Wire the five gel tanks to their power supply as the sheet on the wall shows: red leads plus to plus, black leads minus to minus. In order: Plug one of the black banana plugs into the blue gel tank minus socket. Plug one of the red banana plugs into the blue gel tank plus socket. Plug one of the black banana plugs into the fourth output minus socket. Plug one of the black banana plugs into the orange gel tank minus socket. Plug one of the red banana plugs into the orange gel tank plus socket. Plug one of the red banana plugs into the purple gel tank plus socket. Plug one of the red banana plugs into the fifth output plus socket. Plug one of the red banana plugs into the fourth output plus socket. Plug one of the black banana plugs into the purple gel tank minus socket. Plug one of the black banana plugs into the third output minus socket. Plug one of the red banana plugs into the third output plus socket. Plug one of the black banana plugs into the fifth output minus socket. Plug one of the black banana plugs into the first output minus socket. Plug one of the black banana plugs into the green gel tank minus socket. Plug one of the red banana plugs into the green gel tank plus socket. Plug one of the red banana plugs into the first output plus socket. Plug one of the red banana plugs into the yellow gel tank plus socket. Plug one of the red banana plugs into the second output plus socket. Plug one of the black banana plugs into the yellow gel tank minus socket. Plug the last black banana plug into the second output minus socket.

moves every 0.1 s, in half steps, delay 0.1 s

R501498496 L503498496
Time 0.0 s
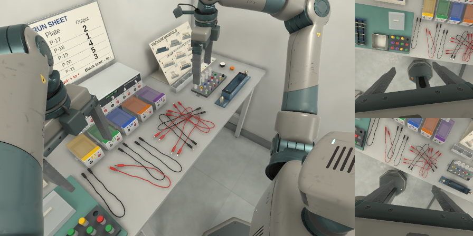C548 R520604400500600501537499593128e601561409 L447598305500600500537500593128e479548228

B501499497
B502496488
R502498498 B505491477
B507487466
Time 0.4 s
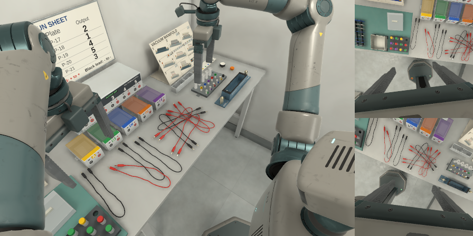C548 R522604402500600501539499592128e603561410 L447597309500600500539500592128e478548230

B509483455
B511480445
B513477438
L502498498 B513474431
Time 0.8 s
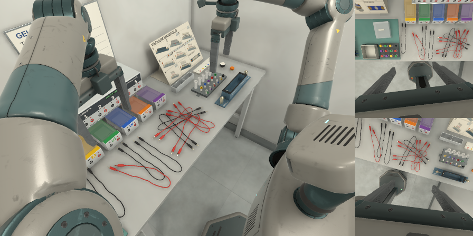C548 R542604419500600501552499585128e620561414 L454598337500600500552500586128e473548252

B514472426
B514472423
B514471422
B514471423
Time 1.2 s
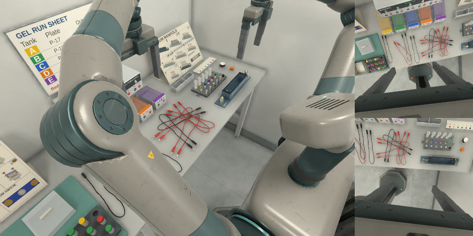C548 R575604438500600500570500571128e650561415 L472598378500600500570500572128e471548289

B515472426
B514474430
B512476435
B511479443
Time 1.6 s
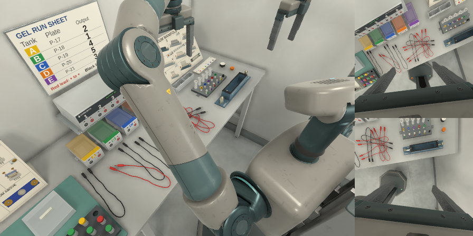C548 R612604448500600500584500554128e680561410 L497598413500600500584500555128e478548327

B510483452
B508486462
B505490472
B503494484
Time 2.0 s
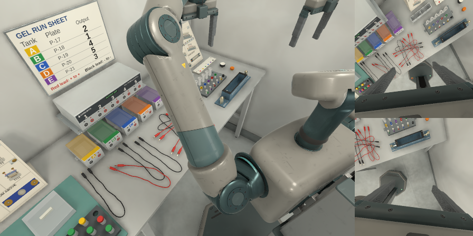C548 R635604450500600500591500542128e699561402 L517597431500600500590500543128e487548351

hold
hold
hold
hold
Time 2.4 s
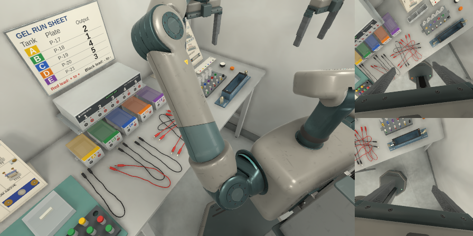C548 R638604450500600500591499541128e703561400 L519597433500600500591500541128e489548355

hold
hold
hold
hold
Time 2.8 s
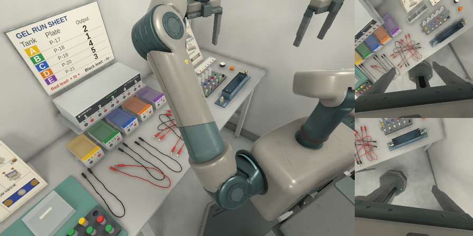C548 R638604450500600500591500541128e703561400 L520598433500600500591500541128e489548356

L482514489500498500494
L464532482500494500482
L442554472500490500500
L422566465500486500489e433516463
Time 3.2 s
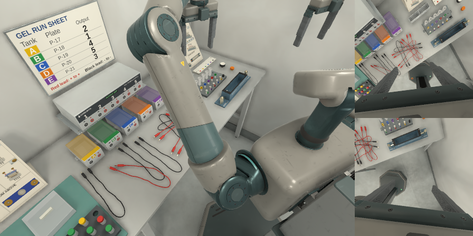C548 R638604450500600500591500541128e703561400 L516601432500600500590500543110e486549354

L413576462500484500500e428520456
L411578460500484500488e428524456
L413580460500484500500e417540462
L413580462500484500488e412554466
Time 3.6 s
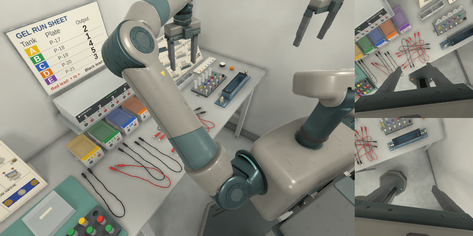C548 R638604450500600500591499541128e703561400 L501615425500600500586500552087e473552346

L411580461500484500500e417554464
L411580461500484500489e425552462
L411578460500484500500e421564463
L413580460500484500488
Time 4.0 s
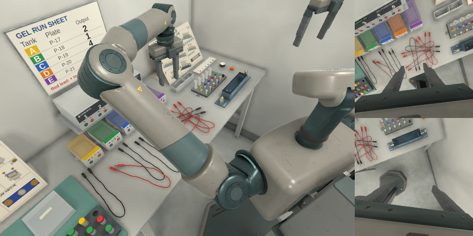C548 R638604450500600500591500541128e703561400 L483632418500600500579500561064e455564337

L411580461500484500500e425576464
L411580461500484500488e429578462
L411580461500484500500
L413580462500482502478
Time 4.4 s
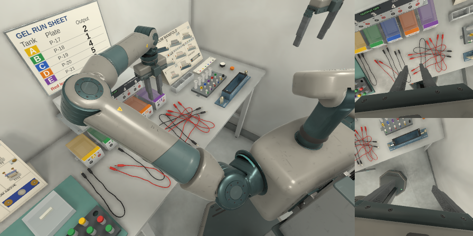C548 R638604450500600500591499541128e703561400 L469645412501600500573500568040e445574332

L417584462500478502500e450570460
L423588463500476502500e449584466
L430596469500482500500
L438602472
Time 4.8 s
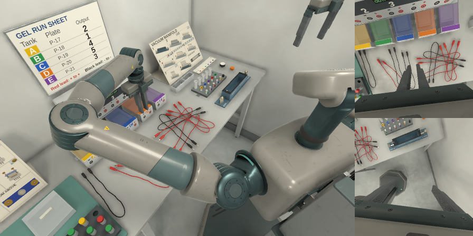C548 R638604450500600500591499541128e703561400 L454660406500600500564500577018e435587324

L451610478
L464614482e473574490
L480616489e478570499
L489612494
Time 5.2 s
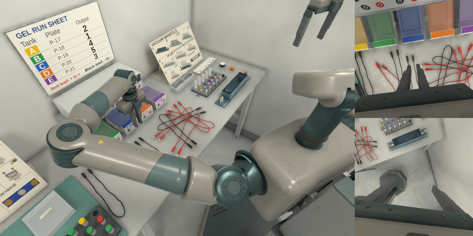C548 R638604450501600500591499541128e703561400 L445681402500600500562500578018e428601320

L496596497
L500572498
L500540498
hold
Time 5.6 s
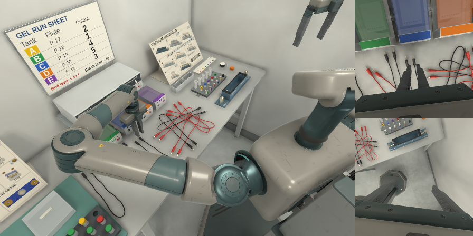C548 R638604450501600500591499541128e703561400 L444697402500600499562500578018e426610321

hold
L502498498
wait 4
L503496496
hold
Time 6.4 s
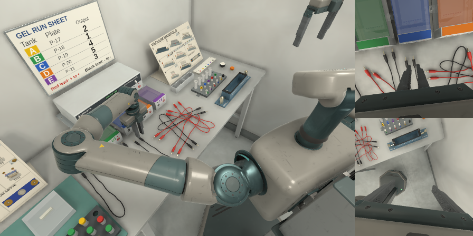C548 R638604450501600500591499541128e703561400 L444699402500600500562500578018e426611321

hold
hold
L502518500
L502538502
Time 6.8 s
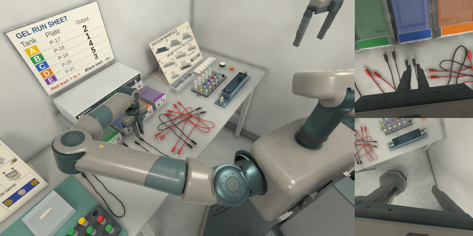C548 R638604450501600500591499541128e703561400 L445698402500600500562500578018e426611321

L502554502
L502554502502500502500
L502544498
L502532498
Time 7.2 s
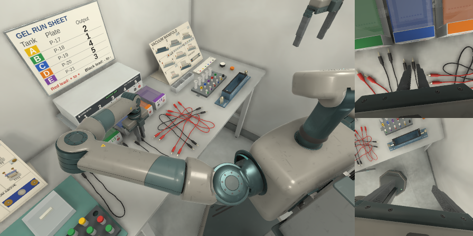C548 R638604450501600500591499541128e703561400 L445708402500600500562500578018e426615323

L500516498
hold
hold
L500500498500500500482
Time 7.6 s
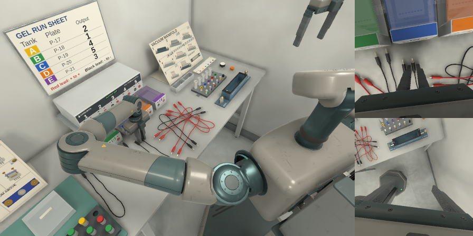C548 R638604450501600500591499541128e703561400 L445711402499600500562500578018e425616324

hold
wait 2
L500490498
L498472500
L485456506
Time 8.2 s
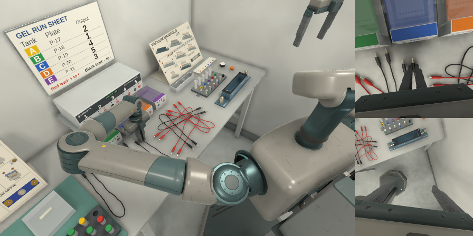C548 R638604450501600500591499541128e703561400 L445711402499600500562500578010e425616323

L463454516500498500500
L450468524
L449490526500498500500
L464502521
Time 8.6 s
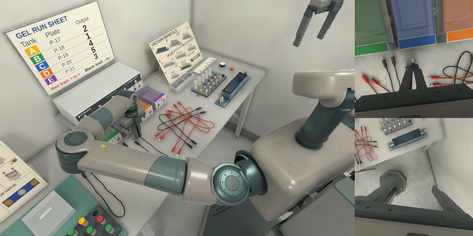C548 R638604450501600500591499541128e703561400 L439704405500600500561500579010e426615323

L482504511
hold
hold
hold
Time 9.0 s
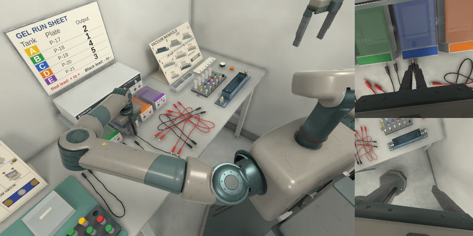C548 R638604450501600500591499541128e703561400 L435704408500600500561500579010e426615325

hold
L498498502
L493496505
L489496508
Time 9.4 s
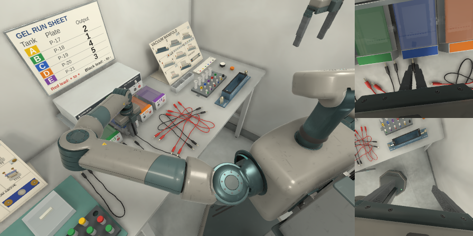C548 R638604450501600500591499541128e703561400 L435704408500600500561500579010e426615325

L486498510
L484498514
L481498515
L477498517
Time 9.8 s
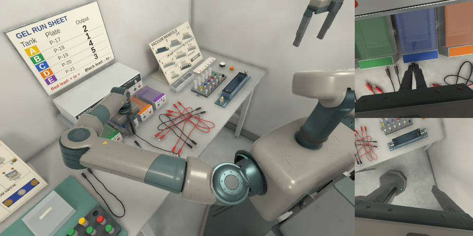C548 R638604450501600500591499541128e703561400 L432704409500600500561500579010e426616327

L477498519
L479498515
L484498512
hold
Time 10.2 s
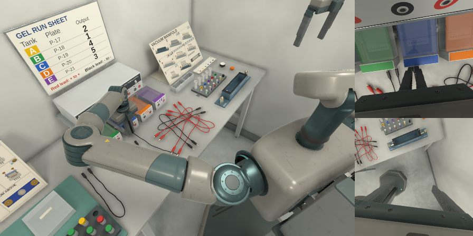C548 R638604450500600500591499541128e703561401 L430704411501600498561500579010e427616330

hold
hold
L493498505505500505510
L500496500505500505508
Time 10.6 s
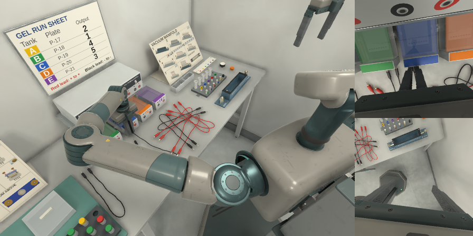C548 R638604450500600500591499541128e703561401 L430704411502600498561501579010e427616330

L514478490
L523460483502496500500e501476484
L534456487502476500500
R505498495 L546470491500454500500
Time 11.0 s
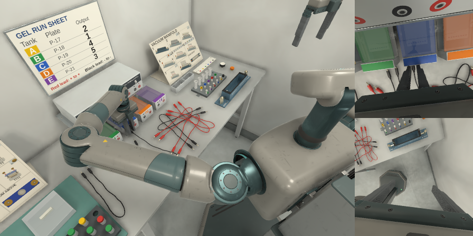C548 R637604451501600500591499541128e703561401 L431701411500600500561500580018e426614327

L559488497500432500500
L567496501500420500500
L573500499500414500500e509482522
L575498498500412498500e510480524
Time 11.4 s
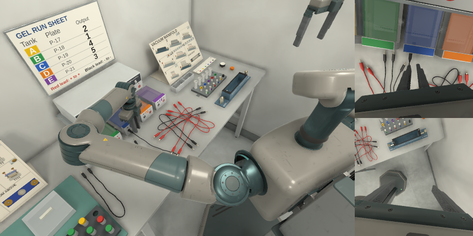C548 R638604450501600500591499541128e703561400 L441698410499600500528500596018e427611328

L575498498500412498500e512480526
L575500500500412498500e512482528
L571500499500416500500
L567500499500420500500
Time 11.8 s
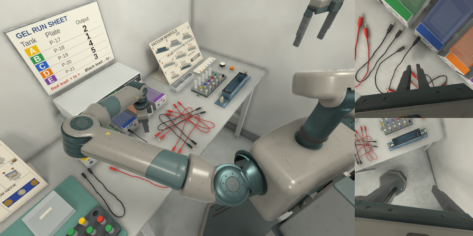C548 R638604450501600500591499541128e703561400 L454698410500600500474500597018e429607332

L555500497500434500500
L541500498500450498500
L523498498500472498500
hold
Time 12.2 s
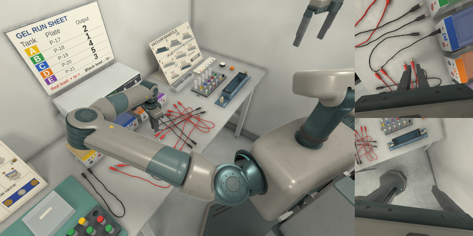C548 R638604450501600500591499541128e703561400 L465698410499600500436500577018e431605336

hold
hold
L500520498
L500540498500498500500
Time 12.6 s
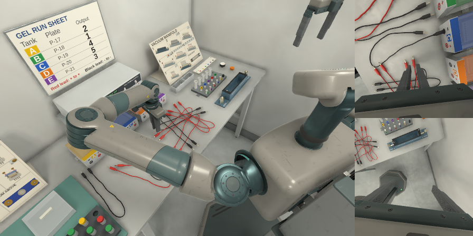C548 R638604450501600500591499541128e703561400 L466698410500600500432500574018e431605337

L500556498
L500554500e492542509
L500546498e493542507
L500532498
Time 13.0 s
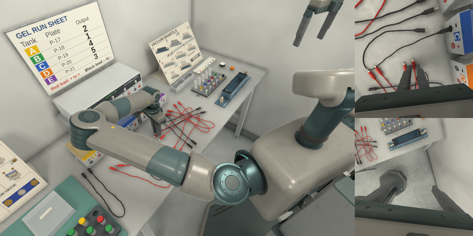C548 R638604450501600500591499541128e703561400 L466708410500600500432500573018e431610339

L500516498
L500506498502500500482
hold
hold
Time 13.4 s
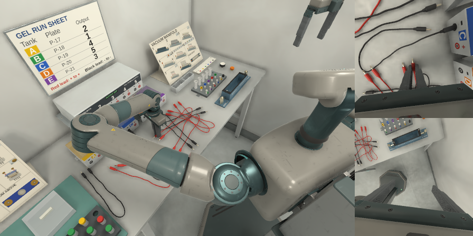C548 R638604450501600500591499541128e703561400 L466711410500600500432500573011e430613339

hold
L500498498
L496478499
L492456501500504500500
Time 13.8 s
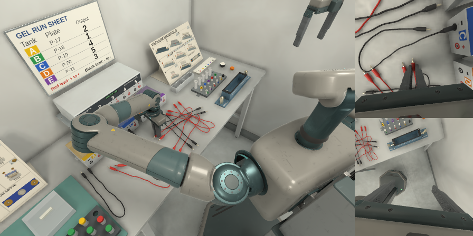C548 R638604450501600500591499541128e703561400 L466711410500600500432500573011e430613339

L481450503500526500500
L471462505500550500500
L462480508500574500500e497500491
L458492509500586500500e498504498
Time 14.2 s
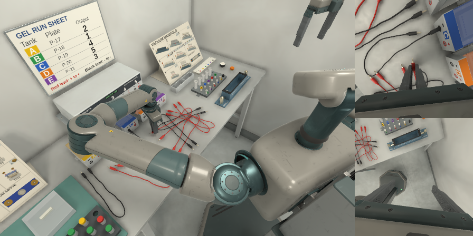C548 R638604450501600500591499541128e703561400 L462703411500600501447500585011e429611336

L456498511500592500500
L454498511500592502500
L452498511500594502500
L452498511500594502500
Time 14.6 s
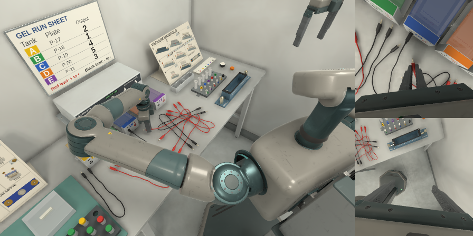C548 R638604450501600500591499541128e703561400 L454703413500600500501500600011e429613335

L458498508500592500500e499510504
L467500507500584500500e500506502
L468504509500560500500
L466508513500534500500
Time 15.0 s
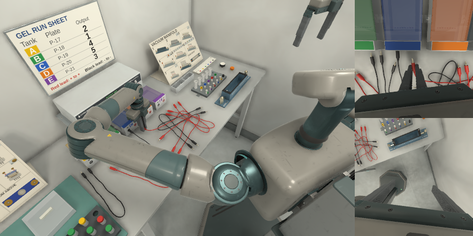C548 R638604450501600500591499541128e703561400 L446703415500600500553500585011e428615334

L474506512
L485502506502504502500
hold
hold
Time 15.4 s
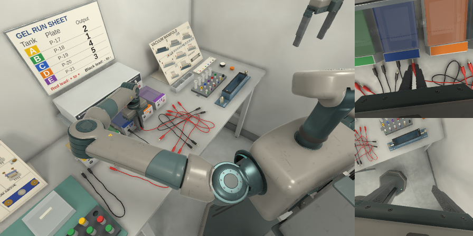C548 R638604450501600500591499541128e703561400 L442704417500600500561500579011e428616335

L502498498500500500500
hold
hold
L500498500
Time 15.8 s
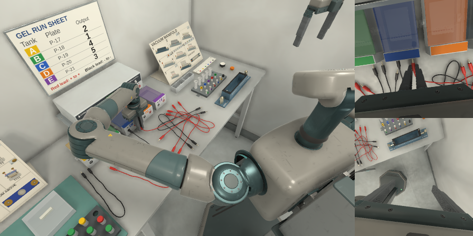C548 R638604450501600500591499541128e703561400 L442704417500600500561500579011e428616335

L496498501504502503500
L491498505
L487498508
L484498514
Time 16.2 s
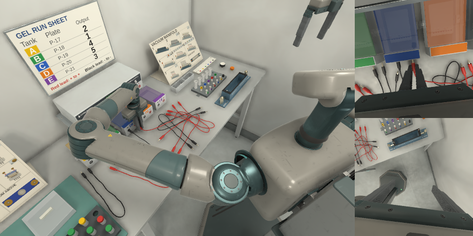C548 R638604450501600500591499541128e703561400 L441704418499600501562500579011e428616335

L481498515
L477500517
L477500519
L479500517502500502500
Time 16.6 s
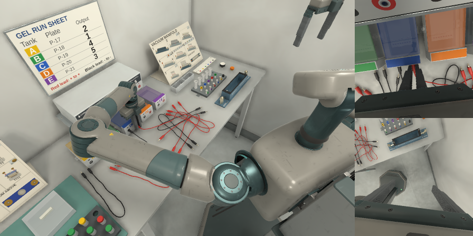C548 R638604450500600500591499541128e703561400 L438704420499600501562500579011e429617337

L484500512
hold
hold
L493500505504500503510
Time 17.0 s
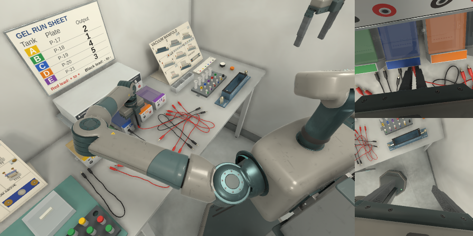C548 R638604450500600500591499541128e703561401 L438704420500600500562500579011e429617338

L500496498504500503508
L515480482
L519456471500502498500
L514456450498514498500e492478460
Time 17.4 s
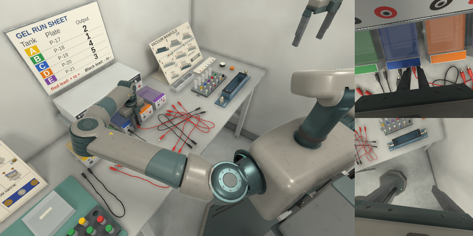C548 R637604451501600500591499541128e703561401 L438703420499600501562500579019e429617337

L505472428498526498500
L498490411498536498500
L495498402498540498500
L496502412498536500500
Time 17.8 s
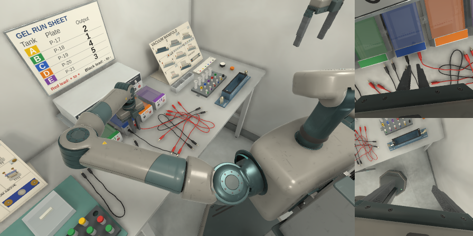C548 R638604450500600500591499541128e703561400 L439698407500600500574500568019e426614326

L499500431500528500500
L500498460
L501498482498506500500
hold
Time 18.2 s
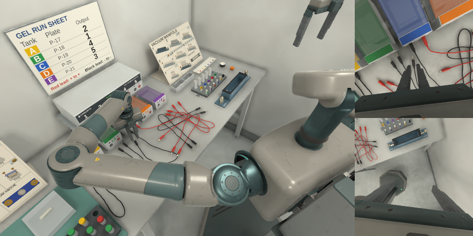C548 R638604450501600500591499541128e703561400 L438698396500600501583499555019e424617313

hold
hold
L502518498
L503538496502498500500
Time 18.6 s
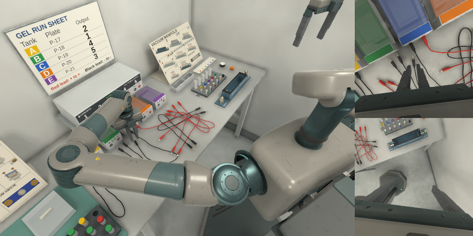C548 R638604450501600500591499541128e703561400 L438699396500600499583500555019e424617313

L502554498
L500554498e499514508
L500544498
L500530498
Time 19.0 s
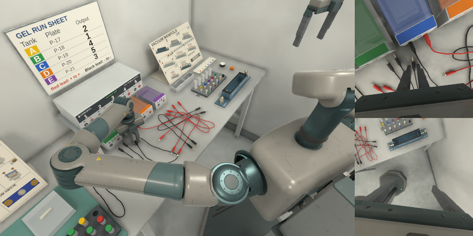C548 R638604450501600500591499541128e703561400 L438708396500600500583500556019e424620314

L502516498
hold
L502502498500500500481
hold
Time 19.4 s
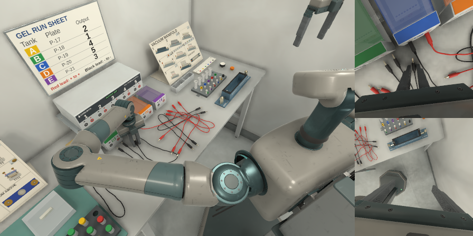C548 R638604450501600500591499541128e703561400 L438711396500600500583500556019e423621315

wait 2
L500498498
L500476500
L500448500
L502410500
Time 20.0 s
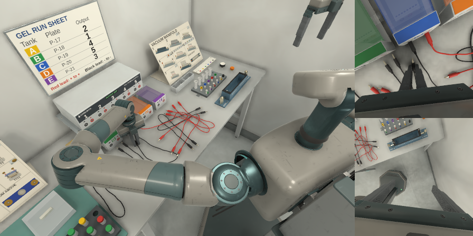C548 R638604450501600500591499541128e703561401 L438710396500600500583500556010e424621315

L503386496
L502372500e507452493
L501370506e510448504
L502376529500494500500e515444533
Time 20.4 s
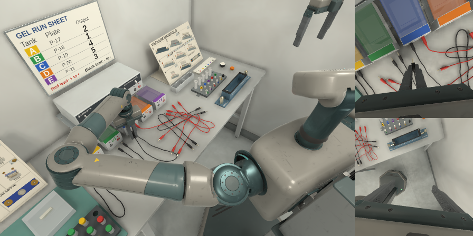C548 R638604450501600500591499541128e703561400 L438692396500600500583499556010e424615312

L504390553500488500500
L507422586500478502500
L507452608500470502500
L505478618500464502500
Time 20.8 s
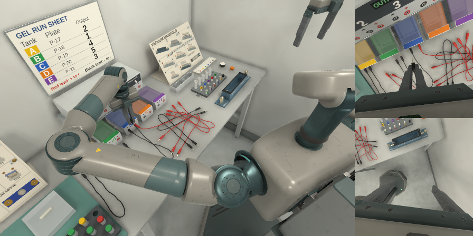C548 R638604450501600500591499541128e703561401 L439672404500600500579499561010e427606320

L502494616500464500500e538482615
L487502609502472500500e540490608
L470506600502482500500
L457508578
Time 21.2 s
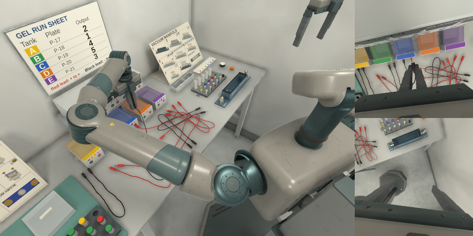C548 R638604450501600500591499541128e703561400 L439670426501600499564500577010e434602341

L455508556502496502500
L467506529
hold
hold
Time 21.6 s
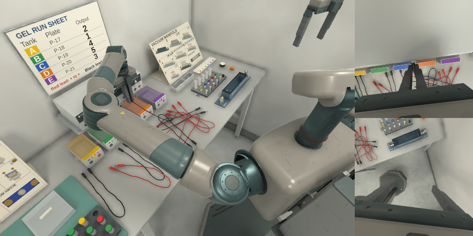C548 R638604450501600500591499541128e703561400 L432671438501600499561500579010e438604353

hold
hold
hold
hold
hold
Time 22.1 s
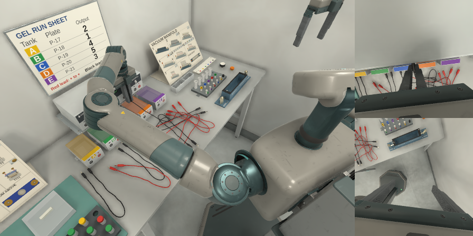C548 R638604450501600500591499541128e703561400 L431672438500600500561500579010e438604353

L499498496
hold
hold
hold
hold
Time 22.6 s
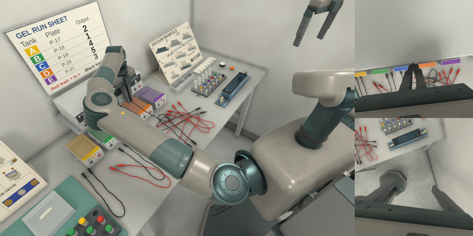C548 R638604450501600500591499541128e703561400 L431672438500600500561500579010e438604353

L500498502
L497498504
L491498509
L486498510
L482498513
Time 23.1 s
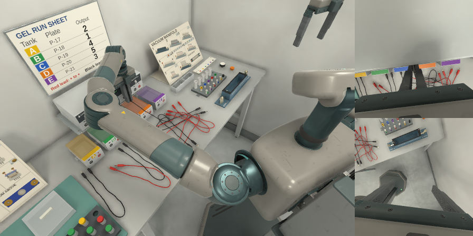C548 R638604450501600500591499541128e703561400 L430672439500600500561500579010e439604354

L477498517
L475500518
L475500516
L477500515
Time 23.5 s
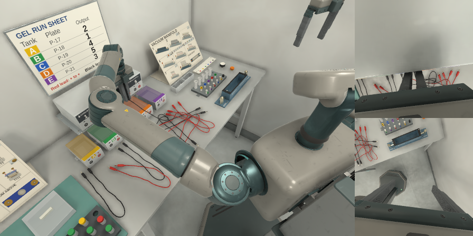C548 R638604450500600500591499541128e703561400 L427671441501600499561500579010e441605358

hold
L484500510
hold
hold
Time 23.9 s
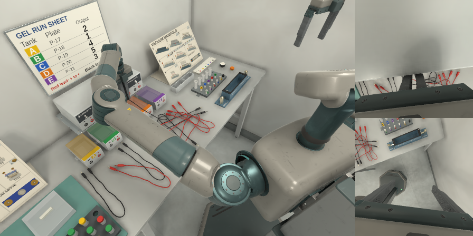C548 R638604450500600500591500541128e703561401 L427671441502600498561501579010e442606360

L493500505505500505510
L500498498505500505508
L516480486504500503500
L526456478502496500500
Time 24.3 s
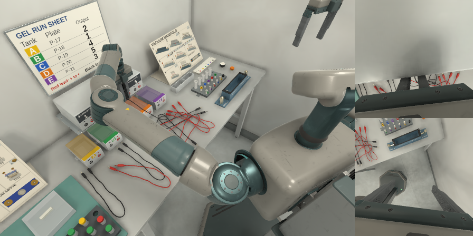C548 R637605451501600500591499541128e703561401 L426672442500600499561501579018e441606359

L541454472502476500500
L556470466502452500500e493470468
L569490460500430500500e492470462
L582498456500416498500e492470462
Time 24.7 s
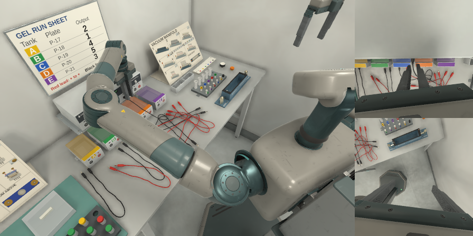C548 R638604450500600500591499541128e703561400 L434665437499600501546500589018e439601353

L589500451500410498500
L593500450500408498500
L593500450500408498500
L593502450500408498500e505468479
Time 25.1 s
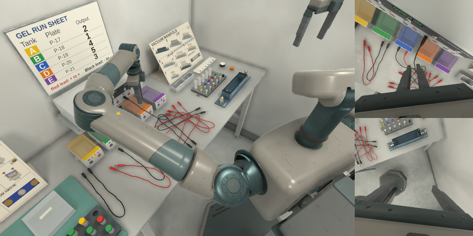C548 R638604450501600500591499541128e703561400 L450665429499600501492499600018e438595345

L593502450498408498500
L593500450498408498500
L593500450500408498500
L593502450500408498500e519460493
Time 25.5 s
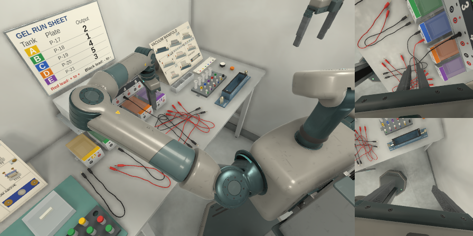C548 R638604450501600500591499541128e703561400 L466666421499600500439499579018e439589341

L593502450500408498500
L593500450498408500500
L593500450498408500500
L589500451500408498500
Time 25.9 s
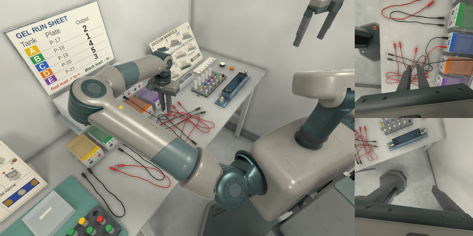C548 R638604450501600500591499541128e703561400 L483667412499600500406499534018e442581339

L578502458500408498500e521472507
L565502464500406498500e521476509
L551504472500406498500e522476512
L545506475500410500500e514488514
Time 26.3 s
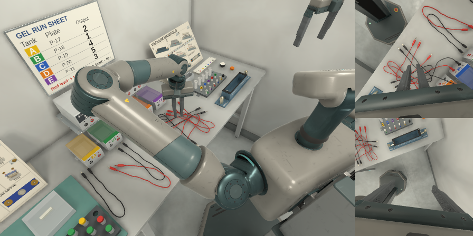C548 R638604450501600500591499541128e703561400 L497667405499600500403499477018e447575340

L549514471500420500500e513492518
L558528467500436498500e520490526
L566558464500460498500e527494545
L566588464e526512565
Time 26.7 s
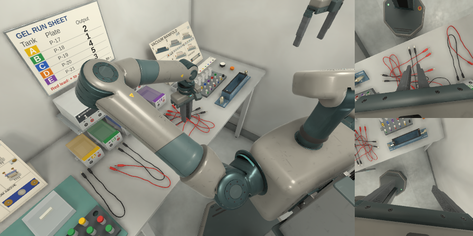C548 R638604450501600500591499541128e703561400 L506671400499600500424500435018e451572343

L549612471498494500500e504556580
L529618482e490578577
L511602492500500498500e478588559
L503578494e477578541
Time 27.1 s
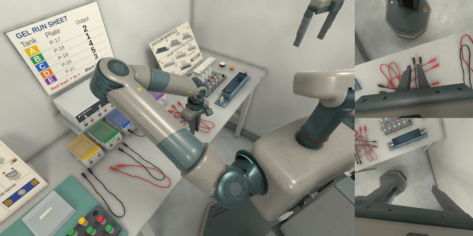C548 R638604450500600500591499541128e703561400 L514691396499600499427499432018e453578356

L501544496e480554521
Le489528508
hold
hold
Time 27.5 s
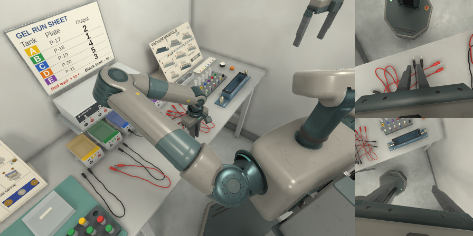C548 R638604450501600500591499541128e703561400 L515698396500600499427500432018e450589361

hold
hold
hold
L496518499
L492538501502500500500
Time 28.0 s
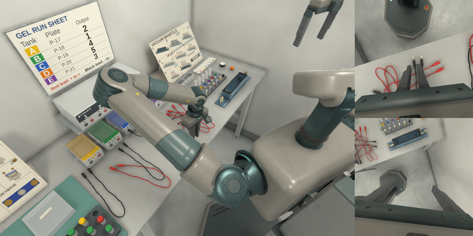C548 R638604450501600500591499541128e703561400 L515699396500600500427500432018e450589361

L492554499e487554518
L494554499e481566517
L496546497e484560514
L498534498
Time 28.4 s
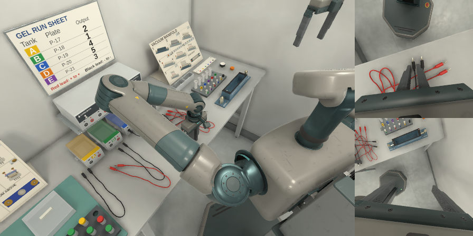C548 R638604450501600500591499541128e703561400 L514708396500600500427500432018e448597364

L500518498
L500506498500500500482
hold
hold
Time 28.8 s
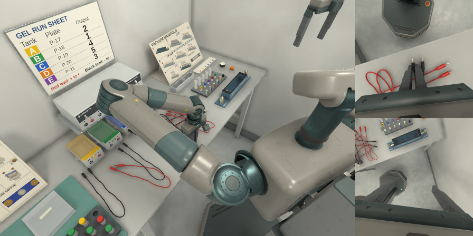C548 R638604450500600500591499541128e703561400 L513711396500600500427500432010e447601365

hold
L498498500
L493480503
L484454512
L466422525
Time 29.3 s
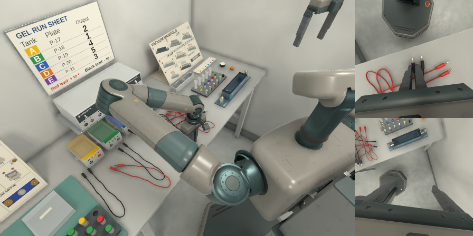C548 R638604450501600500591499541128e703561400 L513709397500600500427500432011e446601364

L450404537500504500500e485450443
L449404538500516500500
L458416534502534500500
L465448529502558500500
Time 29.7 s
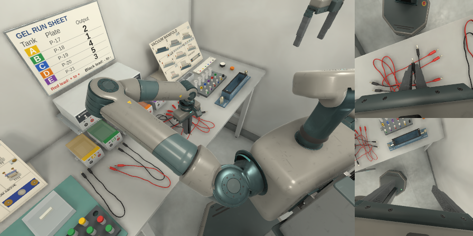C548 R638604450500600500591499541128e703561400 L504692404500600500421500439011e443592353

L465474531500578500500
L460494534500590500500e488524498
L455498539500594500500
L449498540502596500500
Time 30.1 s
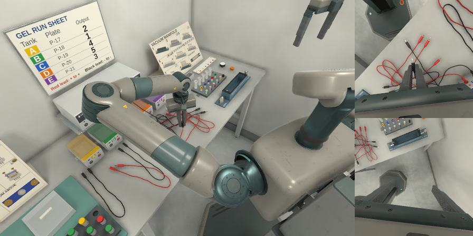C548 R638604450500600500591499541128e703561400 L498688409501600500402500479011e441594352

L447498542502596500500
L449498538502596500500e490528500
L454500535502596500500e493522503
L458498532502596502500
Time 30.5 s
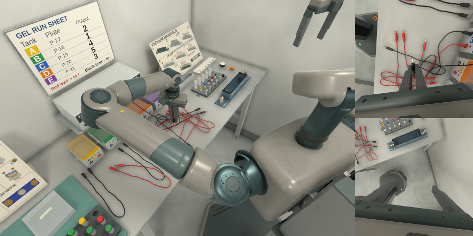C548 R638604450501600500591499541128e703561400 L489688417501600500407501538011e439599351

L461496528502596500500
L459496528500596500500
L457498530500594500500
L455498531500594502500e498520510
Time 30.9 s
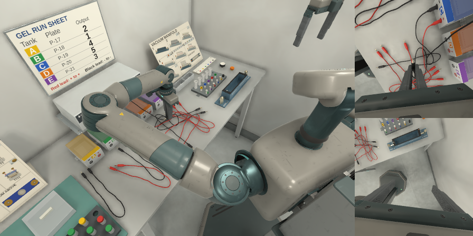C548 R638604450500600500591499541128e703561400 L482688422501600500445501583011e437604351

L455498531502596500500e500516510
L456496532502596500500
L459498528502596500500
L464500525502596502500
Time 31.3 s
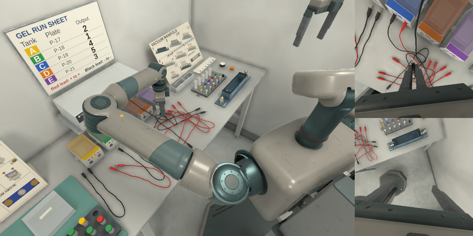C548 R638604450501600500591499541128e703561400 L473688428501600500501500600011e437607352

L464502525500592502500
L455514531500578500500
L444530534500560500500
L434552510502536500500e492532499
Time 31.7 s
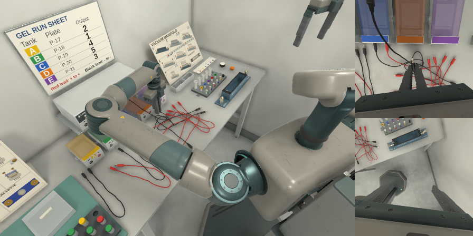C548 R638604450500600500591499541128e703561400 L466689434501600499552500586011e437611354

L430566481
L445568467
L466558472
L484538485
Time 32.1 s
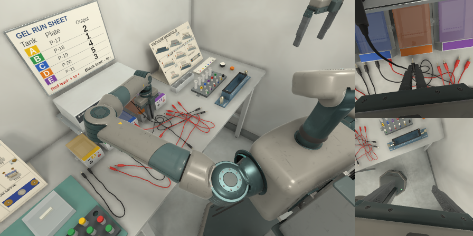C548 R638604450501600500591499541128e703561400 L455701432501600500561500579011e434617351

hold
hold
hold
hold
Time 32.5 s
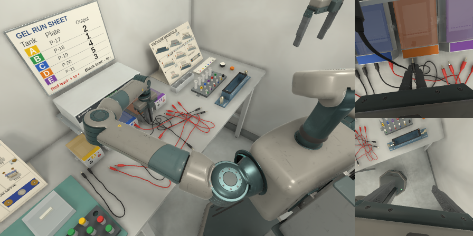C548 R638604450501600500591499541128e703561400 L454705431500600500561500579011e433620350

L498496502
L493496507
L488498512
L484498514
L482498513
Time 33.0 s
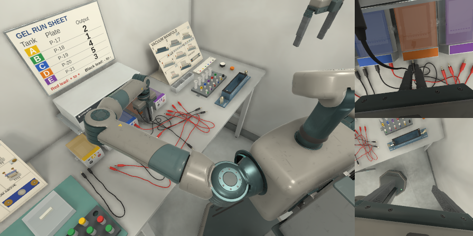C548 R638604450501600500591499541128e703561400 L452704432500600500561500579011e433620351

L479498515
L477498517
L475500518
L477500515502500502500
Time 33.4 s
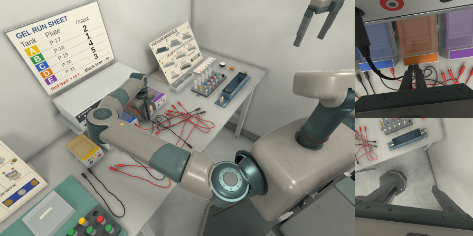C548 R638604450500600500591499541128e703561400 L450704434502600499561500579011e434621352

L480500513
hold
hold
L493500503504500503510
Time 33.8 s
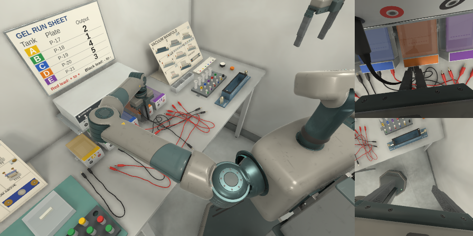C548 R638604450500600500591500541128e703561401 L449704435502600498561501579011e435621354

L500496498506500503508
L509482491504500503500
L522462489502498502500
L543456499502492502500
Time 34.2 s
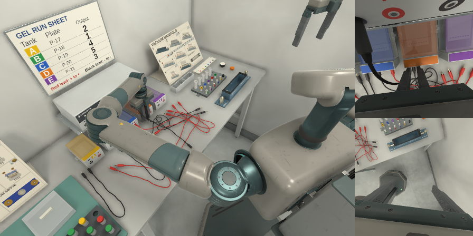C548 R637604451501600500591499541128e703561401 L449703435501600500561500579019e434621353

L565468514500484502500e521474532
L586484532500478500500
L597496540500472500500
L601502542500470500500
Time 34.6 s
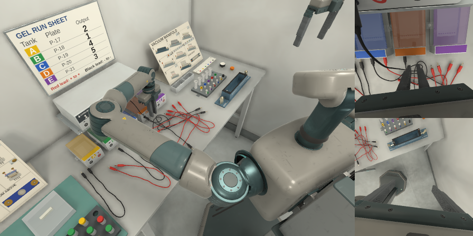C548 R638604450501600500591499541128e703561400 L461698438500600500552500585019e437616356

L595500537500472500500
L580498531500478498500
L559498522500482498500
L535500512
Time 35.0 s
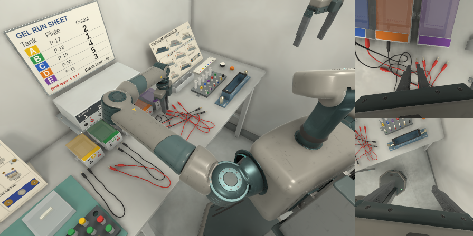C548 R638604450501600500591499541128e703561400 L477698445500600499538501593019e444615367

hold
hold
hold
L498498498
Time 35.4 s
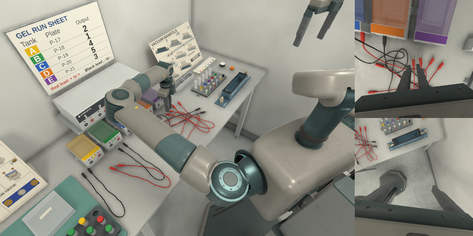C548 R638604450501600500591499541128e703561400 L480698446500600499535500594019e446615370

hold
L498508498500504500500
L496528497502512500500e501510504
L496544497502514500500e501518506
L498552498502512500500e501528508
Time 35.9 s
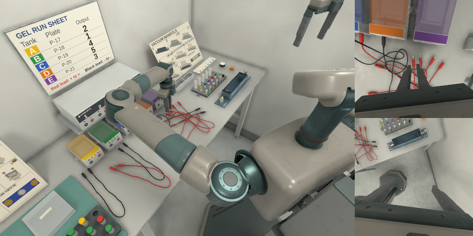C548 R638604450500600500591499541128e703561400 L480700446500600500537500593019e446616370

L498550498500508500500
L498542498
L500526498
L500512498
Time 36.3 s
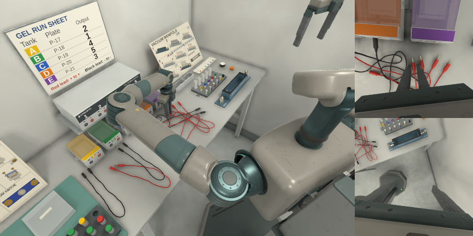C548 R638604450501600500591499541128e703561400 L480709446500600500543500590019e446621371

hold
hold
L500502498500500500482
hold
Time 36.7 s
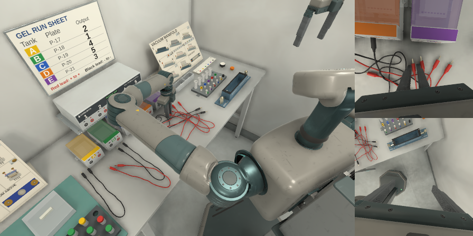C548 R638604450500600500591499541128e703561400 L480711446500600500543500590018e446622371

hold
hold
L499490496
L497470495
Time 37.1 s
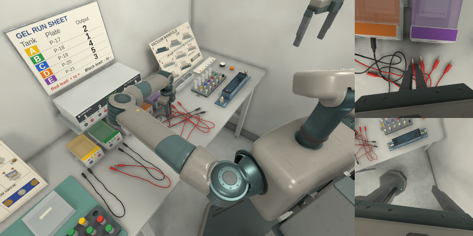C548 R638604450500600500591499541128e703561400 L480711447500600500543500590010e446622371

L483454491502504500500
L458454483502514500500
L435468473500524500500
L420482469500532500500
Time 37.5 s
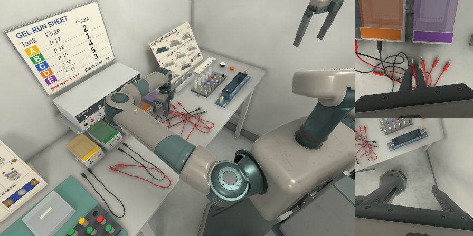C548 R638604450500600500591499541128e703561400 L477705445500600501546500589010e444619368

L421496473500530500500
L434506483e483508477
L457510493500508500500e495506495
L478506499500502502500
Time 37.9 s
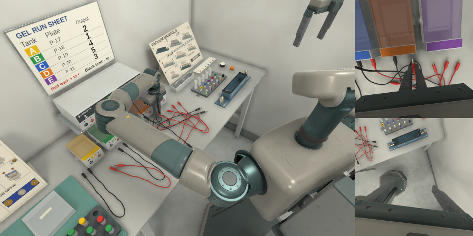C548 R638604450501600500591499541128e703561400 L463704441500600501560499580010e439620360

hold
hold
hold
hold
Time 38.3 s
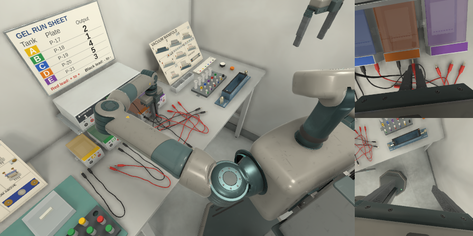C548 R638604450501600500591499541128e703561400 L461705441500600500561500579010e439620360

L500496500505500507500
L500494500512500514500
L500496500517500521500
L500500500517500521500
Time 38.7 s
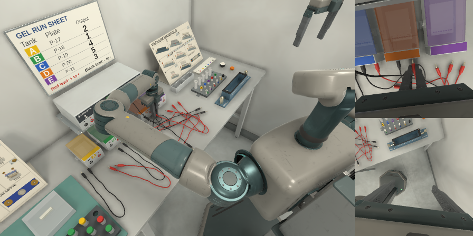C548 R638604450501600500591499541128e703561400 L460704441496600503561500579010e438619359

L496502501512500514500
L491502505
L487500508
L484498510
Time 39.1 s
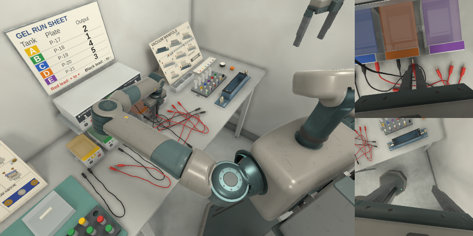C548 R638604450500600500591499541128e703561400 L460705442486598511561500579010e438617358

L482498511
L479498515
L475496516
L475496516
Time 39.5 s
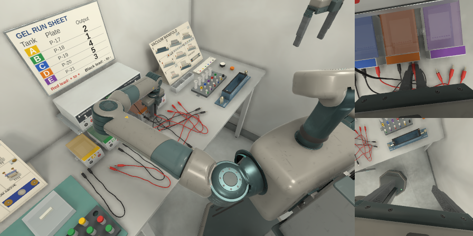C548 R638604450501600500591499541128e703561400 L457705444487599511561500579010e438618359

L477498515
L484498512
hold
hold
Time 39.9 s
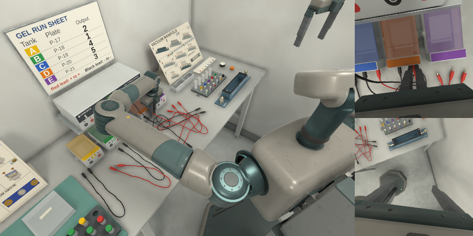C548 R638604450500600500591500541128e703561400 L456705445488599510561500579010e439619360

L491498505503500505510
L498496498504500503508
L505490493498500498500
L512482488493500491500
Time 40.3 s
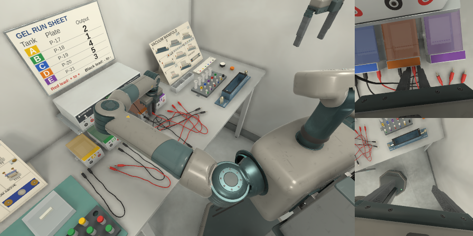C548 R638604450501600500591499541128e703561401 L455705446487599510561500579019e439619360

L519466493487500482500
L530458501483502477500
L549468520485512481500
L567484537491524491500
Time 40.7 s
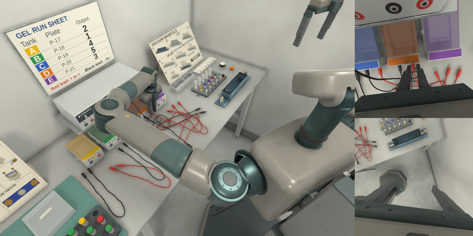C548 R638604450501600500591499541128e703561400 L458700445496600503561500579018e439618361

L585496550496530497500e552500569
L592498557500532500500e559498574
L594498560502532500500
L588498557502530500500
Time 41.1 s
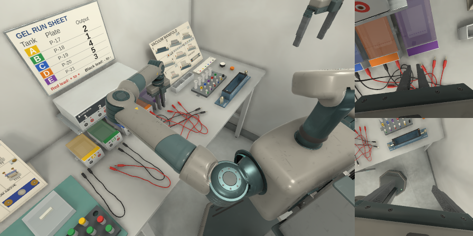C548 R638604450501600500591499541128e703561400 L472698453500600499573500568018e448617372

L574500544500524500500
L553498533500518500500
L530498517
L511498506
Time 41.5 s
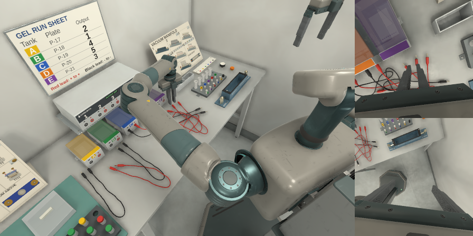C548 R638604450501600500591499541128e703561400 L486698462500600499583500555018e457618383

L502498498502502500500
hold
hold
L498518498
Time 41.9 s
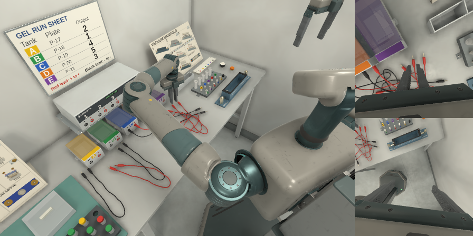C548 R638604450501600500591499541128e703561400 L487698463500600500584500554018e458618384

L498540498500502498500
L498556498
L498554498
L498544498
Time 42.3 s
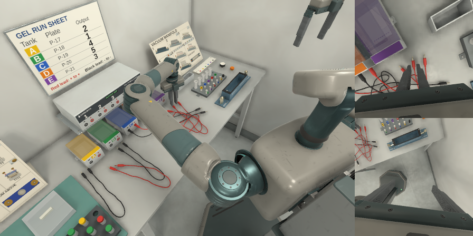C548 R638604450500600500591499541128e703561400 L487704463501600500585500553018e458622384

L500532498
L500516498
hold
L499502496502500500482
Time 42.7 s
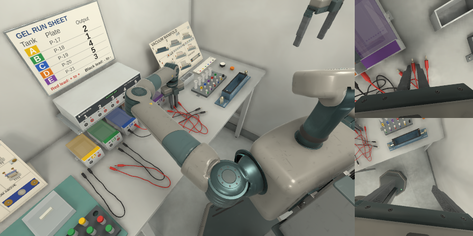C548 R638604450500600500591499541128e703561400 L487711463501600500585500553018e458626385

hold
L500502498500500500500
L500502498
L500498498
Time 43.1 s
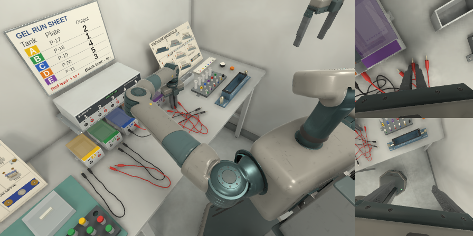C548 R638604450500600500591499541128e703561400 L487711463500600500585500553011e458626384

L500480498
L498462498
L492452499500490500500
L486460500500478500500e502478498
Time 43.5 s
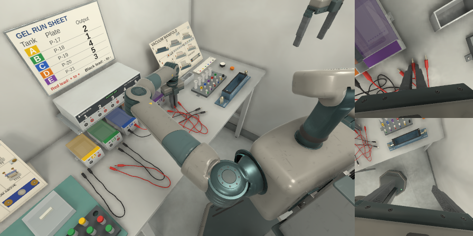C548 R638604450501600500591499541128e703561400 L487708463500600500585500553011e458624384

L482474501500468500500e504482501
L480488501500464500500
L482494501500462500500
L482498501500464500500
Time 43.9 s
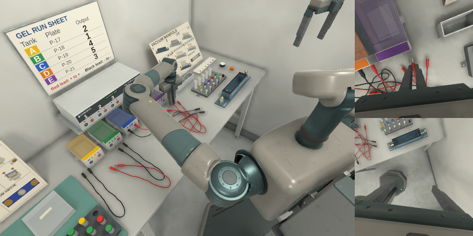C548 R638604450500600500591499541128e703561400 L484703464500600500575500566011e458621384

L479504503500474500500
L475508506502484500500
L479508505
hold
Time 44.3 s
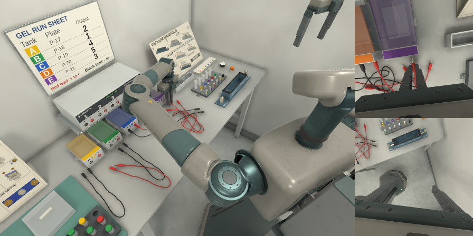C548 R638604450500600500591499541128e703561400 L481704465500600500562500578011e458621384

L496500499
hold
hold
L496498501
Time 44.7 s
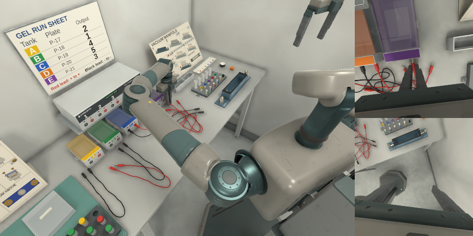C548 R638604450501600500591499541128e703561400 L479704465500600501561500579011e457622383

L493498503
L489498506
L484498510
L480498511
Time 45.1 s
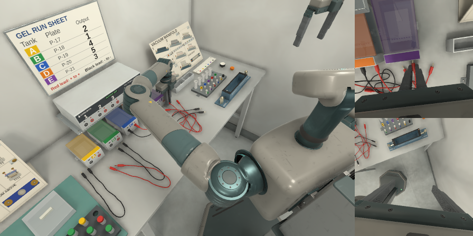C548 R638604450500600500591499541128e703561400 L478704466500600501561500579011e458622384

L475498516
L475500516
L475500516
L480500513
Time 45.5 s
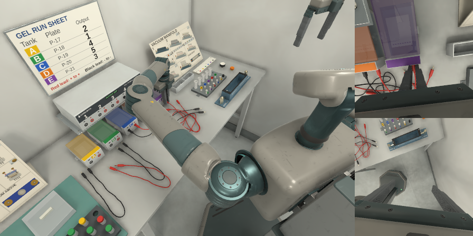C548 R638604450500600500591499541128e703561400 L475704468501600500561500579011e460623386

hold
hold
hold
L491500505504500503510
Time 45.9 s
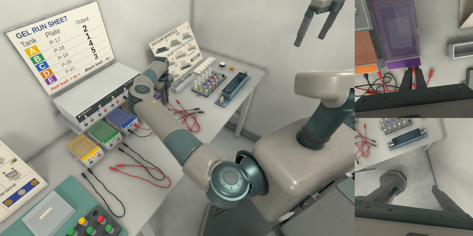C548 R639604450500600500591500541128e703561400 L475704469501600499561500579011e461624386

L498496498504500503508
L508478489
L518458477502498502500
L517454472500486502500
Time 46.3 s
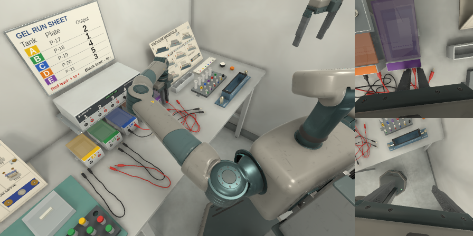C548 R637605451501600500591499541128e703561401 L474704469501600499561500579019e460623386

L511470467500472500500
L507490467500462500500
L504500464500458498500
L504500464500456498500
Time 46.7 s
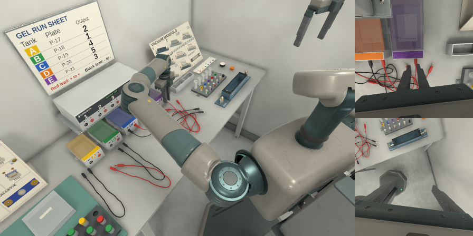C548 R638604450500600500591500541128e703561400 L477698464500600500550500587019e456618382

L504498464500458498500e484486483
L505498468500466500500
L504500474498474500500
L503500484500484500500
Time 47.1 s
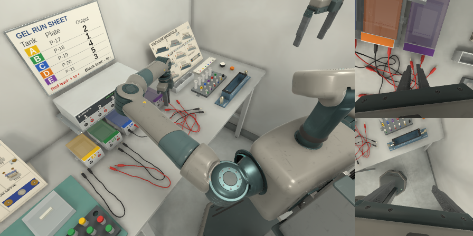C548 R638604450501600500591499541128e703561400 L478698458500600500526500597019e453616378

hold
hold
hold
L498518498
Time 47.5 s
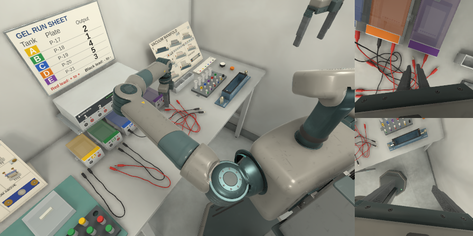C548 R638604450500600500591499541128e703561400 L478699456500600500519500598019e452615376

L498538498
L498554498
L500554500
L500544498
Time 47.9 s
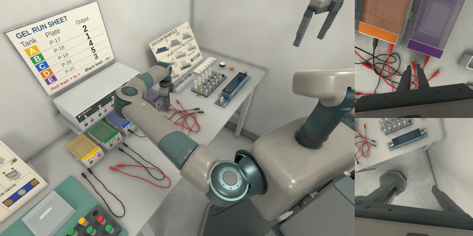C548 R638604450500600500591499541128e703561400 L478705456500600500519500598019e452618377

L500532498500500500500
hold
L500506498
L500502498500500500482
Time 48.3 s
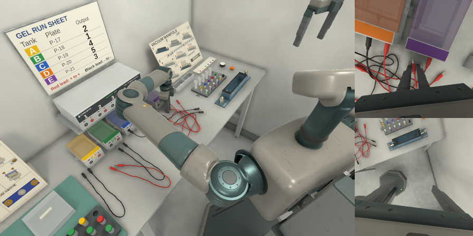C548 R638604450501600500591499541128e703561400 L478711456500600500519500598019e452622378

hold
hold
hold
L499498496
L499478496
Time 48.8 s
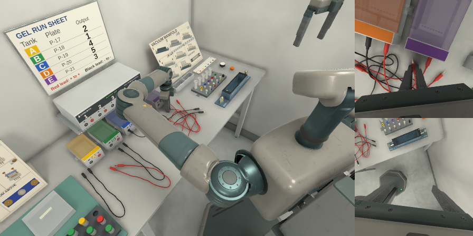C548 R638604450500600500591499541128e703561400 L478711456500600500519500598011e452622378

L499452496
L500416498
L500392498
L498380498e509438493
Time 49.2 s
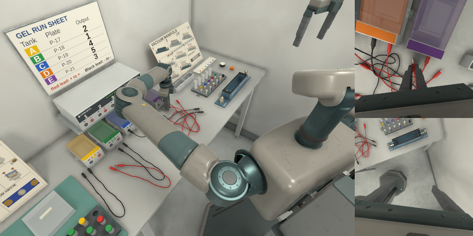C548 R638604450501600500591499541128e703561400 L478704456500600500519500598011e452619377

L496376497e511436492
L488380496500504500500e511440492
L477390494500510500500
L463414492500522500500
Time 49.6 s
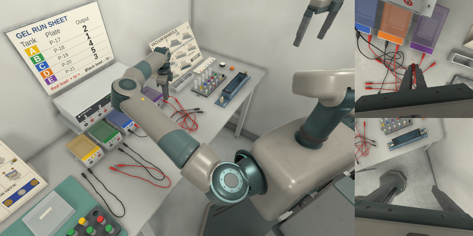C548 R638604450501600500591499541128e703561400 L477682456500600500520500598011e453607375

L455442493500532500500
L447470491500538500500
L443486491500542500500
L443496491500542500500
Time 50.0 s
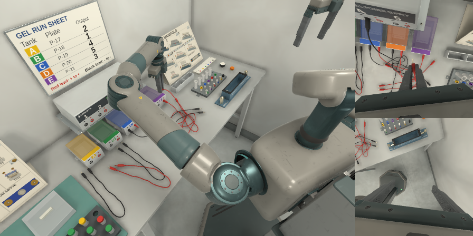C548 R638604450500600500591499541128e703561400 L470670455500600500536500593011e452603372

L446498497500540500500
L436502508500530502500
L424506518500520502500
L427508527
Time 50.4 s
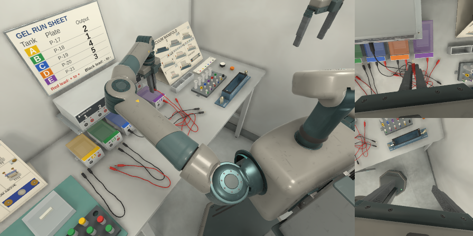C548 R638604450501600500591499541128e703561400 L460670455500600500558500582011e450605371

L441506529
L467504519
L485500508
hold
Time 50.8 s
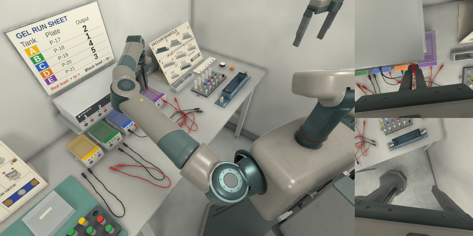C548 R638604450501600500591499541128e703561400 L448671460500600499561500579011e453609375

hold
hold
hold
hold
hold
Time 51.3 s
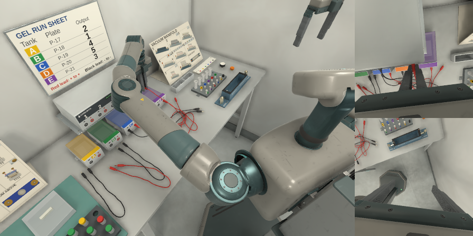C548 R638604450501600500591499541128e703561400 L448671461500600500561500579011e453609375

L500498498508500511500
L500498498519500523500
L498500498525500532500
L498504498526500530500e473478455
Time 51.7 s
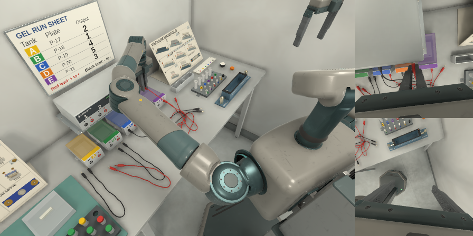C548 R638604450501600500591499541128e703561400 L448671461493600504561501579011e451607372

L496504499517500521500
L493502505
L489500508
L484500510
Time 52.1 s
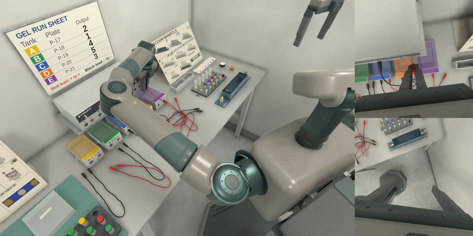C548 R638604450500600500591499541128e703561400 L447672461479596516561501579011e447604367

L482498511
L477496515502502500500
L475498516
L475498516
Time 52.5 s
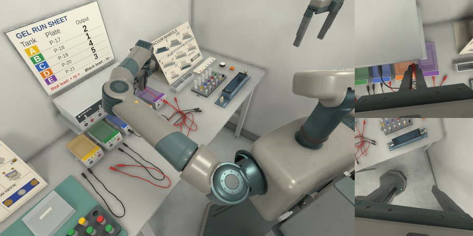C548 R638604450500600500591499541128e703561400 L444672463479597515561501579011e448605368

L480498513
hold
hold
hold
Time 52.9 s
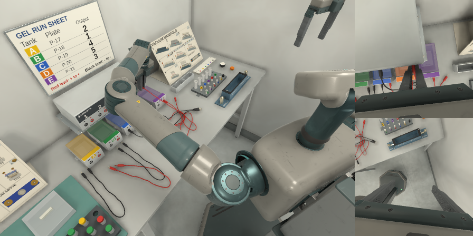C548 R639604450500600500591500541128e703561400 L443672464480597515561501579011e449606370

hold
hold
hold
hold
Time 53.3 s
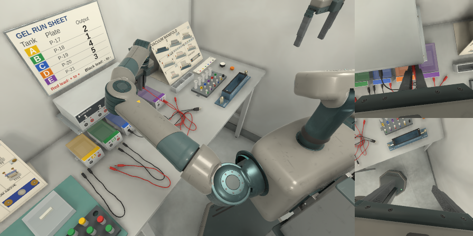C548 R638604450500600500591499541128e703561401 L443672464480597514561501579011e449606370

L491498503504500503510
L498496498502500500508
L503486494495498491500
L515474484485498477500
L524462465481486469500
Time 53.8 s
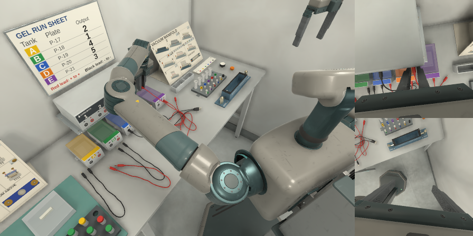C548 R637605451501600500591499541128e703561401 L443672465481597514561501579019e449606370

L531464444479470466500
L535478419486448475500
L536492400494430487500e452480430
L541500385499420496500e442472406
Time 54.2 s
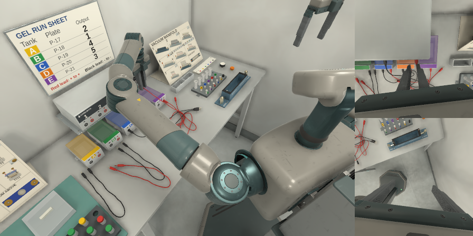C548 R638604450500600500591499541128e703561400 L448666457499600501547500588019e449605370

L544502377500414498500
L543504385500410498500
L536508398498408498500
L532518414498410498500
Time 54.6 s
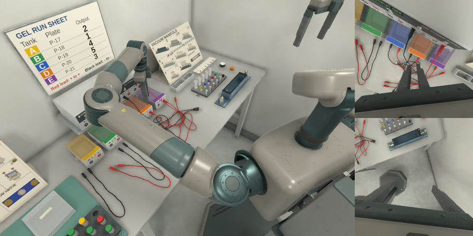C548 R638604450500600500591499541128e703561400 L455667436500600501497499600019e439600352

L529530422498416498500
L528556425498440500500e477510452
L526584427e476524458
L521608443e478542474
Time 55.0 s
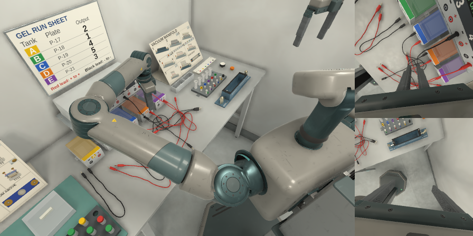C548 R638604450501600500591499541128e703561400 L460672422500600501448499586019e434600340

L514618466500498498500e481552491
L506606485
L501582494
L501548496
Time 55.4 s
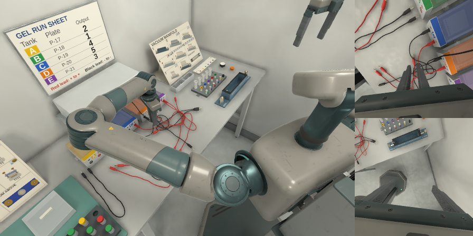C548 R638604450501600500591499541128e703561400 L463692414500600500445500583019e431608337

hold
hold
L500498498
hold
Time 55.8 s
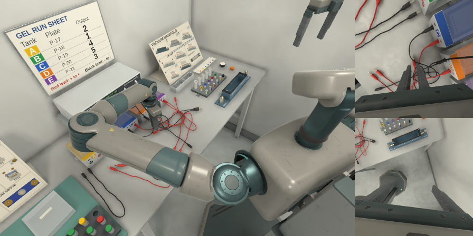C548 R638604450501600500591499541128e703561400 L463698414500600500445500583019e430611338

L500500500
L507508505
L516518513
L516532513
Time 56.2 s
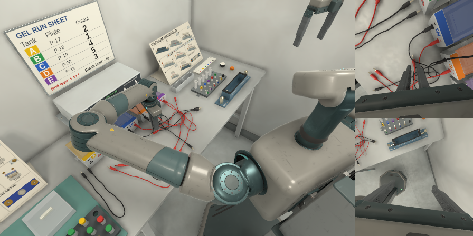C548 R638604450501600500591499541128e703561400 L464699415500600500445500583019e430611338

L511544508
L504544501
L500536498500500500500
L493522493
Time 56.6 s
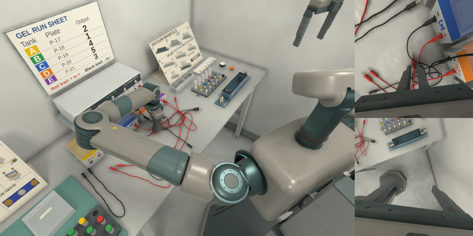C548 R638604450501600500591499541128e703561400 L465707416500600500445500583019e431614342

L484512487e497504493
L484510485
L489514490
L495516495
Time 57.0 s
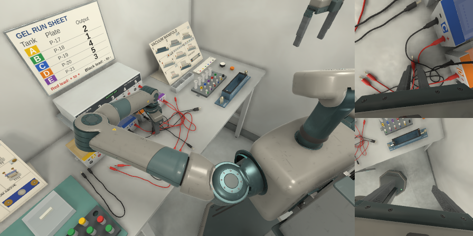C548 R638604450500600500591499541128e703561400 L463709415500600501445500583019e430615341

L497512495498500502482
hold
hold
hold
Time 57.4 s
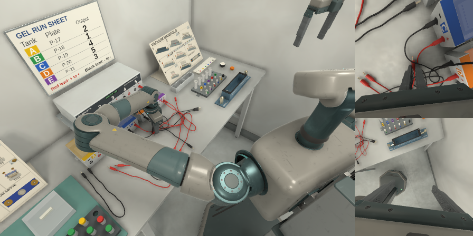C548 R638604450500600500591499541128e703561401 L463710415500600501445499583011e430616341

L501510492
L515502494
L533488497
L539450498
L532408501498500498500
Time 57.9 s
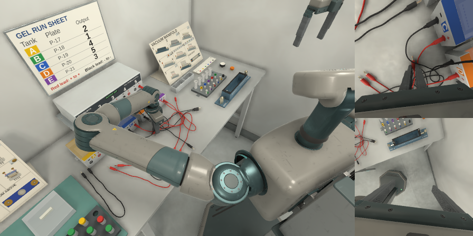C548 R638604450501600500591499541128e703561401 L465709415499600501444499583011e431615342

L516374503e510440489
L506362501e512434486
L491366509500508500500e514440490
L476376521500518500500e514452498
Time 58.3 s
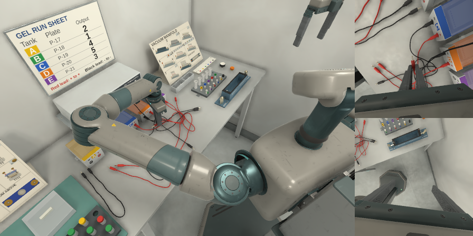C548 R638604450501600500591499541128e703561400 L469690416500600500444500583011e432606340

L467406531500540500500
L462436536500564500500
L455466539500582502500
L448482544500588502500
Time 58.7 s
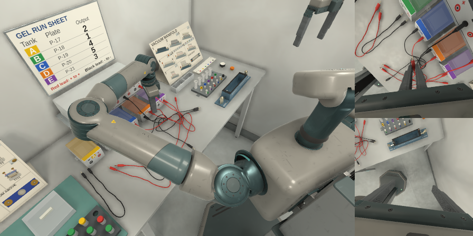C548 R638604450501600500591499541128e703561400 L464672421500600500464500593011e434600341

L445492550500590500500e510514536
L443498552500590500500
L450498545502590500500
L458500538502588502500
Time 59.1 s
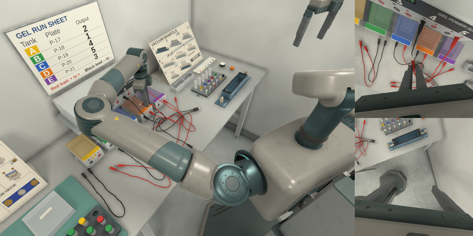C548 R638604450501600500591499541128e703561400 L454670430501600499519501598011e436602347

L449502542502570502500
L435504554502542502500
L430506556502518500500
L440508547
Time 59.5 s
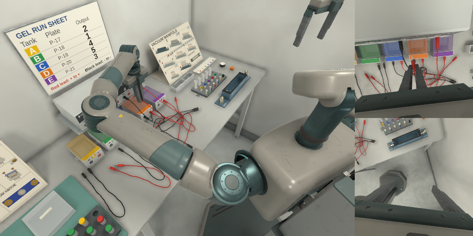C548 R638604450501600500591499541128e703561400 L444670438501600500559500581011e438606353

L461504530502502502500
hold
hold
hold
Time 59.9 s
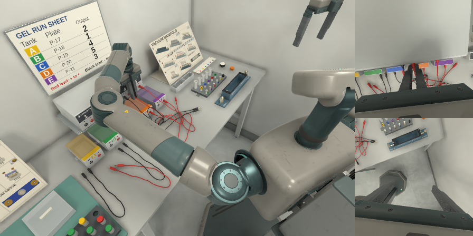C548 R638604450501600500591499541128e703561400 L436672445501600499561500579011e441608360

hold
hold
hold
L501494496507500507500
L501492494510500514500e490484472
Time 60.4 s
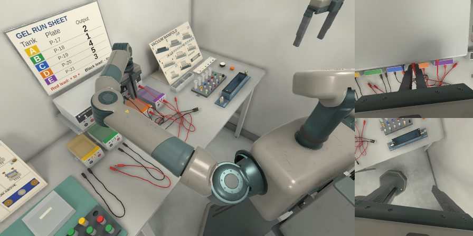C548 R638604450501600500591499541128e703561400 L436672445500600500561500579011e441608360

L501492494510500512500e491484478
L499494496
L493496503
L486498510
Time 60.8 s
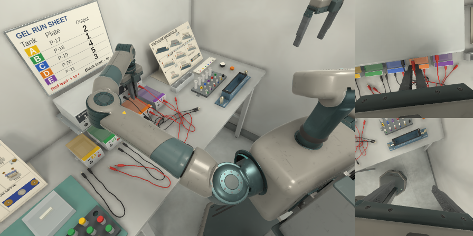C548 R638604450501600500591499541128e703561400 L436671444494600505562500579011e439606356

L482500513
L479500515
L477500517
L475500518
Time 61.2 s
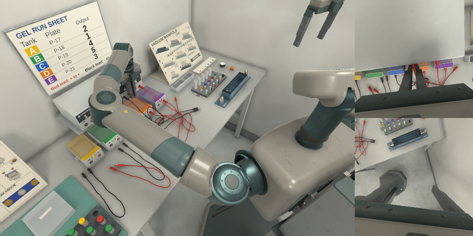C548 R638604450500600500591499541128e703561400 L434671446495600504561500579011e440607358

L475500516
hold
L482500511
hold
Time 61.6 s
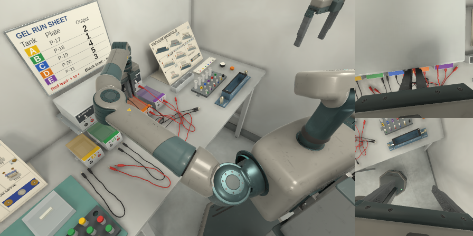C548 R639604450500600500591500541128e703561401 L433671447496600503562500579011e442608361

hold
L491500503505498505510
L500496498505498505508
L520478489498500498500
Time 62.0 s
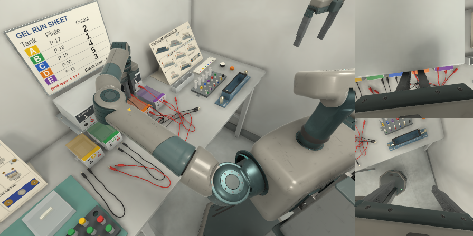C548 R638604451501600500591499541128e703561401 L431671448495600504561500579021e442607361

L531454485495496493500
L538454488495474491500
L545474495497446493500
L554492503499424496500
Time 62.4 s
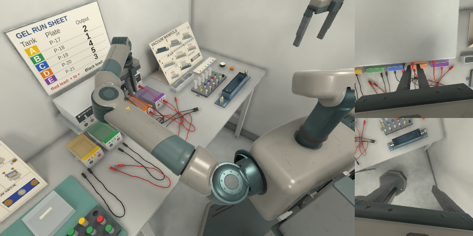C548 R638604450500600500591499541128e703561400 L437665446498600501553500585019e442605361

L560500507498412498500e518484517
L566502506500406498500e516480513
L570500507500404500500
L572500505500404500500
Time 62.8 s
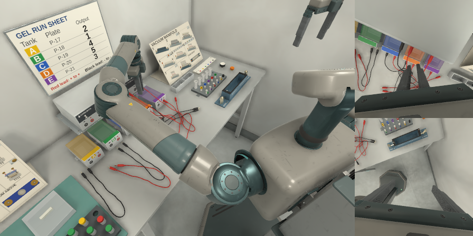C548 R638604450501600500591499541128e703561400 L448665448499600500502500600019e445602362

L570500507500404500500
L568500507500404498500
L568500507500404498500
L568500507500404500500e527476519
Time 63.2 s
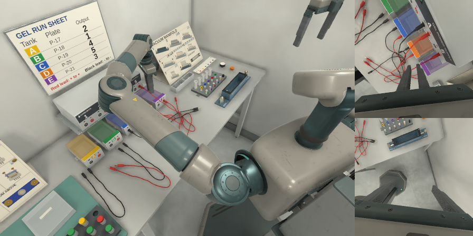C548 R638604450501600500591499541128e703561400 L460665450499600500445500584019e448598365

L570500505500404500500e529474521
L570500507502404500500e531474521
L570500505500404500500e531478521
L568502507500404500500e535476524
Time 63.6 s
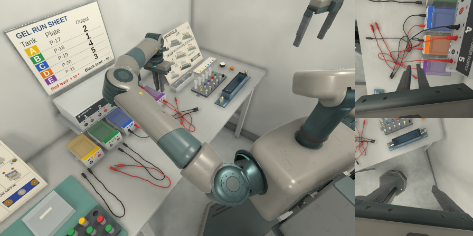C548 R638604450501600500591499541128e703561400 L473666451499600500407500538019e453593368

L568500507500404500500
L568500507502404500500
L568500507502404500500
L568500507502404498500
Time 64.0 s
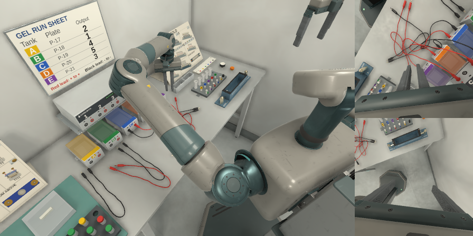C548 R638604450501600500591499541128e703561400 L485666453499600499402499479019e459588372

L568502507500404498500e549472526
L560500506500404498500
L552500504500404500500
L542500503500404500500
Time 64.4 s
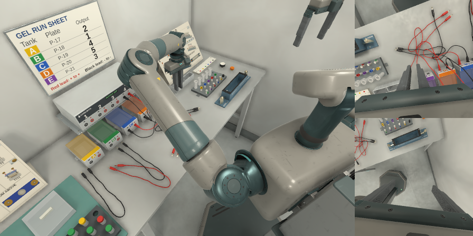C548 R638604450501600500591499541128e703561400 L497667455500600500431500427019e467583376

L536502502500406500500e532488515
L532504501500406500500e522496514
L532506501500406500500
L538510502500406500500e525498518
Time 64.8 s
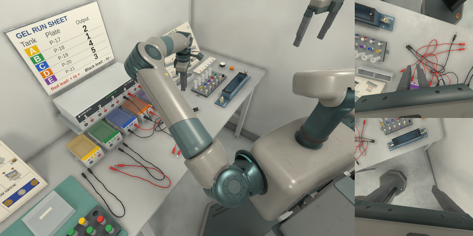C548 R638604450501600500591499541128e703561400 L504667455500600500484500401019e473579378

L548520504500414500500e527506523
L564550506502442500500e531524537
L574584508502472500500e537538548
L560614506e530552551
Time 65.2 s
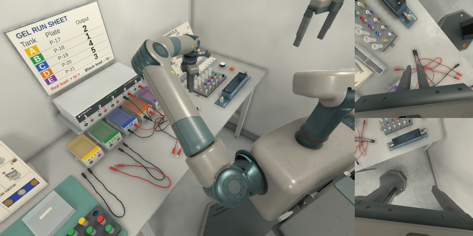C548 R638604450500600500591499541128e703561400 L513673457500600500530500404019e478580382

L536624502e519560548
L514608498500500498500e506556535
L503582496
L500544498
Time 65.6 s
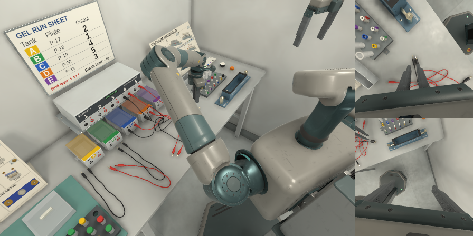C548 R638604450500600500591499541128e703561400 L520694458500600500531500405019e482589390

L498518498
L500502498
hold
hold
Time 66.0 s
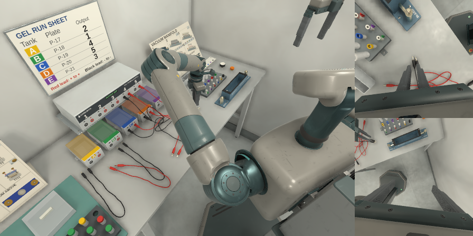C548 R638604450500600500591499541128e703561400 L520698458500600500531500405019e482592392

L477500492
L457502487500498500500
L448514486
L454526487500498502500e467528493
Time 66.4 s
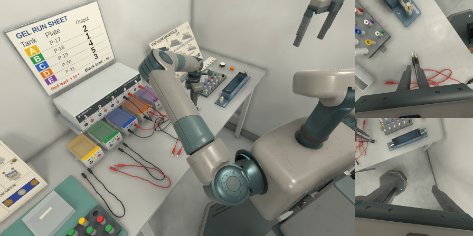C548 R638604450500600500591500541128e703561400 L516699457500600500532500405019e480592390

L471542489e469546501
L487548494
L496544497
L500532498
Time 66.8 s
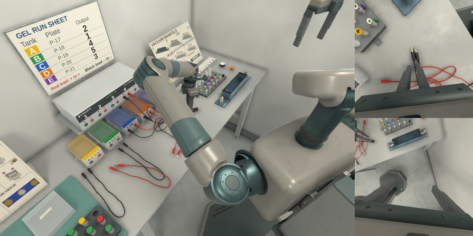C548 R638604450500600500591499541128e703561400 L511707455500600500532500405019e474598390

L507518493
L516506490
L523500496
L530500503
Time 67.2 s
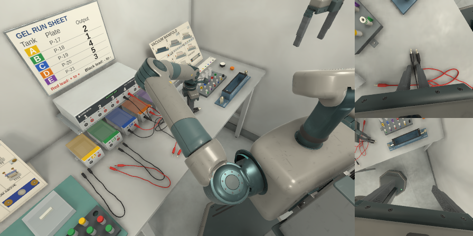C548 R638604450500600500591499541128e703561400 L513710454499600500532500405019e475600391

L531500511
L530500513
L523504510
L517508505
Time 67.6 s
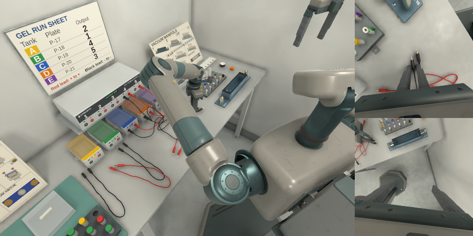C548 R638604450500600500591499541128e703561400 L518710457499600499532500405019e479600393

L508510501
L504508499502498498481
hold
hold
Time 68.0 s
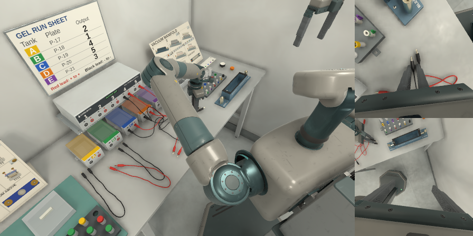C548 R638604450501600500591499541128e703561400 L519710457500600500532500405011e480601394

L502508500
hold
hold
L502482500
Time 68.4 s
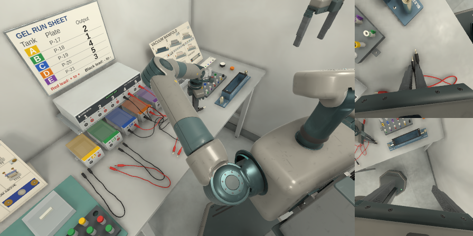C548 R638604450500600500591499541128e703561400 L519710457500600500533500405011e480601394

L502452500
L500408500
L498378498500504500500
L495372495500516500500
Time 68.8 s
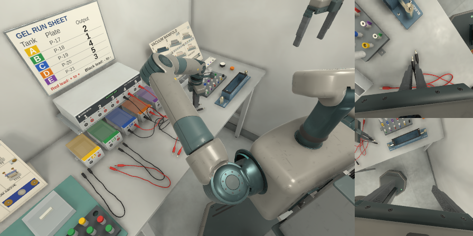C548 R638605451500600500591500541128e703561400 L520700458500600501533501406011e480597392

L491390494500532500500
L483424493498556500500
L475458494498578500500
L469484493500590500500
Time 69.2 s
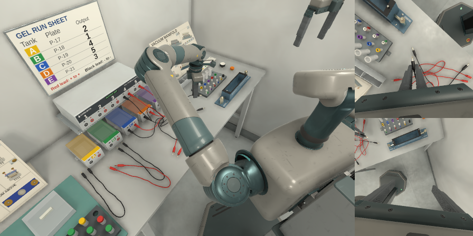C548 R638604450500600500591499541128e703561400 L518682457500600500509500400011e477588387

L465496492500594500500
L460498494500596500500
L460500496500596500500
L466502499500596500500
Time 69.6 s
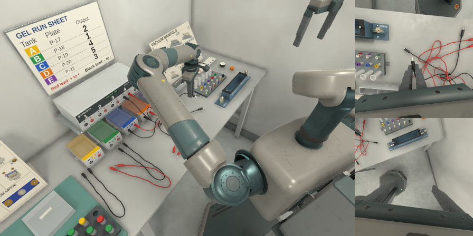C548 R638604450500600500591499541128e703561400 L512681456500600500452500412011e471592385

L472502500500596500500e480526497
L478500500500596500500
L480498499502594500500
L480500499502594498500
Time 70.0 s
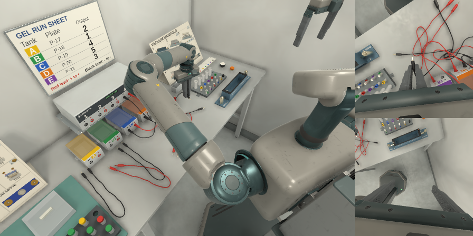C548 R638604450500600500591499541128e703561400 L507682456500600500411500455011e466597383

L478502499500596500500
L476502500500596500500
L475502502500596500500
L474502500500596500500
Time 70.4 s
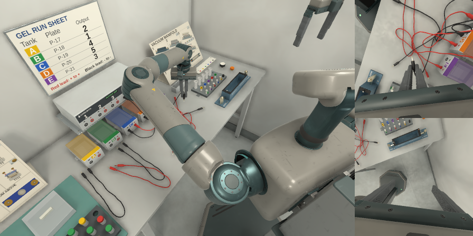C548 R638604450500600500591499541128e703561400 L503682457500600500401500513011e463602382

L474500500500596500500e490520498
L472500500500596500500e490518498
L473500502500596500500e490518496
L473502502500596500500e490522498
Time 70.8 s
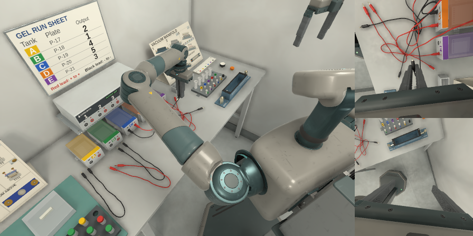C548 R638604450500600500591499541128e703561400 L497682457500600500430500572011e459606381

L476504500500596500500e490524498
L476502500500594500500e492524501
L478502500500594500500e492522499
L478504500500596500500e494518499
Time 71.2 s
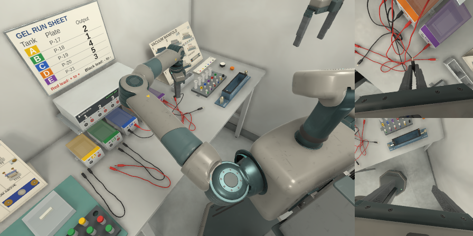C548 R638604450500600500591499541128e703561400 L494683458500600500475500597011e458609381

L480504501500596500500
L480504501500596500500
L477508502500592500500
L463530506500574500500
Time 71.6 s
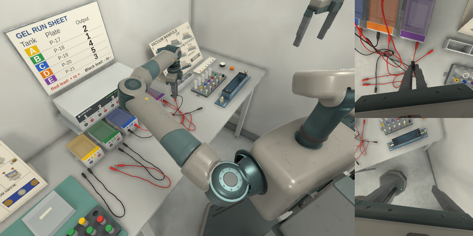C548 R638604450500600500591499541128e703561400 L490684459500600500534500594011e456612380

L444554507500550500500
L429572489500526500500
L426576466
L444572459
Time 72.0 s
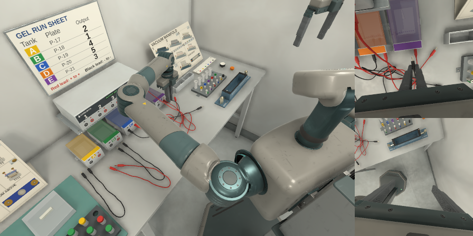C548 R638604451500600500591500541128e703561400 L480694459500600499560501580011e454619379

L467560468
L488538484500502500500
L497518493
hold
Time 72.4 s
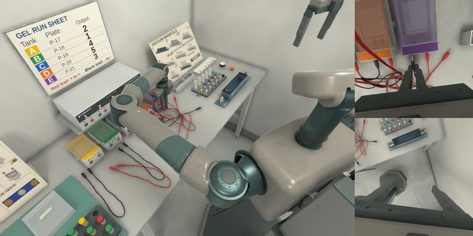C548 R638604450501600500591499541128e703561400 L474704454500600499561500579011e448625374

hold
hold
hold
hold
L502496498509500509500e499484496
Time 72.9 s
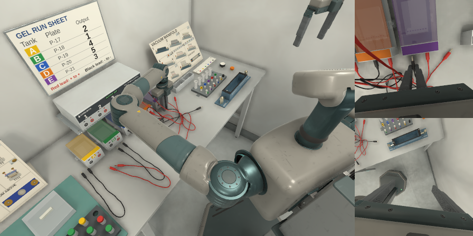C548 R638604450501600500591499541128e703561400 L474705454500600499561501579011e448625374

L502496500515500519500
L500498500520500526500
L498502500520500526500
L491504505516500517500
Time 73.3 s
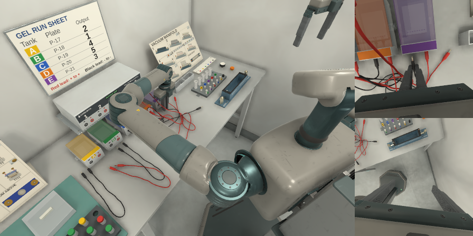C548 R638604450501600500591499541128e703561400 L474704454491599506561501579011e447622373

L484502510
L482500513502500502500
L482498513
L482498513
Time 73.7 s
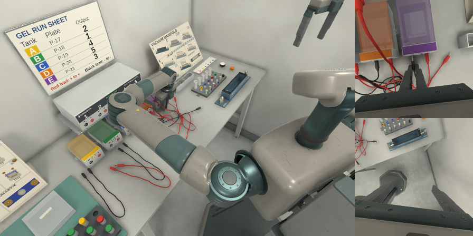C548 R638604450501600500591499541128e703561400 L472705456483598513561500579011e447621372

L475498516
L475500518
L475500518
L475500516
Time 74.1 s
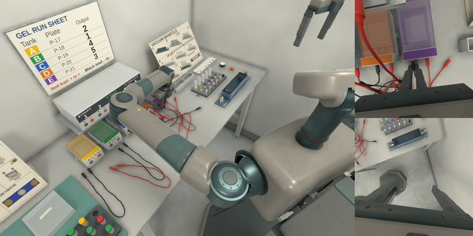C548 R638604450500600500591499541128e703561400 L470705458484598512561501579011e448622373

hold
hold
L491500505506500503510
L498496498504500501508
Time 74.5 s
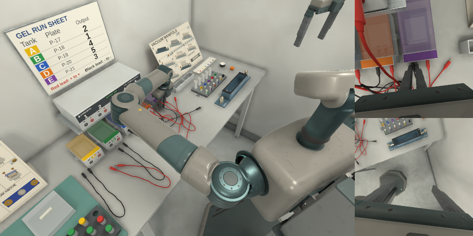C548 R638604450500600500591500541128e703561401 L469705458485598511561501579011e448623374

L512482490494500489500
L525456484483504477500
L550432490480524474500
L577424498483548481500
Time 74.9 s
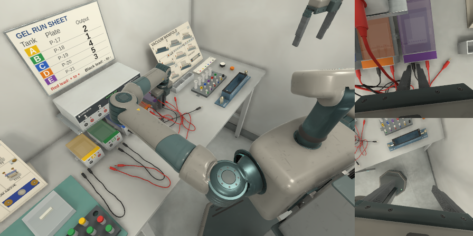C548 R638604451501600500591499541128e703561401 L469702458490599508561500579019e448622373

L605438503489566490500
L619460503494576497503
L617486501498584500500
L608502497500590500503e538504539
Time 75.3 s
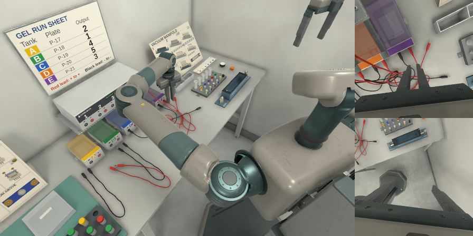C548 R638604450501600500591499541128e703561400 L486691458500600501585500552020e454618379

L604516494500594498500e537512536
L608524493500596498500e542512539
L610528493498594500500e548520542
L606526495500588500503e552522545
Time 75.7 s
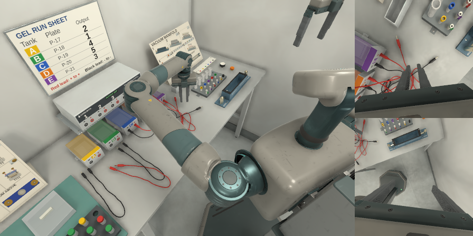C548 R638604450501600500591499541128e703561400 L506693458500600501600500497023e460619386

L590522494500574500500e543520535
L566516494500556498500
L537508496500532498500
hold
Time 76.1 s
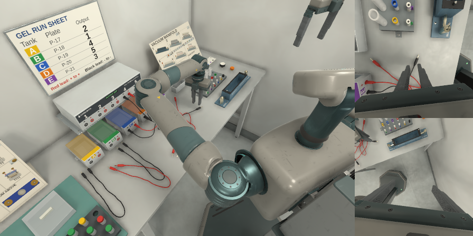C548 R638604450500600500591499541128e703561400 L523698457500600500587500451026e468622392

hold
hold
hold
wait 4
L496518497
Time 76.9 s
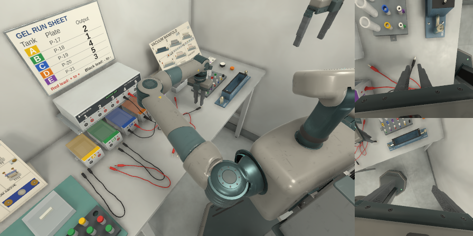C548 R638604450500600500591499541128e703561400 L525698458501600500584499446026e469623393

L494538497500498502500
L494554497
L496554497
L496546497
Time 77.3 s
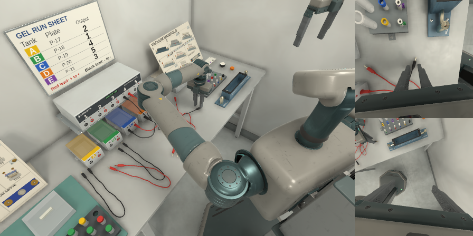C548 R638604450500600500591499541128e703561400 L524705458500600500585500447026e469626393

L498532498
L498518498
L498506498502500500474
hold
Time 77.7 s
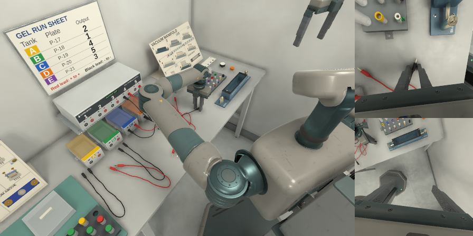C548 R638604450500600500591499541128e703561400 L524711458500600500585500447026e469630394

L498502498
hold
L498498500
L498476500
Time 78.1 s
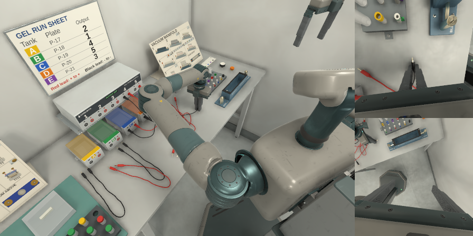C548 R638604450500600500591499541128e703561400 L524711457500600500585500447011e469630393

L498448500
L498406498
L499378496
L495360495
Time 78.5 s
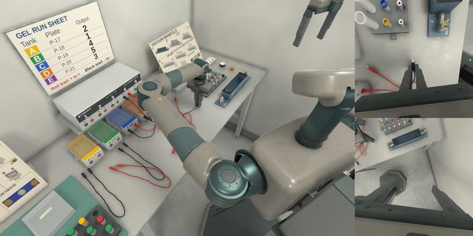C548 R638604450501600500591499541128e703561400 L524700458500600501585501447011e469625393

L487358492e502420486
L461372480498496500500e482430471
L430392467498486500500e463440456
L404430454498464500500e441462440
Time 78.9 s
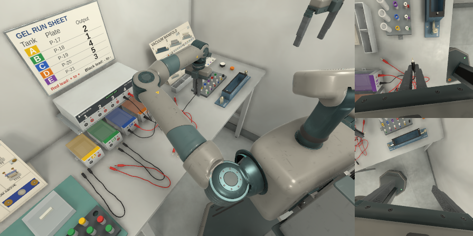C548 R638604450500600500591500541128e703561400 L520676456500600501585501448011e468611390

L390462450500442500500
L379486444500432500500
L374494441500434500500
L368500438498438500500
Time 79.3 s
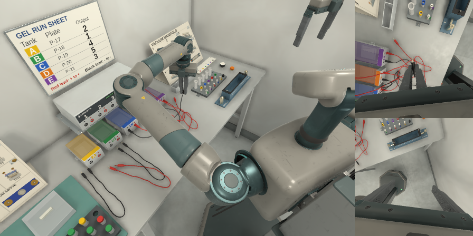C548 R638604450500600500591499541128e703561400 L500669447500600501598500480011e455606377

L366500438498442500500e433504414
L366500438498442500500e439502413
L366498438500442502500e443506412
L366500438500442502500e450508417
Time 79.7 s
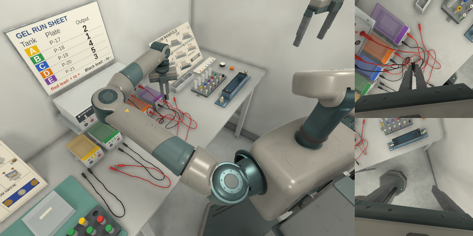C548 R638604450500600500591500541128e703561400 L476670436500600500599500517011e442607361

L366500440500442502500e456510418
L366500440500442500500e462508421
L368498440500440500500
L377498444500438502500
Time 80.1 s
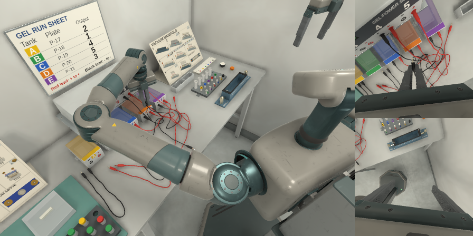C548 R638604450500600500591499541128e703561400 L452670426500600500586500551011e433608345

L385500449500438502500
L388502468500452502500
L388504490500472500500
L405506511500488502500
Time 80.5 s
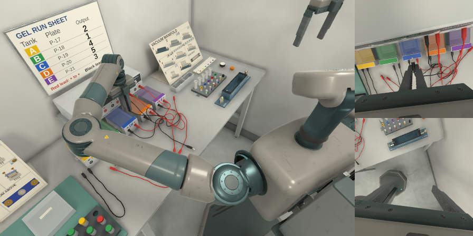C548 R638604450501600500591499541128e703561400 L428670418501600500562500578011e429611334

L431506523500496502500
L464502521
L486500510
hold
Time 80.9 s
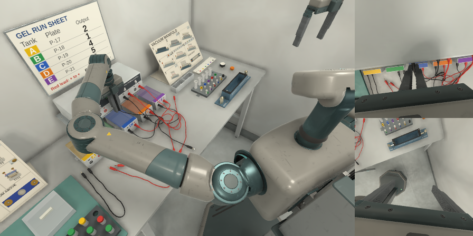C548 R638604450501600500591499541128e703561400 L418672422500600499561500580011e430612337

hold
hold
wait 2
L502498500
hold
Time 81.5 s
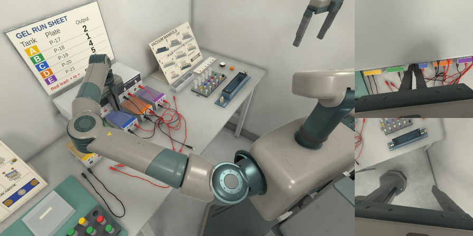C548 R638604450501600500591499541128e703561400 L418672422500600500561500579011e430612338

L502498500
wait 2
L502496498
hold
L502496498502500502500
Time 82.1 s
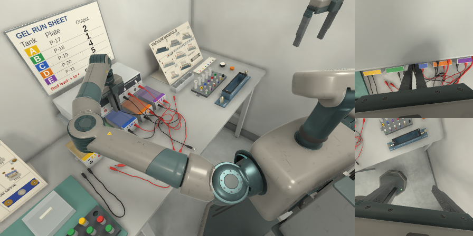C548 R638604450501600500591499541128e703561400 L418672422500600500561500579011e430612338

L500498500503502505500
L497498504505502505500
L491498507
L486498510502500502500
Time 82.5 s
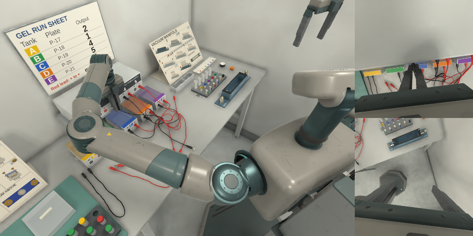C548 R638604450501600500591499541128e703561400 L418671423498600501561500579011e430612337

L482500513
L479498517
L477498519e512492528
L479498517e510492526
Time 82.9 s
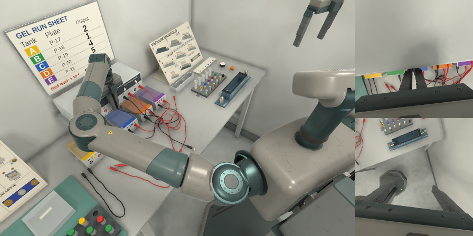C548 R638604450501600500591499541128e703561400 L416671424497600501561500579011e430612340

L484500512e506496515
hold
hold
hold
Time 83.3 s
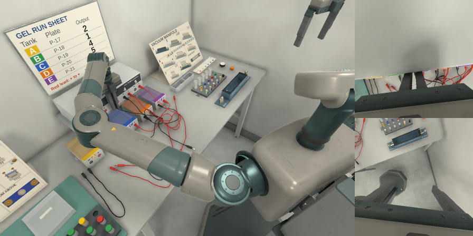C548 R638604450500600500591499541128e703561401 L415671425498600500562501579011e432612342

L493500503504500503510
L502496498504500503508
L513478492502500500500
L528456492500502498500
L549454512498510498500
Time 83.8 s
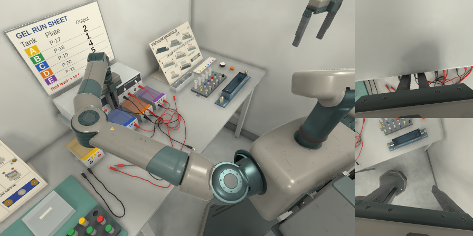C548 R637605451501600500591499541128e703561401 L415671426498600501561501579019e431611341

L571472540498520498500
L587492565498526498500
L595500578498530498500
L601502581500530500500
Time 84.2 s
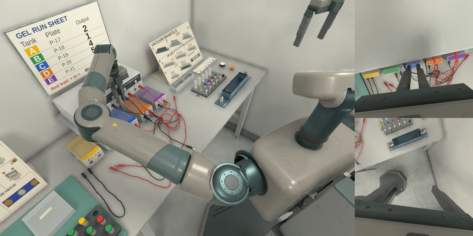C548 R638604450501600500591499541128e703561400 L425665431500600500569500572019e434609347

L603502579500532500500e548496581
L603502577502532500500e552494583
L603500579500532500500e560496582
L601500579500532500500e565500587
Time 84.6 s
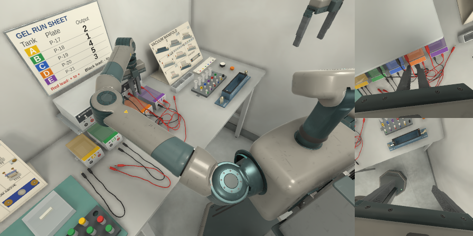C548 R638604450501600500591499541128e703561400 L443666446500600500582500558019e442607361

L601502581500532500500e573502589
L601502581502530500500
L599502579502532500500
L590502569502536498500
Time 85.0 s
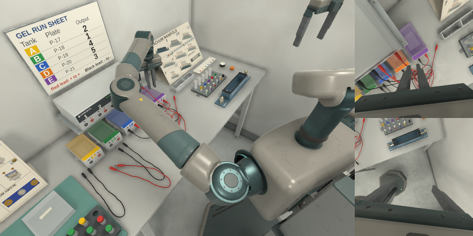C548 R638604450501600500591499541128e703561400 L462667461500600499591501540019e454607377

L578508559500538498500
L570520554500532500500
L568536553502524500500
L565562551502514500500
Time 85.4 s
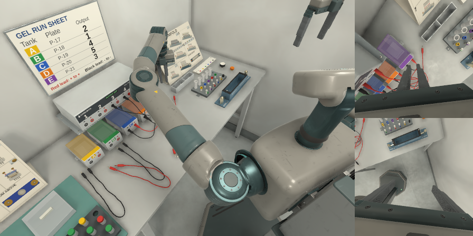C548 R638604450501600500591499541128e703561400 L477668473500600499598500519019e468609389

L556588543
L538608528
L520614513
L506598503502500500500
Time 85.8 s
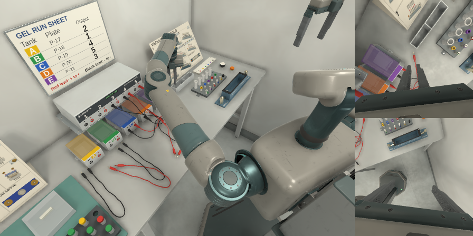C548 R638604450500600500591499541128e703561400 L487683482500600499599500513019e477618397

L500576498
L498542498
L501518496
hold
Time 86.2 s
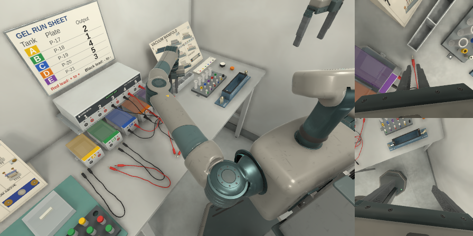C548 R638604450501600500591499541128e703561400 L488698483500600500599500513019e477626398

hold
hold
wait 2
L499498496
L497496493
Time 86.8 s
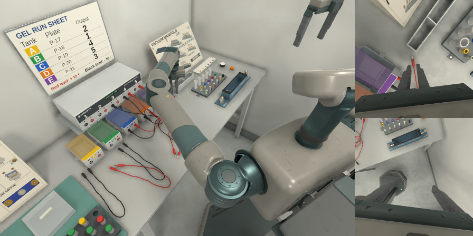C548 R638604450500600500591499541128e703561400 L488698483500600500599500513019e477626398

hold
hold
hold
hold
L498520498
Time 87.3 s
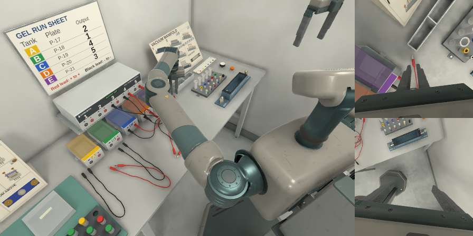C548 R638604450500600500591499541128e703561400 L488698482500600500599500513019e476626398

L498540500
L498556500
L498556500
L498546498
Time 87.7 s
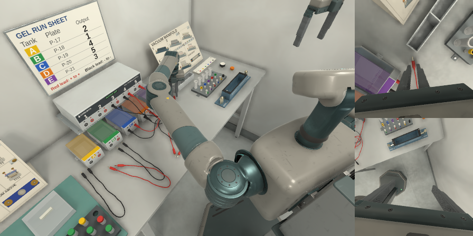C548 R638604450500600500591499541128e703561400 L488705483500600500599500513019e477630398

L499534496
hold
L500506498500500500482
hold
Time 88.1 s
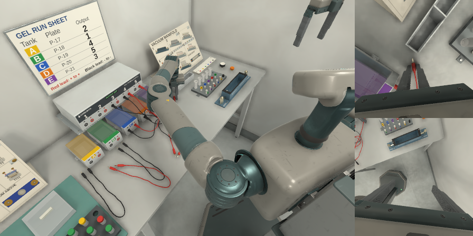C548 R638604450500600500591499541128e703561400 L488711483500600500599500513019e477634398

hold
hold
L499500494
L501482484
L502456472
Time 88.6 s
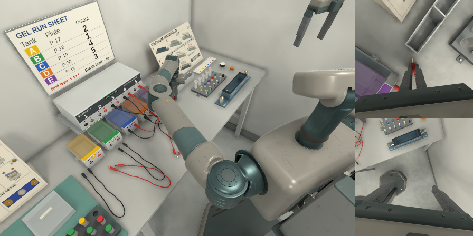C548 R638604450500600500591499541128e703561400 L488711483500600500599500513011e477634398

L503416466e467442477
L503384466
L500366474
L497362479498498498500
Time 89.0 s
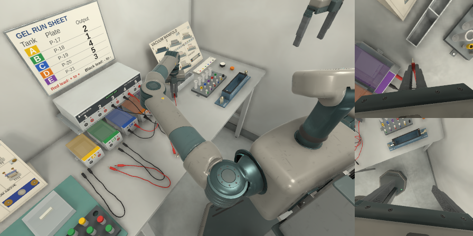C548 R638604450501600500591499541128e703561400 L488699478499600501599501513011e471625394

L482370471498492500500
L468384448500482500500
L448416421500458500500
L433448398500434498500
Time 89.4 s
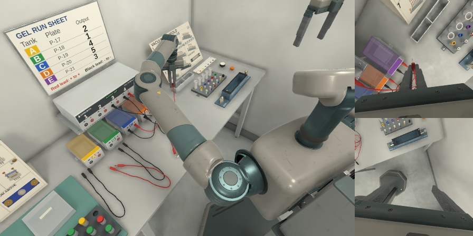C548 R638605451500600500591500541128e703561400 L486676473499600500598501518011e467612389

L425476385498422498500
L420492380498422498500e409484396
L413498383498426500500
L407500388498436500500
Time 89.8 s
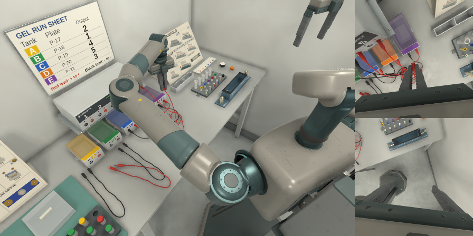C548 R638604450500600500591499541128e703561400 L473669454500600501582500557011e450606372

L397500396498458500500
L388502405498480500500
L382504416e453514414
L378504426e462514421
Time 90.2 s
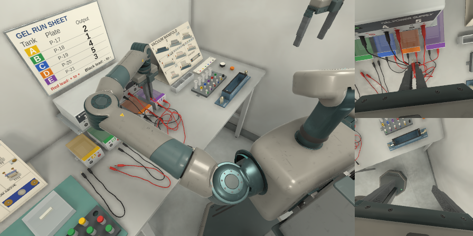C548 R638604450500600500591500541128e703561400 L455669436500600500562500579011e437607352

L376506450500500500500e474514445
L378508475
L400508502
L428508519
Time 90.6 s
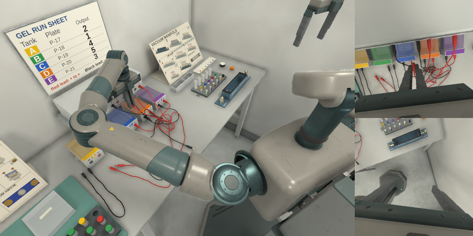C548 R638604450501600500591499541128e703561400 L433670426501600500561499579011e431609341

L462504520
hold
hold
hold
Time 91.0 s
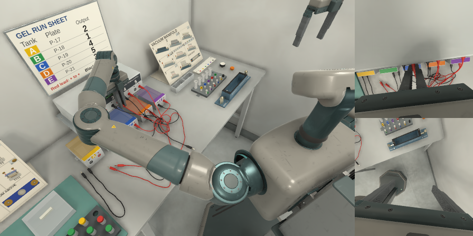C548 R638604450501600500591499541128e703561400 L423672429500600500561500579011e432611344

hold
hold
hold
L504498501
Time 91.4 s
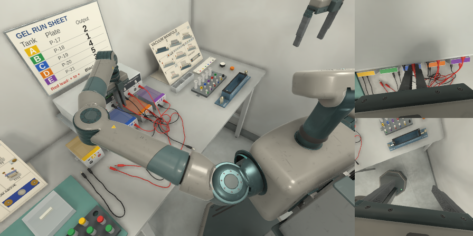C548 R638604450501600500591499541128e703561400 L423672429500600500561500579011e432611344

L504498503
hold
hold
hold
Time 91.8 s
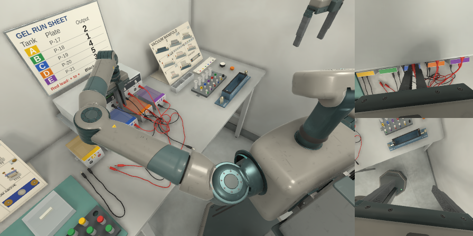C548 R638604450501600500591499541128e703561400 L424672429500600500561500579011e432611344

L498496498
L494496499
L487496504
L484496510
L482498513
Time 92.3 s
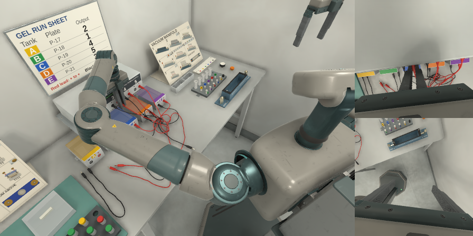C548 R638604450501600500591499541128e703561400 L423671430500600500561500579011e433611345

L479498517
L475500516
L475500518
L477500515
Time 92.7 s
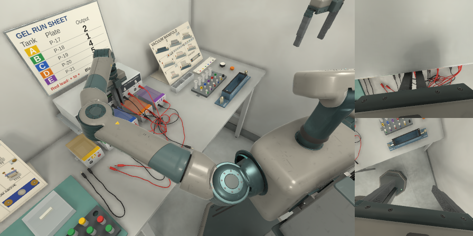C548 R638604450500600500591499541128e703561400 L420671432501600499561500579011e434611349

hold
L484500510
hold
hold
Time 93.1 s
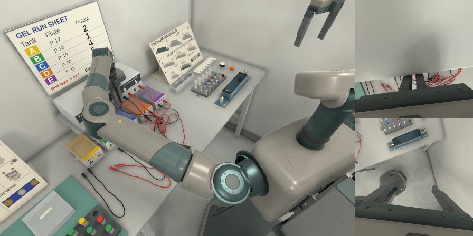C548 R638604450500600500591500541128e703561401 L419671432502600498561500579011e435612351

L491500503505500505510
L501498496505500505508
L516480486
L527458480502496502500
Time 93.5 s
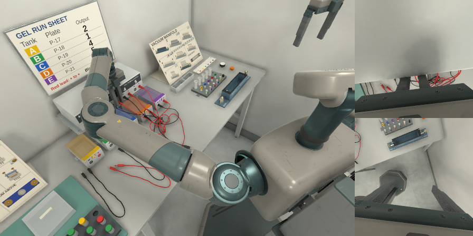C548 R638604451501600500591499541128e703561401 L418671433501600500561500579019e435611350

L541454474502474500500
L552470468500446500500
L564490466500424500500e491486468
L573498463500412500500e491482466
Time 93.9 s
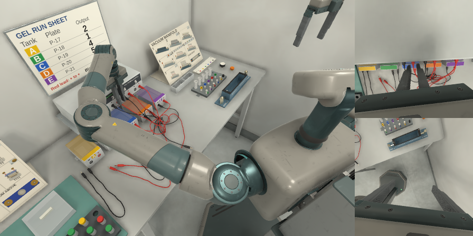C548 R638604450500600500591499541128e703561400 L425665429500600500549500587019e433608345

L579502460500406498500e492484464
L582500456500404498500
L582500456500404498500
L582500456498404498500
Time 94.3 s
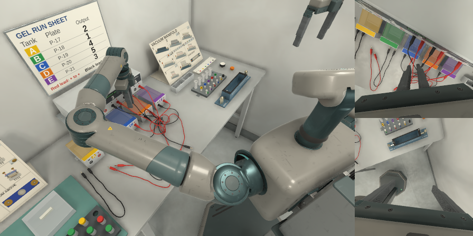C548 R638604450501600500591499541128e703561400 L438665422499600500495499600019e431605337

L582502456498404498500e499484482
L582502456500404498500e501480482
L582500458500404498500e503478484
L582498456500404498500
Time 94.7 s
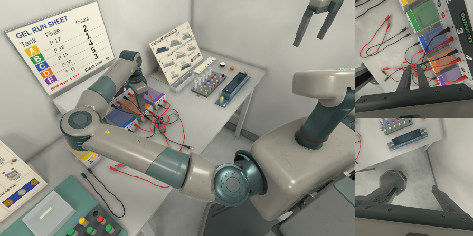C548 R638604450501600500591499541128e703561400 L453666415499600500440500580019e431602333

L582500458500404498500
L582502456500404498500
L582502458500404498500e510472500
L580500456498404498500
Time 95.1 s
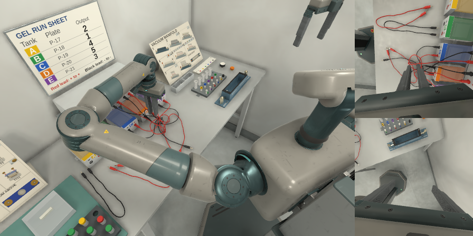C548 R638604450501600500591499541128e703561400 L468666408499600500405499532019e431599331

L582500458498404500500
L580500458498404500500
L566500466500404500500e517466507
L551502472500404498500e516468503
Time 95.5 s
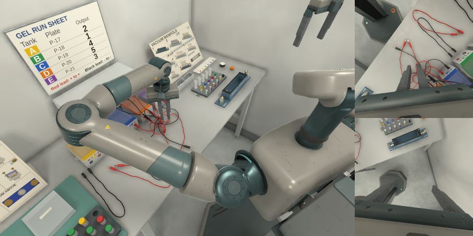C548 R638604450501600500591499541128e703561400 L482667400499600500404499473019e434593331

L540502478500404498500e516468503
L538506480500406498500e515472506
L542512476500412500500e517474511
L551522472500426500500e517476519
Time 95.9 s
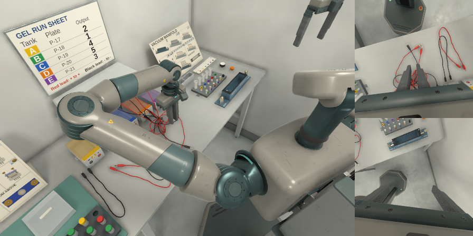C548 R638604450501600500591499541128e703561400 L491667396500600500435500424019e437587332

L562552465500452500500e517490535
L568584464e516508555
L555612470e509532568
L533622481e501550569
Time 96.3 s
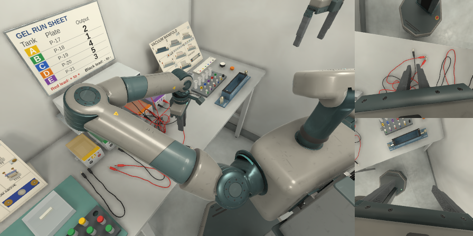C548 R638604450501600500591499541128e703561400 L501676391500600500465500406019e440584337

L514608490e495554554
L505582495500500498500
L501546496
L501518496
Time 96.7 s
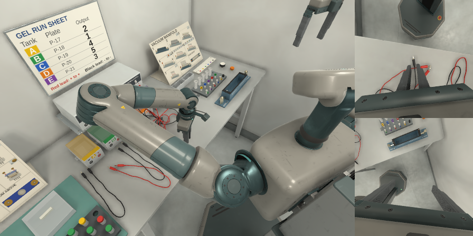C548 R638604450501600500591499541128e703561401 L505696389500600500465500406019e440593348

hold
hold
hold
hold
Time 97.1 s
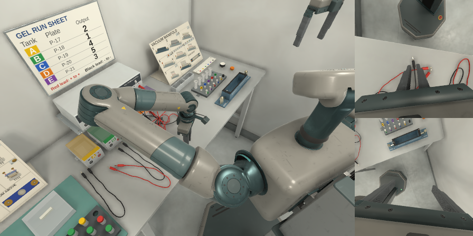C548 R638604450500600500591499541128e703561400 L505698388500600500465500406019e440594349

hold
L498498498
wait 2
L496520499
L492540501
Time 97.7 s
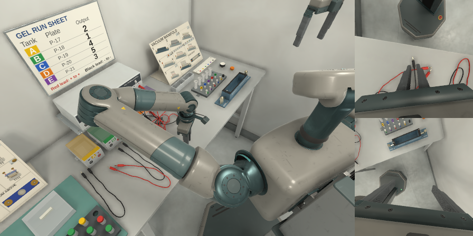C548 R638604450501600500591499541128e703561400 L505698388500600500465500406019e440594348

L492554501e489548517
L494554499e487562516
L498546498e488556514
L500534498
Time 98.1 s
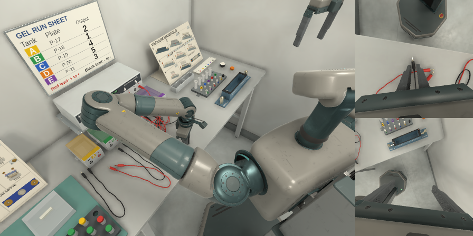C548 R638604450501600500591499541128e703561400 L504708389500600499465500406019e438602351

L500518498
L500508498502500500482
hold
hold
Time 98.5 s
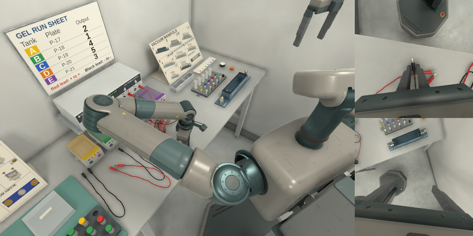C548 R638604450500600500591499541128e703561400 L504711389500600500465500406011e437606352

hold
L498498500
L493480503
L484456510
L468426523
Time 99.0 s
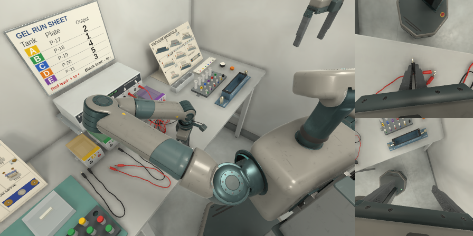C548 R638604450501600500591499541128e703561401 L504710389500600500465500406011e437606351

L452406535
L459384530e504440450
L475370518
L480366521500500502500
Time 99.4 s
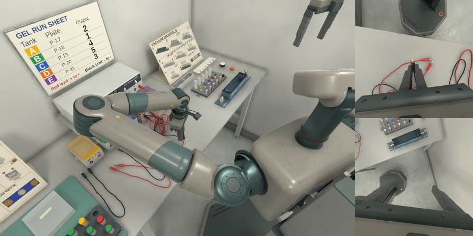C548 R638604450501600500591499541128e703561400 L497695394501600500466500406011e435598343

L473376530500504502500
L468410537500528502500
L466448537500556500500
L468478533500578500500e497512508
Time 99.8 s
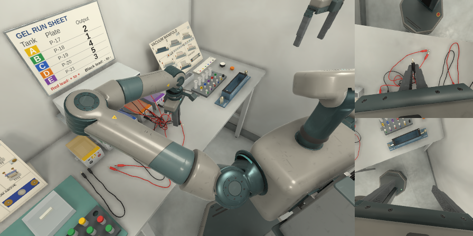C548 R638604450500600500591499541128e703561400 L492673399500600500461500408011e437589337

L473490530500588500500
L476492526500590500500
L476496526502592500500
L471498532502592500500
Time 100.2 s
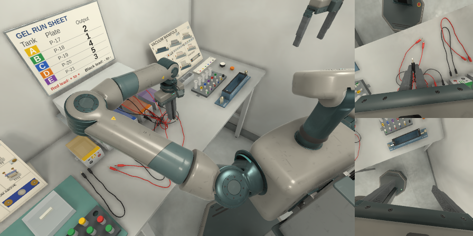C548 R638604450501600500591499541128e703561400 L487670405500600500421500439011e436592338

L465500539502592500500e497522518
L461498544500592500500
L458498546500592500500
L458500546502592500500
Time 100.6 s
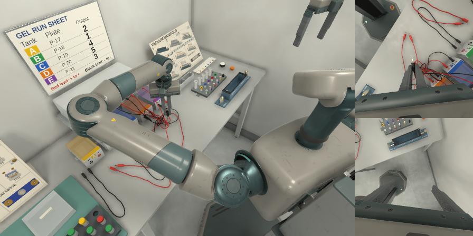C548 R638604450501600500591499541128e703561400 L481670412501600500400501492011e435596341

L460500546502592500500
L461500544502592500500e504522527
L461498544502592500500e507516530
L458498546502592500500e508516528
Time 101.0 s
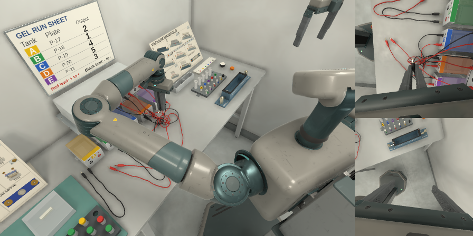C548 R638604450501600500591499541128e703561400 L474670421501600500412501548011e435601345

L458498546502592502500e509518532
L458500546502594502500e511516534
L458500546502594502500
L459500544500592500500
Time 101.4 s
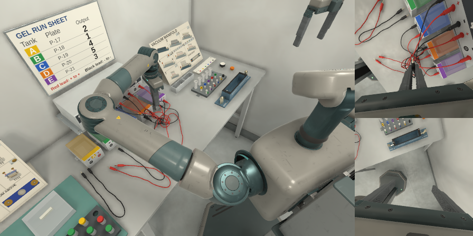C548 R638604450501600500591499541128e703561400 L466670430500600500452501588011e437604350

L461498544500592500500
L463498541500592500500
L468498533502592500500
L476500524502592500500
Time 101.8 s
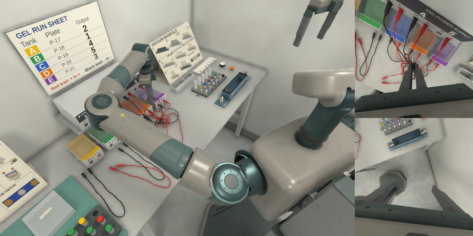C548 R638604450501600500591499541128e703561400 L459670438501600499508501600011e439607356

L476500523502588500500
L457502540502562502500e520508538
L436504561500534502500e536508556
L431506564
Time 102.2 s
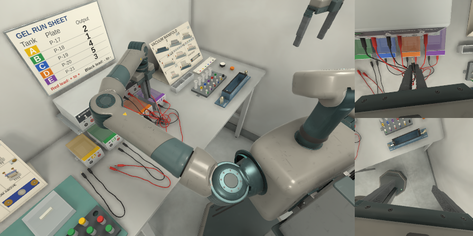C548 R638604450501600500591499541128e703561400 L454670443501600499557500582011e440610360

L441506549
L465504527
hold
L496498499
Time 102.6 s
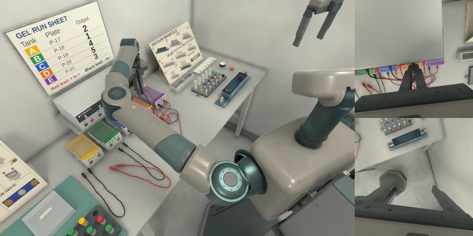C548 R638604451501600500591499541128e703561400 L443672453500600499561501579011e446611369

hold
hold
L500500500504500503500
L502498502507500507500
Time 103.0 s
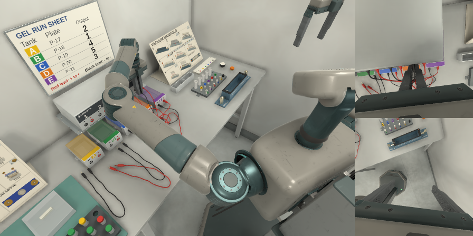C548 R638604450501600500591499541128e703561400 L442672454500600499561501579011e446612369

L500498502507502507500
L498496502
L493498505502500500500
L488500510
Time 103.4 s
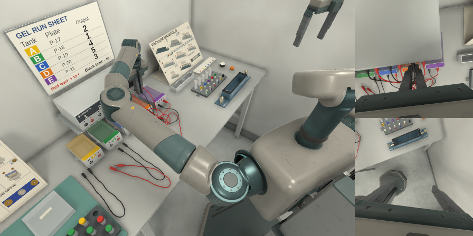C548 R638604450501600500591499541128e703561400 L442672454496600502562500579011e445611367

L482500513
L479500515
L477500517
L475500516
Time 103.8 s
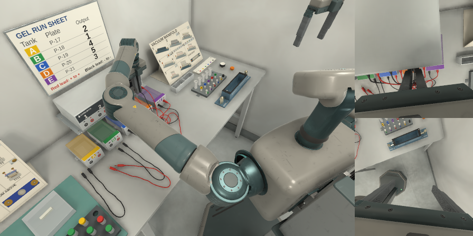C548 R638604450500600500591499541128e703561400 L440671456497600502561500579011e447612370

L477500515
hold
hold
hold
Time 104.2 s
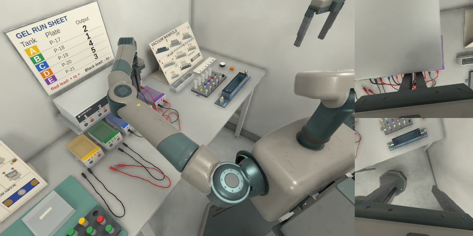C548 R639604450500600500591500541128e703561400 L439671457498600501561501579011e449612373

L491500505505500505510
L500498498505500505508
L512480488500500498500
L513456472499500494500
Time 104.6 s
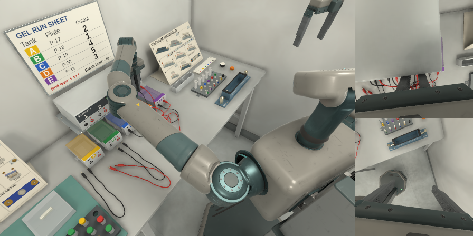C548 R638604451501600500591499541128e703561401 L438672458497600502561500579019e449612372

L500454439499498494500
L484472408499496496500
L472492386
L465500379498496498500
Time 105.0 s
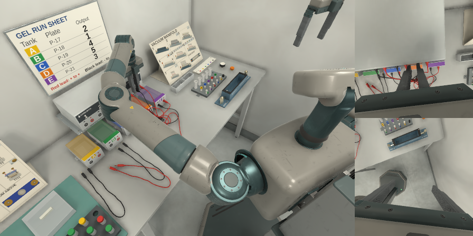C548 R638604450500600500591500541128e703561400 L438666449499600501560499580019e443609364

L465504377498496498500e443504388
L465504377498494498500e450506385
L467502375498494498500e456508384
L465504375498494500500
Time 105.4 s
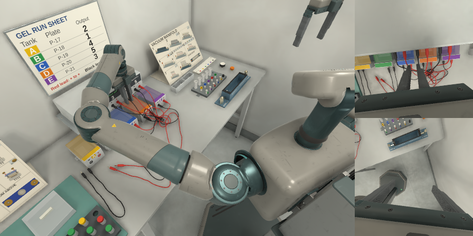C548 R638604450501600500591499541128e703561400 L432666428500600501558499581019e432610343

L465504377498494500500
L467510379498494500500
L468524383498494500500
L469542390500494500500
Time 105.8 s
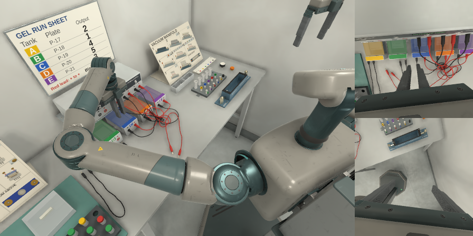C548 R638604450501600500591499541128e703561400 L426667406500600501555499583019e426613321

L474568409
L481590428
L489608456
L496610477e497532479
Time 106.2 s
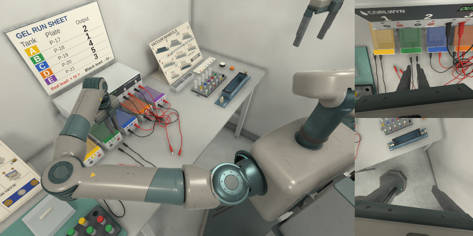C548 R638604450501600500591499541128e703561400 L421678389500600501553499585019e423621304

L500594490
L501570496
L502540498
L502516498
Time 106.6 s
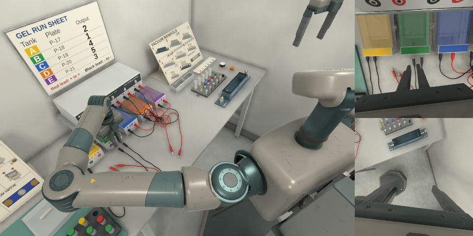C548 R638604450501600500591499541128e703561401 L420696386500600501553500585019e423626300

hold
hold
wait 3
L504496501
hold
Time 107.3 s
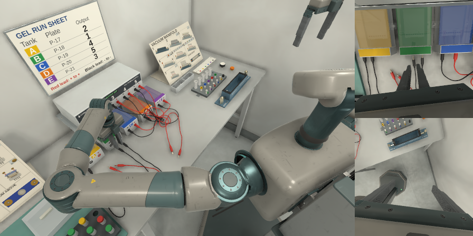C548 R638604450501600500591499541128e703561401 L420699386500600501553499585019e423627300

hold
hold
hold
L502518498
L503538496498502500500
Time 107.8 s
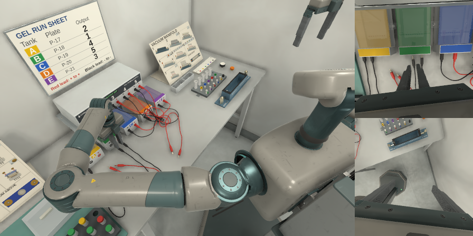C548 R638604450501600500591499541128e703561401 L420698386500600501553499585019e423627301

L503554496
L500554498
L500544498
L500532498
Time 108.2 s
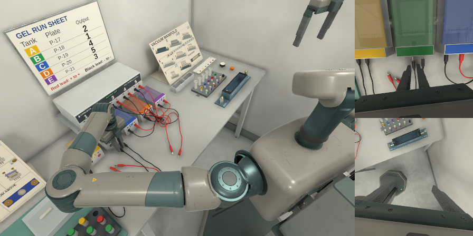C548 R638604450501600500591499541128e703561401 L420708386500600500554500584019e422630302

L500516498
hold
L502502498500500500482
hold
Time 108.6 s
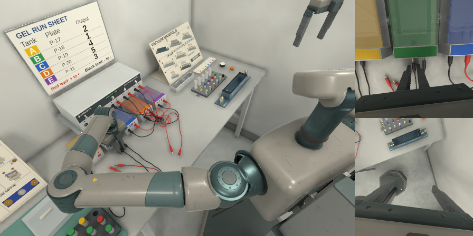C548 R638604450501600500591499541128e703561401 L420711386500600500554500584019e422630302

hold
hold
L502498498
L511480492
L523454485
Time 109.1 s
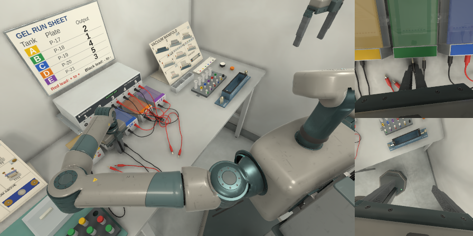C548 R638604450501600500591499541128e703561401 L420711386500600500554500584010e422630302

L529418482e501476478
L527392482e503468482
L518376487e503462492
L507370493
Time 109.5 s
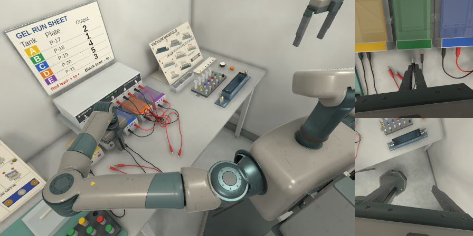C548 R638604450501600500591499541128e703561401 L424699383500600500554500584010e423627298

L486370500498502500500
L465382501498504500500
L431414503500508500500
L402448507500512500500
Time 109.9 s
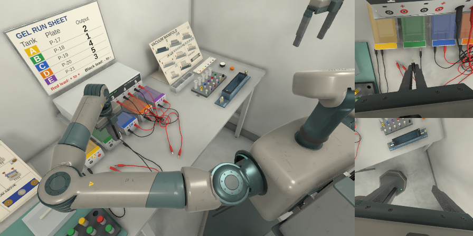C548 R638604450501600500591499541128e703561401 L422676383500600500555500584010e423621299

L384480518500512500500
L382500528500510502500e501488557
L403508535e502488561
L430508535e503490557
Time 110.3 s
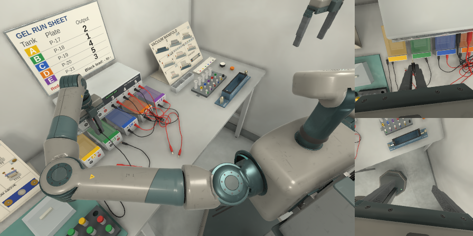C548 R638604450501600500591499541128e703561401 L403670386502600500560499580010e423619305

L462504524e502496539
Le501500520
hold
hold
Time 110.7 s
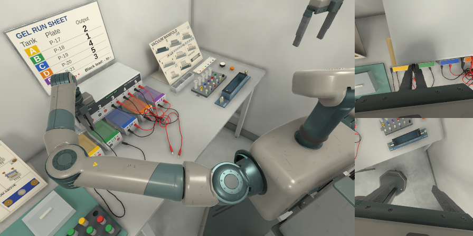C548 R638604450501600500591499541128e703561401 L394671391501600499561500579010e424617312

hold
L500498502
L497498506
L492498509
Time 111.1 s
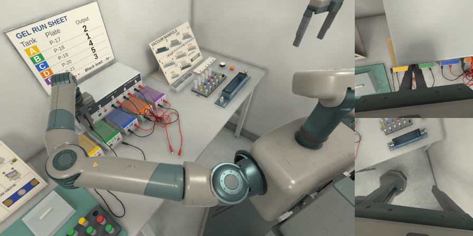C548 R638604450501600500591499541128e703561400 L394671391500600500561500579010e424617312

L488498510
L484498512
L479498517
L479500519
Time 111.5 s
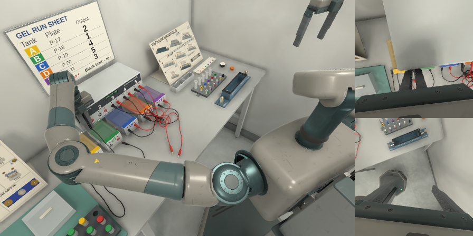C548 R638604450501600500591499541128e703561401 L391671393501600500561500579010e424617315

L479500519
L481500515
hold
hold
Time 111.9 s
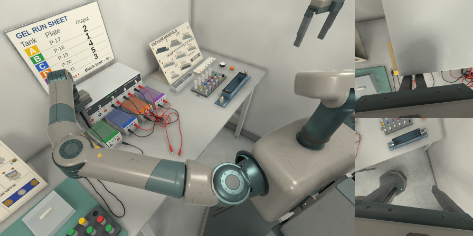C548 R638604450500600500591499541128e703561401 L390671394502600498561500579010e425617320

hold
L495500505505500505510
L502496498505500505508
L516480488
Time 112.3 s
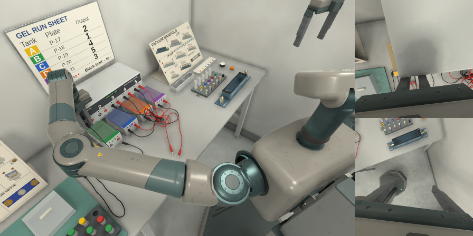C548 R638604450501600500591499541128e703561401 L389671395501600499561500579020e425617321

L527460484502498502500
L554458490502488502500
L582474497500478502500e501486478
L602494506500468500500
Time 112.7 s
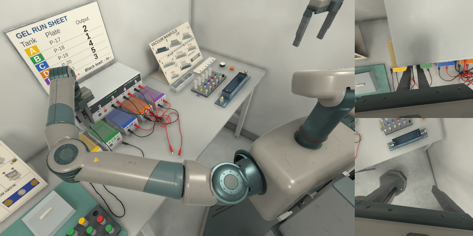C548 R638604450501600500591499541128e703561400 L395666394500600500558500582019e424616316

L610508509500464498500
L606526509500460498500
L596544507500462498500
L578572504500474498500
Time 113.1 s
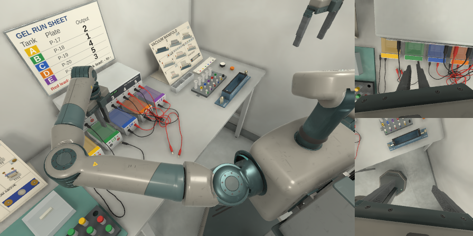C548 R638604450501600500591499541128e703561400 L416670395499600500535500594019e424616311

L560596504
L536612502
L520614499e496532501
L509596497
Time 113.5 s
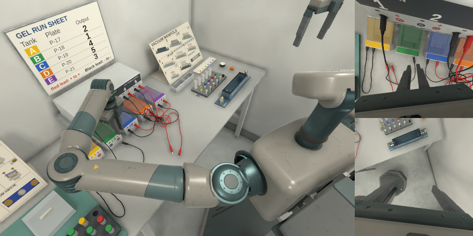C548 R638604450501600500591499541128e703561400 L423686396499600500530500595019e423621311

L505572497
L502540498
hold
hold
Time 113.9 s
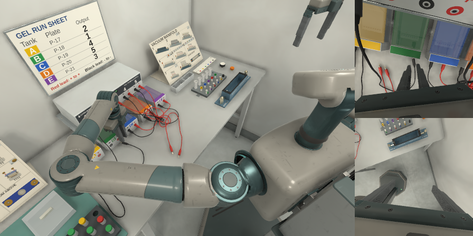C548 R638604450501600500591499541128e703561400 L424698396500600500530500595019e423625311

hold
L500518500500502500500
L500538500
L500554500
L500554500
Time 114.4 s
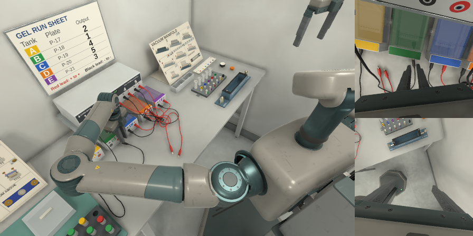C548 R638604450501600500591499541128e703561400 L424701396500600500531500595019e423626311

L500544500
L502532498
L502516498
hold
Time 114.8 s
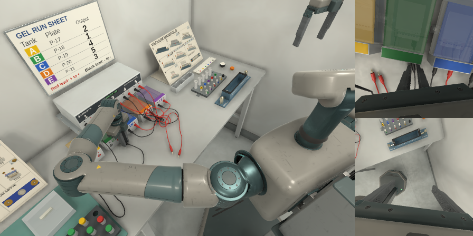C548 R638604450501600500591499541128e703561400 L424710397500600500531500595019e423629312

hold
L500502498500502500482
hold
hold
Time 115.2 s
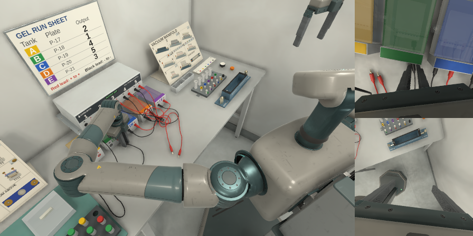C548 R638604450501600500591499541128e703561400 L424711396500600500532500595017e423629312

hold
L503500496
L513488494
L522476489
L513458480500506500500
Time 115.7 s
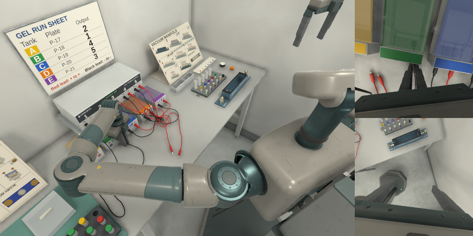C548 R638604450501600500591499541128e703561400 L424711396500600500532500595011e423629312

L497452471500512500500
L480462462500524500500
L471480455498534500500
L469494455498540500500
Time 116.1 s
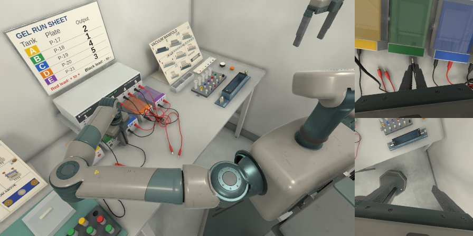C548 R638604450501600500591499541128e703561400 L424703392500600500539500592011e422628307

L470498457500538500500
L471504469500528500500
L471508479500516500500
L479506491
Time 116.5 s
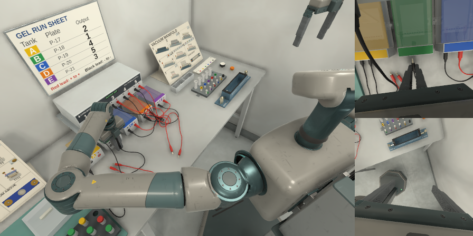C548 R638604450501600500591499541128e703561400 L419703384500600500559500581011e423629300

L491502494500502502500
Le500494500
L502498498
hold
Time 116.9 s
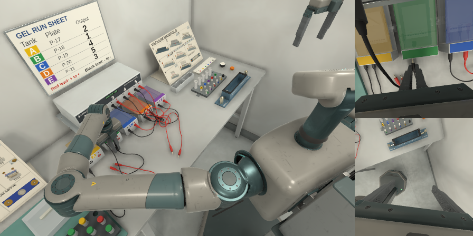C548 R638604450501600500591499541128e703561401 L416704383500600500561500579011e423629299

hold
L498498502
L495498505
L491498509
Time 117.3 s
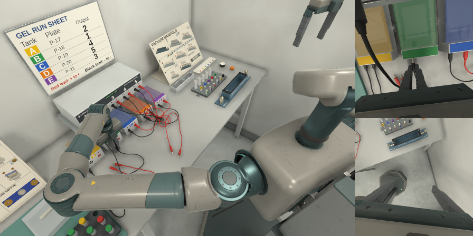C548 R638604450501600500591499541128e703560401 L416704384500600500561500579011e423629299

L486498510
L482498513
L477498517
L475500518
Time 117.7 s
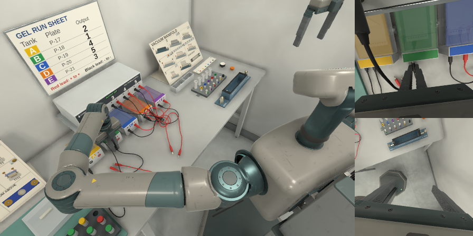C548 R638604450501600500591499541128e703560401 L414704385500600500561500579011e422629301

L477500519
L479500517
hold
hold
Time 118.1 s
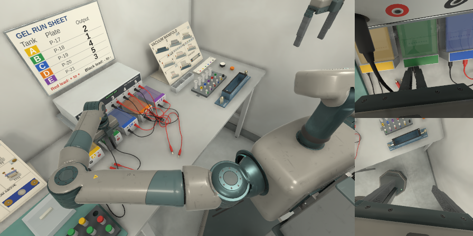C548 R638604450500600500591499541128e703560401 L412704387501600498561501579011e422629305

hold
L493500505506500503510
L502496498506500503508
L511478494
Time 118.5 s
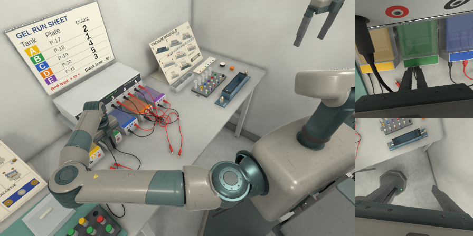C548 R638604450500600500591499541128e703560401 L411704388501600499561500579021e422629305

L527458486502496502500
L553448486502476502500
L581456489500452500500e502484490
L610468493500434500500e502482500
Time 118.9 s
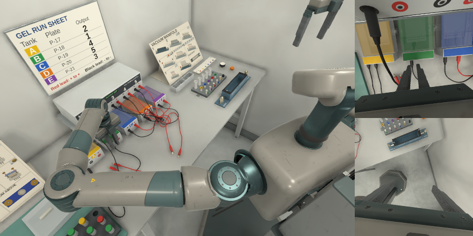C548 R638604450501600500591499541128e703560401 L417698386500600500554500584019e422627301

L626476498500424500500
L628484498500420498500
L620492497500418498500
L600496498500416498500
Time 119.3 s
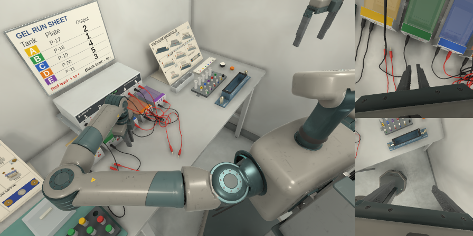C548 R638604450501600500591499541128e703561400 L441694385499600501504499600019e423625302

L581500499500414498500
L567502499500412498500e500490524
L565504500500410498500
L567506501500410498500
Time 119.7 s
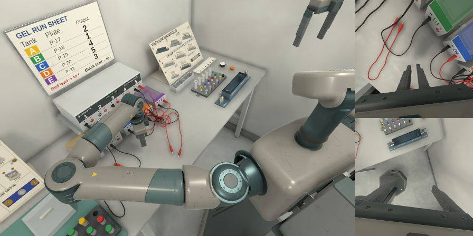C548 R638604450501600500591499541128e703561400 L453695385499600500458499591019e423624305

L571508501500410498500
L573508499500410498500
L573506499500410498500e504490541
L573506499500410498500e507486548
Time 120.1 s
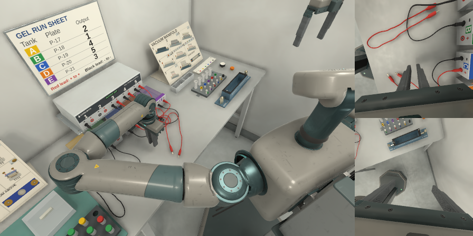C548 R638604450501600500591499541128e703561401 L465696386499600500416499554019e423623311

L575506500500410500500
L573508499500412500500
L567508499500418500500
L555506499500432498500
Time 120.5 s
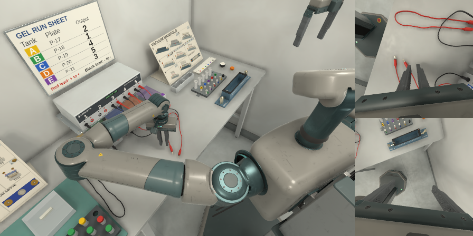C548 R638604450501600500591499541128e703561401 L478698386499600500400499502019e424621321

L541502498500450498500
L524500500500470500500
hold
hold
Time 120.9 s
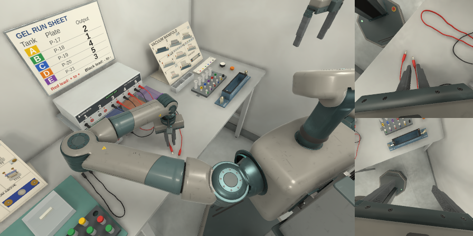C548 R638604450501600500591499541128e703561401 L485698386499600500404499473019e425620327

hold
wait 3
L499500496
Le500494498
hold
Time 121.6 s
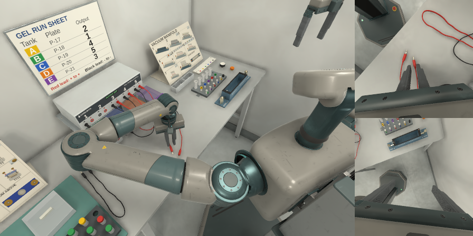C548 R638604450501600500591499541128e703561401 L485698386499600499404499473019e425620328

hold
hold
hold
L498520500502494498500
L496540501502488498500
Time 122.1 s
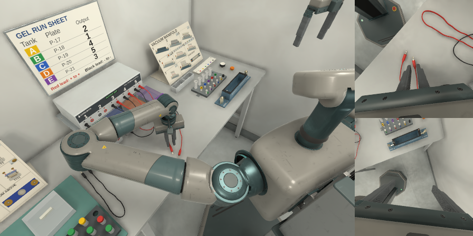C548 R638604450501600500591499541128e703561400 L485699386499600499404499473019e426619327

L496554499502488498500
L498552500
L500544498
L502532500
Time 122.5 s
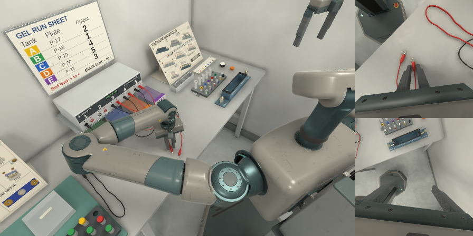C548 R638604450501600500591499541128e703561400 L484707386500600500406500467019e425624327

L500518498
L500506498500500500482
hold
hold
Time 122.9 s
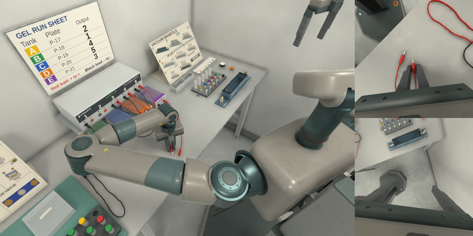C548 R638604450501600500591499541128e703561400 L484711386500600500406500467011e425627328

hold
L502500498
L502478498
L500452498e501470492
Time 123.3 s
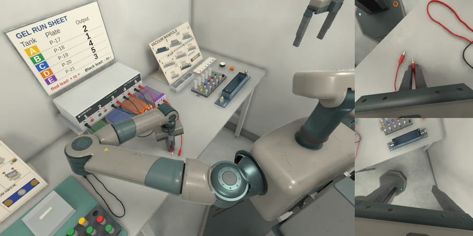C548 R638604450501600500591499541128e703561401 L484711386500600500406500467010e425627328

L486428498500510500500
L474422496500524500500
L460442496500548500500
L450470494500570500500
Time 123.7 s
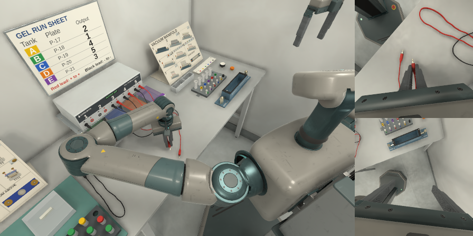C548 R638604450501600500591499541128e703561400 L482699386500600501403501476010e425621324

L440492494500586500500
L434498496500590500500e494508459
L432500495500592500500e493506454
L432498493500592502500e494506459
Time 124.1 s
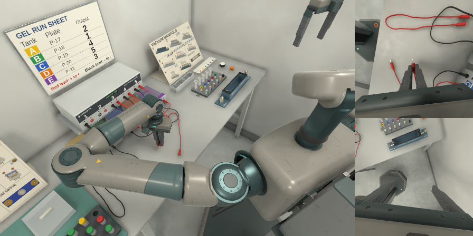C548 R638604450501600500591499541128e703561400 L471697385501600500404501527010e423622316

L434500494502592502500e496510461
L434498498502592502500e497510467
L433500499500592500500e498506473
L431500501500594500500
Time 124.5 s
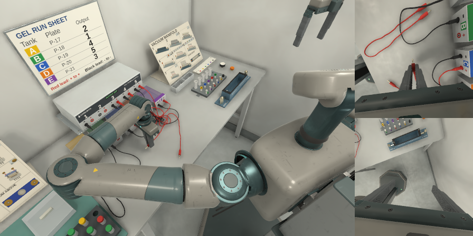C548 R638604450501600500591499541128e703561400 L458697385501600500434500575010e423623308

L431502503500594500500
L428502507500594502500
L428502509500592502500
L429502511502592502500
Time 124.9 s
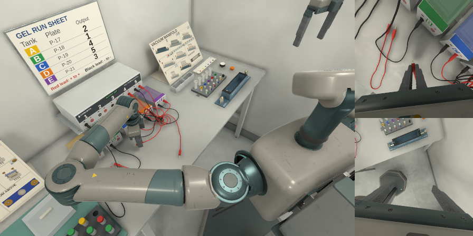C548 R638604450501600500591499541128e703561400 L446698386501600499486501599010e423625305

L431504511502592500500e500500500
L431506511502590500500
L435510514500580502500
L441518517500564502500
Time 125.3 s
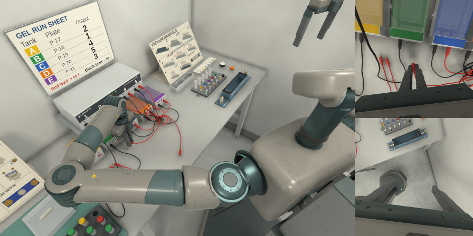C548 R638604450501600500591499541128e703561401 L433699388501600500541500591010e423626304

L450526522500540502500
L460530524
L475522516
hold
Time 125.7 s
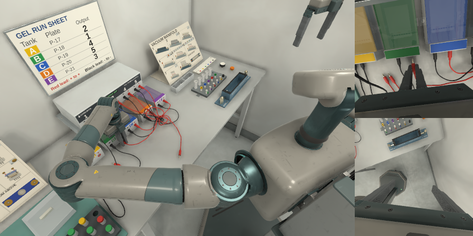C548 R638604450501600500591499541128e703561401 L424704392501600499561500579010e423627308

L498500500
hold
hold
hold
hold
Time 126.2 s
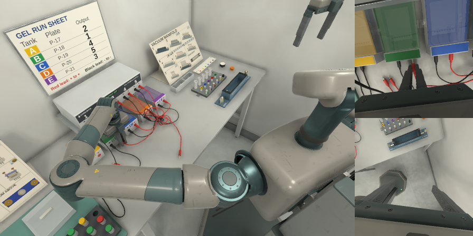C548 R638604450501600500591499541128e703561400 L423705393500600499561501579010e422628309

L502498500
L504498501
hold
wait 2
L500496498510500512500
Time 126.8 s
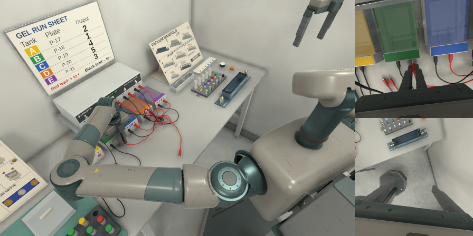C548 R638604450501600500591499541128e703561400 L423705393500600499561501579010e423628309

L498496498519502523500
L500498498525502532500
L500502500525502532500
L497504504517500521500
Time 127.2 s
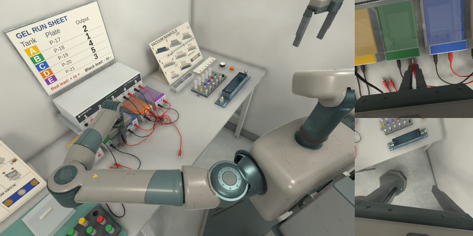C548 R638604450501600500591499541128e703561401 L423705393489599508561501579010e422628303

L493502507509500509500
L488498510
L486498512
L484498514
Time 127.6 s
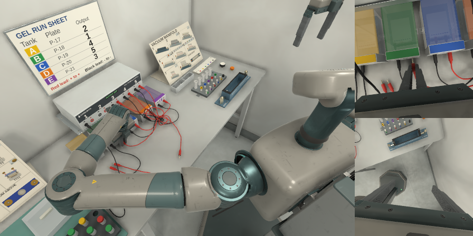C548 R638604450501600500591499541128e703561401 L422705394479597516562500579010e422629300

L480498513
L477498517
L477498517e501492520
L482498513
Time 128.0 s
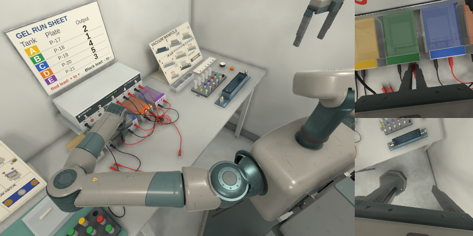C548 R638604450501600500591499541128e703561401 L419705396480597515562500579010e422629302

hold
L484498510
hold
hold
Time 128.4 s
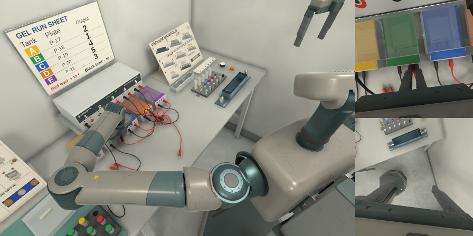C548 R638604450500600500591499541128e702561401 L418705397481597514562501579010e423628304

L493498505503500505510
L500496498502500502508
L505484495493500491500
L519472485483498477500
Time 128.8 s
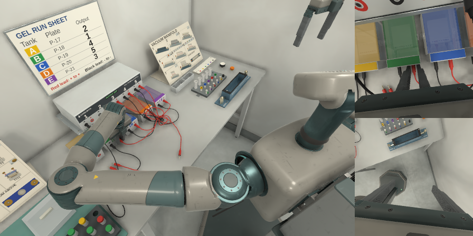C548 R638604450501600500591499541128e702561401 L418705397480597515562501579018e422628304

L544454481481486469500
L571448475481468469500
L602454468487450478500
L623464465494438489500
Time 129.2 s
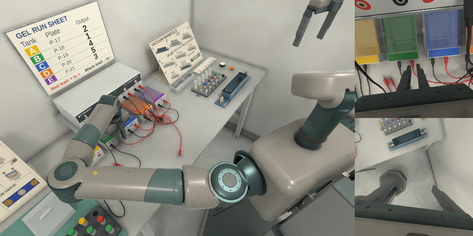C548 R638604450501600500591499541128e703561400 L424699394496600504555499584018e423626307

L634474463498434498500e501486496
L633482467500432500500e501484506
L618492472500424498500e502486514
L600500480500416498500
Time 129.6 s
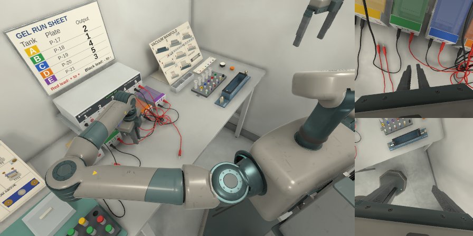C548 R638604450501600500591499541128e703561400 L446694388499600501518500598018e423623307

L588504484500410498500
L585506485500408498500
L589508486500406498500e505490543
L594510485500406498500e508488552
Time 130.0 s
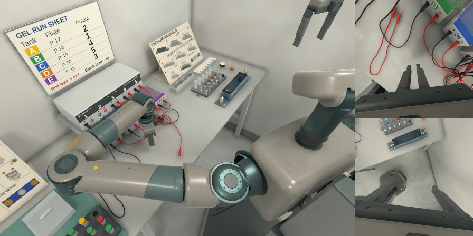C548 R638604450501600500591499541128e703561401 L463694385499600500465499594018e423622311

L598510483500406498500e509488558
L600510484500408498500e510488562
L598510485500410498500
L592510484500414498500
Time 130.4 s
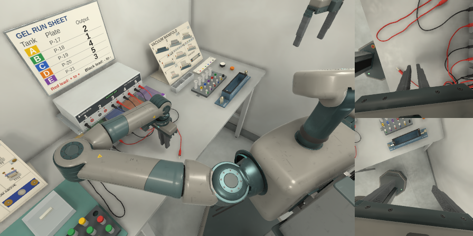C548 R638604450501600500591499541128e703561401 L481696383499600500419499559018e424620321

L575508488500428498500
L556506489500446498500
L532502493500470498500
L515500496500486500500
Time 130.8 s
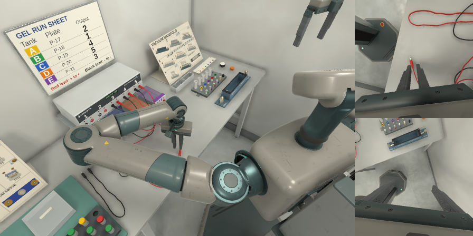C548 R638604450501600500591499541128e703561400 L495698381499600500401499517018e427618332

hold
hold
hold
hold
hold
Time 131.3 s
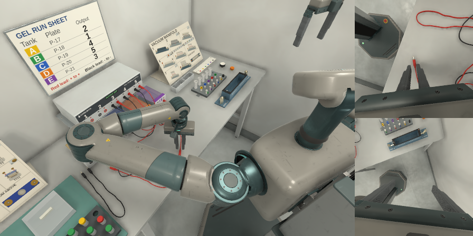C548 R638604450501600500591499541128e703561400 L497698381499600500401499511018e427618334

L498500498
hold
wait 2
L498518500500500498500
L496538499e500518502
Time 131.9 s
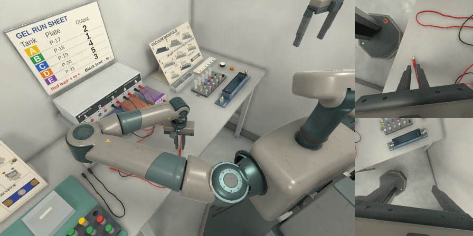C548 R638604450501600500591499541128e703561400 L496698381499600500401500511018e427618334

L496554499
L498554500
L500546500
L500534500
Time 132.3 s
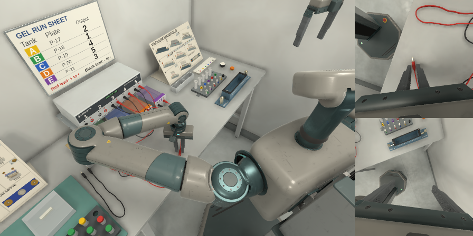C548 R638604450501600500591499541128e703561400 L496707381500600500401500511018e427623334

L500518498
L500506498502500500482
hold
hold
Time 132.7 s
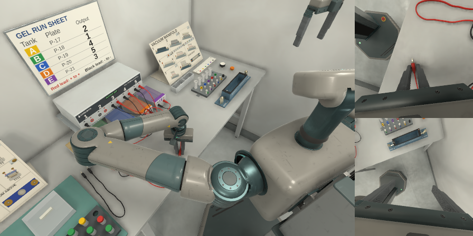C548 R638604450501600500591499541128e703561400 L496711381500600500401500511017e427626335

hold
L500498498
L500476498
L500448498
L500408498
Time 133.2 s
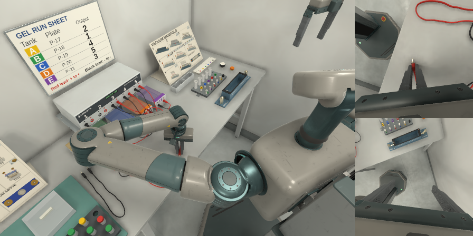C548 R638604450501600500591499541128e703561400 L496709381500600500401500511011e427625334

L500380498e505430483
L496362499e509420479
L488360500498502500500e509424471
L463374502498508500500e501446454
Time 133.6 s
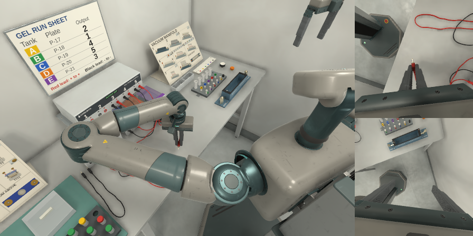C548 R638604450501600500591499541128e703561400 L495688381500600501401500511011e427614331

L437396504498518500500
L422430506500542500500
L420462507500568500500
L410486508500584502500
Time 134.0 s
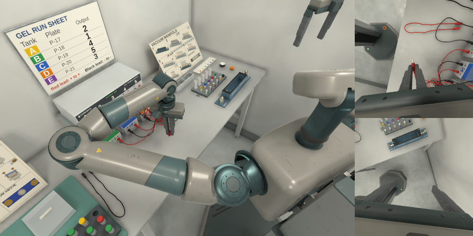C548 R638604450500600500591499541128e703561401 L485670382501600500404501528011e427608321

L397496510500590502500e487530451
L383498510500590502500
L377500511502590502500
L373500512502590502500
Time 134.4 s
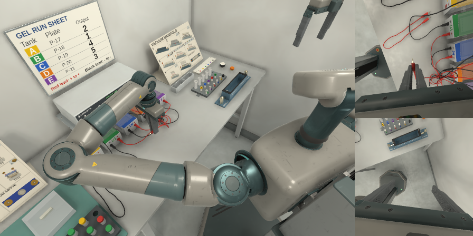C548 R638604450501600500591499541128e703561401 L466669384501600499433501574011e425613312

L373500512502590502500
L373500512500590502500e497516481
L373500512500588502500e498510488
L372500514502588502500e499508496
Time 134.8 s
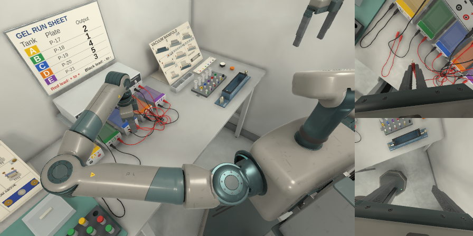C548 R638604450501600500591499541128e703561400 L440670387501600499489501599011e423618305

L372500514502590502500e499506506
L383500512502592502500
L405500509501592504500
L415500515501576504500
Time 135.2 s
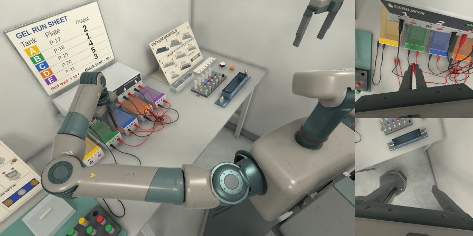C548 R638604450501600500591499541128e703561400 L420670389502600500537500593011e423619306

L406502530499546504500
L405504539500520502500
L418508542
L446506532
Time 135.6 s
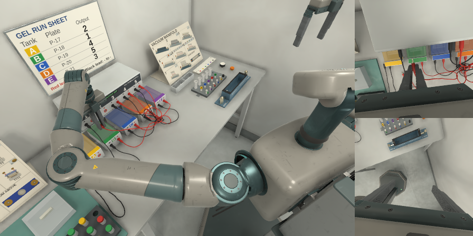C548 R638604450501600500591499541128e703561400 L404671394501600499561500579011e423620312

L475500518
hold
hold
L502498498
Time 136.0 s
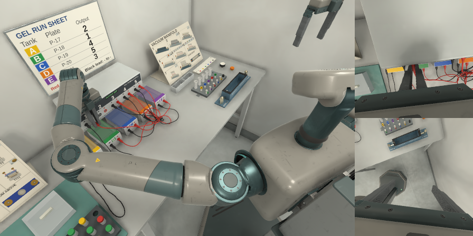C548 R638604450501600500591499541128e703561400 L399671397500600499561500579011e424619318

hold
hold
hold
L504496499
hold
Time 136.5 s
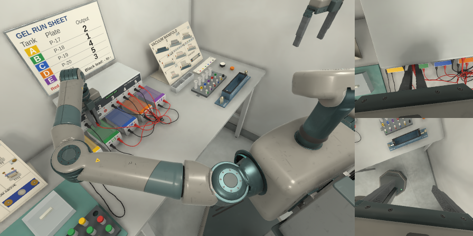C548 R638604450501600500591499541128e703561400 L399672397500600499561500579011e424619318

hold
hold
L498498502
L495498505
L490498511
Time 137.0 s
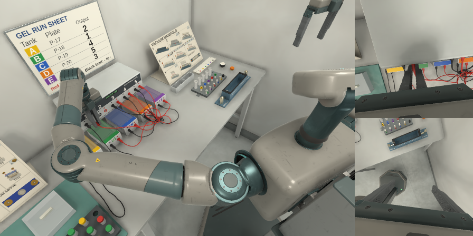C548 R638604450501600500591499541128e703561400 L399671397500600499561500579011e424619318

L488498512
L484498514
L477500517
L477500519
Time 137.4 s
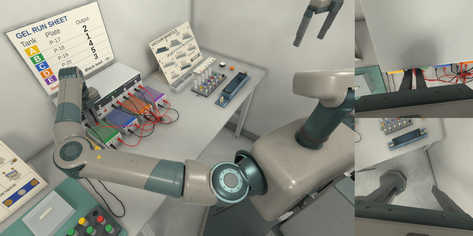C548 R638604450501600500591499541128e703561400 L397671399500600499561500579011e424619321

L477500519
hold
L484500512
hold
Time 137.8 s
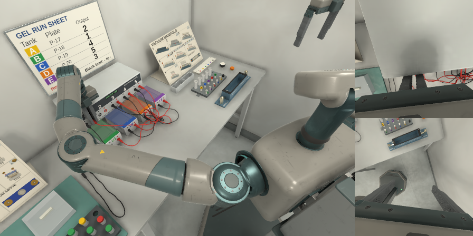C548 R638604450500600500591499541128e703561401 L395671401502600498561501579011e425619326

hold
L493500505505500505510
L502498498505500505508e498490477
L509480493e498486473
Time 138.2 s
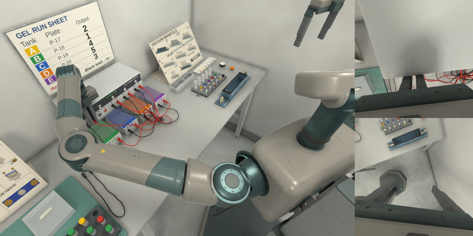C548 R638604450500600500591499541128e703561401 L395671401502600498561501579012e425619326

L520462477
L530458452502494502500
L540472425502488500500
L546490404502482500500
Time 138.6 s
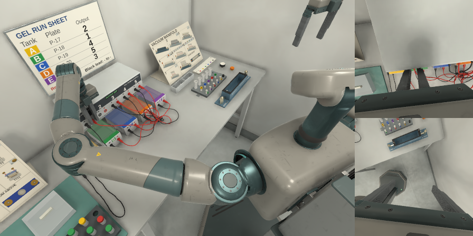C548 R637604450501600500591499541128e703561400 L397667398500600500561500580019e424616320

L550500392500480498500
L550508389500478498500
L552514389498476498500
L551530395498476498500
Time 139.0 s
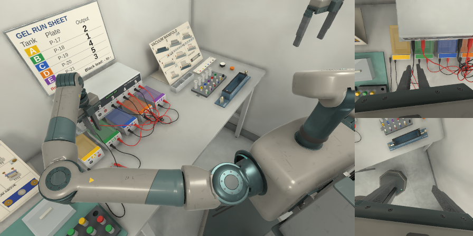C548 R638604450501600500591499541128e703561401 L406667378499600501549500587019e423622294

L548550402498478498500
L537574421
L528594440498492498500
L518606462
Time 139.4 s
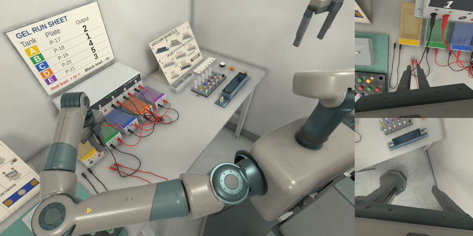C548 R638604450501600500591499541128e703561401 L414677362499600500539500592019e426629278

L511606480
L508590491
L503568496
L502538498
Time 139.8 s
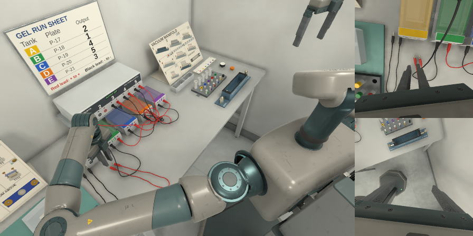C548 R638604450501600500591499541128e703561401 L415693358500600500538500593019e427632274

hold
hold
hold
L504518503
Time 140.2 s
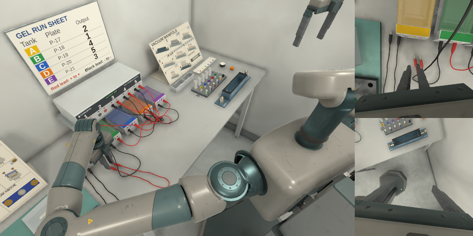C548 R638604450501600500591499541128e703561401 L415698358500600500538500593019e427632274

L505538505502500500500
L505552505
L504552503
L504544501
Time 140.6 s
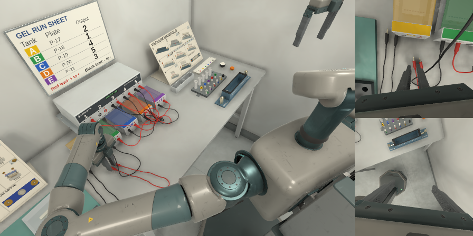C548 R638604450501600500591499541128e703561401 L416707359500600500538500593019e427633275

L502532500
hold
hold
hold
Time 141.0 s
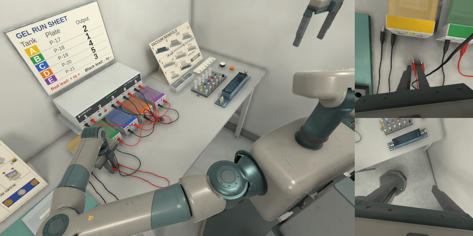C548 R638604450501600500591499541128e703561401 L416711359500600500538500593019e426634275

L502500498500500502481
hold
hold
hold
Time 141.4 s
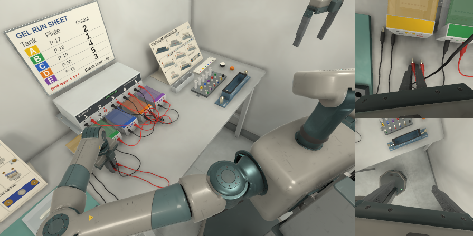C548 R638604450501600500591499541128e703561401 L416711359499600500538500593010e426634275

L500488500
L497464504
L488450510500506500500
L476454521500520500500
Re498500502 L467472527500532500500e490486535
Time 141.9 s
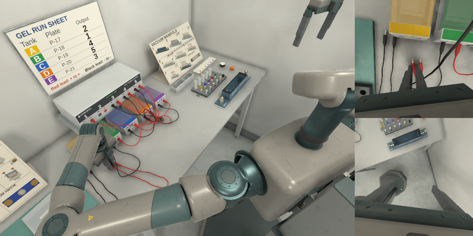C548 R638604450501600500591499541128e703561401 L415705360499600500540500592010e426633276

L462486532500540500500
L462496532500536500500
L465506531500524500500
L472508524
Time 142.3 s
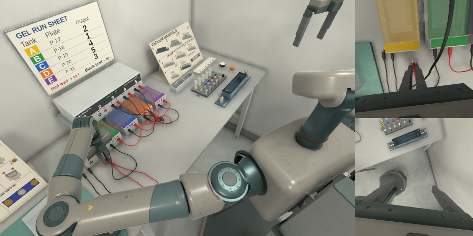C548 R638604450501600500591499541128e703561401 L408703366500600500559500581010e425631282

L484504514502504502500
hold
hold
hold
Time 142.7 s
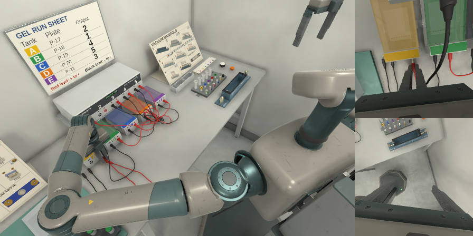C548 R638604450501600500591499541128e703561401 L405704369500600501562500579010e424631286

hold
L498500502
L495500505
L491500509
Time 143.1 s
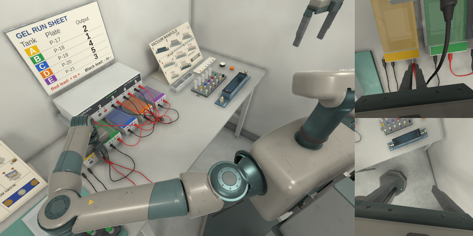C548 R638604450501600500591499541128e703561401 L404704369500600501562500579010e424631286

L486498512
L482496513
L477498519
L474500520
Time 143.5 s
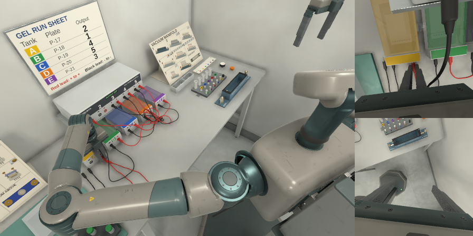C548 R638604450501600500591499541128e703561401 L402704371500600500562500579010e424631288

L479500517
L484500514
L484500512
hold
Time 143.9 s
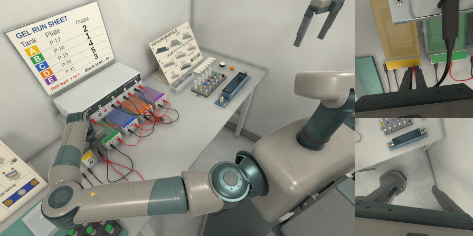C548 R638604450500600500591499541128e703561401 L400704372501600499562500579010e423631292

hold
hold
L493500505505500505510
L500496500505500505508
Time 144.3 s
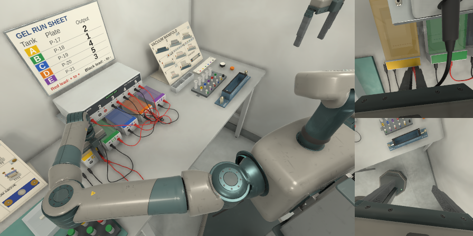C548 R638604450500600500591499541128e702561401 L400704372502600499562500579011e423631292

L507480493502500502500
L508450491
L505418493
L509402491500498500500
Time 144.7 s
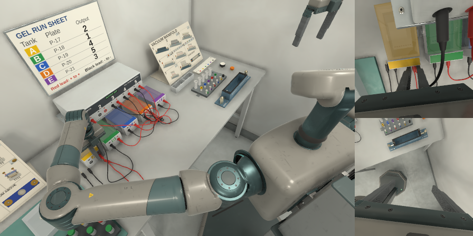C548 R637604450501600500591499541128e703561401 L400700373500600500561500579018e423630291

L534412477498494500500
L562436465498490500500
L584472479500482500500e506490473
L592504507500478500500e500494498
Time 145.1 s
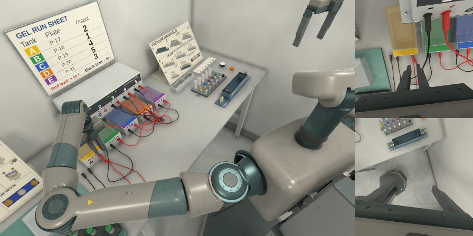C548 R638604450501600500591499541128e703561401 L407686368500600500558500581018e424628287

L570542529500480500500e496498524
L539572537498484498500
L510578528
L499564518500494498500
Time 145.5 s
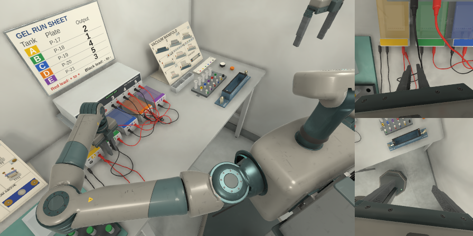C548 R638604450501600500591499541128e703561401 L417694373500600499548501588018e424628288

L497536508
hold
hold
hold
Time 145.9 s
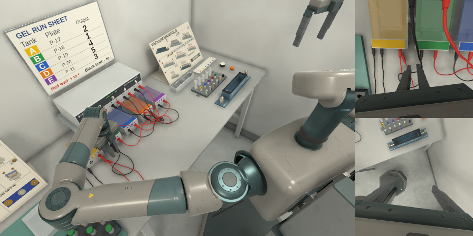C548 R638604450501600500591499541128e703561400 L417700375500600500546500589018e423629290

hold
L495514493500498500500
L488528486500496500500
L481536479
L476532476502496502500
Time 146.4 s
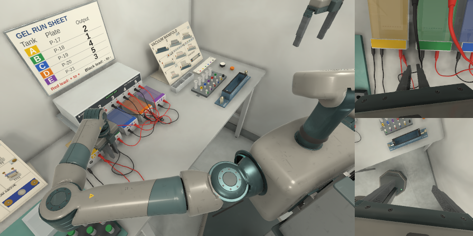C548 R638604450501600500591499541128e703561401 L416703374500600500545500589018e423630290

L472522473
L474512476
L482508485
L491512492
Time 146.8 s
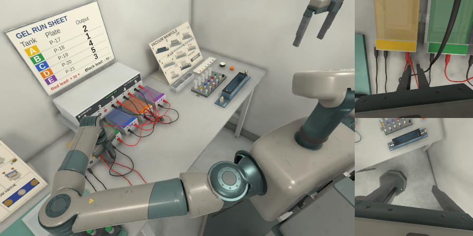C548 R638604450501600500591499541128e703561401 L411708370500600500544500590018e424632286

L499518496
L501520496
hold
hold
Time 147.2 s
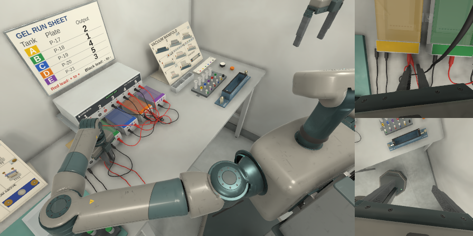C548 R638604450501600500591499541128e703561401 L410710369499600500544500590018e424632286

hold
L501502496500500500482
hold
hold
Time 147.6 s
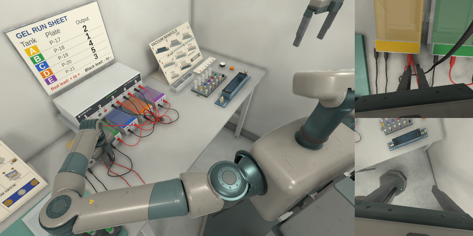C548 R638604450501600500591499541128e703561401 L410711369500600500544500590006e424633286

hold
L506502503
L513502508
L522500516
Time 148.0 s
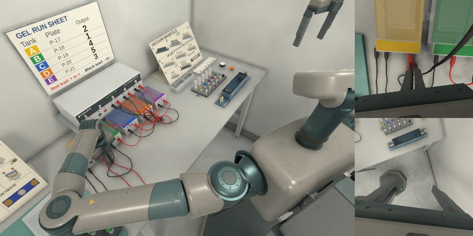C548 R638604450501600500591499541128e703561401 L410711369500600500544500590005e424633285

L527500519500500500500
L524500516
L517500509
L508500503500500500513
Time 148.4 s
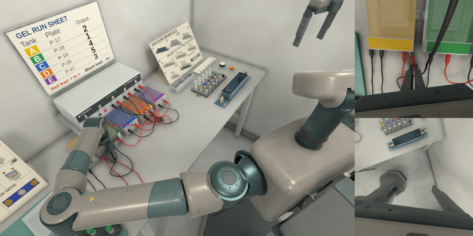C548 R638604450501600500591499541128e703561401 L414711372500600500544500590005e424632288

hold
hold
hold
L495500503
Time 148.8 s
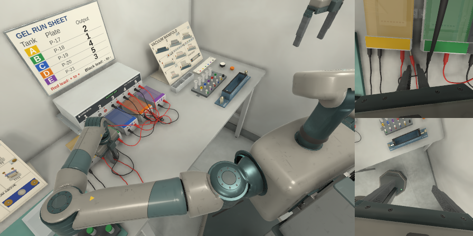C548 R638604450501600500591499541128e703561401 L414711372500600500544500590018e424632288

L482502509
L478502513
L483504507
L491504503500500500482
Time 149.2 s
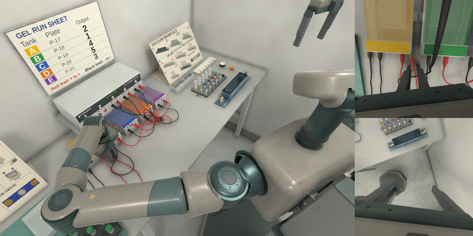C548 R638604450501600500591499541128e703561401 L412711374500600500544500590018e423632290

hold
hold
hold
hold
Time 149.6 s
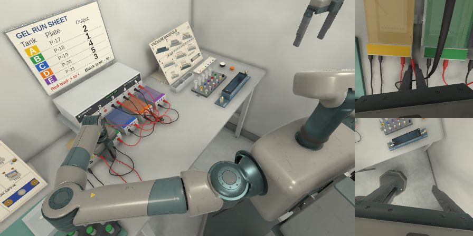C548 R638604450501600500591499541128e703561401 L411711374500600500544500590010e423632291

hold
L500502498500500500510
L498502500500500500508
L489500504
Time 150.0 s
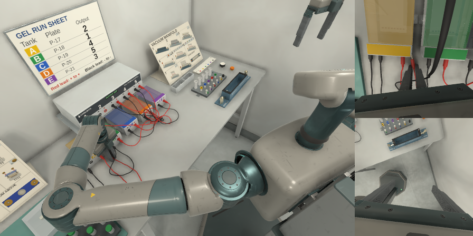C548 R638604450501600500591499541128e703561401 L411711374500600500544500590020e423632291

L480500511
L482502511
hold
L496502501502500502482
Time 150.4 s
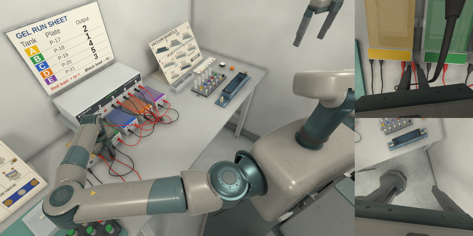C548 R638604450501600500591499541128e703561401 L409711375501600500544500590018e423632292

hold
hold
hold
hold
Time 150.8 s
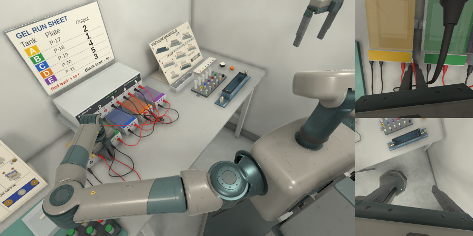C548 R638604450501600500591499541128e703561401 L408711376500600500544500590010e423632292

hold
L511492492
L522476487
L522444487e504480486
L515412492e501476494
L506388499e502470502
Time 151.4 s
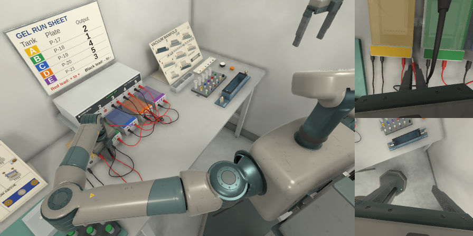C548 R637604450501600500591499541128e703561401 L411707374499600501544500590010e423631290

L502378500e501470508
L502374502e499470516
L503372505498502500500
L508382515498512500500
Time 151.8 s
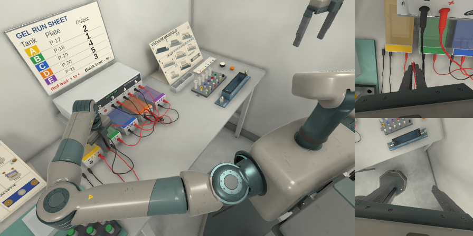C548 R638604450501600500591499541128e703561400 L411686374500600501544499590010e424626290

L513400532498522500500
L520434562500528500500
L526470589500526500500
L533498609500520500500
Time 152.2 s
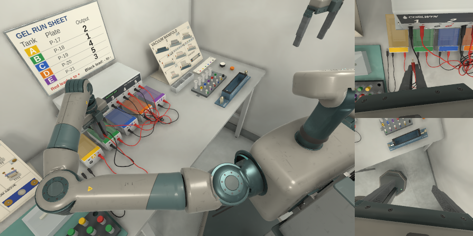C548 R638604450501600500591499541128e703561401 L413668380500600500553500585010e423620298

L532512617e508476613
L514516616502506502500
L491516608
L470514584
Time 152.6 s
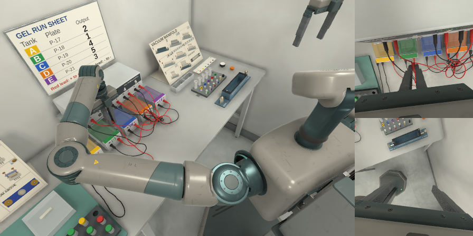C548 R638604450501600500591499541128e703561400 L418669400500600499561500579010e424616317

L463510557502500500500
L471504530
hold
hold
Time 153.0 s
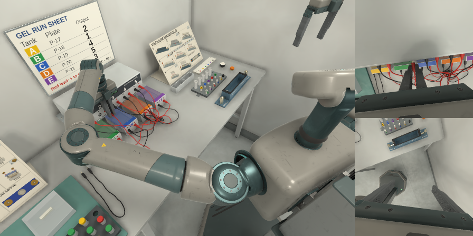C548 R638604450501600500591499541128e703561400 L412672413501600500561500579010e427616330

hold
hold
L496498499
L492498501
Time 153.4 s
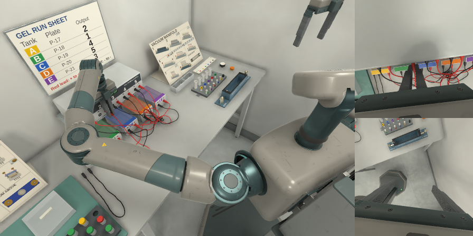C548 R638604450501600500591499541128e703561400 L412672413500600500561500579010e427616330

L489498504
L487498508
L484498514
L477498517
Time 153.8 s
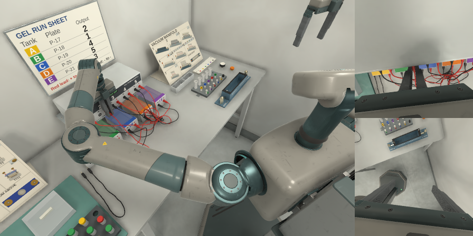C548 R638604450501600500591499541128e703561400 L410671414501600500561500579010e427616331

L475500518
L475500518
hold
L482502511
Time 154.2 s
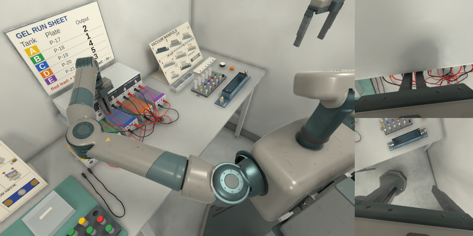C548 R638604450500600500591499541128e703561400 L408671416502600499561500579010e428616336

hold
hold
L491502503503500505510
L498498498503500505508
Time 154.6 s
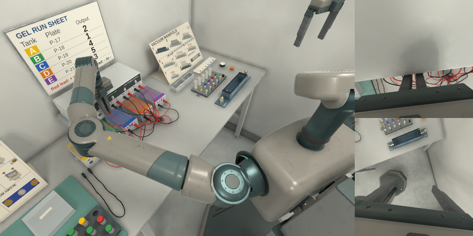C548 R638604450500600500591500541128e702561401 L407671416502600498561500579010e429616337

L506480491503500505500
L512458474
L502454439
L484472408502502500500
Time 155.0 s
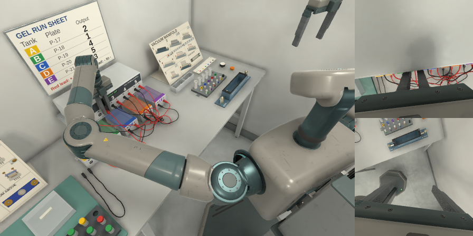C548 R637604451501600500591499541128e703561401 L408668415500600500561500579018e428615334

L467492387500502500500e479508402
L460502380500504500500e482512398
L461504378e486518398
L463504379498504500500e491520401
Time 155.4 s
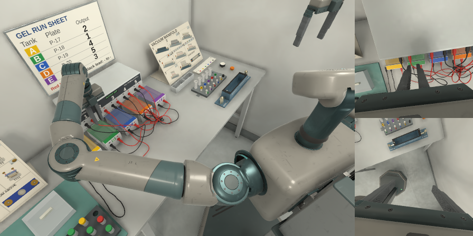C548 R638604450501600500591499541128e703561400 L402666395499600500563500578018e424615317

L463504379
L462508381498504498500
L464524383
L467542391500504500500
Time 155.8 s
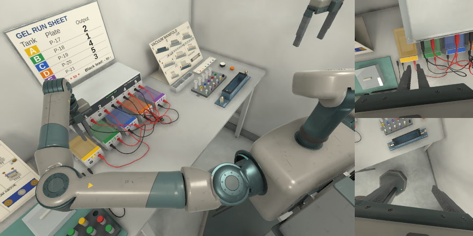C548 R638604450501600500591499541128e703561400 L395667373500600500564500577018e423620298

L472570408
L479590430
L487606455
L496608477
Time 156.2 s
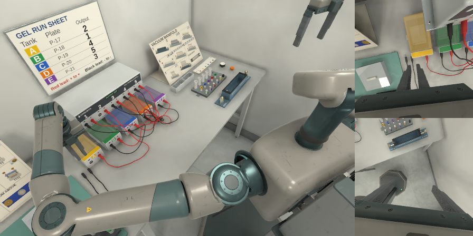C548 R638604450501600500591499541128e703561401 L390681358500600500565500576018e425627283

L500594490
L501572496
L502540498
hold
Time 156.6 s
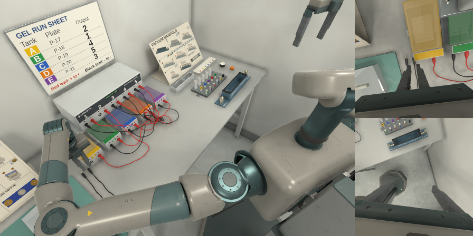C548 R637604450501600500591499541128e703561401 L389697356500600500565500576018e425631279

hold
hold
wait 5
L500516502500502500500
L499536504500504500500
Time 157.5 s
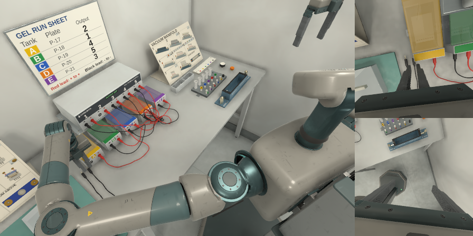C548 R638604450501600500591499541128e703561401 L389698356500600500565500576018e426631279

L500552502
L502554502500504500500
L502544500
L502530498
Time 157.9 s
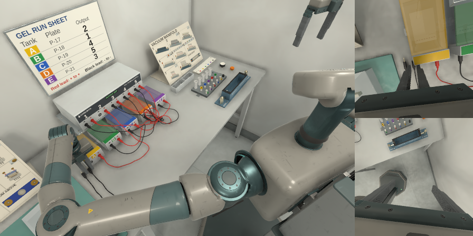C548 R638604450501600500591499541128e703561401 L389707357500600500567500574018e425633280

L502514498
hold
L502500500
L502500500500500500482
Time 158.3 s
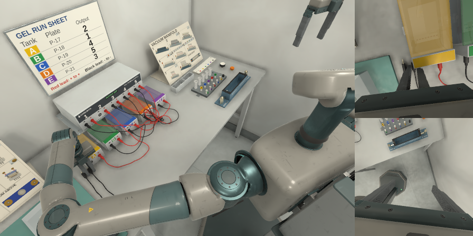C548 R638604450501600500591499541128e703561401 L389711356500600500567500574018e425633280

hold
hold
hold
L503498496
L512494488
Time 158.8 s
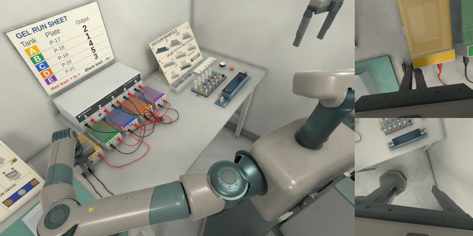C548 R638604450501600500591499541128e703561401 L389711357500600500568500574010e425633280

L524488479
L528476474
L530466478500498500500
L533462497500492500500
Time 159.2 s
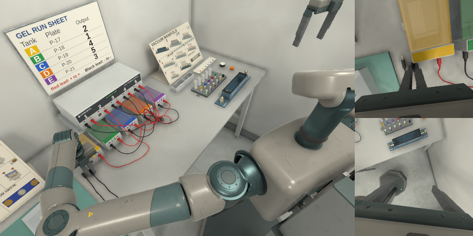C548 R637604450501600500591499541128e703561401 L392709354500600500567500574010e426633276

L535462522500488500500
L527478537500488500500
L514494537500490498500
L507504521
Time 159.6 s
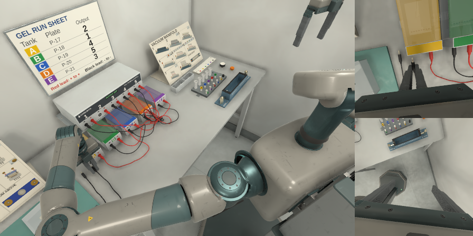C548 R638604450501600500591499541128e703561401 L397703356499600500563500578010e426633276

L503502509
hold
hold
hold
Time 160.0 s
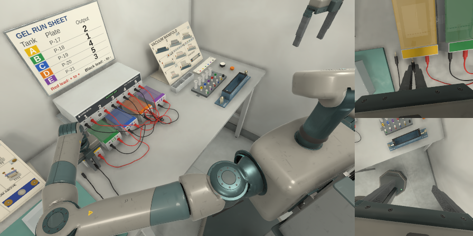C548 R638604450501600500591499541128e703561401 L398704359501600500561500579010e426633279

L498498502
L495498503
Re498500502 L491498509e496490515
L488498512500500502500
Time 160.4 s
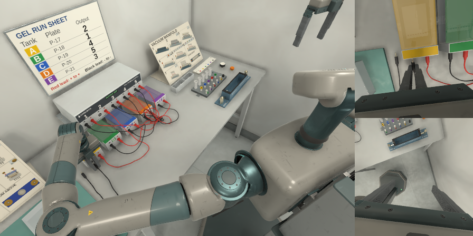C548 R638604450501600500591499541128e703561401 L397704359501600500561500579010e425633279

L483496516
L479498515
L477498519
L477498519
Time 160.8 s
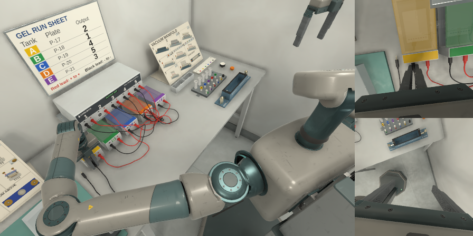C548 R638604450501600500591499541128e703561401 L395704361500600500561500579010e425631283

L477498517
hold
hold
hold
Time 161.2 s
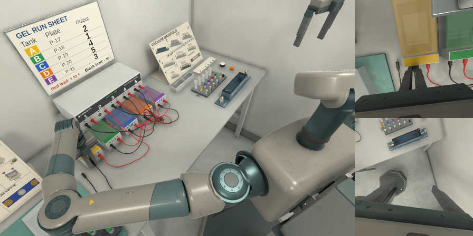C548 R638604450500600500591499541128e703561401 L393704362502600498561500579010e424631286

L493498505505500505510
L500496498505500505508
L512480486
L510458475
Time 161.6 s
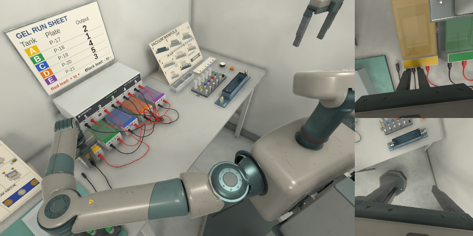C548 R637604451501600500591499541128e703561401 L392704364501600499561500579018e424631285

L484456459500504502500
L454472444500508502500
L442490444500510502500
L451500454500508500500
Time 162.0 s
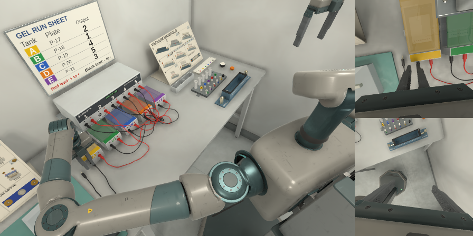C548 R638604450500600500591499541128e703561400 L390698357500600500563500578018e425631280

L470500473
L488498488
hold
hold
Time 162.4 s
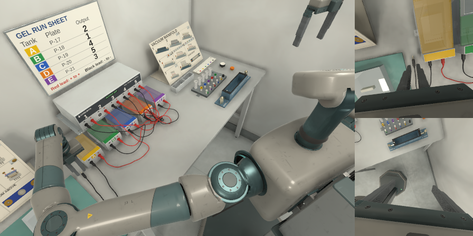C548 R637604450501600500591499541128e703561401 L383699351500600500566500575018e426632277

hold
L502518498
L504538499
L504552499
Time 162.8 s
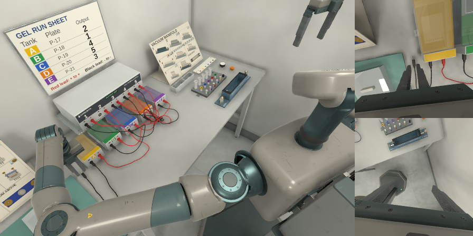C548 R638604450501600500591499541128e703561401 L383700351500600500566500575018e426632277

L502552500
L502542500
L502530498
L502516498
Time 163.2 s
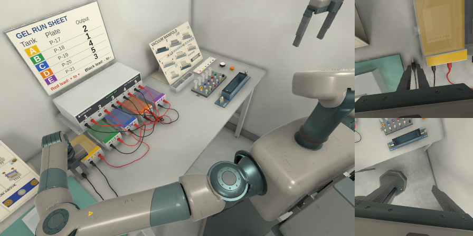C548 R637604450501600500591499541128e703561401 L383710351500600500566500575018e426633278

hold
hold
L502500498500502500482
hold
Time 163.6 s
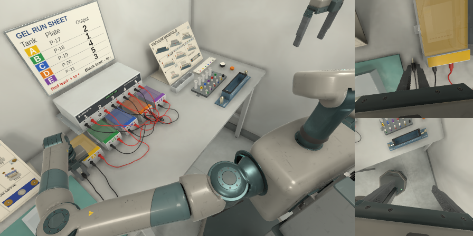C548 R638604450501600500591499541128e703561401 L383711351500600500566500575018e426633278

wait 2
L503496496
L510478489
L519454483
L526418480
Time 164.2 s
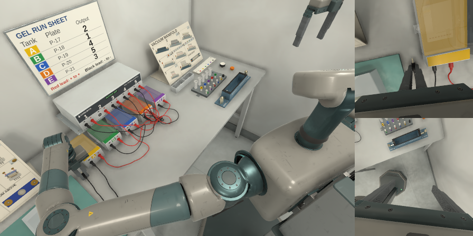C548 R637604450501600500591499541128e703561401 L384710350500600500566500575010e426633277

L526394478
L518376487
L513372496
L516374517
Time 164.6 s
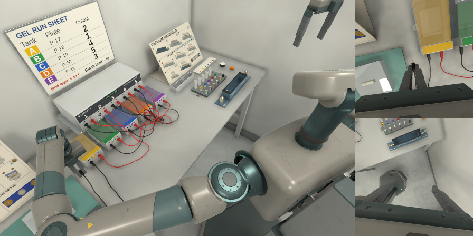C548 R638604450501600500591499541128e703561401 L387693347499600501566500575010e428632272

L525382536498498500500e488468547
L541406563498496500500e486464563
L555434586498494500500e487462569
L567462602500494500500
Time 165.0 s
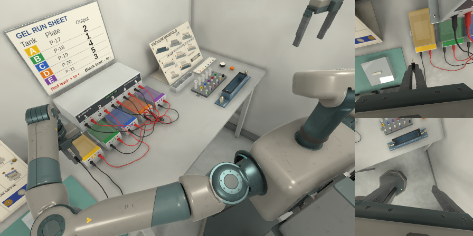C548 R637604450501600500591499541128e703561401 L391673353500600500565500576010e426627278

L570478608500494500500
L569490610500494500500
L567496612
L563500615502496500500
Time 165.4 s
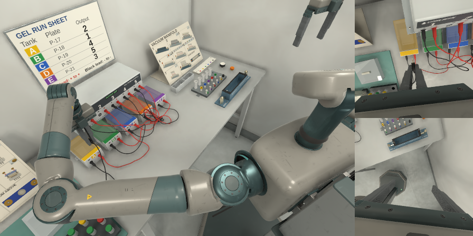C548 R638604450501600500591499541128e703561401 L403668372499600499562501578010e424622293

L554506616
L528512616e505482606
L498516611e511480607
L474514589e512490589
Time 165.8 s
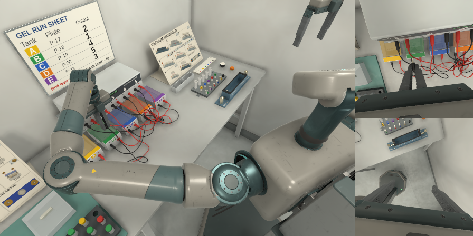C548 R638604450501600500591499541128e703561400 L412669393499600499561501579010e424618311

L464510561e511494571
L471504530e506500537
hold
hold
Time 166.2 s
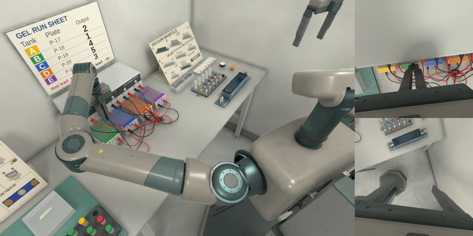C548 R638604450501600500591499541128e703561400 L407671406500600499561501579010e425617324

hold
hold
hold
hold
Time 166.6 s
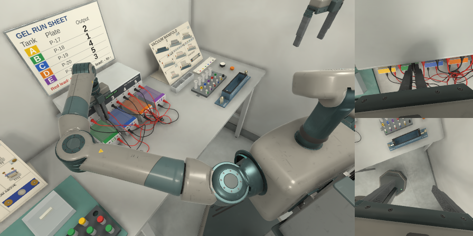C548 R638604450501600500591499541128e703561400 L406671406499600500561501579010e425617324

L500498498
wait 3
L500498500
L496498501
L491498507
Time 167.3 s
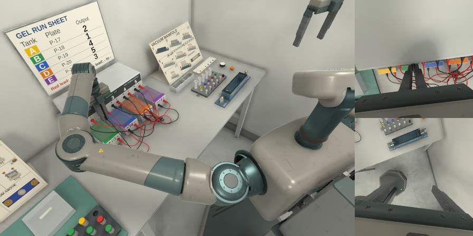C548 R638604450501600500591499541128e703561400 L406671407499600500561501579010e425617324

L486498510
L484498514
L479498517
L477500517
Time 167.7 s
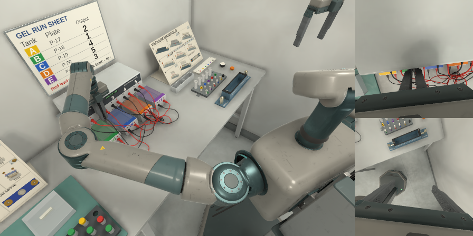C548 R638604450501600500591499541128e703561400 L404671408500600500561501579010e426617327

L477500517
L482500513
hold
hold
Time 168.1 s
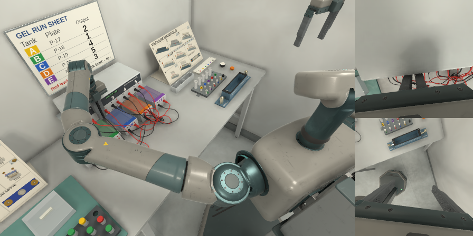C548 R638604450500600500591499541128e703561401 L402671410501600498561501579010e427617331

hold
L493500503503500505510
L500498498503500505508
L512482490504500503500
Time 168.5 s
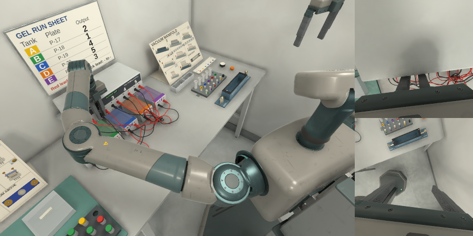C548 R638604450501600500591499541128e703561401 L401671411500600499561501579020e427617332

L521456481504500501511
L538438468
L553434458500500498520
L567440446
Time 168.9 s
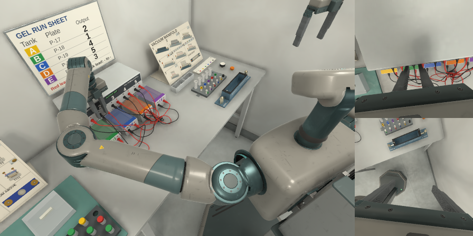C548 R638604450501600500591499541128e703561400 L405664407500600500561500579046e426615327

L576446441498500500518
L581450436
L581452436500500498509e498484449
L569458446500500498500
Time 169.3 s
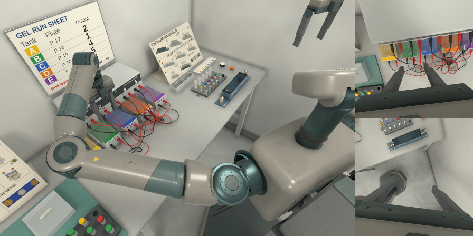C548 R638604450501600500591499541128e703561400 L419655397499600500561500579077e425613317

L553470458
L532482477
hold
L505496497
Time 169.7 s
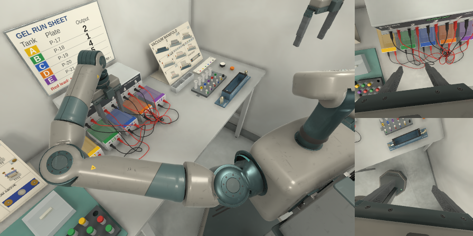C548 R638604450501600500591499541128e703561400 L427650390499600501561500579077e425611310

hold
hold
hold
hold
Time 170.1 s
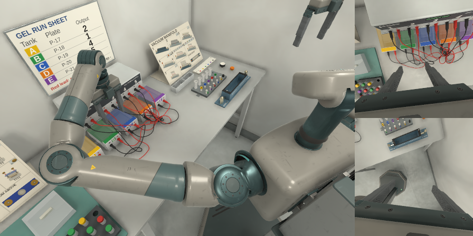C548 R638604450501600500591499541128e703561400 L427650390500600500561500579077e425611310

hold
hold
hold
hold
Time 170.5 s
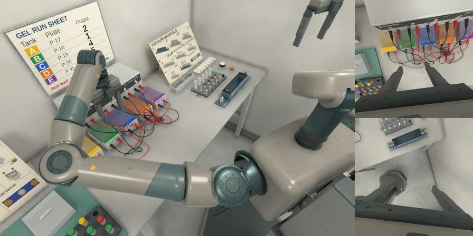C548 R638604450501600500591499541128e703561400 L427650390500600500561500579077e425611310

done
